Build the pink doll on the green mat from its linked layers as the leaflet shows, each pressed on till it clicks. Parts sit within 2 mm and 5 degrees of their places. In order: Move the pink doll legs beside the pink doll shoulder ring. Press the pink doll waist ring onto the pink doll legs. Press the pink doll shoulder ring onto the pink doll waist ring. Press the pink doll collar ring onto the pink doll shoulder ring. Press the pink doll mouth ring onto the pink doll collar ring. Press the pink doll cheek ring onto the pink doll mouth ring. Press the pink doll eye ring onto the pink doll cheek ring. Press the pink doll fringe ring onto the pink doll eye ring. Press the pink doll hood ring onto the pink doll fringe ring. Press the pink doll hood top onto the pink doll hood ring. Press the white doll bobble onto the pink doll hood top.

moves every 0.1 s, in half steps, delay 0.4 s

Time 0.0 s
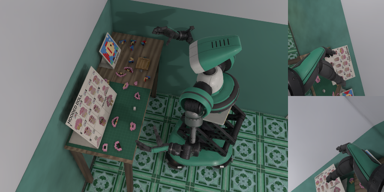C556 R538801565436492423432460561096t515488623i521606624m504606625r487607622l472604602e632885600 L514819402438487578576463554096t515512623i521394624m504394625r487393622l472396602e587890415

hold
R502494499 L502496499
R502484499e509480506 L502486499e506486498
R503472498501500502500e520460508 L502474499501500502500e512474499
R506460498e527444504 L504462499e513462501
R506456498e523440502 L506456498e512456499
R502446499e515436504 L503446498e509448492
R500448500500500500500e511436505 L500448500e508450490
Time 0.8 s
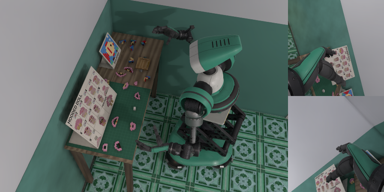C556 R538797565436492423432459561096t515488623i521606624m504606625r487607622l472604602e633881601 L514816402439486578576463553096t515512623i521394624m504394625r487393622l472396602e588887414

R500452500e513442501 L498454501500500500500e508454494
R500460500e515446497 L500458500e509458499
R500462500e517448496 L500462500e508458502
R500462500e515448497 L500462500e508458502
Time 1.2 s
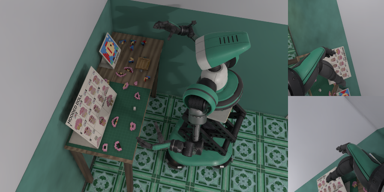C556 R539786564437492423432459561096t515488623i521606624m504606625r487607622l472604602e637867602 L514805402439486578576463553096t515512623i521394624m504394625r487393622l472396602e590876413

R498460501e513448498 L500458500e508456497
R500458500e511448498 L500456500e507456496
R500460500e512450497 L500460500e506458498
R498462501e513450498 L500462500e506458501
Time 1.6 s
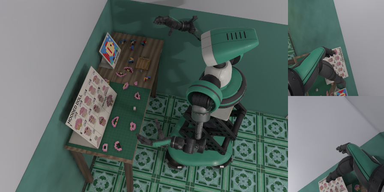C556 R539777564436492423432459561096t515488623i521606624m504606625r487607622l472604602e640856602 L514796402439485578576463553096t515512623i521394624m504394625r487393622l472396602e591867413

R498462501e512448499 L500460500e504458499
R498460501e509450499 L498458501e505456497
R500462500e509450499 L498460501e505458497
R500462500e509452499 L500462500e504460499
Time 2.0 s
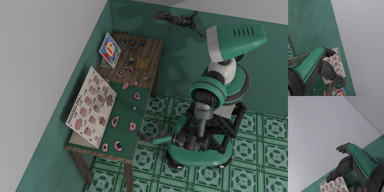C556 R539768564437492423432459561096t515488623i521606624m504606625r487607622l472604602e643844601 L514787402439485578576463553096t515512623i521394624m504394625r487393622l472396602e593858412

R498462501e509452499 L500462500e503460498
R498462501e507452500 L498460501499500498500e503458498
R498466501499500498500e512452499 L498464501e503460501
R498474501e516454499 L498472501e508464509
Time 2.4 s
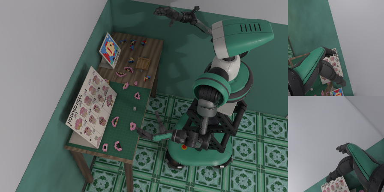C556 R538760565437492423432459561096t515488623i521606624m504606625r487607622l472604602e645834601 L514779402439486578576463553096t515512623i521394624m504394625r487393622l472396602e593849412

R498486501e513468498 L498482501e507476510
R498494501
L500500500
hold
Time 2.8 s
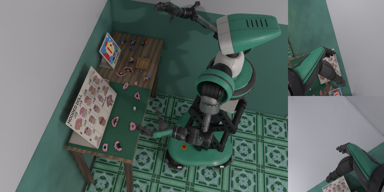C556 R538753565436492423432460561096t515488623i521606624m504606625r487607622l472604602e647823601 L514771402439486578576463553096t515512623i521394624m504394625r487393622l472396602e594840412

hold
hold
B500500501
B502501507
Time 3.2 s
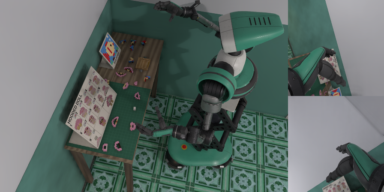C556 R538753565436492423432460561096t515488623i521606624m504606625r487607622l472604602e648822601 L514771402439486578576462553096t515512623i521394624m504394625r487393622l472396602e595839413

B506503519
B509506531
B512508543
R496500498 B516510553
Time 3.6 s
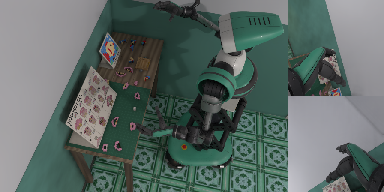C556 R537752564437492423431460560096t515488623i521606624m504606625r487607622l472604602e647822601 L514771401438486577575463554096t515512623i521394624m504394625r487393622l472396602e595839412

B519511562
B520513569
B521514575
B522515577
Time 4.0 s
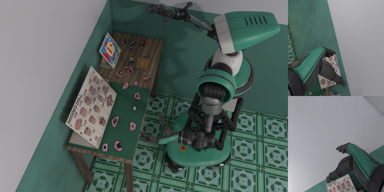C556 R523752552447492416424460552096t515488623i521606624m504606625r487607622l472604602e627822602 L520771387429486569568463563096t515512623i521394624m504394625r487393622l472396602e599839408

B522515577
B521514575
B520513571
B519512565
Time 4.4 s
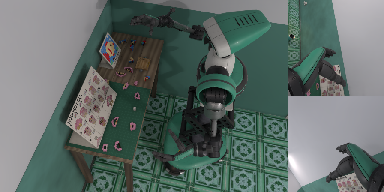C556 R502752526467492406415460534096t515488623i521606624m504606625r487607622l472604602e593822597 L535771364416486552553463576096t515512623i521394624m504394625r487393622l472396602e608839402

B516510557
B513508547
B511507535
B507504523
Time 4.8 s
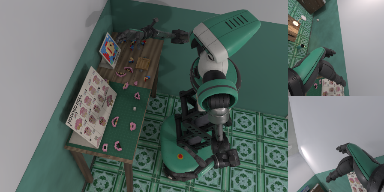C556 R488752496487492401410460515096t515488623i521606624m504606625r487607622l472604602e562822585 L554771345407486533536463586096t515512623i521394624m504394625r487393622l472396602e617839397

B503502510
hold
hold
hold
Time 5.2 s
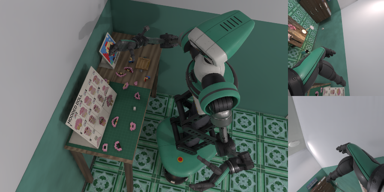C556 R483752479498492400409460505096t515488623i521606624m504606625r487607622l472604602e546822577 L565771337404486523526462589096t515512623i521394624m504394625r487393622l472396602e622839396

hold
hold
Rm500499500
Ri498500500m500488501r500494501l500499500
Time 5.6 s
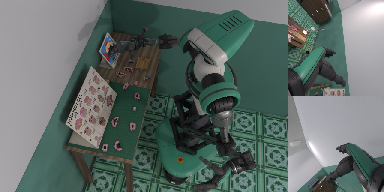C556 R483752479499492400409460505096t515488623i521606624m504606625r487607622l472604602e546822576 L566771337403486522526463589096t515512623i521394624m504394625r487393622l472396602e623839396

Ri496500500m500457488r500467498l502482507
Ri495500500m502442464r502438474l505451500
Rm502455454r502444453l507437475
Ri498500500m502480465r503468452l505455452
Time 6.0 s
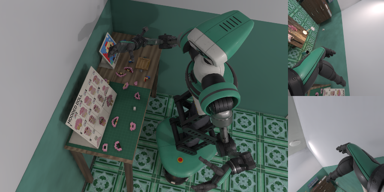C556 R483752479499492400409460505096t515488623i521606624m504603626r487606622l472604602e546822576 L566771337403486522526463589096t515512623i521394624m504394625r487393622l472396602e623839396

Rl503483461
Rm500498493r500499490l500501481
Rm500499495l501500496
R495502503499500496500t500505501i500495501r500501496l501501496
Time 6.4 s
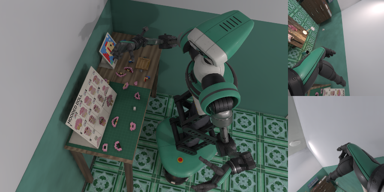C556 R483752479498492400409460505072t515488623i516604624m506545582r490540580l478539581e546822576 L566771337403486522526463589096t515512623i521394624m504394625r487393622l472396602e623839396

R487510509497500485500t500510501i500490501
R475518517493498471500t500512501i500489501
R465528526488496457500t500511500i499487496
R460538534483496446500t500511494i500493499
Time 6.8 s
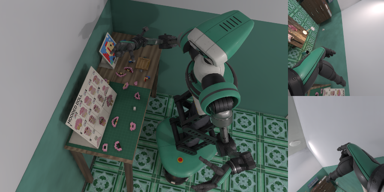C556 R482752479498492400408461505070t515489623i516604624m506543574r490539569l479538562e546822576 L566771337403486522526463589096t515512623i521394624m504394625r487393622l472396602e623839396

R458550541478494435500t500506497i500494494
R460558541472492427500t500505496i500498499
R468560541468490425500t500508503i500490498m500500499r500500498l500500499
R476560540465490427500t500500498i500500498m500501500r500500499l500499500
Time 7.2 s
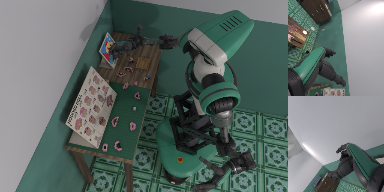C556 R476758485497484401401490505047t515504624i515588623m506543574r490540567l479540560e548824576 L566771337403486522526463589096t515512623i521394624m504394625r487393622l472396602e623839396

R484560537462488429500t500504498i500497500
R490558536460488430500t500509496i500493499m500500497r500501498l500500498e532522493
R495552532457488433500t500498498i500503499m500500501r500500501l500500501
R500548529452486433500t499494498i500505498r500500501l500500501
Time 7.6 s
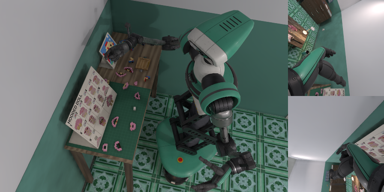C556 R468770494490465407410544493036t515511622i515581621m506543573r490540566l479539559e554827577 L566771337403486522526463589096t515512623i521394624m504394625r487393622l472396602e623839396

R505544528447486437500t499492499m500500502
R505540528446488438500t500497499
R505534528444488442500t500499500
R505528528440488444500t499500500
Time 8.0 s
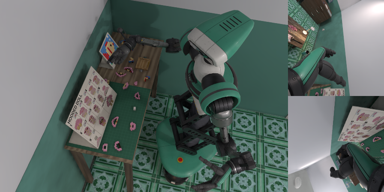C556 R466781501475446420445576466038t515511618i515583619m506544574r490540566l478539560e561832575 L566771337403486522526463589096t515512623i521394624m504394625r487393622l472396602e623839396

R504524531439490445500t500499500
R500520532435492447500t501500500
R495518535435494450500t501500500
R492520539433494451500
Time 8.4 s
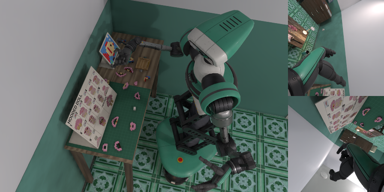C556 R466788509453433443484570430042t515508618i515586619m506544574r490540566l478539560e569837571 L566771337403486522526463589096t515512623i521394624m504394625r487393622l472396602e623839396

R489520541433496451500e530522458
R486524541431498452500e530520458
R483528543433502454500e529514464
R481534544433502454500
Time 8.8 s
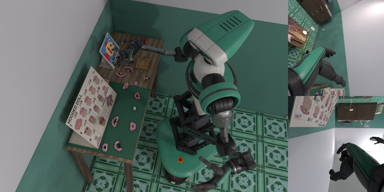C556 R465792517428436472510530405042t515508618i515586619m506544574r490540566l478539560e576842564 L566771337403486522526463589096t515512623i521394624m504394625r487393622l472396602e623839396

R480540542433504454500
R479548541433506454500
R481554540434506453500
R481562537435506454500
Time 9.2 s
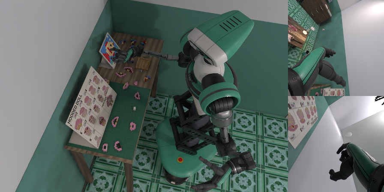C556 R460799528409459499512476404042t515508618i515586619m506544574r490540566l478539560e582845557 L566771337403486522526463589096t515512623i521394624m504394625r487393622l472396602e623839396

R482568531435508454500
R486574526437510453500
R490576521439510452500
R494580516439510452500
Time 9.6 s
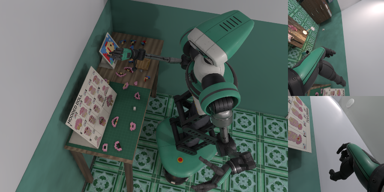C556 R455812537401497513492432427042t515508618i515586619m506544574r490540566l478539560e587845554 L566771337403486522526463589096t515512623i521394624m504394625r487393622l472396602e623839396

R498584511439512452500
R502584506440514454500
R504584499441514453500
R505580497439516452500
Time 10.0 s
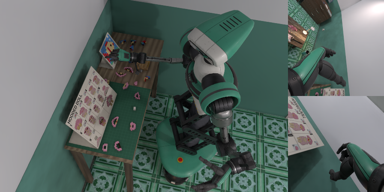C556 R453831542408539511460415466042t515508618i515586619m506544574r490540566l478539560e589844558 L566771337403486522526463589096t515512623i521394624m504394625r487393622l472396602e623839396

R504574492437518453500e484502501
R503566491438520455500e479502497
R497554492440520458500e471502493
R484548491453504459500e452490523
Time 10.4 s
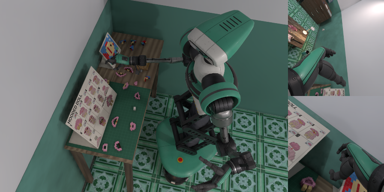C556 R454850541429570494430429509042t515508618i515586619m506544574r490540566l478539560e588844560 L566771337403486522526463589096t515512623i521394624m504394625r487393622l472396602e623839396

R473556485480472456500e421460580
R461556485500450457500e393434602
R451542495504446463500e381428573
R445528501503452472500
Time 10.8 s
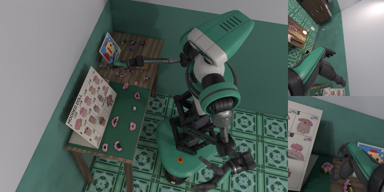C556 R454864538452581467415466540042t515508618i515586619m506544574r490540566l478539560e581843561 L566771337403486522526463589096t515512623i521394624m504394625r487393622l472396602e623839396

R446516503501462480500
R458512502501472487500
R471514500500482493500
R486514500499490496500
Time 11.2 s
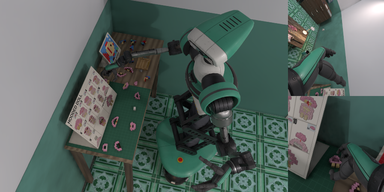C556 R446875535490590457401492507042t515508618i515586619m506544574r490540566l478539560e557831575 L566771337403486522526463589096t515512623i521394624m504394625r487393622l472396602e623839396

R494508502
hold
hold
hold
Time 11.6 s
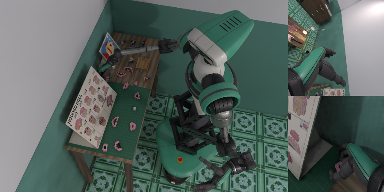C556 R440878535504590456400500492042t515508618i515586619m506544574r490540566l478539560e545826570 L566771337403486522526463589096t515512623i521394624m504394625r487393622l472396602e623839396

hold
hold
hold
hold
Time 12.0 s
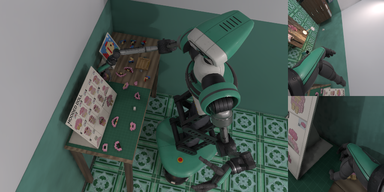C556 R440878535504590456400500492042t515508618i515586619m506544574r490540566l478539560e545826569 L566771337403486522526463589096t515512623i521394624m504394625r487393622l472396602e623839396

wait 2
R506486501503500501500
R511470505507500500500
R513456513510500500500
R511448519512500499500
R505450521512500499500
R501456519
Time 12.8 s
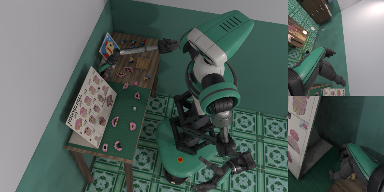C556 R441875536503591458400500492042t515508618i515586619m506544574r490540566l478539560e546826572 L566771337403486522526463589096t515512623i521394624m504394625r487393622l472396602e623839396

R499466513503500498500
R498476508502500499500
R498488504
hold
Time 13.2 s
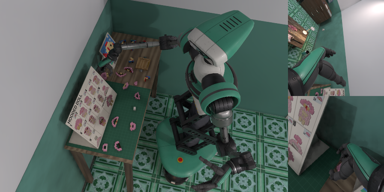C556 R442865540503594465400500492042t515508618i515586619m506544574r490540566l478539560e547822577 L566771337403486522526463589096t515512623i521394624m504394625r487393622l472396602e623839396

hold
hold
hold
R503506505510496500500
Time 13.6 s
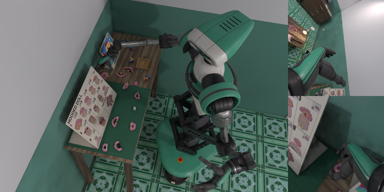C556 R442862541504594466400501492042t515508618i515586619m506544574r490540566l478539560e547821578 L566771337403486522526463589096t515512623i521394624m504394625r487393622l472396602e623839396

R507516510520494501500
R510530518533490502500
R508544523541488504500
R499546527546488507500
R487542528546490510500
R478530525540490509500
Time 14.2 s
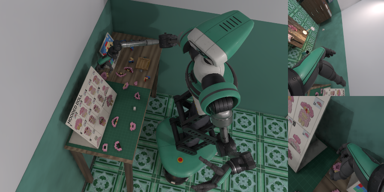C556 R443865543504597476401501489042t515508618i515586619m506544574r490540566l478539560e547821578 L566771337403486522526463589096t515512623i521394624m504394625r487393622l472396602e623839396

R476522521532492508500
R481518515521496505500
R488516508512498504500
R494508506507498503500
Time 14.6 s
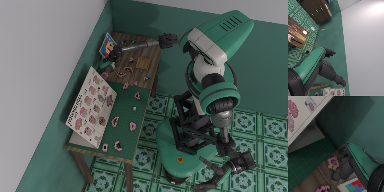C556 R441874550499600508402501481042t515508618i515586619m506544574r490540566l478539560e545821577 L566771337403486522526463589096t515512623i521394624m504394625r487393622l472396602e623839396

hold
hold
hold
hold
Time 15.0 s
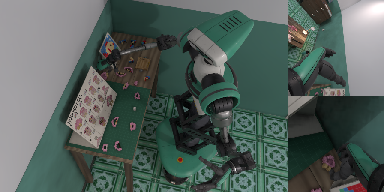C556 R438878554495597522402500478042t515508618i515586619m506544574r490540566l478539560e543821574 L566771337403486522526463589096t515512623i521394624m504394625r487393622l472396602e623839396

R502508499
R503516498
R503524498
R502526499
R500522500
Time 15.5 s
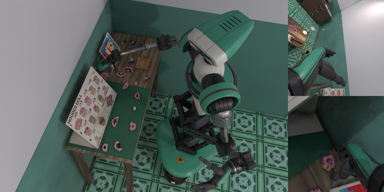C556 R437878554495597522403500478042t515508618i515586619m506544574r490540566l478539560e544821574 L566771337403486522526463589096t515512623i521394624m504394625r487393622l472396602e623839396

R500518500
R500512500
R500508500
R500504500
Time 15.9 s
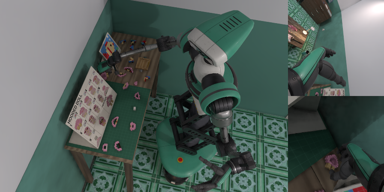C556 R438884554495597522403500478042t515508618i515586619m506544574r490540566l478539560e544823573 L566771337403486522526463589096t515512623i521394624m504394625r487393622l472396602e623839396

hold
hold
hold
hold
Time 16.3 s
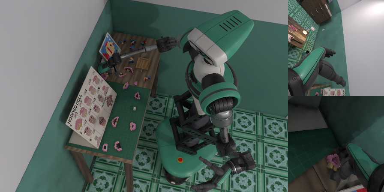C556 R438886554495597522403500478042t515508618i515586619m506544574r490540566l478539560e544823572 L566771337403486522526463589096t515512623i521394624m504394625r487393622l472396602e623839396

hold
hold
R499498498
hold
R500500500
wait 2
R500502500
R500504500
R500506500
R500500500
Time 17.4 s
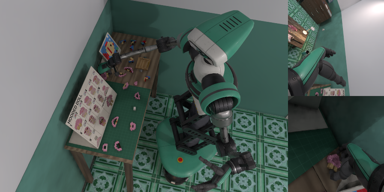C556 R438886554495597522403500478042t515508618i515586619m506544574r490540566l478539560e544823572 L566771337403486522526463589096t515512623i521394624m504394625r487393622l472396602e623839396

hold
hold
R500500500
hold
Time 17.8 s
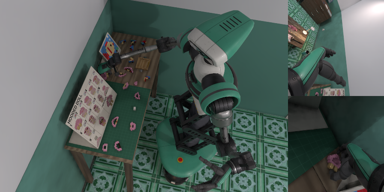C556 R438886554495597522403500478042t515508618i515586618m506544574r490540566l478539560e543823572 L566771337403486522526463589096t515512623i521394624m504394625r487393622l472396602e623839396

hold
R504502499500498500500t500503495i500496494
R508504497t500505493i500495493
R506504498t500505492i500495492
R503504501t501505493i501496494
R500506500t500502501i500497500
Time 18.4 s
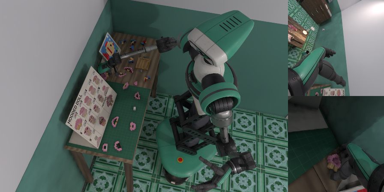C556 R438886553495597522403500477042t515508618i515586618m506544574r490540566l478539560e544824572 L566771337403486522526463589096t515512623i521394624m504394625r487393622l472396602e623839396

R500506500t500508502i501490501m500500497r500500498l501501498
Rt500515501i502484499r500500497
Rt502519498i503482496m500500497l501500497
Rt502518495i503483494m500500497r500500497l501500497
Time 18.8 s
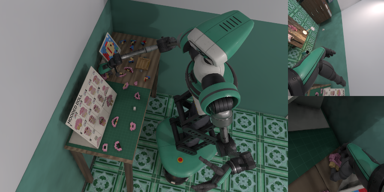C556 R439887553494597522403500477034t516514609i515581609m506544574r490540566l478539560e544824572 L566771337403486522526463589096t515512623i521394624m504394625r487393622l472396602e623839396

Rm500500497r500500497
R500504500t501517496m501500497r500500497l500500498
Ri502483495m501500497r500500497l500500498
R500498500
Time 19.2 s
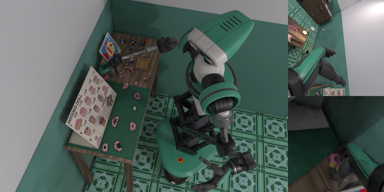C556 R439887553494597522403500477031t515515612i516579611m506544571r490540564l479539557e544824572 L566771337403486522526463589096t515512623i521394624m504394625r487393622l472396602e623839396

R500482500m500500497r500501497l500501498
R506464498
R530458491500504500500t502518496m500500497r500501498l500501498
R561462480500508500500
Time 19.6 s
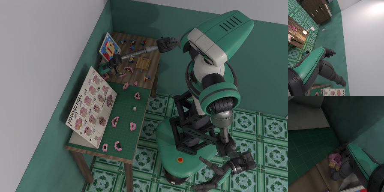C556 R439888553494597522403500477032t515515611i515578611m507544567r490540560l479540554e544824572 L566771337403486522526463589096t515512623i521394624m504394625r487393622l472396602e623839396

R588470462500510500500
R604476447500514500500m500501499r500501499l500501499
R607484430500516500500
R599486418500516500500
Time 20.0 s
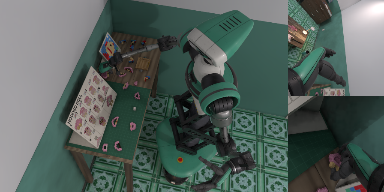C556 R443881552495597522402500479032t515514611i515578611m507544564r490541558l478541552e550823578 L566771337403486522526463589096t515512623i521394624m504394625r487393622l472396602e623839396

R589488403501516497500r499501499
R579490396501516497500
R567492385502516499500
R552494378502516499500e482546416
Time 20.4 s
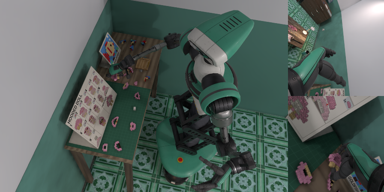C556 R465876539496597523401498488032t515514611i515578611m507545563r490541557l478542551e561827581 L566771337403486522526463589096t515512623i521394624m504394625r487393622l472396602e623839396

R536494372499516498500e472540401
R525498369499516498500e468534389
R512504371500514500500
R500510379502512499500
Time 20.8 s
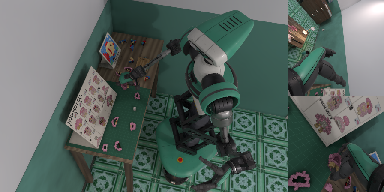C556 R481875517499597523400499500032t515514611i515578611m507545563r490542556l478542551e561836568 L566771337403486522526463589096t515512623i521394624m504394625r487393622l472396602e623839396

R492514395499508498500
R487520410499506498500
R486526432500506500500
R487530453
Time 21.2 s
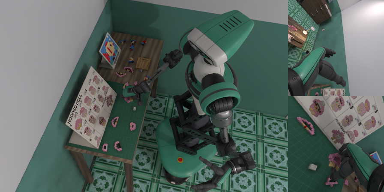C556 R486875490502597523401499512032t515514611i515578611m507545563r490542556l478542551e555842544 L566771337403486522526463589096t515512623i521394624m504394625r487393622l472396602e623839396

R492528474498502501500
R495524489
R499514498
hold
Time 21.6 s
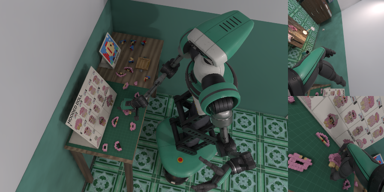C556 R483880472504597524401500517032t515514611i515578611m507545563r490542556l478542551e551840528 L566771337403486522526463589096t515512623i521394624m504394625r487393622l472396602e623839396

hold
hold
hold
hold
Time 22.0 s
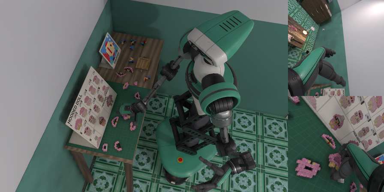C556 R482884470504597523402500518032t515514611i515578611m507545563r490542556l478542551e551840526 L566771337403486522526463589096t515512623i521394624m504394625r487393622l472396602e623839396

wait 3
R499508503
R499514503499500498500
R500516500
R500514500
R500512500
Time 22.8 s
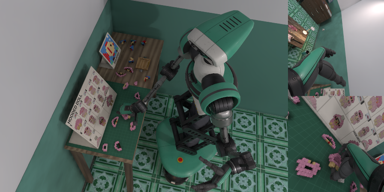C556 R482885470504597523402500517032t515514611i515578611m507545563r490542556l478542551e552840527 L566771337403486522526463589096t515512623i521394624m504394625r487393622l472396602e623839396

R500508500
R500508500
hold
hold
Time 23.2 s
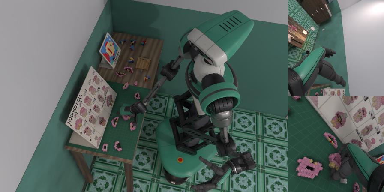C556 R482887470505597522402501518032t515514611i515578610m507545563r490542556l478542551e552840526 L566771337403486522526463589096t515512623i521394624m504394625r487393622l472396602e623839396

R501506502t501509499i501492499
R501504502t501500500i500499500
R503502501t500499502i500501502
Rt499499503i500501503
R504500502t499498505i500501505
R504498502500498500500t499498505i500502506
R502486503t499498505i500502506
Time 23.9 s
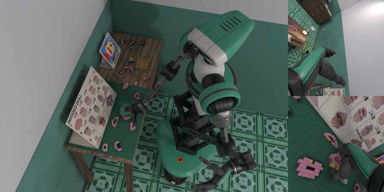C556 R482888470504597522402501518034t515513611i515580611m507545563r490542556l478542551e552840526 L566771337403486522526463589096t515512623i521394624m504394625r487393622l472396602e623839396

R502472506t499498504i500503505e493498512
R502452521491496501500t501498502i500502503m500500502r500499501l500499501e499502537
R504442534484490501500i500502500m500499505r500500503l501498503
R504460527487492499500t502498499m500498507r500499504l501497504
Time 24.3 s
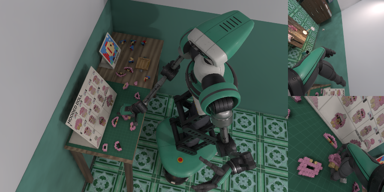C556 R483886470504597522401500517037t514511616i515582617m507545563r490542556l478542551e552840527 L566771337403486522526463589096t515512623i521394624m504394625r487393622l472396602e623839396

R502486511m500499507r500499507l501499505
R500498500500500500500i500501499m499500506
Rr500500504l500500502
R502500506496498501500t500502497i500498496m500500503r500500503l500500503
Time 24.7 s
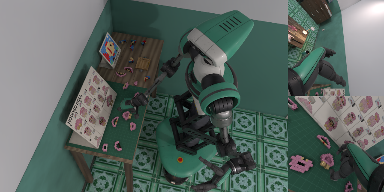C556 R483876475503599514401501512040t515509618i515584619m507544567r490541559l478540554e553841536 L566771337403486522526463589096t515512623i521394624m504394625r487393622l472396602e623839396

R510504547478488500500t500505492i500496492
R519506593461476500500i500496492m500500501
R530508612454472500500t500504493i500496493
R537508605454474500500t500502500i500498500e583460659
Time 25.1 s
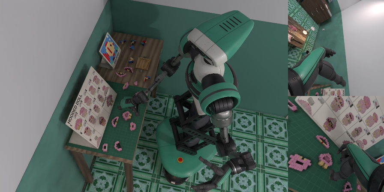C556 R484876475503599513401501511040t516509617i515584618m506543573r490540565l478539558e553841537 L566771337403486522526462589096t515512623i521394624m504394625r487393622l472396602e623839396

R541508588460478498500t500507499i501493499m500500498r500500498l501500498
R540508574467480498500t500503499i500498499m500500499r501500500l501500500
R535512559473484499500t501506497i501494497m500500498r500500498l501500499
R529516546479490497500t501509496i501492495m500500497r500500497l500500497
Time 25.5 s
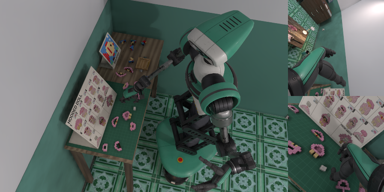C556 R489878494503599483400502492032t516514609i516579609m506543574r490540566l478539559e569839568 L566770337403486522526463589096t515512623i521394624m504394625r487393622l472396602e623839396

R519520528486494497500t500497499i500503499m500500501r500500501l500500501
R509520513r500500502
R502514503r500500502l500500502
R500506500500500500500r500500501l500500501
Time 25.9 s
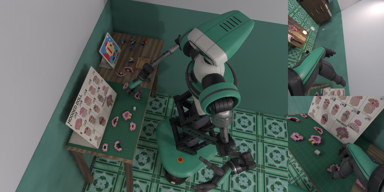C556 R497880506507593464402500480021t516521607i517572607m506543572r490540564l479539558e579826587 L566771337403486522526463589096t515512623i521394624m504394625r487393622l472396602e623839396

hold
hold
hold
R505504504
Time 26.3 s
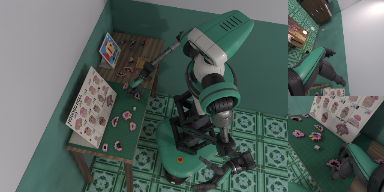C556 R498883508508592462402500479030t516516607i516578607m506543574r490540566l479539559e580825589 L566771337403486522526463589096t515512623i521394624m504394625r487393622l472396602e623839396

R509508503
R509514503
R507518503
R504518502
R501516502
R500512500
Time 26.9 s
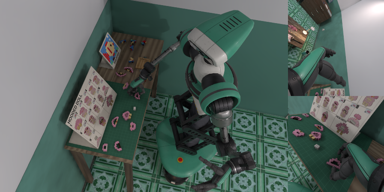C556 R500884508508592462402500479030t516516607i516578607m506543574r490540566l479539560e582825589 L566771337403486522526463589096t515512623i521394624m504394625r487393622l472396602e623839396

R500506500
R500502500
hold
hold
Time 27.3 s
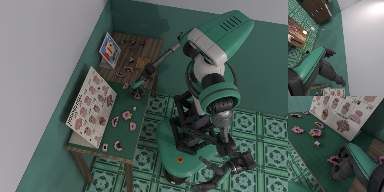C556 R500888509508592462402500479030t516516607i516578607m506543574r490540566l479539560e582825588 L566771337403486522526463589096t515512623i521394624m504394625r487393622l472396602e623839396

R500498500t501505499i501495500
R500496500
Ri500495500
Rt500503500i500495500
Ri500495500
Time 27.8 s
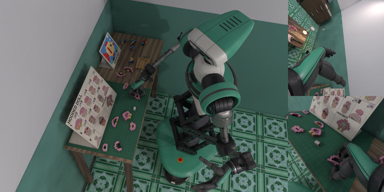C556 R500888509508592462402500479029t516517607i516577607m506543574r490540566l479539560e582826588 L566771337403486522526463589096t515512623i521394624m504394625r487393622l472396602e623839396

Rt500501500i501497500
Rt500503499i501497499m500500498r500500498l500500498
Rt500506498i501494498m500500497r500500497
Rt500507498l501500497
Ri501493498m500500497r500500497
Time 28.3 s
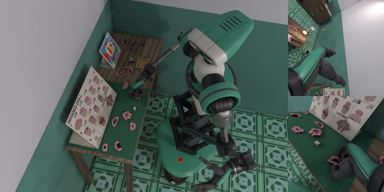C556 R500887509508592462402500479023t517520607i517572608m506543574r490540566l479539560e582825588 L566771337403486522526463589096t515512623i521394624m504394625r487393622l472396602e623839396

R500500500t500508498i501492497m500500497l500501498
Ri501491497r500501498l500501498
R500498500
R501484502t500510497i501490496m500501498r500501498l500500498
R500466500i501490497m500500497r500501498l500501498
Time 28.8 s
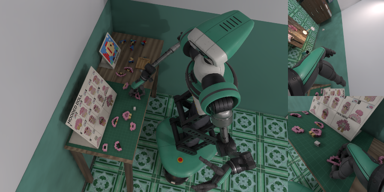C556 R500887509508592462402500479023t517520607i517572608m506543570r490540562l479539557e582825588 L566771337403486522526463589096t515512623i521394624m504394625r487393622l472396602e623839396

R490454482500506500500t500508498i501492498r500500497l500501498
R476452461499514498500m500500497r499501497l500501498
R461462432501524497500i501492497l500501498
R453474406501532497500m500501498
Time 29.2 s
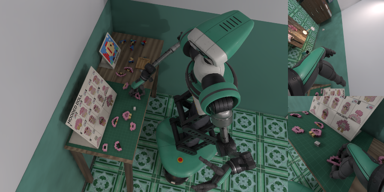C556 R500885509508592462402500479023t517520607i517572608m506544567r490541560l479540554e582824589 L566771337403486522526463589096t515512623i521394624m504394625r487393622l472396602e623839396

R454478396500534500500t501509497i502491496r500501499
R459480397501532502500t501511497i502489496r500501499
R466488407501528502500t501512496i502488495e466538393
R471498421499522503500t501514495i502487494
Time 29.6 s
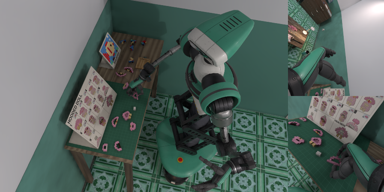C556 R494877499504592461400501492023t516520607i517572608m506544564r490542557l478542552e578836574 L566771337403486522526463589096t515512623i521394624m504394625r487393622l472396602e623839396

R480514441499516503500t501516495i502485494
R486526458501512502500t501517494i503484493
R493530478t501515495i503485494m500501499
R497524492t500514495i502487495l500500499
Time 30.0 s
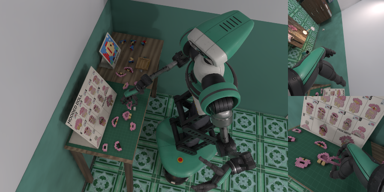C556 R486874478495592461401501514023t517520607i517572608m506545563r490543556l478542551e571845551 L566771337403486522526462589096t515512623i521394624m504394625r487393622l472396602e623839396

R499512498t500512496i501488496
Rt500508497i500492497r500501499
Ri501492497
hold
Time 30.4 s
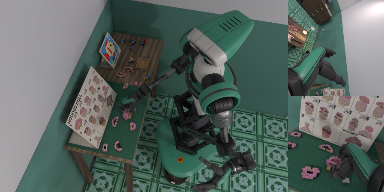C556 R483879470492592462402500521023t517520607i518572608m506545563r490543556l478542551e571846544 L566771337403486522526463589096t515512623i521394624m504394625r487393622l472396602e623839396

R501500502
hold
hold
hold
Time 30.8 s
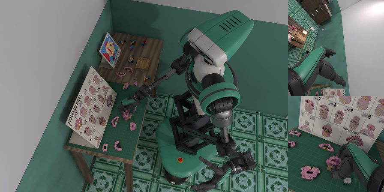C556 R483880470492592462402500521024t517520607i517572608m506546562r490544556l478542550e571847544 L566771337403486522526463589096t515512623i521394624m504394625r487393622l472396602e623839396

R496508498495498503500
R492516496492494506500
R494516499493496504500
R498512501
R500508500
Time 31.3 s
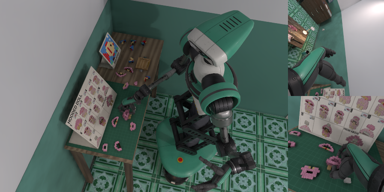C556 R482880470491591460402499520024t517520607i517572608m506546562r490544556l478542550e571847545 L566771337403486522526463589096t515512623i521394624m504394625r487393622l472396602e623839396

R500504500
R500502500
R500504500
hold
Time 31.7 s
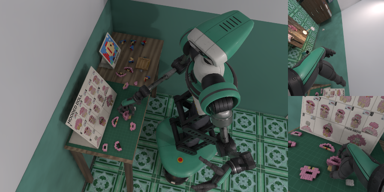C556 R481883470490590458402498519024t517520607i517572608m506546562r490544556l478542550e572847546 L566771337403486522526463589096t515512623i521394624m504394625r487393622l472396602e623839396

Rt500509498i502491497
Rt500510497i502489496
Rt500512496i502488495
Rt500515495i502486494
R500508500t500516495i502484493
R500514500t500517495
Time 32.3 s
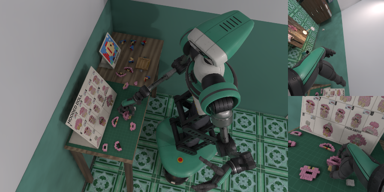C556 R481884470490590457402498519024t517520607i517572608m506546562r490544556l478542550e572847545 L566771337403486522526463589096t515512623i521394624m504394625r487393622l472396602e623839396

R501520502i503483493
R501524502
hold
hold
R500516500
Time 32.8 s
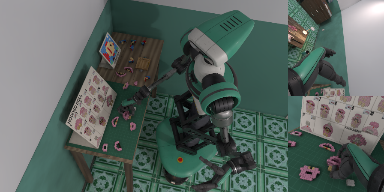C556 R481884470489590457402497519024t517520606i517572608m506546562r490544556l478542550e572846545 L566771337403486522526463589096t515512623i521394624m504394625r487393622l472396602e623839396

R500512500
R500508500
R502504499
hold
hold
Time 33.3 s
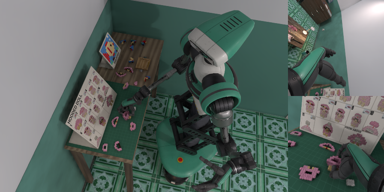C556 R481884470489590457402497519024t518520606i517572608m506546562r490544556l478542550e572847545 L566771337403486522526463589096t515512623i521394624m504394625r487393622l472396602e623839396

hold
R500504500t500509498i501491497
R503502501t500499500i500499500
Ri500501500
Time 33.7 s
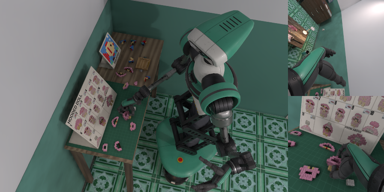C556 R481884470490590457402498519024t517520607i517572608m506546562r490544556l478542550e572847545 L566771337403486522526463589096t515512623i521394624m504394625r487393622l472396602e623839396

Rt500498500i500502500
R501500502t499497500i500503500
R501494502t499497500i500504500
R500480500t499497500i499504500
R501464497503498501500m500499505r500498504l501498504
R507446488513490498500t500499500i499502500m500499506r500497506l501497504e470494499
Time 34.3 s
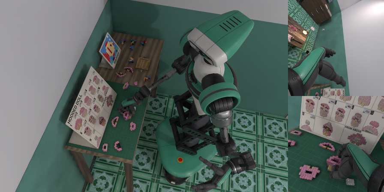C556 R482884470490590458402498519026t517518607i517574608m506546562r490544556l478542550e572847546 L566771337403486522526463589096t515512623i521394624m504394625r487393622l472396602e623839396

R515442475527482494500m500500506r500496505l500499504
R528464452545478491500m500500506r500499505l500499502e429484463
R539490433557480491500m500499505r500500504l500500502e409474448
R539510433559488494500m500499504e416470433
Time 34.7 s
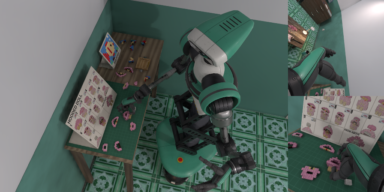C556 R483877469492592461401498516030t516516607i516577608m506545566r490542559l478540553e570846546 L566771337403486522526463589096t515512623i521394624m504394625r487393622l472396602e623839396

R533522442551494497500r500500502l501500502e448476419
R526528453540498499500m500500501r500500502e476482422
R521530464531500499500m500500501l500500502
R514528478519500499500l500500502
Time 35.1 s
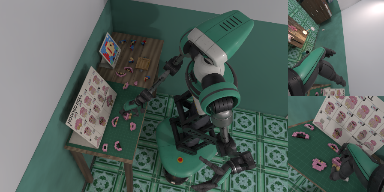C556 R490874459500600496400500503030t516516607i516578608m506544573r490540564l478539556e554841535 L566771337403486522526463589096t515512623i521394624m504394625r487393622l472396602e623839396

R508524490510500500500
R501514497
hold
hold
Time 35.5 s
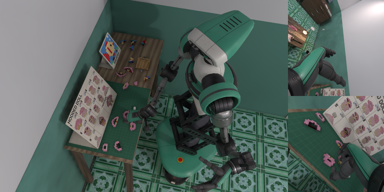C556 R495881452500598520400500502030t516516607i516578608m506544574r490540566l478539558e551838521 L566771337403486522526463589096t515512623i521394624m504394625r487393622l472396602e623839396

hold
hold
R499506498e493496500
R496514498e488494501
R494518499e488494501
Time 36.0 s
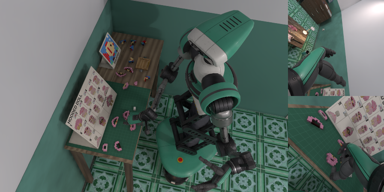C556 R495882451500598522400500502030t516516607i516578608m506544574r490540566l478539559e551838520 L566771337403486522526463589096t515512623i521394624m504394625r487393622l472396602e623839396

R497520499e491496501
R500518500e496498501
R501516502
R501512502
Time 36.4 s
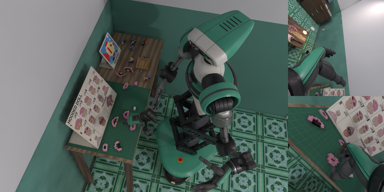C556 R494885451500598522400500502030t516516607i516578608m506544574r490540566l478539559e549837520 L566771337403486522526463589096t515512623i521394624m504394625r487393622l472396602e623839396

R500508500
R500504500
hold
hold
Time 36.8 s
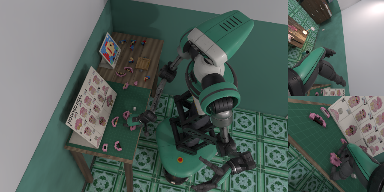C556 R494888451500598522400500502030t516516607i516578608m506544574r490540566l478539559e549837521 L566771337403486522526463589096t515512623i521394624m504394625r487393622l472396602e623839396

R500500500t500505499i500495500
R500496500
hold
Rt501503500i501495500
Rt501503500i501495500
Ri500495500
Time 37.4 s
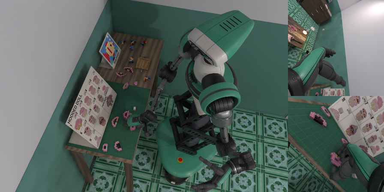C556 R494889451500598522400499502027t516518607i516576608m506544574r490540566l478539559e549837521 L566771337403486522526463589096t515512623i521394624m504394625r487393622l472396602e623839396

Ri500495500
Rt500499500i500499500
Rt500504499i501496498m500500499r500500499
Rt500510498i501491496m500500497r500500497l501500497
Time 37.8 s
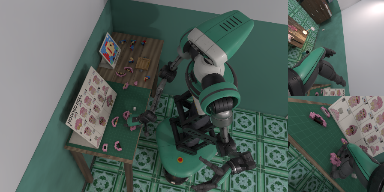C556 R494888451500598522400500502020t517522606i517570608m506544574r490540566l478539559e549837521 L566771337403486522526463589096t515512623i521394624m504394625r487393622l472396602e623839396

Rt501514496i502488494
Rt501511496i502489495m500500497r500500497
R500498500t500506498i501493497m500500497r500500497l501501498
R503484501t500505498m500500497l501501498
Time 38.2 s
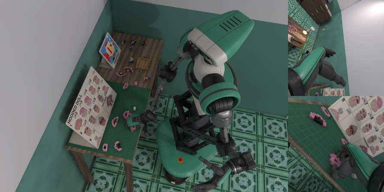C556 R494888451500598522400500502018t517523606i517568608m506544573r490540565l479539558e549837521 L566771337403486522526463589096t515512623i521394624m504394625r487393622l472396602e623839396

R504466502500496500500m500500497r500500497l500500498
R501452504500482500500m500500497r500500497l500500498
R496448505499464498500
R493456507499446498500m500500497r500501497l500501498
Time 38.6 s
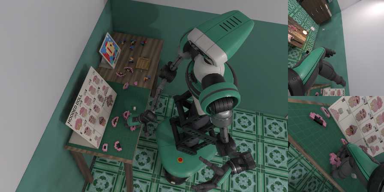C556 R494887451500598522400500502018t517523607i517569608m506544569r490540562l479540555e549837521 L566771337403486522526463589096t515512623i521394624m504394625r487393622l472396602e623839396

R491466511501434497500t499507497i501492496m500500497e472488572
R489476512501430497500t500509497i502490496e469482576
R490482514499428498500t500510496i502489495m500501498r500501499l500501499e474478576
R490486514499426498500t500512495i503487494
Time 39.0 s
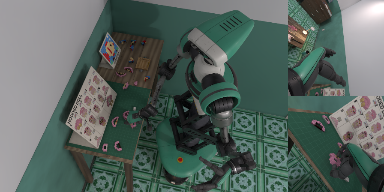C556 R494877452495598521403500477018t518523607i517569608m506544566r490540559l479540553e546837529 L566771337403486522526463589096t515512623i521394624m504394625r487393622l472396602e623839396

R491490516499426496500t500513495i503486494
R490492517499426496500t500514494i502485493r499501499
R490494517499426498500t500516494i502483492
R489496519499426498500
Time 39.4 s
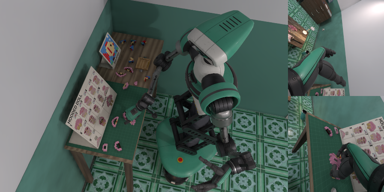C556 R491873455486598516428501431018t518524607i517569608m506545563r490542557l478542551e540832545 L566771337403486522526463589096t515512623i521394624m504394625r487393622l472396602e623839396

R490496521501426497500
R489496519499428498500
R489498519499428498500
R489498522499426498500
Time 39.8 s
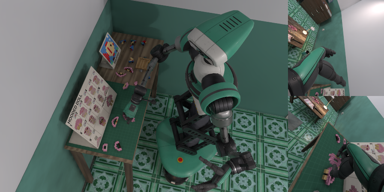C556 R490871458480598508475503403018t517524607i517568608m506545563r490542556l478542551e534824556 L566771337403486522526463589096t515512623i521394624m504394625r487393622l472396602e623839396

R489498522498426497500
R490500521498426497500
R491502518499426498500
R491506518499428498500
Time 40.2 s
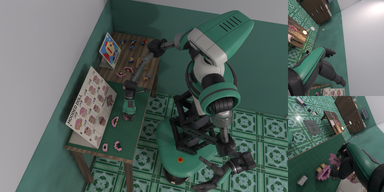C556 R487871462479598497529503404018t517524607i517568608m506545563r490542556l478542551e529817558 L566771337403486522526463589096t515512623i521394624m504394625r487393622l472396602e623839396

R491508518499432498500
R492510517499440498500
R493514514501450497500
R495520511502460499500
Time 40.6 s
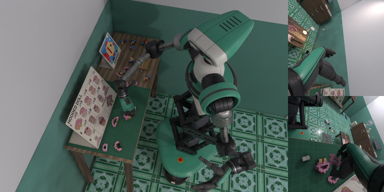C556 R485871466484598485574501433018t517524607i517568608m506545563r490542556l478542551e525815550 L566771337403486522526463589096t515512623i521394624m504394625r487393622l472396602e623839396

R496522508500466500500
R499524506500476500500t500515494i502485494r500501499
R499520503500488500500t500510496i502490497
R501512502t500508496i502491497
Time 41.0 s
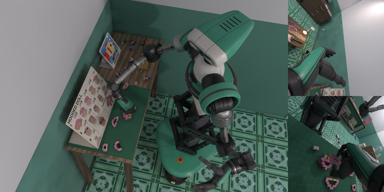C556 R484874469492597479594500466018t517524607i517568608m506545563r490542556l478542551e521812539 L566771337403486522526463589096t515512623i521394624m504394625r487393622l472396602e623839396

R500504500503498501500
Rt500507497
Ri501491496
hold
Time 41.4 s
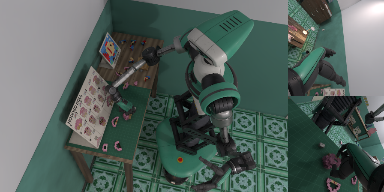C556 R484878469495597478597500477018t517524607i518568609m506545563r490543556l478542551e521812534 L566771337403486522526463589096t515512623i521394624m504394625r487393622l472396602e623839396

hold
R498504501511500498500
R497508499521500495500
R496510498524500493500t500508497i501490496
R494508499523502494500
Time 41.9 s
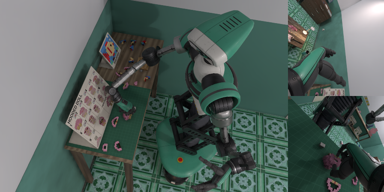C556 R484878469495598479598500478018t517524607i518569609m506545563r490543556l478542551e521812533 L566771337403486522526463589096t515512623i521394624m504394625r487393622l472396602e623839396

R498508501515500497500t500507497i501491496
R500508500t500509496i502490495
R501508502503500501500t500507497i502491496
R500506500
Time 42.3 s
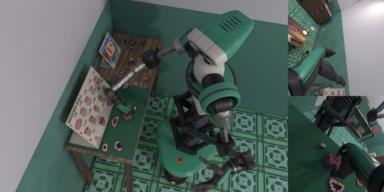C556 R483880470499600493597499478018t517524607i517569609m506545563r490543556l478542551e521808521 L566771337403486522526463589096t515512623i521394624m504394625r487393622l472396602e623839396

R500504500
hold
Rt500509497i501490496
Rt500510496i502488495
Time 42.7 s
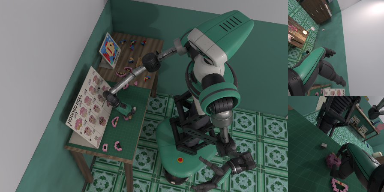C556 R483882470500600498597500478018t517524607i517569609m506545563r490543556l478542551e521808518 L566771337403486522526463589096t515512623i521394624m504394625r487393622l472396602e623839396

Rt500512495i502487494
Rt500514495i502485493
R500504500t501516494i503483492
R501508502
R501514502
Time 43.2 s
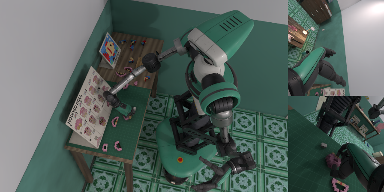C556 R483882470499600498597500478018t517524607i518569609m506545563r490543556l478542551e521808517 L566771337403486522526463589096t515512623i521394624m504394625r487393622l472396602e623839396

R501520502t501516494i501485493
R501524502i501488496
hold
hold
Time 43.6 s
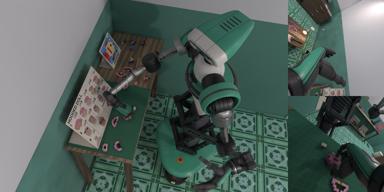C556 R483882470499600498597500477012t518527606i520563605m506545563r490543556l478542551e521807517 L566771337403486522526463589096t515512623i521394624m504394625r487393622l472396602e623839396

R501518502e499498503
R502512503e496500512
R502508503e499504513
R504506502
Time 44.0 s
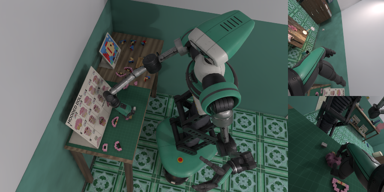C556 R483883470499600498597500477012t517528606i519564605m506545563r490543556l478542551e522807515 L567771337403486522526463589096t515512623i521394624m504394625r487393622l472396602e623839396

hold
hold
R501506502t501511496i500490496
R503504501t500504499i500496499
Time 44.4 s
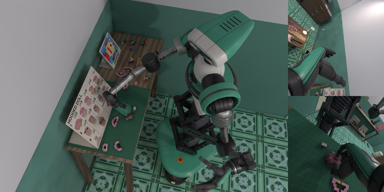C556 R483882470499600498597500477011t517528607i520564607m506545563r490543556l478542551e521806517 L566771337403486522526463589096t515512623i521394624m504394625r487393622l472396602e623839396

Rt500499500i501500500
R503502501i501501500
R501500502t500497500i500502500
R501496502i500503500
R500482500t500494501i499508501m500500502r500499501l500499501
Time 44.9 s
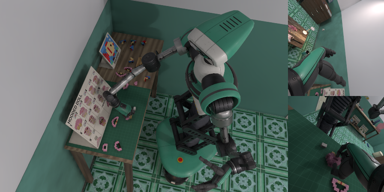C556 R483882470499600498597500478011t517528607i519564607m506545563r490543556l478542551e521806518 L566771337403486522526463589096t515512623i521394624m504394625r487393622l472396602e623839396

R501466504t499493499i498509500m500499506r500499502
R500454524498502501500t499495499i497507501m500498507r500498506l501498505
R499452552494502502500m500499507r500499504l501499504
R499466588492506503500m500500506r500499507l501498504
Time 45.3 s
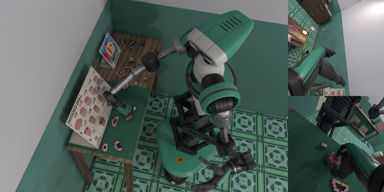C556 R483882470499600498597500478015t517525607i520566607m506545563r490543556l478542551e520806520 L566771337403486522526463589096t515512623i521394624m504394625r487393622l472396602e623839396

R501486615489508502500l501498503e513502634
R500500628489508502500r500499504l501499503e526500627
R496508630489510502500r500500502l500500502e533498613
R493512625488510501500e538496595
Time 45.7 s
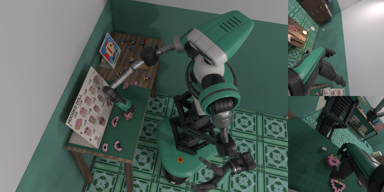C556 R483872477498600495597501476024t516519607i517574608m506543571r490541561l479540555e518806539 L566771337403486522526463589096t515512623i521394624m504394625r487393622l472396602e623839396

R493514618488510501500l500501501e535494577
R492516602491510501500
R490520589494508502500
R490528567496506501500
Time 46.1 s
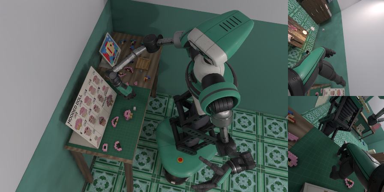C556 R482872504494599488595502469025t516519606i517574608m506544574r490540566l479538559e525806564 L566771337403486522526463589096t515512623i521394624m504394625r487393622l472396602e623839396

R493532546497506499500
R495530525
R498524511498502501500
R499514503
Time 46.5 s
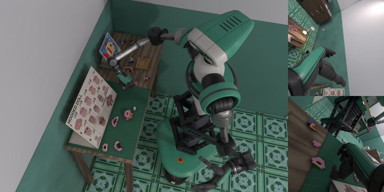C556 R480876525492598482593501463025t516519606i517574608m506544574r490541566l479539559e530806574 L566771337403486522526463589096t515512623i521394624m504394625r487393622l472396602e623839396

hold
hold
hold
hold
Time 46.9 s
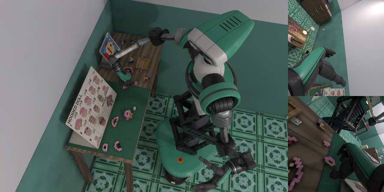C556 R479882530492598480592500461025t516519606i517574608m506544574r490541566l479539559e531807573 L566771337403486522526463589096t515512623i521394624m504394625r487393622l472396602e623839396

R502506503
R502512506
R500518507
R499520503
R501520502
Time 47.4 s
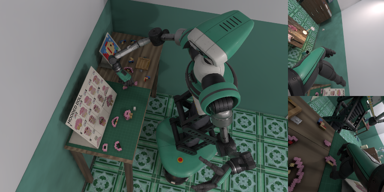C556 R479883530492598480592500461025t516519606i517574608m506544574r490541566l479539559e531807573 L566771337403486522526463589096t515512623i521394624m504394625r487393622l472396602e623839396

R501516502
R500512500
R500508500
R500504500
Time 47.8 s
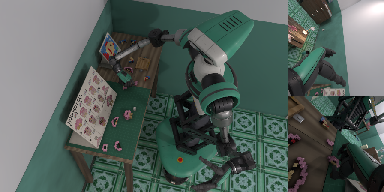C556 R479887531492598480592500461025t516519606i517574608m506544574r490541566l479539559e531809571 L566771337403486522526463589096t515512623i521394624m504394625r487393622l472396602e623839396

hold
Ri500501500
hold
Rt500502500i500498500
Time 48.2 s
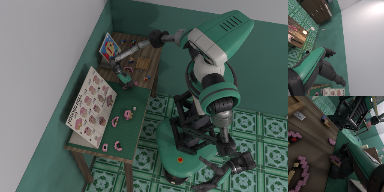C556 R479889531492598480592500461025t516519606i517574607m506544574r490541566l479539559e531810570 L566771337403486522526463589096t515512623i521394624m504394625r487393622l472396602e623839396

R500498500t501504500i501496501
R500496500
Ri500495500
R500498500t500503500i500495500
Ri500495500
Rt500503500i500495500
Rt501503500i501495500
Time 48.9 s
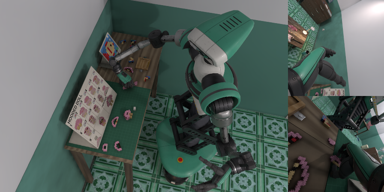C556 R479888531492598480592500461020t517523606i517571608m506544574r490541566l479539559e531809571 L566771337403486522526463589096t515512623i521394624m504394625r487393622l472396602e623839396

Rt500501500i500499500
Rt500503499i501496498m500500499r500500499l500500499
Rt500508496i501492495m500500497r500500497l500500497
Rt501511495i502488494l501500497
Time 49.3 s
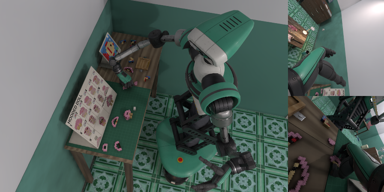C556 R479888531492598480592500461014t517526607i518565608m506544574r490541566l479539559e531809571 L566771337403486522526463589096t515512623i521394624m504394625r487393622l472396602e623839396

Rm500500497r500500497
R500496500t501512495i503486494m500500497r500500497l501501498
R501484502m500500497l501500498
R500468500500502500500m500500497r500500497l500500498
R500456490500518500500m500500497l500500498
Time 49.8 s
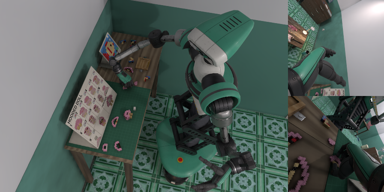C556 R479888531491598480592500461013t517527607i517565608m506544571r490540563l479539556e531809571 L566771337403486522526463589096t515512623i521394624m504394625r487393622l472396602e623839396

R499454477501536502500m500500497r500501497l500500498e521478541
R500462461502554503500
R500472450502566503500i501486493m500501497r500501498l500501498
R500482442501572502500
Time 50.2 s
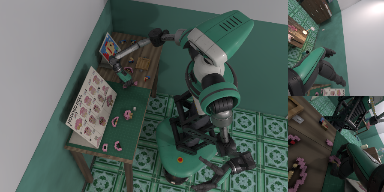C556 R479882530490598481590500456013t517527607i519565608m506544567r490540560l479540554e532807574 L566771337403486522526463589096t515512623i521394624m504394625r487393622l472396602e623839396

R498486441501572502500r500501498
R498488441501572502500
R498490441502574503500l500501499
R500490440501574502500e506488513
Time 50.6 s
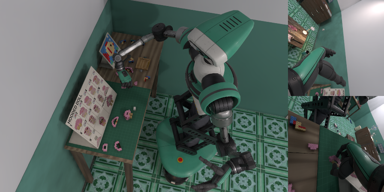C556 R479876520482598490561503421013t518527607i517565608m506545563r490541557l479540552e538805583 L566771337403486522526463589096t515512623i521394624m504394625r487393622l472396602e623839396

R501490441499574503500
R500490442499574503500
R501492441498572501500
R502492443498572501500
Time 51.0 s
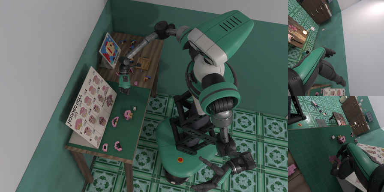C556 R479874508479598503512506401013t518527607i517565608m506545563r490542556l478541551e541803586 L566771337403486522526463589096t515512623i521394624m504394625r487393622l472396602e623839396

R501492444499574503500
R502494446501574504500
R500494447499574506500
R501494448499576506500
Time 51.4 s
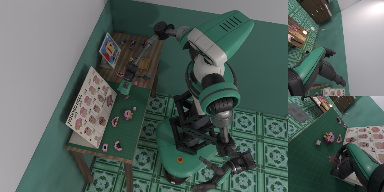C556 R480872497484598513459505409013t518527607i517565608m506545563r490542556l478542551e539807583 L566771337403486522526463589096t515512623i521394624m504394625r487393622l472396602e623839396

R504496449501574504500
R506500452501572504500
R505502458501568504500
R504508463502560503500e491526412
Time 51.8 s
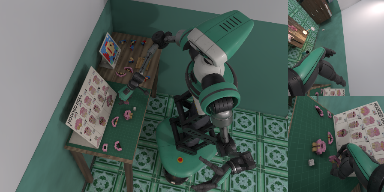C556 R480871486491598519418503443013t518527607i517565608m506545563r490542556l478542551e536818570 L566771337403486522526463589096t515512623i521394624m504394625r487393622l472396602e623839396

R506512469502552503500e493516422
R506516477502542503500
R505520482501532502500
R504522488501522502500
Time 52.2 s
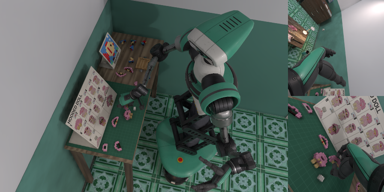C556 R482871477499598520401501489013t518527607i517565608m506545563r490542556l478542551e535826551 L566771337403486522526463589096t515512623i521394624m504394625r487393622l472396602e623839396

R501520494501514502500
R502512499
hold
hold
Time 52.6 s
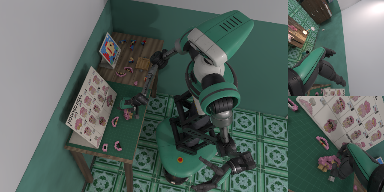C556 R483876472503598521401500515013t518527607i517565608m506545563r490542556l478542551e535829540 L566771337403486522526463589096t515512623i521394624m504394625r487393622l472396602e623839396

hold
hold
R502508496492494498500
R503516493486490497500
R502516496489492498500
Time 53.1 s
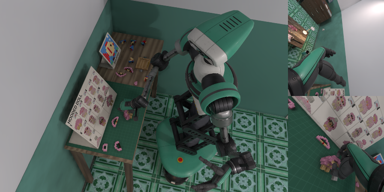C556 R483877472503598521401499517013t518527607i517565608m506545563r490542556l478542551e536829539 L566771337403486522526463589096t515512623i521394624m504394625r487393622l472396602e623839396

R501510497
R500506500
R500506500
R500504500
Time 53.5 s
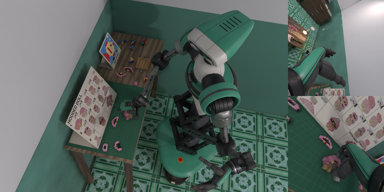C556 R483880471504599515401502512013t518527607i517565608m506545563r490542556l478542551e537830541 L566771337403486522526463589096t515512623i521394624m504394625r487393622l472396602e623839396

R500504500
hold
hold
R500510500
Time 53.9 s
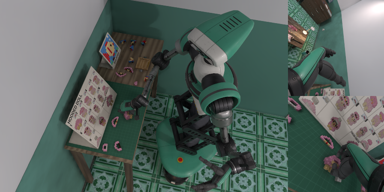C556 R483881471503599514401502512013t518527607i517565608m506545563r490542556l478542551e537831541 L566771337403486522526463589096t515512623i521394624m504394625r487393622l472396602e623839396

R501516502
R501520502
R501524502
R501524502
hold
R498516501
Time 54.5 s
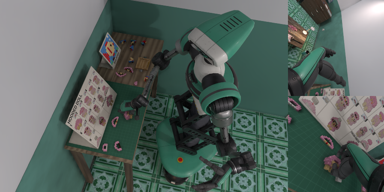C556 R483881471503599513401501512013t517527606i517565608m506545563r490542556l478542551e538831541 L566771337403486522526463589096t515512623i521394624m504394625r487393622l472396602e623839396

R498510501
R498506501
R500504500
hold
R501504502
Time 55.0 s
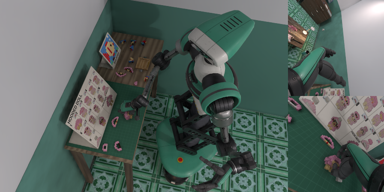C556 R483881471503599514401502512013t517527606i517566608m506545563r490542556l478542551e538831541 L566771337403486522526463589096t515512623i521394624m504394625r487393622l472396602e623839396

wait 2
Rt500506498i501492497
R501502502500500500500t500500499i500499500
Rt500499500i500501500
R503500501t500498500i500502500
Rt500497501i500503500
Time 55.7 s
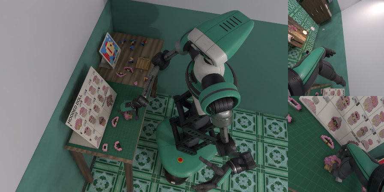C556 R483881471503599514401502512013t517527606i517566609m506545563r490542556l478542551e538831541 L566771337403486522526463589096t515512623i521394624m504394625r487393622l472396602e623839396

R503496501t500496500i500503500
R503482501i499504500m500500501r500500501
R500468500500496500500t500499500m500499505r500498503l500499501
R491454497503484501500i500502499m500500506r500499506l501498505
R487448495506474501500i500500499m500500506r500499504l500499504e476476514
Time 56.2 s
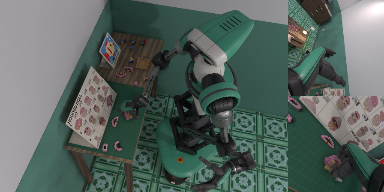C556 R484881471503599514401502512018t517524607i517569609m506545563r490542556l478542551e538831542 L566771337403486522526463589096t515512623i521394624m504394625r487393622l472396602e623839396

R489464495504480499500m500500506r500500503l501499506
Rm500499505r500500502
R500498500500498500500l501499504
Rr500500502l500500502
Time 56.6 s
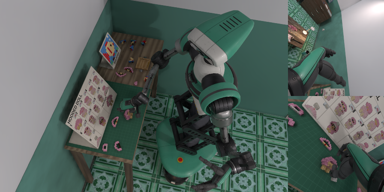C556 R483872470501599516400501501020t517523607i517571608m506544569r490541561l479540554e535828544 L566771337403486522526463589096t515512623i521394624m504394625r487393622l472396602e623839396

Rm500500501r500500502
R497500499502496499500t500503500i500497500r500500503l500500501
R483494492507472500500t501505500i501495500
R468490485511444502500
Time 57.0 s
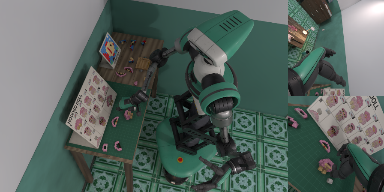C556 R482870470501599517400501497020t517523607i517571608m506543574r490541563l479539559e534827544 L566771337403486522526463589096t515512623i521394624m504394625r487393622l472396602e623839396

R459492482512430504500i500495500
R459500482513428505500t500502500i500495500
R462504480513428508500i501495500
R465510477510428510500t500502500i501495500e482470520
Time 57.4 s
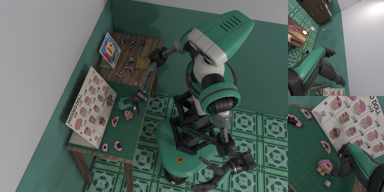C556 R479869469496598521403501477014t518527607i518567608m506543574r490541566l479539560e532825545 L566771337403486522526463589096t515512623i521394624m504394625r487393622l472396602e623839396

R468512478508430512500t500503500i501495500
R473516482506434513500t500504500i500495500
R482522483505442511500t500504500i500495500
R488528486501450509500t500504500i500495500
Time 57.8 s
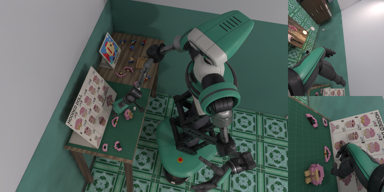C556 R470870464479595524428501431008t518529607i518561608m506543574r490541566l479539560e527819549 L566771337403486522526463589096t515512623i521394624m504394625r487393622l472396602e623839396

R490534490500460507500i501495500
R496538493501472504500t500503500i501495500
R499534496501482504500t500503499
R499526498499490503500t500504499
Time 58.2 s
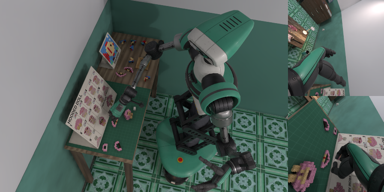C556 R465875460462591515464501407001t518534607i519556608m506543574r490541566l479539560e525815551 L566771337403486522526463589096t515512623i521394624m504394625r487393622l472396602e623839396

R500514500
R500504500t500504500
Rt500504500
Rt500505500
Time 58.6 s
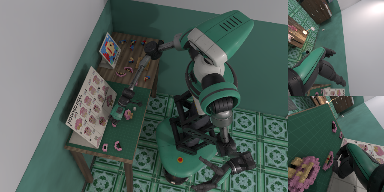C556 R464882459457590510478500402000t518537606i520551608m506543574r490541566l479539560e525815550 L566771337403486522526463589096t515512623i521394624m504394625r487393622l472396602e623839396

Rt500501499i500497498m500500499r500500499l500500499
Rt500502498m500500497r500500497l500500498
Rl500500497
Rm500500497r500500497
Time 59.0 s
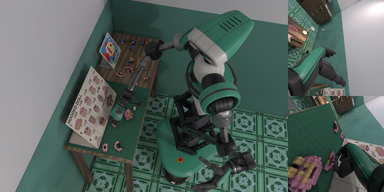C556 R464882459457590509478500402000t517541607i519552609m506543574r490541566l479539560e525816550 L566771337403486522526463589096t515512623i521394624m504394625r487393622l472396602e623839396

Rm500500497r499500498l500501498
R502508503r499501498
R503516505m500500498l500501498
R503520505
R501518502t501502499r500500499
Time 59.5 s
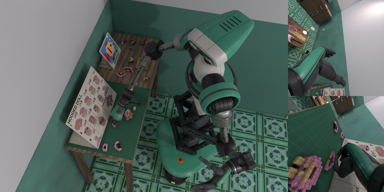C556 R464882459457590509478500402000t517540606i519551608m506544570r490541562l479539557e525816550 L566771337403486522526463589096t515512623i521394624m504394625r487393622l472396602e623839396

R500514500
R500510500t501501499i501498499l501500500
hold
Rt501506496i501495497
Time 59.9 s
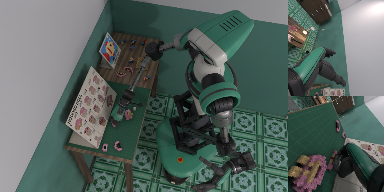C556 R464886459457590509478500402000t517540606i519551608m506544569r490541561l478540555e526817549 L566771337403486522526463589096t515512623i521394624m504394625r487393622l472396602e623839396

Rt501511494i501491494m500501498r500501499l500500499
Rt502513493i502489493m500500497r500501498l500501498
R503508501m500500497r500501497
R506508494m500500497l500501498
R507508486r500501498l500501498
R511508473m500501498r500501498
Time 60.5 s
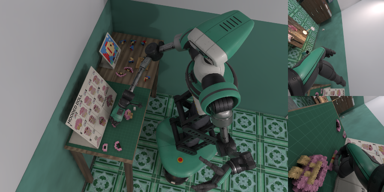C556 R464886459457590509478500402000t518540605i520550606m506544567r490542560l478540554e526817549 L566771337403486522526463589096t515512623i521394624m504394625r487393622l472396602e623839396

R513508462t502510495i502492495m500501498r500501498l500501498
R516508456t501505497i501496498m500501497r500501498
R517508454t500500499i501500500m500501498
R518508452m500500501r500500501l501499501
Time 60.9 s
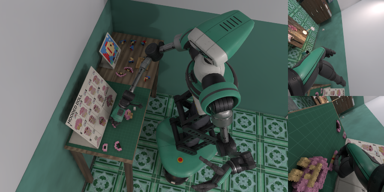C556 R465887457457590509478500402000t517540606i519550607m506544564r490543557l478542552e526818547 L566771337403486522526463589096t515512623i521394624m504394625r487393622l472396602e623839396

R516508453i500501500m500499504r500499503l501498503e500504461
R515508458m500499505r500498504e498502465
R514506467m500499504l501499503
R511506473r500499502
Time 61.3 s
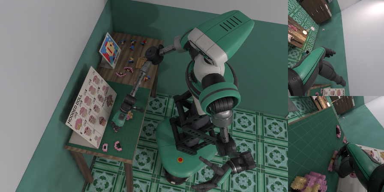C556 R468887448457590509479500402000t517539605i520550606m507546561r490544555l478543550e527820539 L566771337403486522526463589096t515512623i521394624m504394625r487393622l472396602e623839396

R506504484t500501500m500500502
R504498492m500500501
R502490496l500500501
R500478500
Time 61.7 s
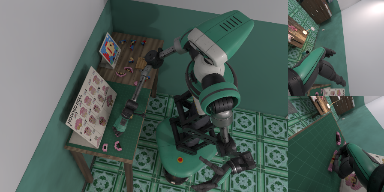C556 R470887440457590509479500402000t517539605i520550605m507544567r490542559l479541554e526820533 L566771337403486522526463589096t515512623i521394624m504394625r487393622l472396602e623839396

R498472501t500503499i500498499m500500501r500500501
R500476500t501508496i501493496m500499500r499500500
R500486500t502512494i502490494m500500498r500501498l500500498
Rt501507497i501494497m500500497
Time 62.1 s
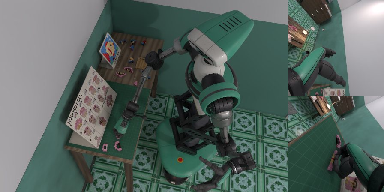C556 R471885438458590509479500402000t517539605i520551607m506544568r490541560l479540555e526819533 L566771337403486522526463589096t515512623i521394624m504394625r487393622l472396602e623839396

Rt501501499i501499500m500500497r500501497l500501498
Rt500499500i500500501m500500497r500501497l500501498
Ri499501500m500501500r500500499l501500500
R502498499499502498500i500501500r500499501
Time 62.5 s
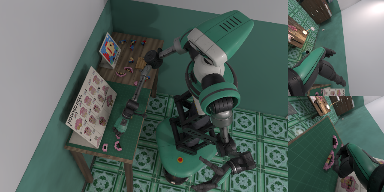C556 R471881439457590509478500402000t517540605i519550606m507544567r490542559l478541554e525818534 L566771337403486522526463589096t515512623i521394624m504394625r487393622l472396602e623839396

R503488501499508496500t500495501i499507501m500500504
R504476502497514492500t499486503i498518502m500500506r500497504l500499502
R504474502493528483500t498479502i497523501m500500506r500499506l500499505
R502478503490542475500t498482500i497520499m500500506r500500505l500500504
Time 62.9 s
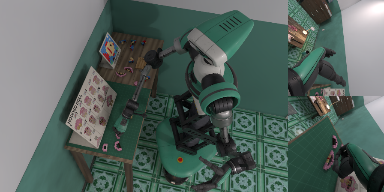C556 R471881439458590509478500402000t517539605i520551607m507544565r490542557l478541552e525818534 L566771337403486522526463589096t515512623i521394624m504394625r487393622l472396602e623839396

R501484502485554471500t499490499i498511499m500499504r500500504l500500503
R499490503480562470500t501496499i499504499r500500502l500500502
R501496504475566471500r500500502e515516487
R499498503472568473500
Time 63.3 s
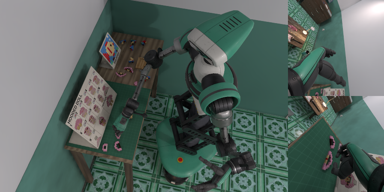C556 R472877439468594512463499407020t516523608i517571609m507544571r490540562l479540556e526819533 L566771337403486522526463589096t515512623i521394624m504394625r487393622l472396602e623839396

R498502501470568477500t500501500i500499500
R499506503468566481500l501499501
R498504501465564487500
R497508499466562492500
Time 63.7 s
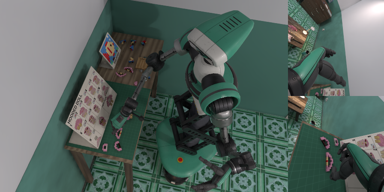C556 R473875439494600505425499434030t516516607i516578607m507543574r490540565l478540559e529823531 L566771337403486522526462589096t515512623i521394624m504394625r487393622l472396602e623839396

R497512499468556495500
R499514498472550497500e530526491
R501518497478540500500e525520490
R499520498484532501500
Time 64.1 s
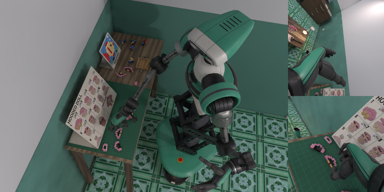C556 R473876439504598479403499477028t516517607i516577607m507543574r490540566l479539560e537830530 L566771337403486522526463589096t515512623i521394624m504394625r487393622l472396602e623839396

R499520498488522503500
R502520499492512503500
R500514500496506501500
hold
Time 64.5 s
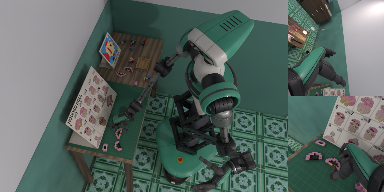C556 R472879438496592461401500511028t516517607i516577607m507543574r490540566l479539560e543835528 L566771337403486522526463589096t515512623i521394624m504394625r487393622l472396602e623839396

hold
hold
hold
R499504503
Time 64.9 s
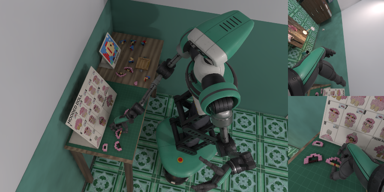C556 R472883437491590456402500520028t516517607i516577607m507543574r490540566l479539560e545836527 L566771337403486522526463589096t515512623i521394624m504394625r487393622l472396602e623839396

R496512505
R496518505502502499500
R497520502
R500516500
R500514500
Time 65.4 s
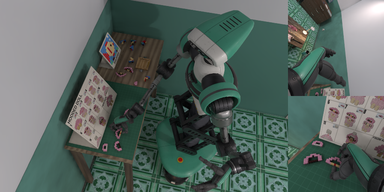C556 R471884438491590456402500520028t516517607i516577607m507543574r490540566l479539560e545836527 L566771337403486522526463589096t515512623i521394624m504394625r487393622l472396602e623839396

R500510500
R501508502
R501504502
hold
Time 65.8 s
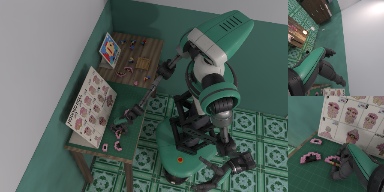C556 R471888438491590457402500521028t516517607i516577607m507543574r490540566l479539560e545836526 L566771337403486522526463589096t515512623i521394624m504394625r487393622l472396602e623839396

Rt500499500
hold
Rt500503500i500497500
R500500500t500505500i500495500
R500496500
Ri501495500
Rt501502500i501495500
Ri501495500
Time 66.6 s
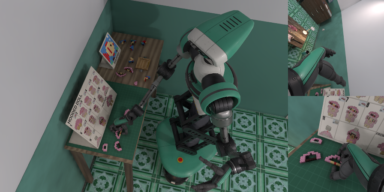C556 R471888438491590457402500521027t516518607i516576607m507543574r490540566l479539560e545836525 L566771337403486522526463589096t515512623i521394624m504394625r487393622l472396602e623839396

Ri500495500
Rt500501499i500498499
Rt499503499i500498499m500500498r500500498l500500498
Rt500505499i501496499m500500497r500500497
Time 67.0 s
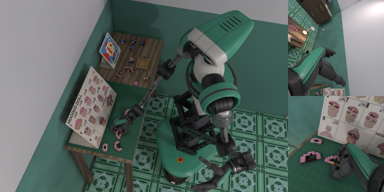C556 R471888438491590457402500521019t517523607i517570607m507543574r490540566l479539560e545836525 L566771337403486522526463589096t515512623i521394624m504394625r487393622l472396602e623839396

Rt500505499i501495499l500500498
Rt500505498i501494498m500500497r500500497l500501498
Rt500506498i501493498m500500497l500501498
R500498500i501493497m500500497r500500497l501501498
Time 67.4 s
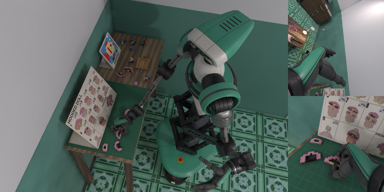C556 R471888438491590457402500521018t517523607i517568607m507543573r490540565l479539559e545836525 L566771337403486522526463589096t515512623i521394624m504394625r487393622l472396602e623839396

R503482501t500507497i501492497m500500497r500500497l500501498
R505462504500498500500t500508497m500500497l500501498
R511442519m500500497r500500497l500500498e495500535
R516432542502496499500m500500497r500501498l500501498e495502557
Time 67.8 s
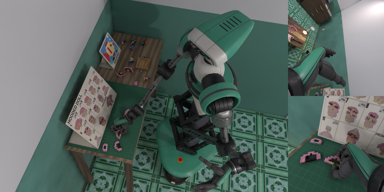C556 R471888438491590457402500521018t517523607i517568608m507543569r490540561l479540556e545836526 L566771337403486522526463589096t515512623i521394624m504394625r487393622l472396602e623839396

R526438574501494497500i501491496l500501498e507506585
R534454600501494497500t501510496i502489495m500501498r499501499l500501498e520504605
R535472605500494500500t500511496i502488495r499501499e528498609
R531488592498494501500t500512496m500501499
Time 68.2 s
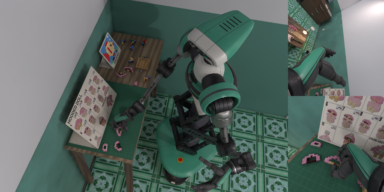C556 R473877442492590457402500519018t517523607i517569608m507543565r490541558l479541553e545837533 L566771337403486522526463589096t515512623i521394624m504394625r487393622l472396602e623839396

R524508571498494501500i502487494r500501499
R518524551t501513495r500501500
R510530529500498500500t501514495i503486494m500500501
R505526511t501510496i502490496m500501500r500501499
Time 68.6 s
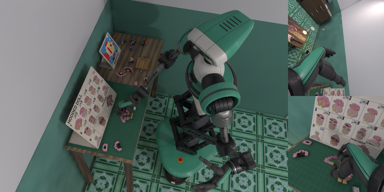C556 R480870463493590457401500515018t517523607i517568608m507545563r490542557l478542551e550837554 L566771337403486522526463589096t515512623i521394624m504394625r487393622l472396602e623839396

R502516503t500508497i501492497
Rm500500499
hold
hold
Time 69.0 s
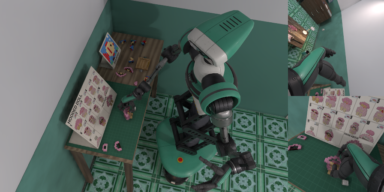C556 R483875470494590456401500513018t517523607i518568608m507545564r490543557l478542551e555836562 L566771337403486522526463589096t515512623i521394624m504394625r487393622l472396602e623839396

hold
R499508503499500498500
R501516504
R501514502499502498500
R500508500
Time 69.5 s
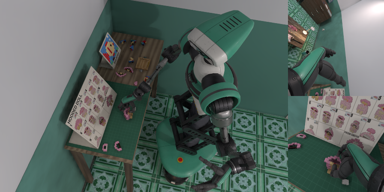C556 R483876470494590456401500513018t517523607i517568608m507545563r490543556l478542551e555836562 L566771337403486522526463589096t515512623i521394624m504394625r487393622l472396602e623839396

R500506500
hold
R500504500
R500506500
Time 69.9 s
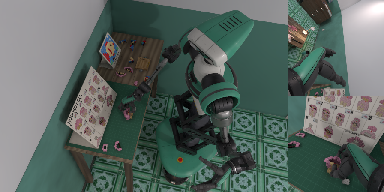C556 R483878471495589456401501514018t517523607i517568608m507545563r490543556l478542551e556837562 L566771337403486522526463589096t515512623i521394624m504394625r487393622l472396602e623839396

Ri502491496
Rt500510496i502489495
Rt500512496i502488495
Rt500513495i502486494
Rt501516494i503484493
R500510500i503483492
R500516500
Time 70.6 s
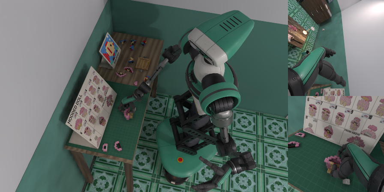C556 R483879471494589456401501514018t517523607i517568608m507545563r490543556l478542551e556837561 L566771337403486522526463589096t515512623i521394624m504394625r487393622l472396602e623839396

R501520502
R501524502
R500524500
hold
R500518500
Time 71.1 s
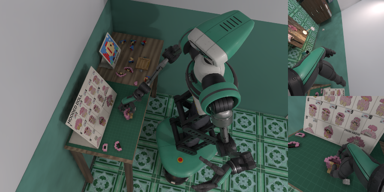C556 R483879471494589455401500514018t517523607i517568608m507545563r490543556l478542551e556837561 L566771337403486522526463589096t515512623i521394624m504394625r487393622l472396602e623839396

R500512500
R500510500
R500506500
hold
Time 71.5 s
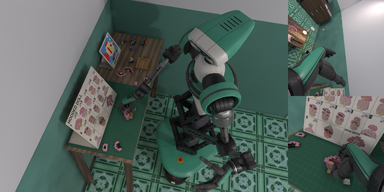C556 R483879471494589455401500514019t517523606i517568607m507545563r490543556l478542551e556837561 L567771337403486522526463589096t515512623i521394624m504394625r487393622l472396602e623839396

hold
R501506502500500500500t500509497i501491497
R503504501t500500499i500499500
Rt500499500i500501500
R503502501t500498500i500502500
R503500501t500497500i500503500
R503496501500498500500t499496500i499503500
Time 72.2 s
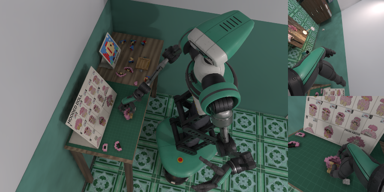C556 R483879471494589456401501514019t517523607i517568608m507545563r490543556l478542551e556837562 L566771337403486522526463589096t515512623i521394624m504394625r487393622l472396602e623839396

R502482499t498495500i499507500m500499504r500498503l500499503e491492508
R500464500t499497500m500499506r500497504
R498440504m500500507r500498506l501498506
R498416508499498498500i500501500m500500506
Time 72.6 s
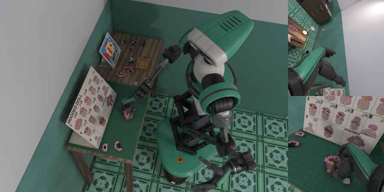C556 R484879471495589456401501513023t517520607i517571608m507545563r490543556l478542551e556837562 L566771337403486522526463589096t515512623i521394624m504394625r487393622l472396602e623839396

R500396517499496496500m500500505l500500503
R500384529498494494500m500499504r500500502l500500502e469466529
R498378543497494492500r500500502l500500502e468458538
R496382555497492492500r500500502e473454542
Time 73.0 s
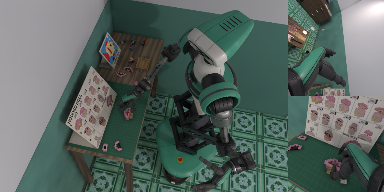C556 R484867472495589455401501513029t516517607i516577608m507544570r490540562l479539556e553835564 L566771337403486522526463589096t515512623i521394624m504394625r487393622l472396602e623839396

R495392568499488491500r500500502e481450551
R494402584500486490500r500500502e492444559
R493420601504482492500e507438570
R492442614508478494500
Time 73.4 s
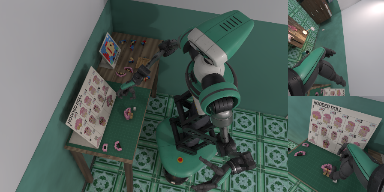C556 R484842480501589454400506508028t516517607i516577608m507543574r490540564l478539559e547826571 L566771337403486522526463589096t515512623i521394624m504394625r487393622l472396602e623839396

R491472622513472494500
R490498625519468497500
R492524624523466502500
R495542617525464505500
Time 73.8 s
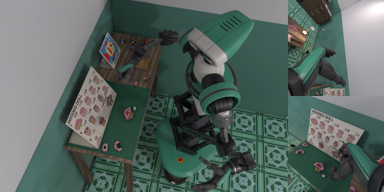C556 R483825501511590458401510496028t516517607i516577608m507543574r490540566l478540559e549814586 L566771337403486522526463589096t515512623i521394624m504394625r487393622l472396602e623839396

R496558609527464508500
R498570600528462513500
R501578594528460517500e546464525
R503584587529460521500e543488514
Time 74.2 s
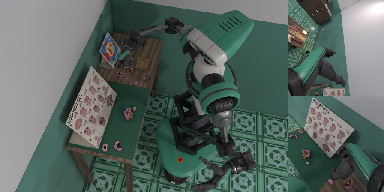C556 R481830527519595477404513473028t516517607i516577608m507543574r490540566l478540559e559801599 L566771337403486522526463589096t515512623i521394624m504394625r487393622l472396602e623839396

R506590580527460523500e548516506
R509594574527460525500
R509592567523460528500
R510590558522462529500
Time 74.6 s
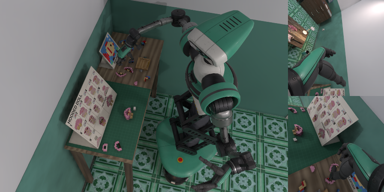C556 R481846549510599501414509449028t516517607i516577608m507543574r490540566l478540559e569794604 L566771337403486522526463589096t515512623i521394624m504394625r487393622l472396602e623839396

R511584548518466527500
R511574538514470524500
R509562528511476519500
R508552519508480516500
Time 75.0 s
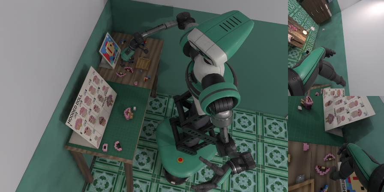C556 R481866564487598517431504427028t516517607i516577608m507543574r490540566l478540559e579801603 L566771337403486522526463589096t515512623i521394624m504394625r487393622l472396602e623839396

R505538511505486511500
R503526505503492508500
R501514502
hold
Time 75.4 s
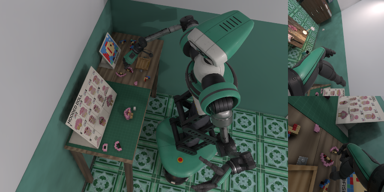C556 R482879570469593521446501416028t516517607i516577608m507543574r490540566l478540559e584805602 L566771337403486522526463589096t515512623i521394624m504394625r487393622l472396602e623839396

hold
hold
hold
R501506497
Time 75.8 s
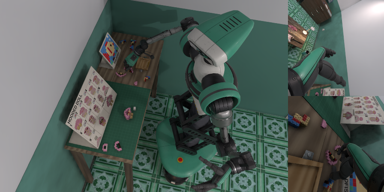C556 R482883571465591521449500414028t516517607i516577608m507543574r490540566l478540559e585807601 L566771337403486522526463589096t515512623i521394624m504394625r487393622l472396602e623839396

R502514496
R503518498
R503520498
R502518499
R500516500
R500512500500498500500
R500508500
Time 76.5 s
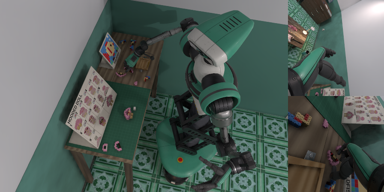C556 R483886571465591521449500414028t516517607i516577608m507543574r490540566l478540559e585809600 L566771337403486522526463589096t515512623i521394624m504394625r487393622l472396602e623839396

hold
hold
hold
R502500499t500505500i500495501
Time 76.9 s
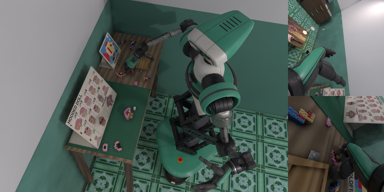C556 R483889570465591521449500414028t516517607i516576607m507543574r490540566l478540559e584810599 L566771337403486522526463589096t515512623i521394624m504394625r487393622l472396602e623839396

R502498499
R501498502i501495500
R501498502t501502500i501495500
Rt501502500i501495500
Ri500495500
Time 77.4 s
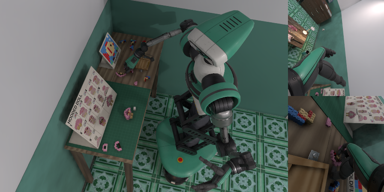C556 R483889570465591521449500414025t516519607i516575608m507543574r490540566l478540559e585810599 L566771337403486522526463589096t515512623i521394624m504394625r487393622l472396602e623839396

Rt499500499i500497499
Rt500506498i501492497m500500498r500500498l501500499
Rt501513496i503488494m500500497r500500497l501500497
Rt501515495i502486493m500500497
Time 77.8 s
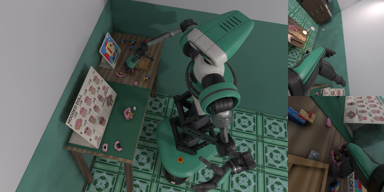C556 R483888570465591521449500414019t517522607i517569608m507543574r490540566l478540559e585810600 L566771337403486522526463589096t515512623i521394624m504394625r487393622l472396602e623839396

Rt502516495i503484493m500500497r500500497
Rt501516494m500500497r500500497l500500498
R500498500m500500497l500500498
R500486500m500500497r500500497l500501498
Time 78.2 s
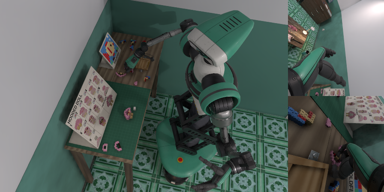C556 R483888570465591521449500414018t517523607i518568608m507543572r490540564l479540557e585810600 L566771337403486522526463589096t515512623i521394624m504394625r487393622l472396602e623839396

R500468500500496500500
R499454484500486500500m500500497r500501497l500501498
R499448460500472500500
R496456430500458500500
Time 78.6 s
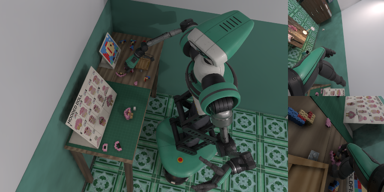C556 R483888570465591521449500414018t517523607i518568608m507543568r490540561l479540555e585809600 L566771337403486522526463589096t515512623i521394624m504394625r487393622l472396602e623839396

R495468407500446500500i502483492m500501498r500501498l500501498
R496478394500442500500
R495482390500440500500
R497486389499440498500m500501499r499501499
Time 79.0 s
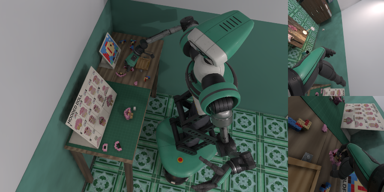C556 R483878564462591516463500407018t517523607i518568608m507543565r490541558l479541553e582805602 L566771337403486522526463589096t515512623i521394624m504394625r487393622l472396602e623839396

R499486387499440498500
R499486387497438499500
R499486387498438501500
R500486389500440500500
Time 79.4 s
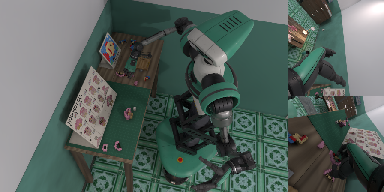C556 R482874541459591499505501400018t517523607i518568609m507544563r490542556l478542551e570811597 L566771337403486522526463589096t515512623i521394624m504394625r487393622l472396602e623839396

R500486389499442498500
R500486389499440498500
R501486391500440500500
R503488397500442500500
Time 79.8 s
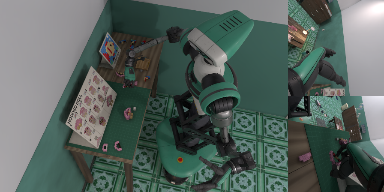C556 R483871517463591481548501412018t517523607i518568609m507545563r490542556l478542551e555821584 L566771337403486522526463589096t515512623i521394624m504394625r487393622l472396602e623839396

R503492401499446498500
R502498414502452499500
R504504427502458499500t502516493r500501500
R502512443500466500500
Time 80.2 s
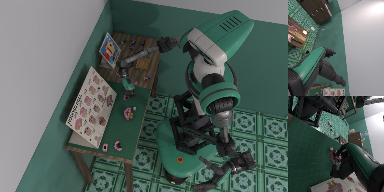C556 R483868493475591467581501442018t517523607i518568609m507545563r490542556l478542551e539824564 L566771337403486522526463589096t515512623i521394624m504394625r487393622l472396602e623839396

R502518457500474500500
R500520476500484500500
R500520490500492500500
R501514497
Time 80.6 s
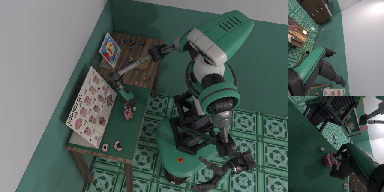C556 R484869475489591461596500473018t518523607i518568609m507545563r490543556l478542551e529821546 L566771337403486522526463589096t515512623i521394624m504394625r487393622l472396602e623839396

hold
hold
hold
hold
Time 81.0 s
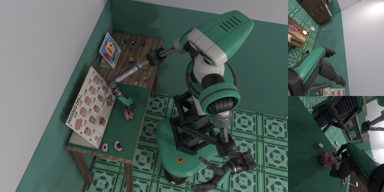C556 R485873470494591460599500484018t518523607i518568609m507545563r490543556l478542551e527820540 L566771337403486522526463589096t515512623i521394624m504394625r487393622l472396602e623839396

R497508502504498502500
R494516502507498503500
R494514499
R497508499
R500506500
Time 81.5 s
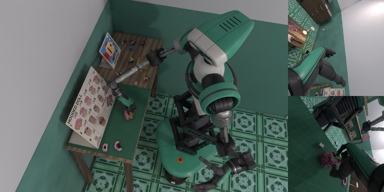C556 R485874470493591460599500484018t518523607i518568609m507545563r490543556l478542551e527820539 L566771337403486522526463589096t515512623i521394624m504394625r487393622l472396602e623839396

R501504502
R501504502
hold
R500504500
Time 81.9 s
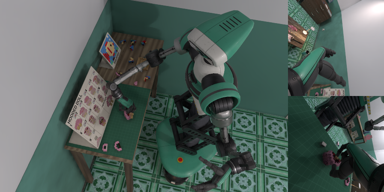C556 R484876470493592463599502485018t518523607i518568609m507545563r490543556l478542551e527820538 L566771337403486522526463589096t515512623i521394624m504394625r487393622l472396602e623839396

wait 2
R500510500
R500514500
R501518502
R501522502
R501522502
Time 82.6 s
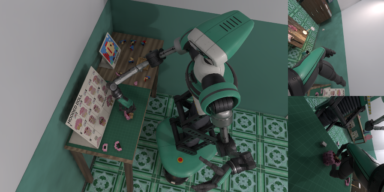C556 R484877470493592462599502485018t518523607i518568608m507545563r490543556l478542551e527820537 L566771337403486522526463589096t515512623i521394624m504394625r487393622l472396602e623839396

R501520502
R501514502
R501508502
R501506502
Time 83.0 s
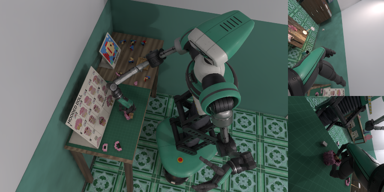C556 R484877470492592462599502485019t517524606i518569608m507545563r490543556l478542551e527820537 L566771337403486522526463589096t515512623i521394624m504394625r487393622l472396602e623839396

R501504502
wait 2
R503502501t500508498i501490497
Rt500500499i500499500
Rt500499500i500501500
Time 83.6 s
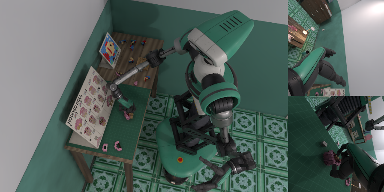C556 R484877470492592462599502485018t517524606i518569609m507545563r490543556l478542551e527820537 L566771337403486522526463589096t515512623i521394624m504394625r487393622l472396602e623839396

R503500501t500498500i500502500
R503498501t500497500i500503500
R503496501t500497500i500503500
R501484502t499493500i499507499m500499504r500498503l500499503
R498470504t499496500m500499506r500497504
R495456518500510500500i498504499r500498506l501498506
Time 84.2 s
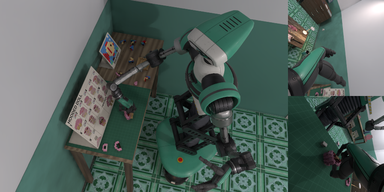C556 R484877471493592463599502485021t517522606i518570609m507545563r490543556l478542551e527820538 L566771337403486522526463589096t515512623i521394624m504394625r487393622l472396602e623839396

R492450539503524501500m500500506l500499503
R487466569504538499500m500500506l500500503
R482484594503548498500r500500502l500500502e531504592
R481500607502554496500r500500502e540502598
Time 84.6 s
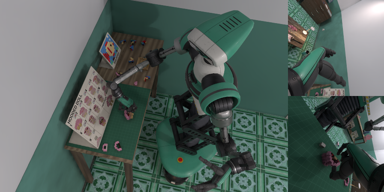C556 R484873471492592463599502484029t516517607i517577608m507544567r490541559l478541554e527820541 L566771337403486522526463589096t515512623i521394624m504394625r487393622l472396602e623839396

R479508611504556495500r500500502
R480514610504556495500r500500502l501500501
R479516608504554495500r500500502
R481518607504554495500
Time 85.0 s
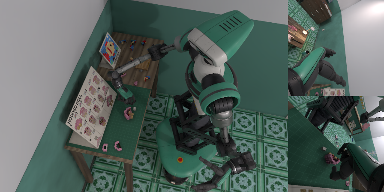C556 R480866488482593469589502455029t516517607i516577608m507544574r490540563l478540557e533821560 L566771337403486522526463589096t515512623i521394624m504394625r487393622l472396602e623839396

R481518607504556495500l500499501
R482518609502556496500
R481518607502556496500
R482518602503554493500
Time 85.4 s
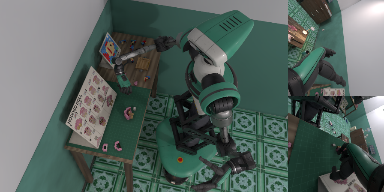C556 R476870512476595481564501423029t516517607i516577608m507544574r490540566l479540559e544820576 L566771337403486522526463589096t515512623i521394624m504394625r487393622l472396602e623839396

R482518594501550494500
R484520583501546494500
R488522571499540496500
R493524553501530497500
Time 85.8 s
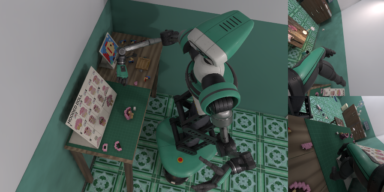C556 R471873535474596493527500404029t516517607i516577608m507544574r490540566l478539560e553817586 L566771337403486522526463589096t515512623i521394624m504394625r487393622l472396602e623839396

R494526538502524499500
R496526522502516499500
R498522511500508500500
R499512503
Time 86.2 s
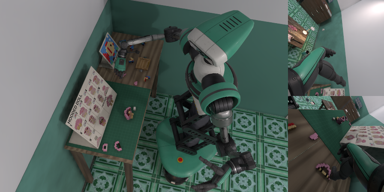C556 R468878552477597501494499400029t516517607i516577608m507544574r490540566l478539560e558816590 L566771337403486522526463589096t515512623i521394624m504394625r487393622l472396602e623839396

R500504500500500500500
hold
hold
hold
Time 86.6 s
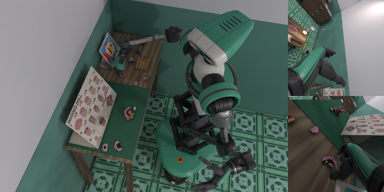C556 R467883557478598503484500401029t516517607i516577608m507544574r490540566l478539560e559817589 L566771337403486522526463589096t515512623i521394624m504394625r487393622l472396602e623839396

R502506499
R503512501
R503518501
R501520502
R500520500
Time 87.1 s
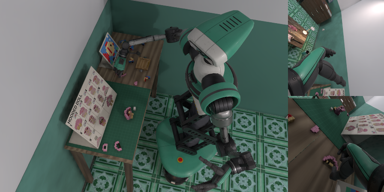C556 R467883557478598503485500401029t516517607i516577608m507544574r490540566l478539560e558817589 L566771337403486522526463589096t515512623i521394624m504394625r487393622l472396602e623839396

R500516500
R500510500
R500506500
hold
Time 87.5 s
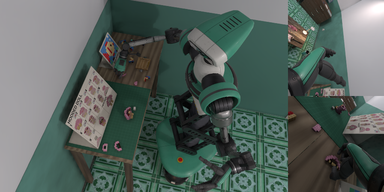C556 R468887557478598503485500401029t516517607i516577608m507544574r490540566l478539560e558819587 L566771337403486522526463589096t515512623i521394624m504394625r487393622l472396602e623839396

Ri500500501
hold
hold
R501500502t501505500i501495501
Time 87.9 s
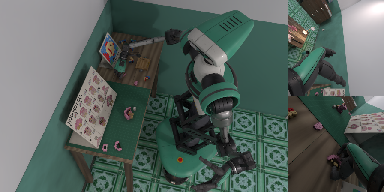C556 R468889557478598503485499401029t516517607i516577607m507544574r490540566l478539560e558820587 L566771337403486522526463589096t515512623i521394624m504394625r487393622l472396602e623839396

R501498502
hold
Rt500503500i500495500
Ri500495500
Ri500495500
Rt500499499i501498499
Rt500506498i501493497m500500498r500500498l501501498
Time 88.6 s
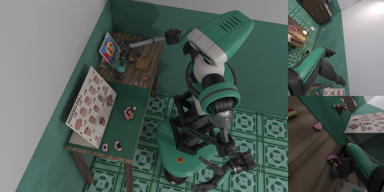C556 R468889557478598503485500401022t517521607i517572608m507544574r490540566l478539560e558820587 L566771337403486522526463589096t515512623i521394624m504394625r487393622l472396602e623839396

Rt501512496i502488494m500500497r500500497
R500498500t501514496i502487494m500500497l501500497
Rt502516495i503485494m500500497r500500497l501500498
Ri503484494m500500497r500500497l500500498
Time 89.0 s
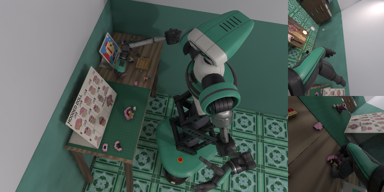C556 R468889557478598503485500401020t517521606i517568608m507544574r490540566l478539560e558819587 L566771337403486522526463589096t515512623i521394624m504394625r487393622l472396602e623839396

R500498500m500500497l500500498e499492506
R500486500t501516494i502484493m500500497r500500497l500500498
R501468497
R505452482500510500500m500500497r500501497l500501498
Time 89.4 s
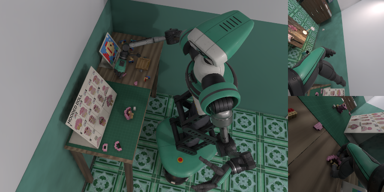C556 R468889557478598503485500401018t517523607i518568608m507544570r490540562l479539556e558819587 L566771337403486522526463589096t515512623i521394624m504394625r487393622l472396602e623839396

R508444461502522499500
R511450430503534498500t501517493m500500497r500501498l500501498
R514460403503542498500
R518468387503546498500m500501498r500501498l500501498
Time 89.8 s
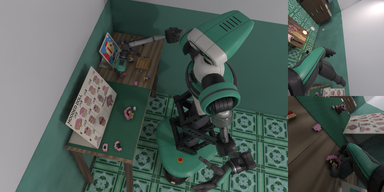C556 R468884556478598503484500401018t517523608i517568608m507544567r490540559l479540554e559816590 L566771337403486522526463589096t515512623i521394624m504394625r487393622l472396602e623839396

R518472384502550499500
R518476384499552498500e490556453
R516478385499554498500r499502499
R516480388500556500500
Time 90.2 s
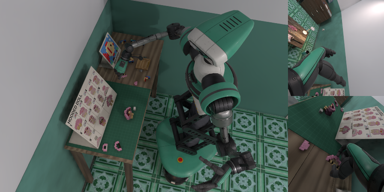C556 R471874540482598512459503409018t517523608i517568608m507544563r490541557l478541552e561814593 L566771337403486522526463589096t515512623i521394624m504394625r487393622l472396602e623839396

R515480391501558502500
R515484391501558502500
R516488392501558502500
R517492399501558502500
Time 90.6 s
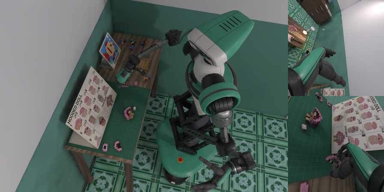C556 R475870515489598517428504431019t517523608i517568608m507545563r490543556l478542551e558827580 L566771337403486522526463589096t515512623i521394624m504394625r487393622l472396602e623839396

R518496408502556503500
R517504421502550503500
R514510435502544503500
R512518451501536502500
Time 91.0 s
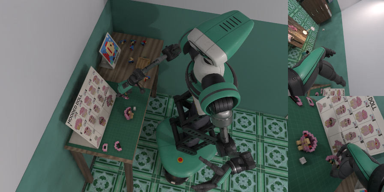C556 R479866493496598520405503468018t517523608i517568608m507545563r489543556l478542551e553839554 L566771337403486522526463589096t515512623i521394624m504394625r487393622l472396602e623839396

R509522463501528502500
R505524479503518501500
R502522492503510501500
R501514497
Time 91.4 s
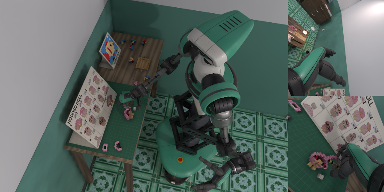C556 R482867477501598521400501503018t517523608i517568608m507545563r489543556l478542551e552841534 L566771337403486522526463589096t515512623i521394624m504394625r487393622l472396602e623839396

hold
hold
hold
hold
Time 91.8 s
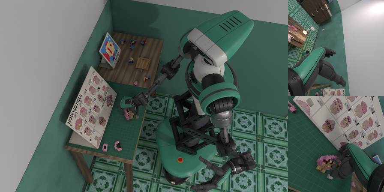C556 R483872473503598522401500516019t518523608i517568608m507545563r489543556l478542551e552841529 L566771337403486522526463589096t515512623i521394624m504394625r487393622l472396602e623839396

R501508497489496498500
R503516493482494498500
R502514496486494497500
R500508500494498499500
R500504500
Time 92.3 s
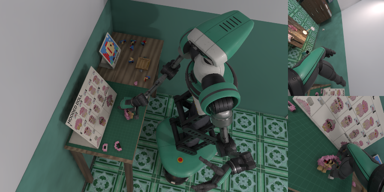C556 R483873472504598519401501514019t518523608i517568608m507545563r489543556l478542551e553841530 L566771337403486522526463589096t515512623i521394624m504394625r487393622l472396602e623839396

R502504499
R502504499
R500504500
hold
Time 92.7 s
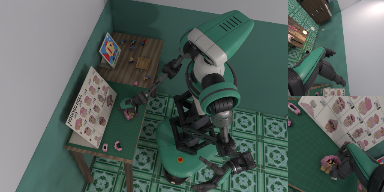C556 R484875472504599513401503512019t518523608i517568608m507545563r489543556l478542551e555842531 L566771337403486522526463589096t515512623i521394624m504394625r487393622l472396602e623839396

hold
R500510500
R500516500
R500520500t500516493
R500524500
R500524500
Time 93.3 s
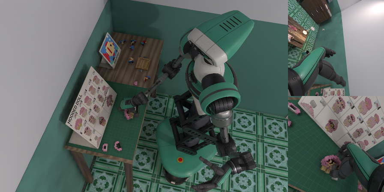C556 R484875471504599513401503512019t517523607i517568608m507545563r489543556l478542551e555842531 L566771337403486522526463589096t515512623i521394624m504394625r487393622l472396602e623839396

hold
R501514502
R501510502
R500506500
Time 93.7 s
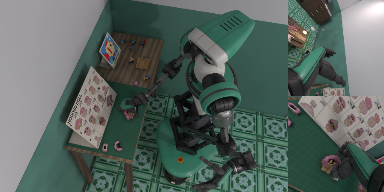C556 R484876471503599512401502512019t516523606i517569608m507545563r489543556l478542551e555842531 L567771337403486522526463589096t515512623i521394624m504394625r487393622l472396602e623839396

R500504500
hold
hold
Lm500501500
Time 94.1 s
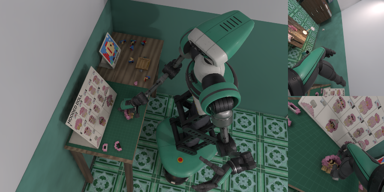C556 R484876471504599512401502512019t516523606i517569608m507545563r489543556l478542551e555842531 L566771337403486522526463589096t515512623i521394624m504394625r487393622l472396602e623839396

Li498500500m500515500r500508501l500501501
Li496500500m500547485r500538496l502520507
Li495500500m501555465r502563471l505552498
Lm502542453r502554450l507563471
Li498500500m502518464r502527451l505542452
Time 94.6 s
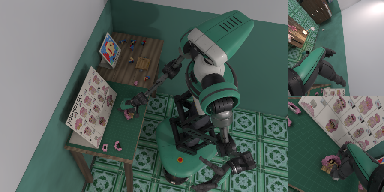C556 R484876471504599513401502512019t516523607i517569608m507545563r489543556l478542551e555842531 L566771337403486522526463589096t515512623i521394624m504397625r487395622l472396602e623839396

R501504502 Lr501505472
Lm501502494l500500482
hold
R500502500t501508498i502491497 L496504501499504498500t500495501i500505501m500500499r500500499l501500498
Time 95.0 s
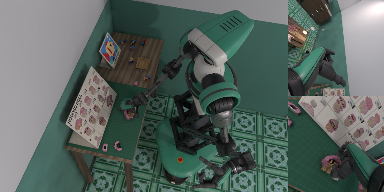C556 R484876471504599513401502512019t516523607i517569608m507545563r489543556l478542551e555842531 L566771337403486522526463589072t515512623i516396624m506455580r489460576l479462579e623839396

Rt500499500i500499500 L487514502497510492500t500489501i500511501r500500499
R500500500i500501500 L473530506497518485500t500488501i500511501
Rt500498500i500502500 L459550511494526480500t500489500i499512496
R501500502t500497500i500503500 L445566518492532477500t500490494i499513487
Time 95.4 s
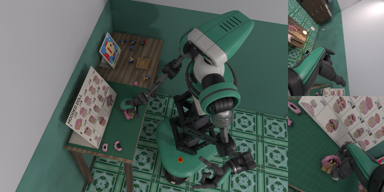C556 R484876471504599513401503512019t516523607i517569608m507545563r489543556l478542551e555842531 L566771337404487523527463589070t515511623i516396624m506457574r490460567l478462561e623839396

R501498502t499497500i499503500 L433576526489536473500t500488487i501514483
R498490501t499497500i499503500 L426584533487536473500t500488484i501509487
R497476499t500499500i500503500m500499503r500498502l500499502e488494501 L423586540483536475500t500495491i501503494
R499460513m500498507r500499504l500499503 L422586545483534478500t500496494i500501499
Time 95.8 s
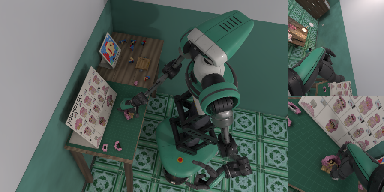C556 R484876471504599513401503512022t516521607i517571608m507545563r489543556l478542551e555842531 L557782340409501541537462585046t515496624i515414621m506456574r490460566l479461560e624838394

R500448536499502503500m500499508r500498507l501497504 L423586547483530478500t500496498i500503499m500500499r500500499l500500499
R495448568497504507500m500499507l501499505 L424584552479528480500t500499498i500501500m500500501r500499500
R489460602497506509500m500500505r500500504 L424582556478528481500t500499500i500502500m500501500r500499500
R484474622497506509500r500500502l501500503 L424582559479526483500t501500499i500499500m500500501r500500501
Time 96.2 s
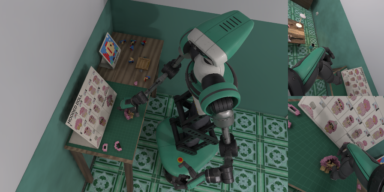C556 R484871472504599513401503512025t516519607i517574608m507544566r490542557l478541552e554841532 L541801349425522562553463577031t516485609i516423608m506456574r490460566l479461560e625837393

R475482628495506511500r500500502l501499502e526492596 L423580562478524486500i500499500
R466484624495508511500l500500502e523484591 L423578564475524488500t500500499
R458486616497508509500m500500501r500500502 L423576564475522488500
R453488602497508509500r500499501 L424574566474522491500
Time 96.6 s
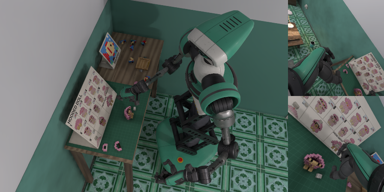C556 R481862492498599510401497516025t516519607i517575608m507543573r490541563l478539557e557842547 L526820361444541572564466569027t516483608i516425608m506457574r490459566l479461559e624836391

R452492586498506508500 L423574569474520494500
R452496569497506507500r500499501 L424572570472518495500
R457498554498506504500 L423572572472518495500
R463500537498504504500 L424570573472518497500
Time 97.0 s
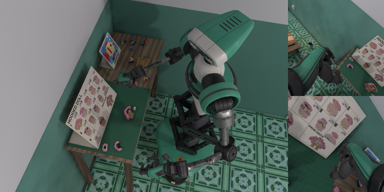C556 R472859516491599507403490521025t516519607i517575608m507543574r490541566l478539559e561839563 L510838376462558572573471562028t516483607i516423608m506456575r490460567l479461559e618836388

R472502523 L425568575471518500500e437514518
R485502513499502503500 L427566574471516500500
R493500504 L430564574471516503500
L437558567472514505500
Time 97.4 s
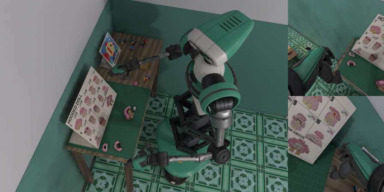C556 R463859528488599506404487525025t516519607i517575608m507543574r490540566l478539559e560836567 L494854391475573564581480555028t516483607i516423608m506456575r490460567l479461559e607837387

L444552560476512504500
L454546550480510506500
L465540538485508506500
L476534526488506503500
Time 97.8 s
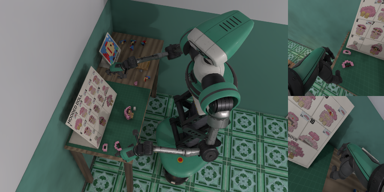C556 R460859530487599506404486526025t516519607i517575608m507543574r490540566l478539559e560836567 L480869406483585550588491546028t516483607i516423608m506456575r490460567l479461559e594839392

L486526515492504503500
L493518507495502503500
hold
hold
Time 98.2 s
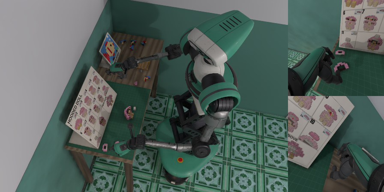C556 R461859530487599506404486526025t516519607i517575608m507543574r490540566l478539559e560836567 L472879415484590541592498540028t516483607i516423608m506456575r490460567l479461559e587840397

hold
hold
hold
L499506503
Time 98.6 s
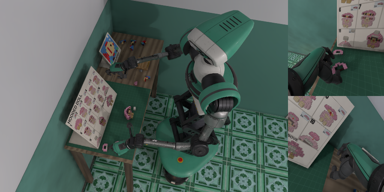C556 R461859530487599506404486526025t516519607i517575608m507543574r490540566l478539559e560836567 L471881416483591539592500539028t516483607i516423608m506456575r490460567l479461559e587841398

L498512508
L497518509
L498520508
L499520506
L498518501
L499512498
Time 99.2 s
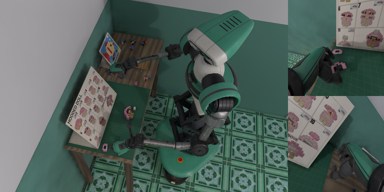C556 R461859530487599506404486526025t516519607i517575608m507543574r490540566l478539559e560836567 L471883417483590539592500539028t516483607i516423608m506456575r490460567l479461559e587841399

L502508499
hold
hold
hold
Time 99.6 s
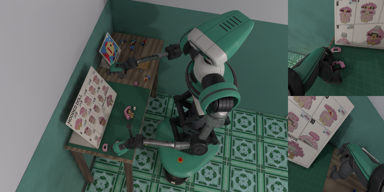C556 R461859530487599506404486526025t516519607i517575608m507543574r490540566l478539559e560836567 L471887418483590539592500539028t516483607i516423608m506456575r490460567l479461559e586841401

L500500500
L500504500
L500504500
L500504500500502500500
L500504500
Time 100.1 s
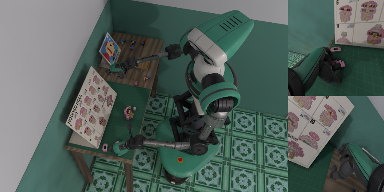C556 R461859530487599506404486526025t516519607i517575608m507543574r490540566l478539559e560836567 L471888418483590539592500539028t516483607i516423608m506456575r490460567l479461559e586841401

L500506500
L500504500
L500500500
hold
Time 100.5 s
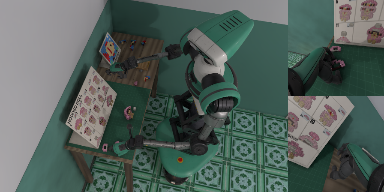C556 R461859530487599506404486526025t516519607i517575608m507543574r490540566l478539559e560836567 L471889418483591539592500539028t516483607i516423608m506456575r490460567l479461559e586841401

hold
hold
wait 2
L500498500t500497500i500503500
L500496500500498500500t501495500i501505500
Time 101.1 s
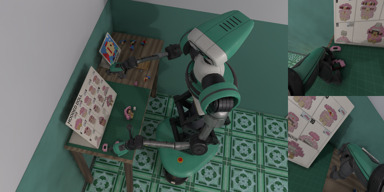C556 R461859530487599506404486526025t516519607i517575608m507543574r490540566l478539559e560836567 L471889418483590539592500539028t516483607i516423608m506456575r490460567l479461559e586841401

Lt501495500
Li501505500
Lt500498500i500505500
Li500505500
Lt499504500i500505500
Lt500499499i500502499m500500499r500500499
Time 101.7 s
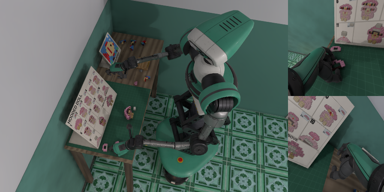C556 R461859530487599506404486526025t516519607i517575608m507543574r490540566l478539559e560836567 L471889418483590539592500539021t517478607i517429608m506456575r490460567l479461559e586841401

Lt500496499i500502499m500500497r500500498l500499499
Lt501493499i500502499r500500497l500499498
Li501504499m500500497
Lt501495498i501506498m500500497r500500497l500500498
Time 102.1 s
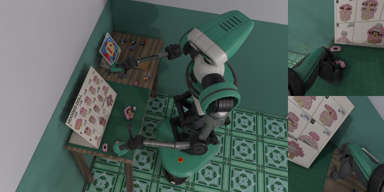C556 R461859530487599506404486526025t516519607i517575608m507543574r490540566l478539559e560836567 L471889418483590539592500539020t516480607i517433608m506456575r490460566l479461559e586841401

L500496500t500494498m500500497l500500498
L500482500t500493498i501507498m500500497r500500497l501499498
L501466504t500493497i501508497m500500497r500500497l501499498
L505450521500506500500t500492497m500500497l501499498
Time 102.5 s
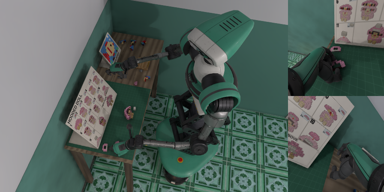C556 R461859530487599506404486526025t516519607i517575608m507543574r490540566l478539559e560836567 L471889418483590539592500539018t517477607i517432608m506456571r490460563l478460557e586841401

L509442542502514499500m500500497r500499497l500500498
L515444572502524499500
L523452598500530500500t500491497i502510496m500499497r500499498l500500498
L527456612500532500500t500490496i502511495r500499498l500499498
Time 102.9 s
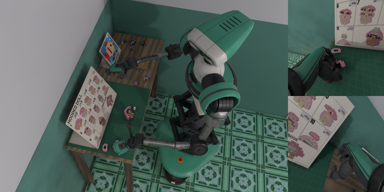C556 R461859530487599506404486526025t516519607i517575608m507543574r490540566l478539559e560836567 L471882419484591539592500538018t517477607i517432608m506456567r490460560l479459554e587841400

L528460616502532499500t500489496i502512495
L527464612502532499500t501488496r499499499
L526468606502528499500t501487495i502513494m500500501
L521478595500524500500
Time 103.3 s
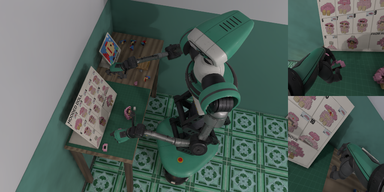C556 R461859530487599506404486526025t516519607i517575608m507543574r490540566l478539559e560836567 L476871438492591542598500519018t517477607i517432608m506455564r490459557l478459552e585841401

L517492583500520500500t501486495i503514494l500500501
L512508564500516500500t501486494r500499500
L510520547502512499500t500490496i502510496m500500499l500500499
L505524525502508499500t500492497i501508497r500499499
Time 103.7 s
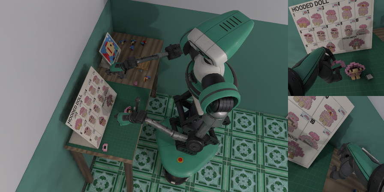C556 R461859530487599506404486526025t516519607i517575608m507543574r490540566l478539559e560836567 L481864461501590543600500498018t517477607i517432608m506455564r490458556l478458551e581842406

L502522511
L501514502
hold
hold
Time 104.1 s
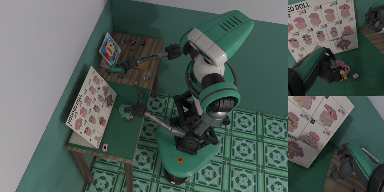C556 R461859530487599506404486526025t516519607i517575608m507543574r490540566l478539559e560836567 L483868472505590543599500489018t517477607i518432608m506455563r490457556l478458551e580842410

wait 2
L501506504
L501514509498500501500
L502518506
L501516502
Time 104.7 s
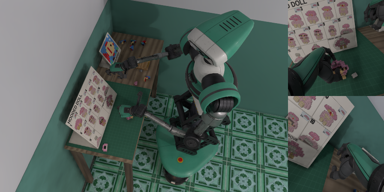C556 R461859530487599506404486526025t516519607i517575608m507543574r490540566l478539559e560836567 L484869472505590543599500489018t517477607i518432608m506455563r490457556l478458550e580842410

L500510500
L500506500
hold
L500502500
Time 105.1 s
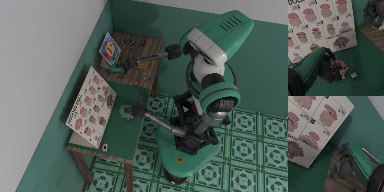C556 R461859530487599506404486526025t516519607i517575608m507543574r490540566l478539559e560836567 L484873473505591542599500489018t517477607i518432608m506455563r490457556l478458550e581843411

hold
hold
L502508499
L502514499t501492497i501509496
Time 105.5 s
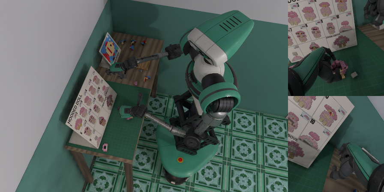C556 R461859530487599506404486526025t516519607i517575608m507543574r490540566l478539559e560836567 L484874473505591542599500489018t517477607i518432608m506455563r490457556l478458550e581843411

L502520499t501490496i501511495
L500524500t501488496i501512495
L500524500t500487496i501514495
Lt500485495i502515494
L502516499t500484494i502517493
L502510499
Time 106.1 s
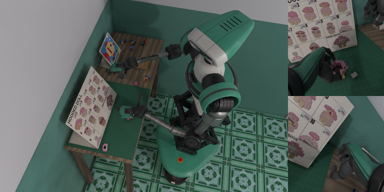C556 R461859530487599506404486526025t516519607i517575608m507543574r490540566l478539559e560836567 L484874473504590543599501488018t518477606i518431607m506455563r490457556l478458550e581843411

L502506499
L502502499
hold
hold
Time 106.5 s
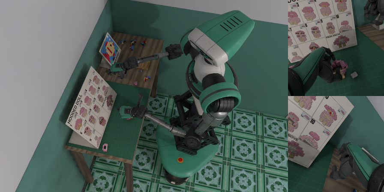C556 R461859530487599506404486526025t516519607i517575608m507543574r490540566l478539559e560836567 L484874474504590542599501488019t518477607i517431607m506455563r490457556l478458550e581843411

hold
L500502500t500491497i501509497
L500500500t500500499i500501500
Lt500501500i500499500
L500498500t500502500i500498500
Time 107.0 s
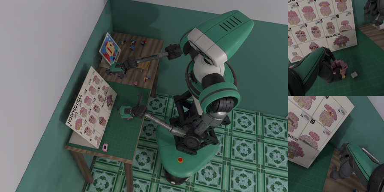C556 R461859530487599506404486526025t516519607i517575608m507543574r490540566l478539559e560836567 L484874474505591542599500488019t518477607i517432607m506455563r490457556l478458550e581843411

Lt500503500i500497500
L498494501t499504500i499497500
L498480501i499496500m500501504r500501502l500501501
L498462497500498500500t499501499m500500506r500502506l501502505
L489450476499484498500m500500506r500501504l501501504e487492487
L480450460497474495500i500499500m500500506r500503504l501501506e483490485
L485468471498480497500m500501505r500502504e486492493
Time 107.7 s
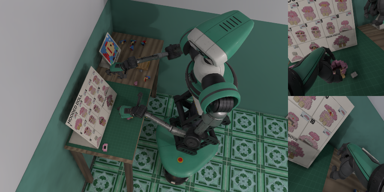C556 R461859530487599506404486526025t516519607i517575608m507543574r490540566l478539559e560836567 L484873474505591542599500489024t517481607i517429607m506455563r490457556l478458551e580843411

L493486490m500501504l501501504
Ll500500502
Lr500500502
L498500494499496498500t500498500i500503500r500499502l500500501
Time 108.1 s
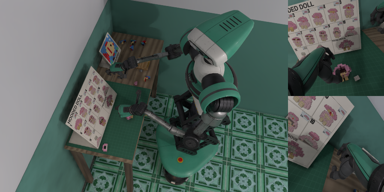C556 R461859530487599506404486526025t516519607i517575608m507543574r490540566l478539559e560836567 L481863468501591541600498501025t517481606i516426607m506456571r490460561l478460556e578841409

L480502456498476497500t500496500i500505500
L462502415496454493500
L455510395497440495500t500497500i500505500
L454516393498436497500i500505500e491494487
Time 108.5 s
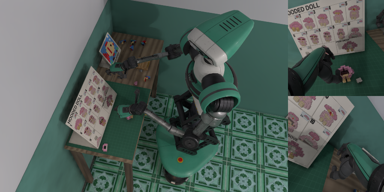C556 R461859530487599506404486526025t516519607i517575608m507543574r490540566l478539559e560836567 L480863468501591541600498502025t517481606i516426607m506457574r490461565l478461559e577841409

L454524393500434500500t500498500e488492486
L454526396499434503500t501497500i501505500e486494500
L454530403499434506500t501496500i501505500e478490500
L454530410498436508500t501496500i501505500e471486503
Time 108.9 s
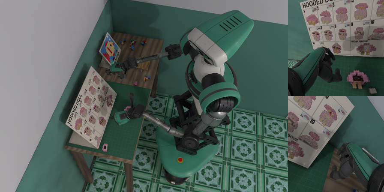C556 R461859530487599506404486526025t516519607i517575608m507543574r490540566l478539559e560836567 L472865450491592538593494536018t517477606i517432607m506457574r490460566l478461560e576841408

L456530424498442508500t500496500i500505500e465482502
L461532439498448508500t500496500i500505500e460478498
L470534452497458507500t500496500i500505500e461478500
L475532464496468505500t500496500i501505500e469482511
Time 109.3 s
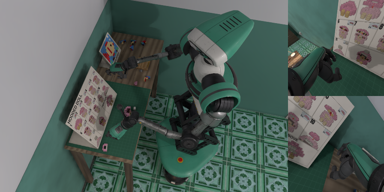C556 R461859530487599506404486526025t516519607i517575608m507543574r490540566l478539559e560836567 L462871428473592530566495575011t517473606i518438608m506457574r490460566l478461560e572838408

L485530478498478504500t500496500i501505500e478490517
L494524492498488501500t500496500i501505500
L499514498t500496500
Lt500496500
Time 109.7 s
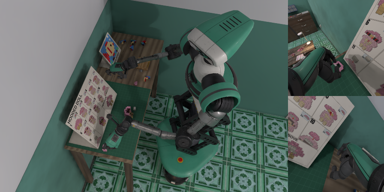C556 R461859530487599506404486526025t516519607i517575608m507543574r490540566l478539559e560836567 L453878415460590517536498593004t517468606i518443608m506457574r490460566l478461560e564834409

Lt500496500
Lt500496500
Lt500496500
Lt500500499
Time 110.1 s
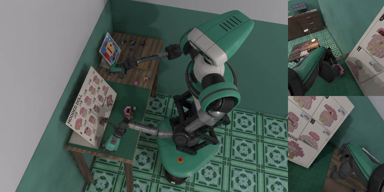C556 R461859530487599506404486526025t516519607i517575608m507543574r490540566l478539559e560836567 L452882413458590513529500596000t517464606i520449608m506457574r490460566l478461560e563833411

Lt500498498i500503498m500500499r500500499l501500499
Lm500500497r500500497l501500497
Lt501494497i501506497
L498504504t501498499i501502499m500500497r500500497
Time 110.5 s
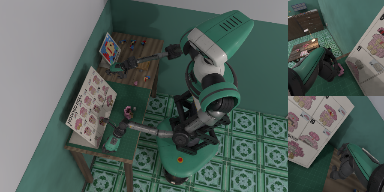C556 R461859530487599506404486526025t516519607i517575608m507543574r490540566l478539559e560836567 L452882413458590513529500596000t517461606i519449608m506457574r490460566l479461560e563833411

L497510509i500502499m500500497r500500497l500500498
L496516512500502500500r500499498l500499498
L497518509i500502499r500499498
L498516504r500499499
L500516500i500501499
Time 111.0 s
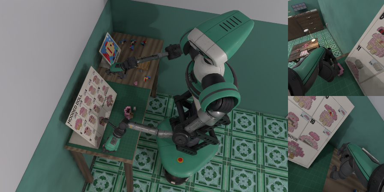C556 R461859530487599506404486526025t516519607i517575608m507543574r490540566l478539559e560836567 L452884414458590513529500596000t518461606i520449608m506457570r490460562l479461557e562833411

L500512500
L501508502t500499499
Lt500496498i501503498
Lt501493496i502507496m500499499r500499499l500500499
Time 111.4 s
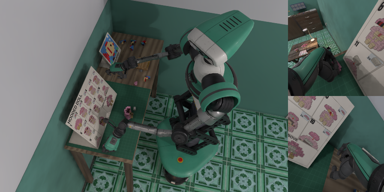C556 R461859530487599506404486526025t516519607i517575608m507543574r490540566l478539559e560836567 L451887415458590513530500596000t518461606i519449608m507457569r490459561l479460555e561833413

Lt501490495i502509495m500500497r500499498l500499498
L500502500t502489494i502511494r500499497
L502502499t502487492i502512492m500500497l500499498
L508502497t503485491i503513491m500499497r500499498l500499498
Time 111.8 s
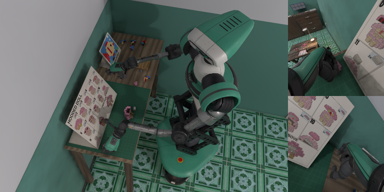C556 R461859530487599506404486526025t516519607i517575608m507543574r490540566l478539559e560836567 L451888415458590513530500596000t518460605i520449607m507456568r490459560l479460555e561833413

L517502496r500499498
L527502494m500499498
L535502491
L536502493
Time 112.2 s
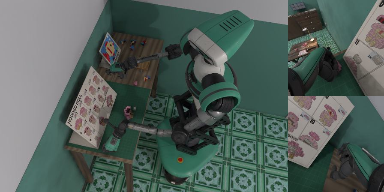C556 R461859530487599506404486526025t516519607i517575608m507543574r490540566l478539559e560836567 L452888415458590513530500595000t517460606i519450607m507456565r490458558l478459552e562834413

L532502493
L523502494
L515502494
L508494497500500500500
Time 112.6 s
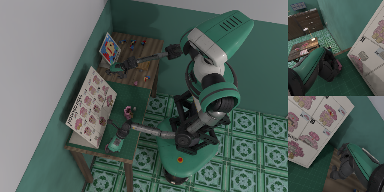C556 R461859530487599505404486526025t516519607i517575608m507543574r490540566l478539559e560836567 L458888414458590513530500596000t517460606i520450607m507455563r490457556l478458551e568837410

L503486498
L500476500
L500470500e499496488
L500476500
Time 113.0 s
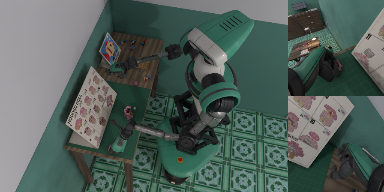C556 R461859530487599505404486526025t516519607i517575608m507543574r490540566l478539559e560836567 L462888413458590513530500596000t517460606i519450607m507455563r490457556l478458551e572838408

L500488500
L500496500
hold
Lt502489494i502509494m500499498r499499498l500499498
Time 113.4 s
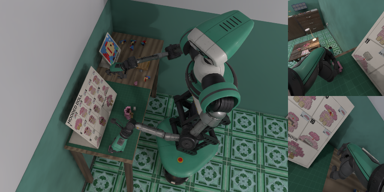C556 R461859530487599506404486526025t516519607i517575608m507543574r490540566l478539559e560836567 L462883413458590513530500596000t517460606i519450607m507455563r490457556l478458551e572838406

Lt501494497i501504497m500499497
L500496500500502500500t501497498i501502498m500500498
L499484498500508500500t500503501i500495500m500501502r500501501l500501501
L498472497502516499500t499513501i498484501m500502508r500502504l501502504
L496472493503532498500t499517500i498479501m500502508r500501508l501503506
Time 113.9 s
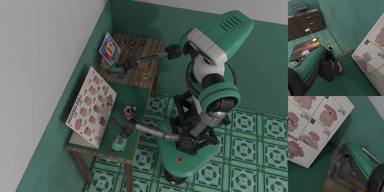C556 R461859530487599506404486526025t516519607i517575608m507543574r490540566l478539559e560836567 L462882413458590513530500596000t517460606i519450607m507454562r490457555l478457550e572838406

L493476490505548497500t499517500i497481500m500501510r500502507
L493484490505562497500m500500507r500501504
L494488492505572497500i499496500r500500502l500500502
L498494494503576498500r500500502e503460430
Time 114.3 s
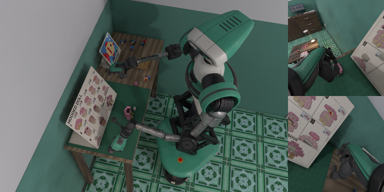C556 R461859530487599505404486526025t516519607i517575608m507543574r490540566l478539559e560836567 L461878413460590518538499592004t517467607i519440608m507456565r490458557l478459552e573837402

L501496497502576499500l500500502
L503498498500574500500i500501500r500500502
L502500499501570502500t500499500r500500502l501500502
L502506499501562504500
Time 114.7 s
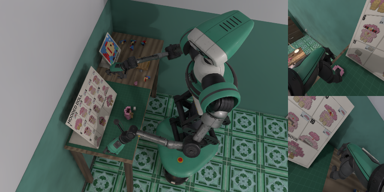C556 R461859530487599505404486526025t516519607i517575608m507543574r490540566l478539559e560836567 L461876412475590536576495565024t516480607i517426608m507456574r490459563l478460556e575831389

L502510499502554506500
L502516499502544506500l500501501
L500522500501534504500
L500524500499522503500
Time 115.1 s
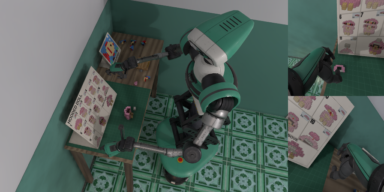C556 R461859530487599506404486526025t516519607i517575608m507543574r490540566l478539559e560836567 L462876412496590543598496518024t516480607i517426608m507456574r490459566l478460559e571824382

L500522500501512502500
L500514500
hold
L502500499
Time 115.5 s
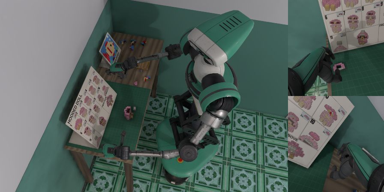C556 R461859530487599506404486526025t516519607i517575608m507543574r490540566l478539559e560836567 L462880412506590543599499488023t516479606i517426608m507456574r490459566l478461560e566823386

hold
hold
hold
L498506504
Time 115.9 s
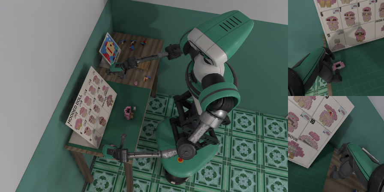C556 R461859530487599506404486526025t516519607i517575608m507543574r490540566l478539559e560836567 L462882412507590544599500485023t516479606i517426608m507456574r490459566l478461560e565823387

L497512509
L496518512
L497524509
L498524504
L500518500
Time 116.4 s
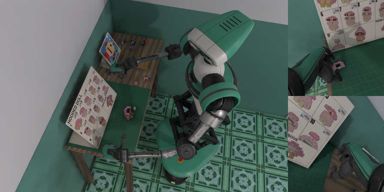C556 R461859530487599506404486526025t516519607i517575608m507543574r490540566l478539559e560836567 L462883412507590544599500485023t516479606i517426608m507456574r490459566l478461560e565823388

L500512500
L500510500
hold
hold
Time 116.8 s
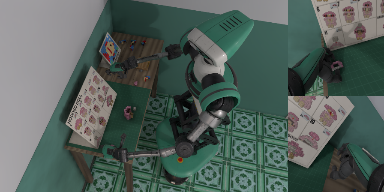C556 R461859530487599506404486526025t516519607i517575608m507543574r490540566l478539559e560836567 L461888414507590544599500485023t516479606i517426608m507456574r490459566l478461560e563824390

L502498499t500497500i500503500
L502496499t500495500i500505500
Lt501495500
Li501505500
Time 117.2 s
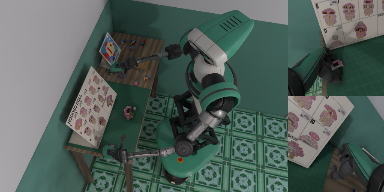C556 R461859530487599506404486526025t516519607i517575608m507543574r490540566l478539559e560836567 L461889414506590544599500485023t517479606i517427608m507456574r490459566l478461560e563824391

Li501505500
Lt500499500i501505500
Lt500498500i500505500
Lt500499499i500502499
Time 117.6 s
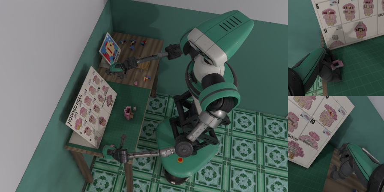C556 R461859530487599506404486526025t516519607i517575608m507543574r490540566l478539559e560836567 L462889414507590544599500485016t517475606i517431608m507456574r490459566l478461560e563824391

Lt500495498i501505497m500500498r500500497l501499498
Lt501491496i502509495m500500497
Lt501490496i502510495m500500497r500500497l501499497
Lm500500497r500500497l501500497
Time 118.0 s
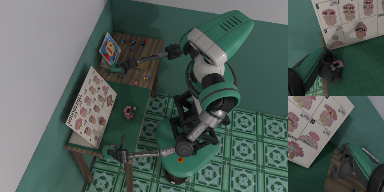C556 R461859530487599506404486526025t516519607i517575608m507543574r490540566l478539559e560836567 L461889414506590544599500485013t517474607i517436608m507456574r490459566l478461560e563824391

L501496502t500494498i501507498m500500497
L501480502m500500497r500500497l500500498
L502464503m500500497r500500497l500500498
L508448523500498500500i501507497m500500497l500500498
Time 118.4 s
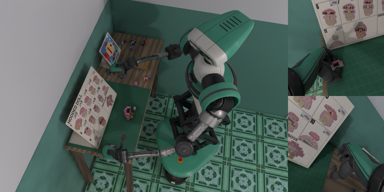C556 R461859530487599506404486526025t516519607i517575608m507543574r490540566l478539559e560836567 L462889414507590544599500485013t518473607i518435608m507456570r490459563l479460557e563824391

L517442554m500500497r500499497l500499498
L529446586i501508496m500500497l500499498
L540456608500498500500t499492497i501509496r500499498
L545460620t500491496i502510495m500499498r500499498l500499499
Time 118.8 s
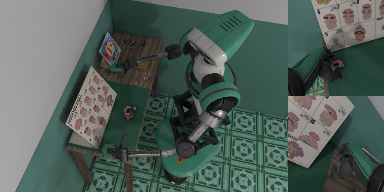C556 R461859530487599506404486526025t516519607i517575608m507543574r490540566l478539559e560836567 L462882416506590544599500486013t518473607i518435609m507456567r490460559l479460554e566824387

L546458621500496500500t500490495i502511495l500499499
L544458618t500488494i502512494r500499499
L545464612502496499500t501487494i502514493
L540472601
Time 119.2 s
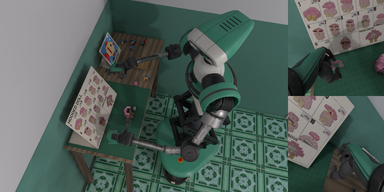C556 R461859530487599506404486526025t516519607i517575608m507543574r490540566l478539559e560836567 L470872437505590543599500487013t518473607i518435608m507456563r490458557l478459552e572827385

L536486589500498500500r499499500
L528502570500498500500e496514527
L523518552t500489495i502512494
L513524530501500497500t500488494i503513493
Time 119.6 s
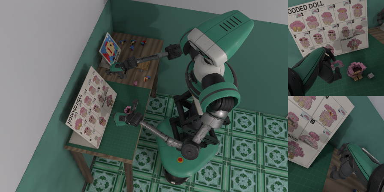C556 R461859530487599506404486526025t516519607i517575608m507543574r490540566l478539559e560836567 L479864461504590544600500490013t518473607i517435608m507455563r490458556l478458551e573831391

L505524511t500492496i502509496
L501514502500500500500t499494497i501507497r500500499
hold
hold
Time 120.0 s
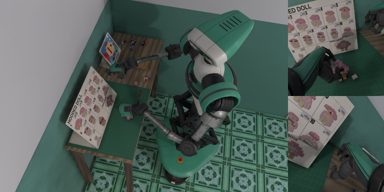C556 R461859530487599506404486526025t516519607i517575608m507543574r490540566l478539559e560836567 L484866473504590544600500491013t518473607i517435608m507455563r490457556l478458551e573834396

hold
L500500500
hold
hold
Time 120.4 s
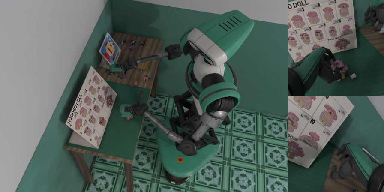C556 R461859530487599506404486526025t516519607i517575608m507543574r490540566l478539559e560836567 L484868473504590544600500491013t517473607i517435608m507455563r490457556l478458551e573834396

L503506501502500499500
L503514501503502498500
L502516499
L500512500
L501508502
L501506502
L500504500
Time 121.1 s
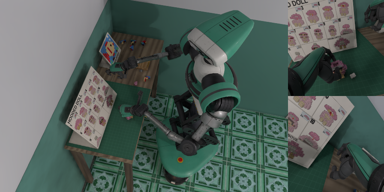C556 R461859530487599506404486526025t516519607i517575608m507543574r490540566l478539559e560836567 L484870473505589545600499490013t517473607i517435608m507455563r490457556l478458551e574835396

hold
L500502500
hold
hold
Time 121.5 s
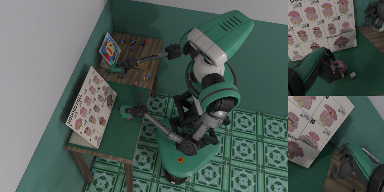C556 R461859530487599506404486526025t516519607i517575608m507543574r490540566l478539559e560836567 L484872474505589545600499490013t517473607i517435608m507455563r490457556l478458551e574835397

L500508500t500492496i502510495
L500514500t500491496i502511495
L502520499t500489495i502512494
L502524499t500488495i502513494
Li503514494
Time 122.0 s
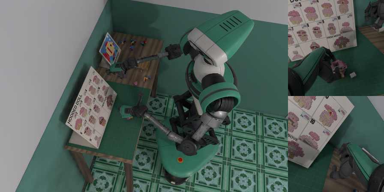C556 R461859530487599506404486526025t516519607i517575608m507543574r490540566l478539559e560836567 L484872474505589545600499490013t518473607i517435608m507455563r490457556l478458551e574835397

hold
L500516500i502514494
L501508502
L501504502
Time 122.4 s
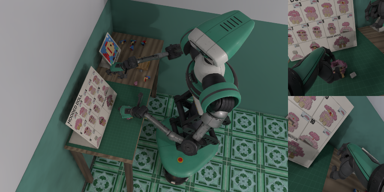C556 R461859530487599506404486526025t516519607i517575608m507543574r490540566l478539559e560836567 L484873473504589545600500490013t518473606i518435607m507455563r490457556l478458551e574835397

L500502500
hold
hold
R512510504494498499500t501505500i500495500 L500502500t500493497i501507497
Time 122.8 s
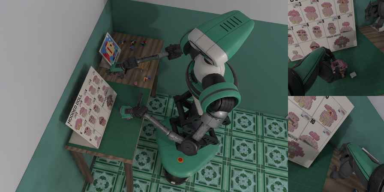C556 R461859530487599506404486526025t516519607i517575608m507543574r490540566l478539559e560836567 L484873473505589545600499490013t518473607i517435608m507455563r490457556l478458551e574835397

R528524510486494497500t500504499i500495498m500500499r500500499 L500500500t500500499i500501500
R547536516478490496500t500501500i500498500m499500500 Lt500501500i500499500
R566546518471490496500i500498499 L498498501t500502500i500498500
R584552521468490495500t500505499i501493498m500500498r500501498l501500499 Lt500503500i500497500
R594552521466490496500t500502500i500499500m500501500r500500501l501500500 L500494500t499504501i499497500
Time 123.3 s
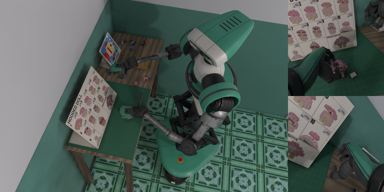C556 R462861530487599502404487525022t517521607i517572608m507543574r490540566l478539559e564836569 L484873473505589545600499490013t518473607i517435608m507455563r490457556l478458551e574835397

R591544520470492499500t501504499i501497499m500500499r501500500 L500480500t499503500i499496500m500500501r500500501
R581538520474494498500t500499500i499504501m500500501r500500501 L501464497t499501500m500501505r500501502l500500503
R563534515482496498500m500500501 L505448479495508503500m500501506r500502506l500501503
R547534509487498499500 L511440459489516505500m500500506r500501504l501502506
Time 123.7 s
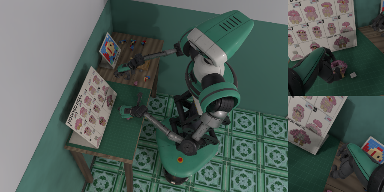C556 R478871533491598480402495519016t516524606i517567606m506543573r490540565l479539559e585834579 L484872474505589545600499490017t518476607i517432608m507455563r490457556l478458551e574835397

R529530504492498498500 L518454427484526508500m500500506r500501506l501501503
R514526503 L527474404479534512500m500500505r500501505
R503514501 L530484405480534513500l500500502
L528484416482530512500r500500502
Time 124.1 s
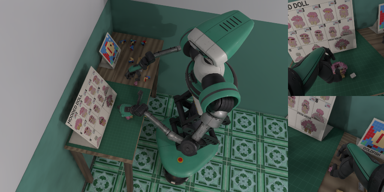C556 R494878536493593464401499516017t517524606i517570607m506543574r490540566l479539559e601828583 L485864471505590542599500487020t517478607i517429608m507456568r490459559l478459554e573832392

R500500500 L523484431486524512500r500500501
L519484446490518510500m499500501r500500501l500500501
L513488462493514507500
L508492476496510505500
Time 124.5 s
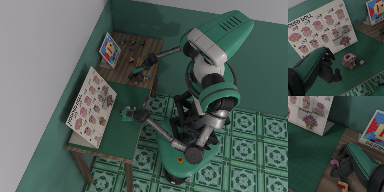C556 R496883536494592461401500515018t517524606i517570607m506544574r490540566l479539559e602828583 L490858452504596528593506465020t517477607i517429608m507456573r490460565l478460557e579823377

L504498488
L502500496l501501501
hold
hold
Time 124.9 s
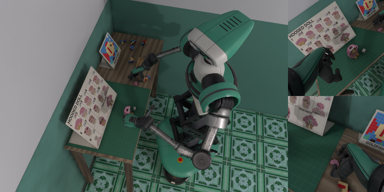C556 R496883537494592461401500515018t517524606i517570607m506544574r490540566l479539559e602828583 L494855441500598521588510453020t517477607i517429608m506456574r490460566l478460559e584818370

R498506501
R496512501500502500500
R496518501
R497520502
R498520501
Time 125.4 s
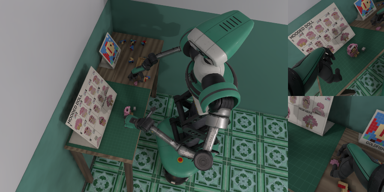C556 R496883537494592461401500515018t517524606i517570607m506544574r490540566l479539559e602828583 L494855440500598520587510452020t517477607i517429608m506456574r490460566l479461559e585818370

R500516500
R502510499
R500508500
hold
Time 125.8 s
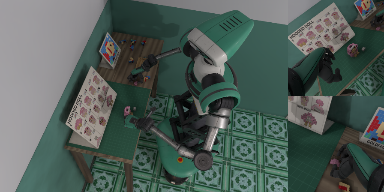C556 R495887537494592461401500516018t517524606i517570607m506544574r490540566l479539559e601829581 L494855440500598520587510452020t517477607i517429608m506456574r490460566l479461559e585818370

Rt500500501
Ri500500501
hold
Rt500502501i500498501
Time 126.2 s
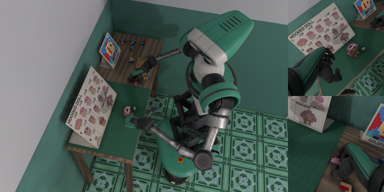C556 R495889537494592461401500516018t517524606i517570607m506544574r490540566l479539559e601830581 L494855440500598520587510452020t517477607i517429608m506456574r490460566l479461559e585818370

R501498502t501505500i501495500
hold
R500498500i501495500
Ri500495500 L500498500
Rt500501500i500495500
R500498500t500502500i500495500
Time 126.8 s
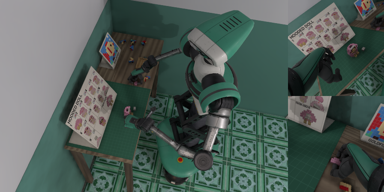C556 R495889537494592461401500516013t517527606i518566608m506544574r490540566l479539559e601830581 L494855440500598520587510452020t517477607i517429608m506456574r490460566l479461559e585818370

Rt500501500i500499500
Rt500501499i501498498m500500499
Rt500504498i501496497m500500497r500500497l500500498
Rt500505498i501494497
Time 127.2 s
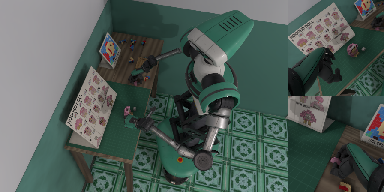C556 R495889537494592461401500516009t518529607i518562608m506544574r490540566l479539559e601830581 L494855440500598520587510452020t517477607i517429608m506456574r490460566l479461559e584818370

Rt500505498m500500497r500500497l501500497
Rt500506497i501492497m500500497r500500497
R500496500m500500497l501500498
R500482500m500500497r500500497l500500498
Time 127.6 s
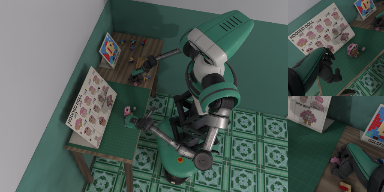C556 R495889537494592461401500516008t518530606i518562608m506544572r490540564l479540558e601829581 L494855440500598520587510452020t517477607i517429608m506456574r490460566l479461559e584818370

R497464495m500500497l500500498
R485450474500498500500m500500497r500501497l500500498
R471444447499496498500e458516495
R459450412499494498500m500500497r500501498l500501498e435532476
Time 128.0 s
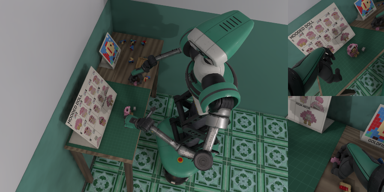C556 R495887537494592461401500516007t518530607i518562608m506544568r490540561l479540555e601829581 L494855440500598520587510452020t517477607i517429608m506456574r490460566l479461559e584818370

R455460388499494498500m500501498r500501498
R461460374499494498500m500501498
R471458372r500501499l500501499
R481456373r499501499
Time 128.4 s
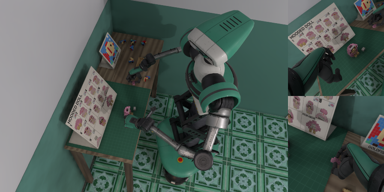C556 R490876526496592461401501513007t518531607i518562608m506544565r490541558l479540553e594833579 L494855440500598520587510452020t517477607i517429608m506456574r490460566l479461559e584818370

R489458377499498503500
R494466388
R499478402
R499494421501500502500
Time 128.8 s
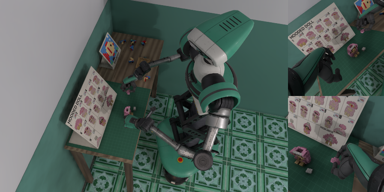C556 R484868499497592460401502511008t518531607i518562608m506545563r490542557l478541551e578842564 L494855440500598520587510452020t517477607i517429608m506456574r490460566l479461559e584817370

R500510440
R500520464
R502522484
R501512494
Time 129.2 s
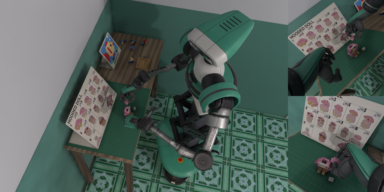C556 R483863478497592461401501510008t518531607i518562608m506545563r490542556l478541551e571846548 L494855440500598520587510452020t517477607i517429608m506456574r490460566l479461559e584817370

R500504500
hold
hold
hold
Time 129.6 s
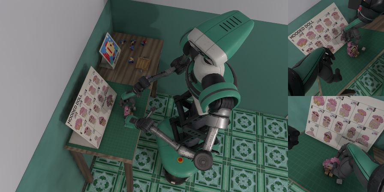C556 R483867472496592461401500510008t518531607i518562608m506545563r490542556l478541551e570846545 L494855440500598520587510452020t517477607i517429608m506456574r490460566l479461559e584817370

R501508497497498499500
R500514493494496499500
R499512496
R501508497
R500506500
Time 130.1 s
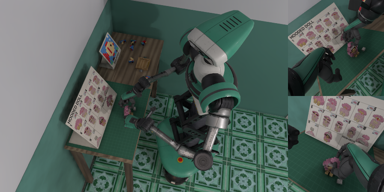C556 R483868472497592460400500510008t518531607i518562609m506545563r490542556l478541551e571846545 L494855440500598520587510452020t517477607i517429608m506456574r490460566l479461559e584817370

R500504500
R500504500
hold
hold
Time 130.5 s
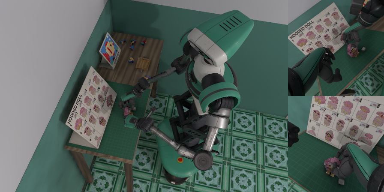C556 R483870471497591459400501508008t518531607i518562609m506545563r490542556l478541551e571846545 L494855440500598520587510452020t517477607i517429608m506456574r490460566l479461559e584817370

R500508500
R500512500
R501514502
hold
R500510500
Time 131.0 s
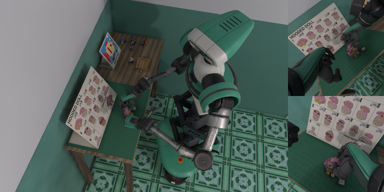C556 R483870471497591459400501508008t518531607i518562608m506545563r490542556l478541551e571846545 L494855440500598520587510452020t517477607i517429608m506456574r490460566l479461559e584817370

R500506500
hold
hold
hold
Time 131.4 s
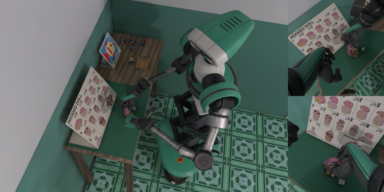C556 R483870471497591458400500508008t518531606i518562608m506545563r490542556l478541551e571846545 L495855440500598520587510452020t517477607i517429608m506456574r490460566l479461559e585817370

R500506500t500503499i501495498 Lt500499500i500501500
R500504500t500500499i500499500
R500502500t500499500i500501500
Rt500498500i500502500
R500500500t500497501i500503500
R500494500t500496501i500503500
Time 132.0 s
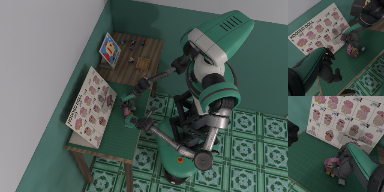C556 R483870471497591459400501508008t518530606i518562608m506545563r490542556l478541551e571846545 L494855440500598520587510452019t517477607i517430608m506456574r490460566l479461559e584817370

R500482500t499495501i499503500e491498504
R498466501t499498500i499503500m500499503r500499502l500499501 L501500502498502501500
R491450516501498502500t499500500m500499507r500499504l501497503 L503502512494508502500
R484438537503496501500t500502499m500498507l501498505 L508506523492514503500
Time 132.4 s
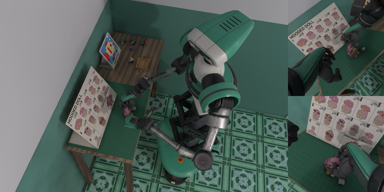C556 R483870472497591459400501508013t518527607i518565608m506545563r490542556l478541551e571846545 L494855440500598520587510452019t517477607i517430608m506456574r490460566l479461559e584817370

R475446570504494499500m500500506r500499506l501499503 L516514542486524505500
R466458596504490499500m500500505l500500502 L524520561481534508500
R465466606506490501500r500499505l500500502 L532528580477542513500
R470470605507492503500r500500502 L536534589476548518500
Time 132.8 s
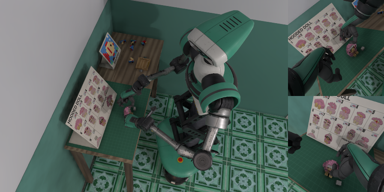C556 R481861475497591460400500507015t517526607i517568608m506543569r490541560l479539554e567845547 L495856442500599517584509447019t517477607i517430608m506456574r490460566l479461559e583818370

R476474593508492502500r500500502l501500502 L536538592476552521500
R482476580507494503500l501500502 L528538592478554525500
R486478565506496506500 L515538586482554527500e461514543
R491482552505496504500 L501538579486552526500e460508541
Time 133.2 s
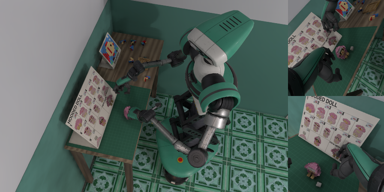C556 R474853497499593464400499501014t518527606i517568608m506543574r490540565l478539557e564841560 L501862457493600502564506423019t517477607i517430608m506456574r490460566l479461559e577822377

R496486537505496504500l500500501 L482536563490546524500
R497492524504498502500 L466532547493540522500
R499496513 L461530529497530517500
R499498503 L464530515501520512500
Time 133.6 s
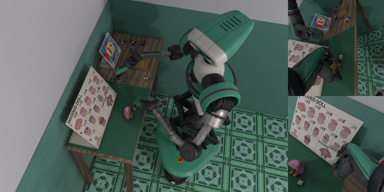C556 R471848511497595468400496497014t518527606i517568608m506543574r490540566l479539559e564837569 L504870476473596494528501404019t517477607i517430608m506456574r490460566l479461559e569826386

L473528504502512506500
L488522501501508504500
L494512499
hold
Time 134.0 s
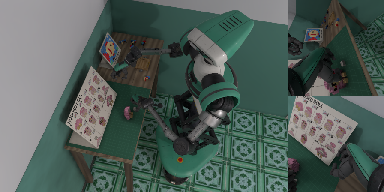C556 R471847515497595469400495496014t518527606i517568608m506543574r490540566l479539560e565836571 L496877483460592498505500400019t517477607i517430608m506456574r490460566l479461559e563825392

hold
hold
hold
L502506506502502499500
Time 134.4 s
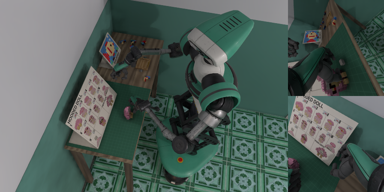C556 R471847515497595470400495496014t518527606i517568608m506543574r490540566l479539560e564836570 L494880484458591499501500400019t517477607i517430608m506456574r490460566l479461559e562825393

L505512511500504500500
L505520511500504500500
L503524508
L501524504
L501518502
L500514500
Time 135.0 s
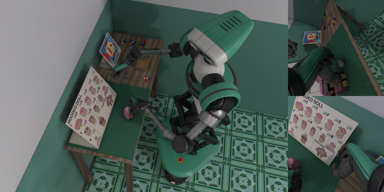C556 R471847515497595469400495496014t518527606i517568608m506543574r490540566l479539560e564836570 L495883485458591500499500400019t517477607i517430608m506456574r490460566l479461559e562826394

L500508500
L500504500
hold
hold
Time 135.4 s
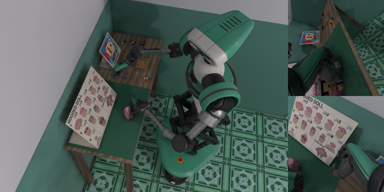C556 R471847515497595469400495496014t518527606i517568608m506543574r490540566l479539560e564836570 L495887486458591501499500400019t517477607i517430608m506456574r490460566l479461559e563827396

hold
Lt501496500i501505500
hold
Lt500496500i500505500
Li500505500
Lt500498500i501505500
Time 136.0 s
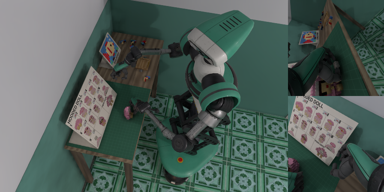C556 R471847515497595469400495496014t518527606i517568608m506543574r490540566l479539560e564836570 L495888486458591501499500400019t517477607i517430608m506456574r490460566l479461559e563827396

Lt500498500i501506500
Lt500497499i500506499
Lt500500499i500502499
Lt501497498i501503497m500500498r500500498l500500498
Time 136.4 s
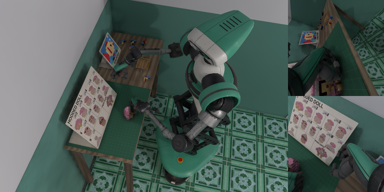C556 R471847515497595469400495496014t518527606i517568608m506543574r490540566l479539560e564836570 L495888486458591501499500400011t517472607i517436608m506456574r490460566l479461559e563827396

Lt501494497i501506496m501500497r500500497
Ll501500497
Lt500493498i501508497m500500497r500500497l501499497
Lt500494497m500500497r500500497
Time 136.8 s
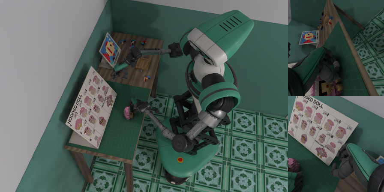C556 R471847515497595469400495496014t518527606i517568608m506543574r490540566l479539560e564836570 L495888486458591501499500400009t517472607i518439608m506456574r490460566l479461559e563827396

Lm500500497r500500497l501499498
Lm500500497r500500497l500500498
L500488500
L498470501i502509496m500500497r500499497l500500498
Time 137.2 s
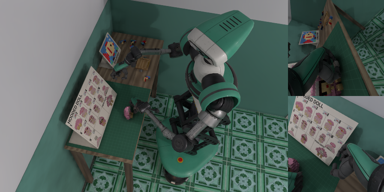C556 R471847515497595469400495496014t518527606i517568608m506543574r490540566l479539560e564836570 L495888486458591501499500400008t518470607i518438608m506456570r490460563l479460556e563827396

L504448502
L518428502499502498500m500500497r500499498l500499498
L517410493499508498500
L502398477499512498500m500499498r500499499
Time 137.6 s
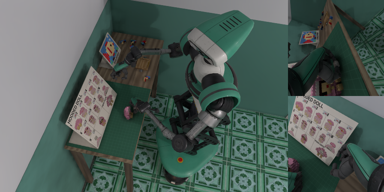C556 R471847515497595469400495496014t518527606i517568608m506543574r490540566l479539560e564836570 L495886486458591501499500400008t518470607i518438608m506456567r490460559l479460553e562827395

L474414462499512498500
L449446453500512500500
L437478453502510499500r499499499l500499499
L443502459
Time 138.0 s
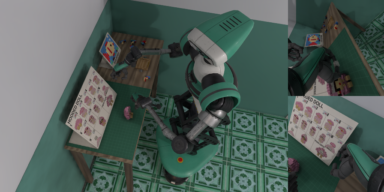C556 R471847515497595469400495496014t518527606i517568608m506543574r490540566l479539560e564836570 L497869485458591502495500400007t518470607i519438609m506456564r490459557l478459551e560821390

L460514474500502500500
L478518486
L491516494
L498508497500502500500
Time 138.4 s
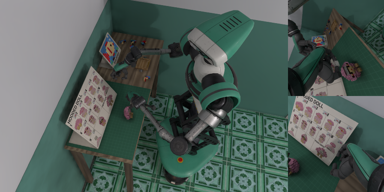C556 R471847515497595470400495496014t518527606i517568608m506543574r490540566l479539560e564836570 L487860476459591505488500401008t518470607i519438609m506455563r490458556l478459551e557816387

hold
L500500500
hold
hold
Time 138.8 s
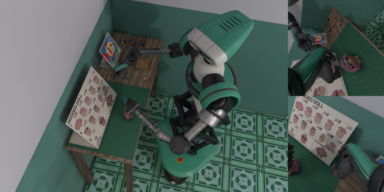C556 R471847515497595470400495496014t518527606i517568608m506543574r490540566l479539560e564836570 L482863473459591506487500401008t518470607i519438609m506455563r490458556l478458551e557816388

hold
L502506503503500501500
L504514507504498502500
L503520505504498502500
L504520502
L501514502
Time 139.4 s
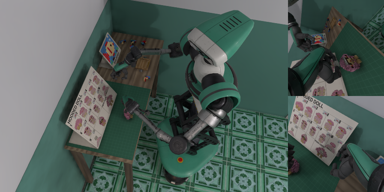C556 R471847515497595469400495496014t518527606i517568608m506543574r490540566l479539560e564836570 L482863473459591506486500401008t518470607i519438609m506455563r490458556l478458551e557817388

L500506500
L500504500
hold
hold
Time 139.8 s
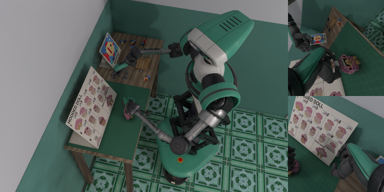C556 R471847515497595469400495496014t518527606i517568608m506543574r490540566l479539560e564836570 L483868474458590508487502401008t518470607i519438609m506455563r490458556l478458551e558819389

L500506500
L500510500
L502510499
L500510500
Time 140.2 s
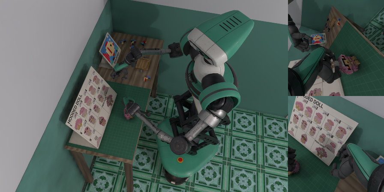C556 R471847515497595470400495496014t518527606i517568608m506543574r490540566l479539560e564836570 L483868474458590508487502401008t518470607i519438609m506455563r490458556l478458551e558819389

L500508500
L500504500
hold
hold
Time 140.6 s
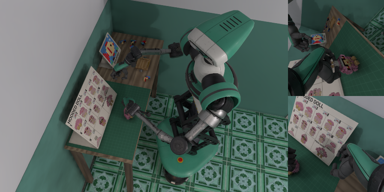C556 R471847515497595470400495496014t518527606i517568608m506543574r490540566l479539560e564836570 L483868474458590508487503401008t518469606i518438609m506455563r490458556l478458551e558819389

Lt500495498i501509495r500499500
Lt500498499i501505498
L500502500t500500499i500501500r500501500
L498500501t500501500i500499500r500501500
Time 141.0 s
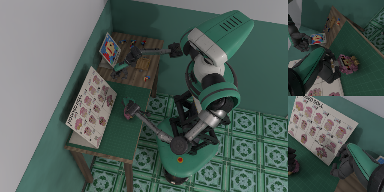C556 R471847515497595470400495496014t518527606i517568608m506543574r490540566l479539560e564836570 L483869474458590508487503401008t518469606i519438608m506455563r490458556l478458551e558819389

Lt500502500i500498500
L500498500t500503501i500498500
Lt500503500i500497500
L499486498t499509501i499491499m500501504r500500503l501502502
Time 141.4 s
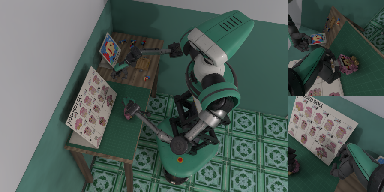C556 R471847515497595470400495496014t518527606i517568608m506543574r490540566l479539560e564836570 L483868474458590508487502401009t518470606i518438609m506455563r490458556l478458550e558819389

L497470499t498510501i498487499m500502507r500501503l501502505
L508448497m500502508r500501507l500501504
L523426492t499504500m500500506l500501506
L538414484m500499504e510468457
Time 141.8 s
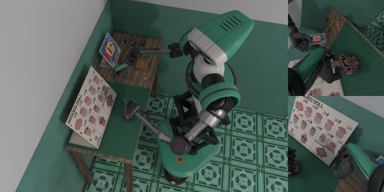C556 R471847515497595469400495496014t518527606i517568608m506543574r490540566l479539560e564836570 L483867474458590508487502401015t517475607i518433608m506456564r490458557l478459551e558818389

L549418479t500501499m500499503r500500502l501501504
L553430479r500500502
L548446482r500500502
L537458487
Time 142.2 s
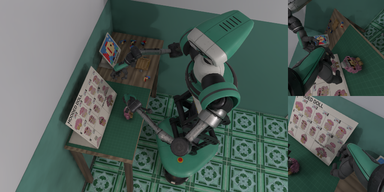C556 R471847515497595469400495496014t518527606i517568608m506543574r490540566l479539560e564836570 L487853472458590508487502401028t516483607i516423608m506457572r490459563l478461558e559814383

L526470492
L515482497
hold
L502498499
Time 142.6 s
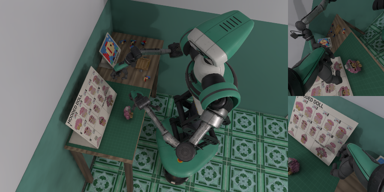C556 R471847515497595469400495496014t518527606i517568608m506543574r490540566l479539560e564836570 L497841468457590508487502401029t516483607i516423608m506456574r490459565l479461559e563809376

hold
hold
hold
hold
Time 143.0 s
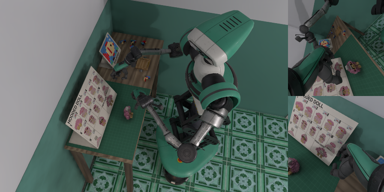C556 R471847515497595469400495496014t518527606i517568608m506543574r490540566l479539560e564836570 L499838467458590508487502401029t516483607i516423608m506456574r490459566l479461560e564808375

hold
hold
hold
hold
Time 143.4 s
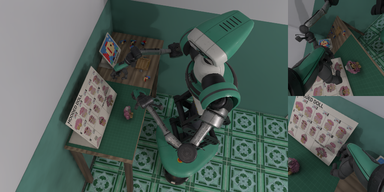C556 R471847515497595469400495496014t518527606i517568608m506543574r490540566l479539560e564836571 L499838467458590508487502401029t516483607i516423608m506456574r490459566l479461560e564808374

hold
hold
hold
hold
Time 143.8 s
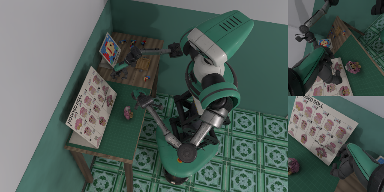C556 R471847515497595469400495496014t518527606i517568608m506543574r490540566l479539560e564836571 L499838467458590508487502401029t516483607i516423608m506456574r490459566l479461560e564808374

done
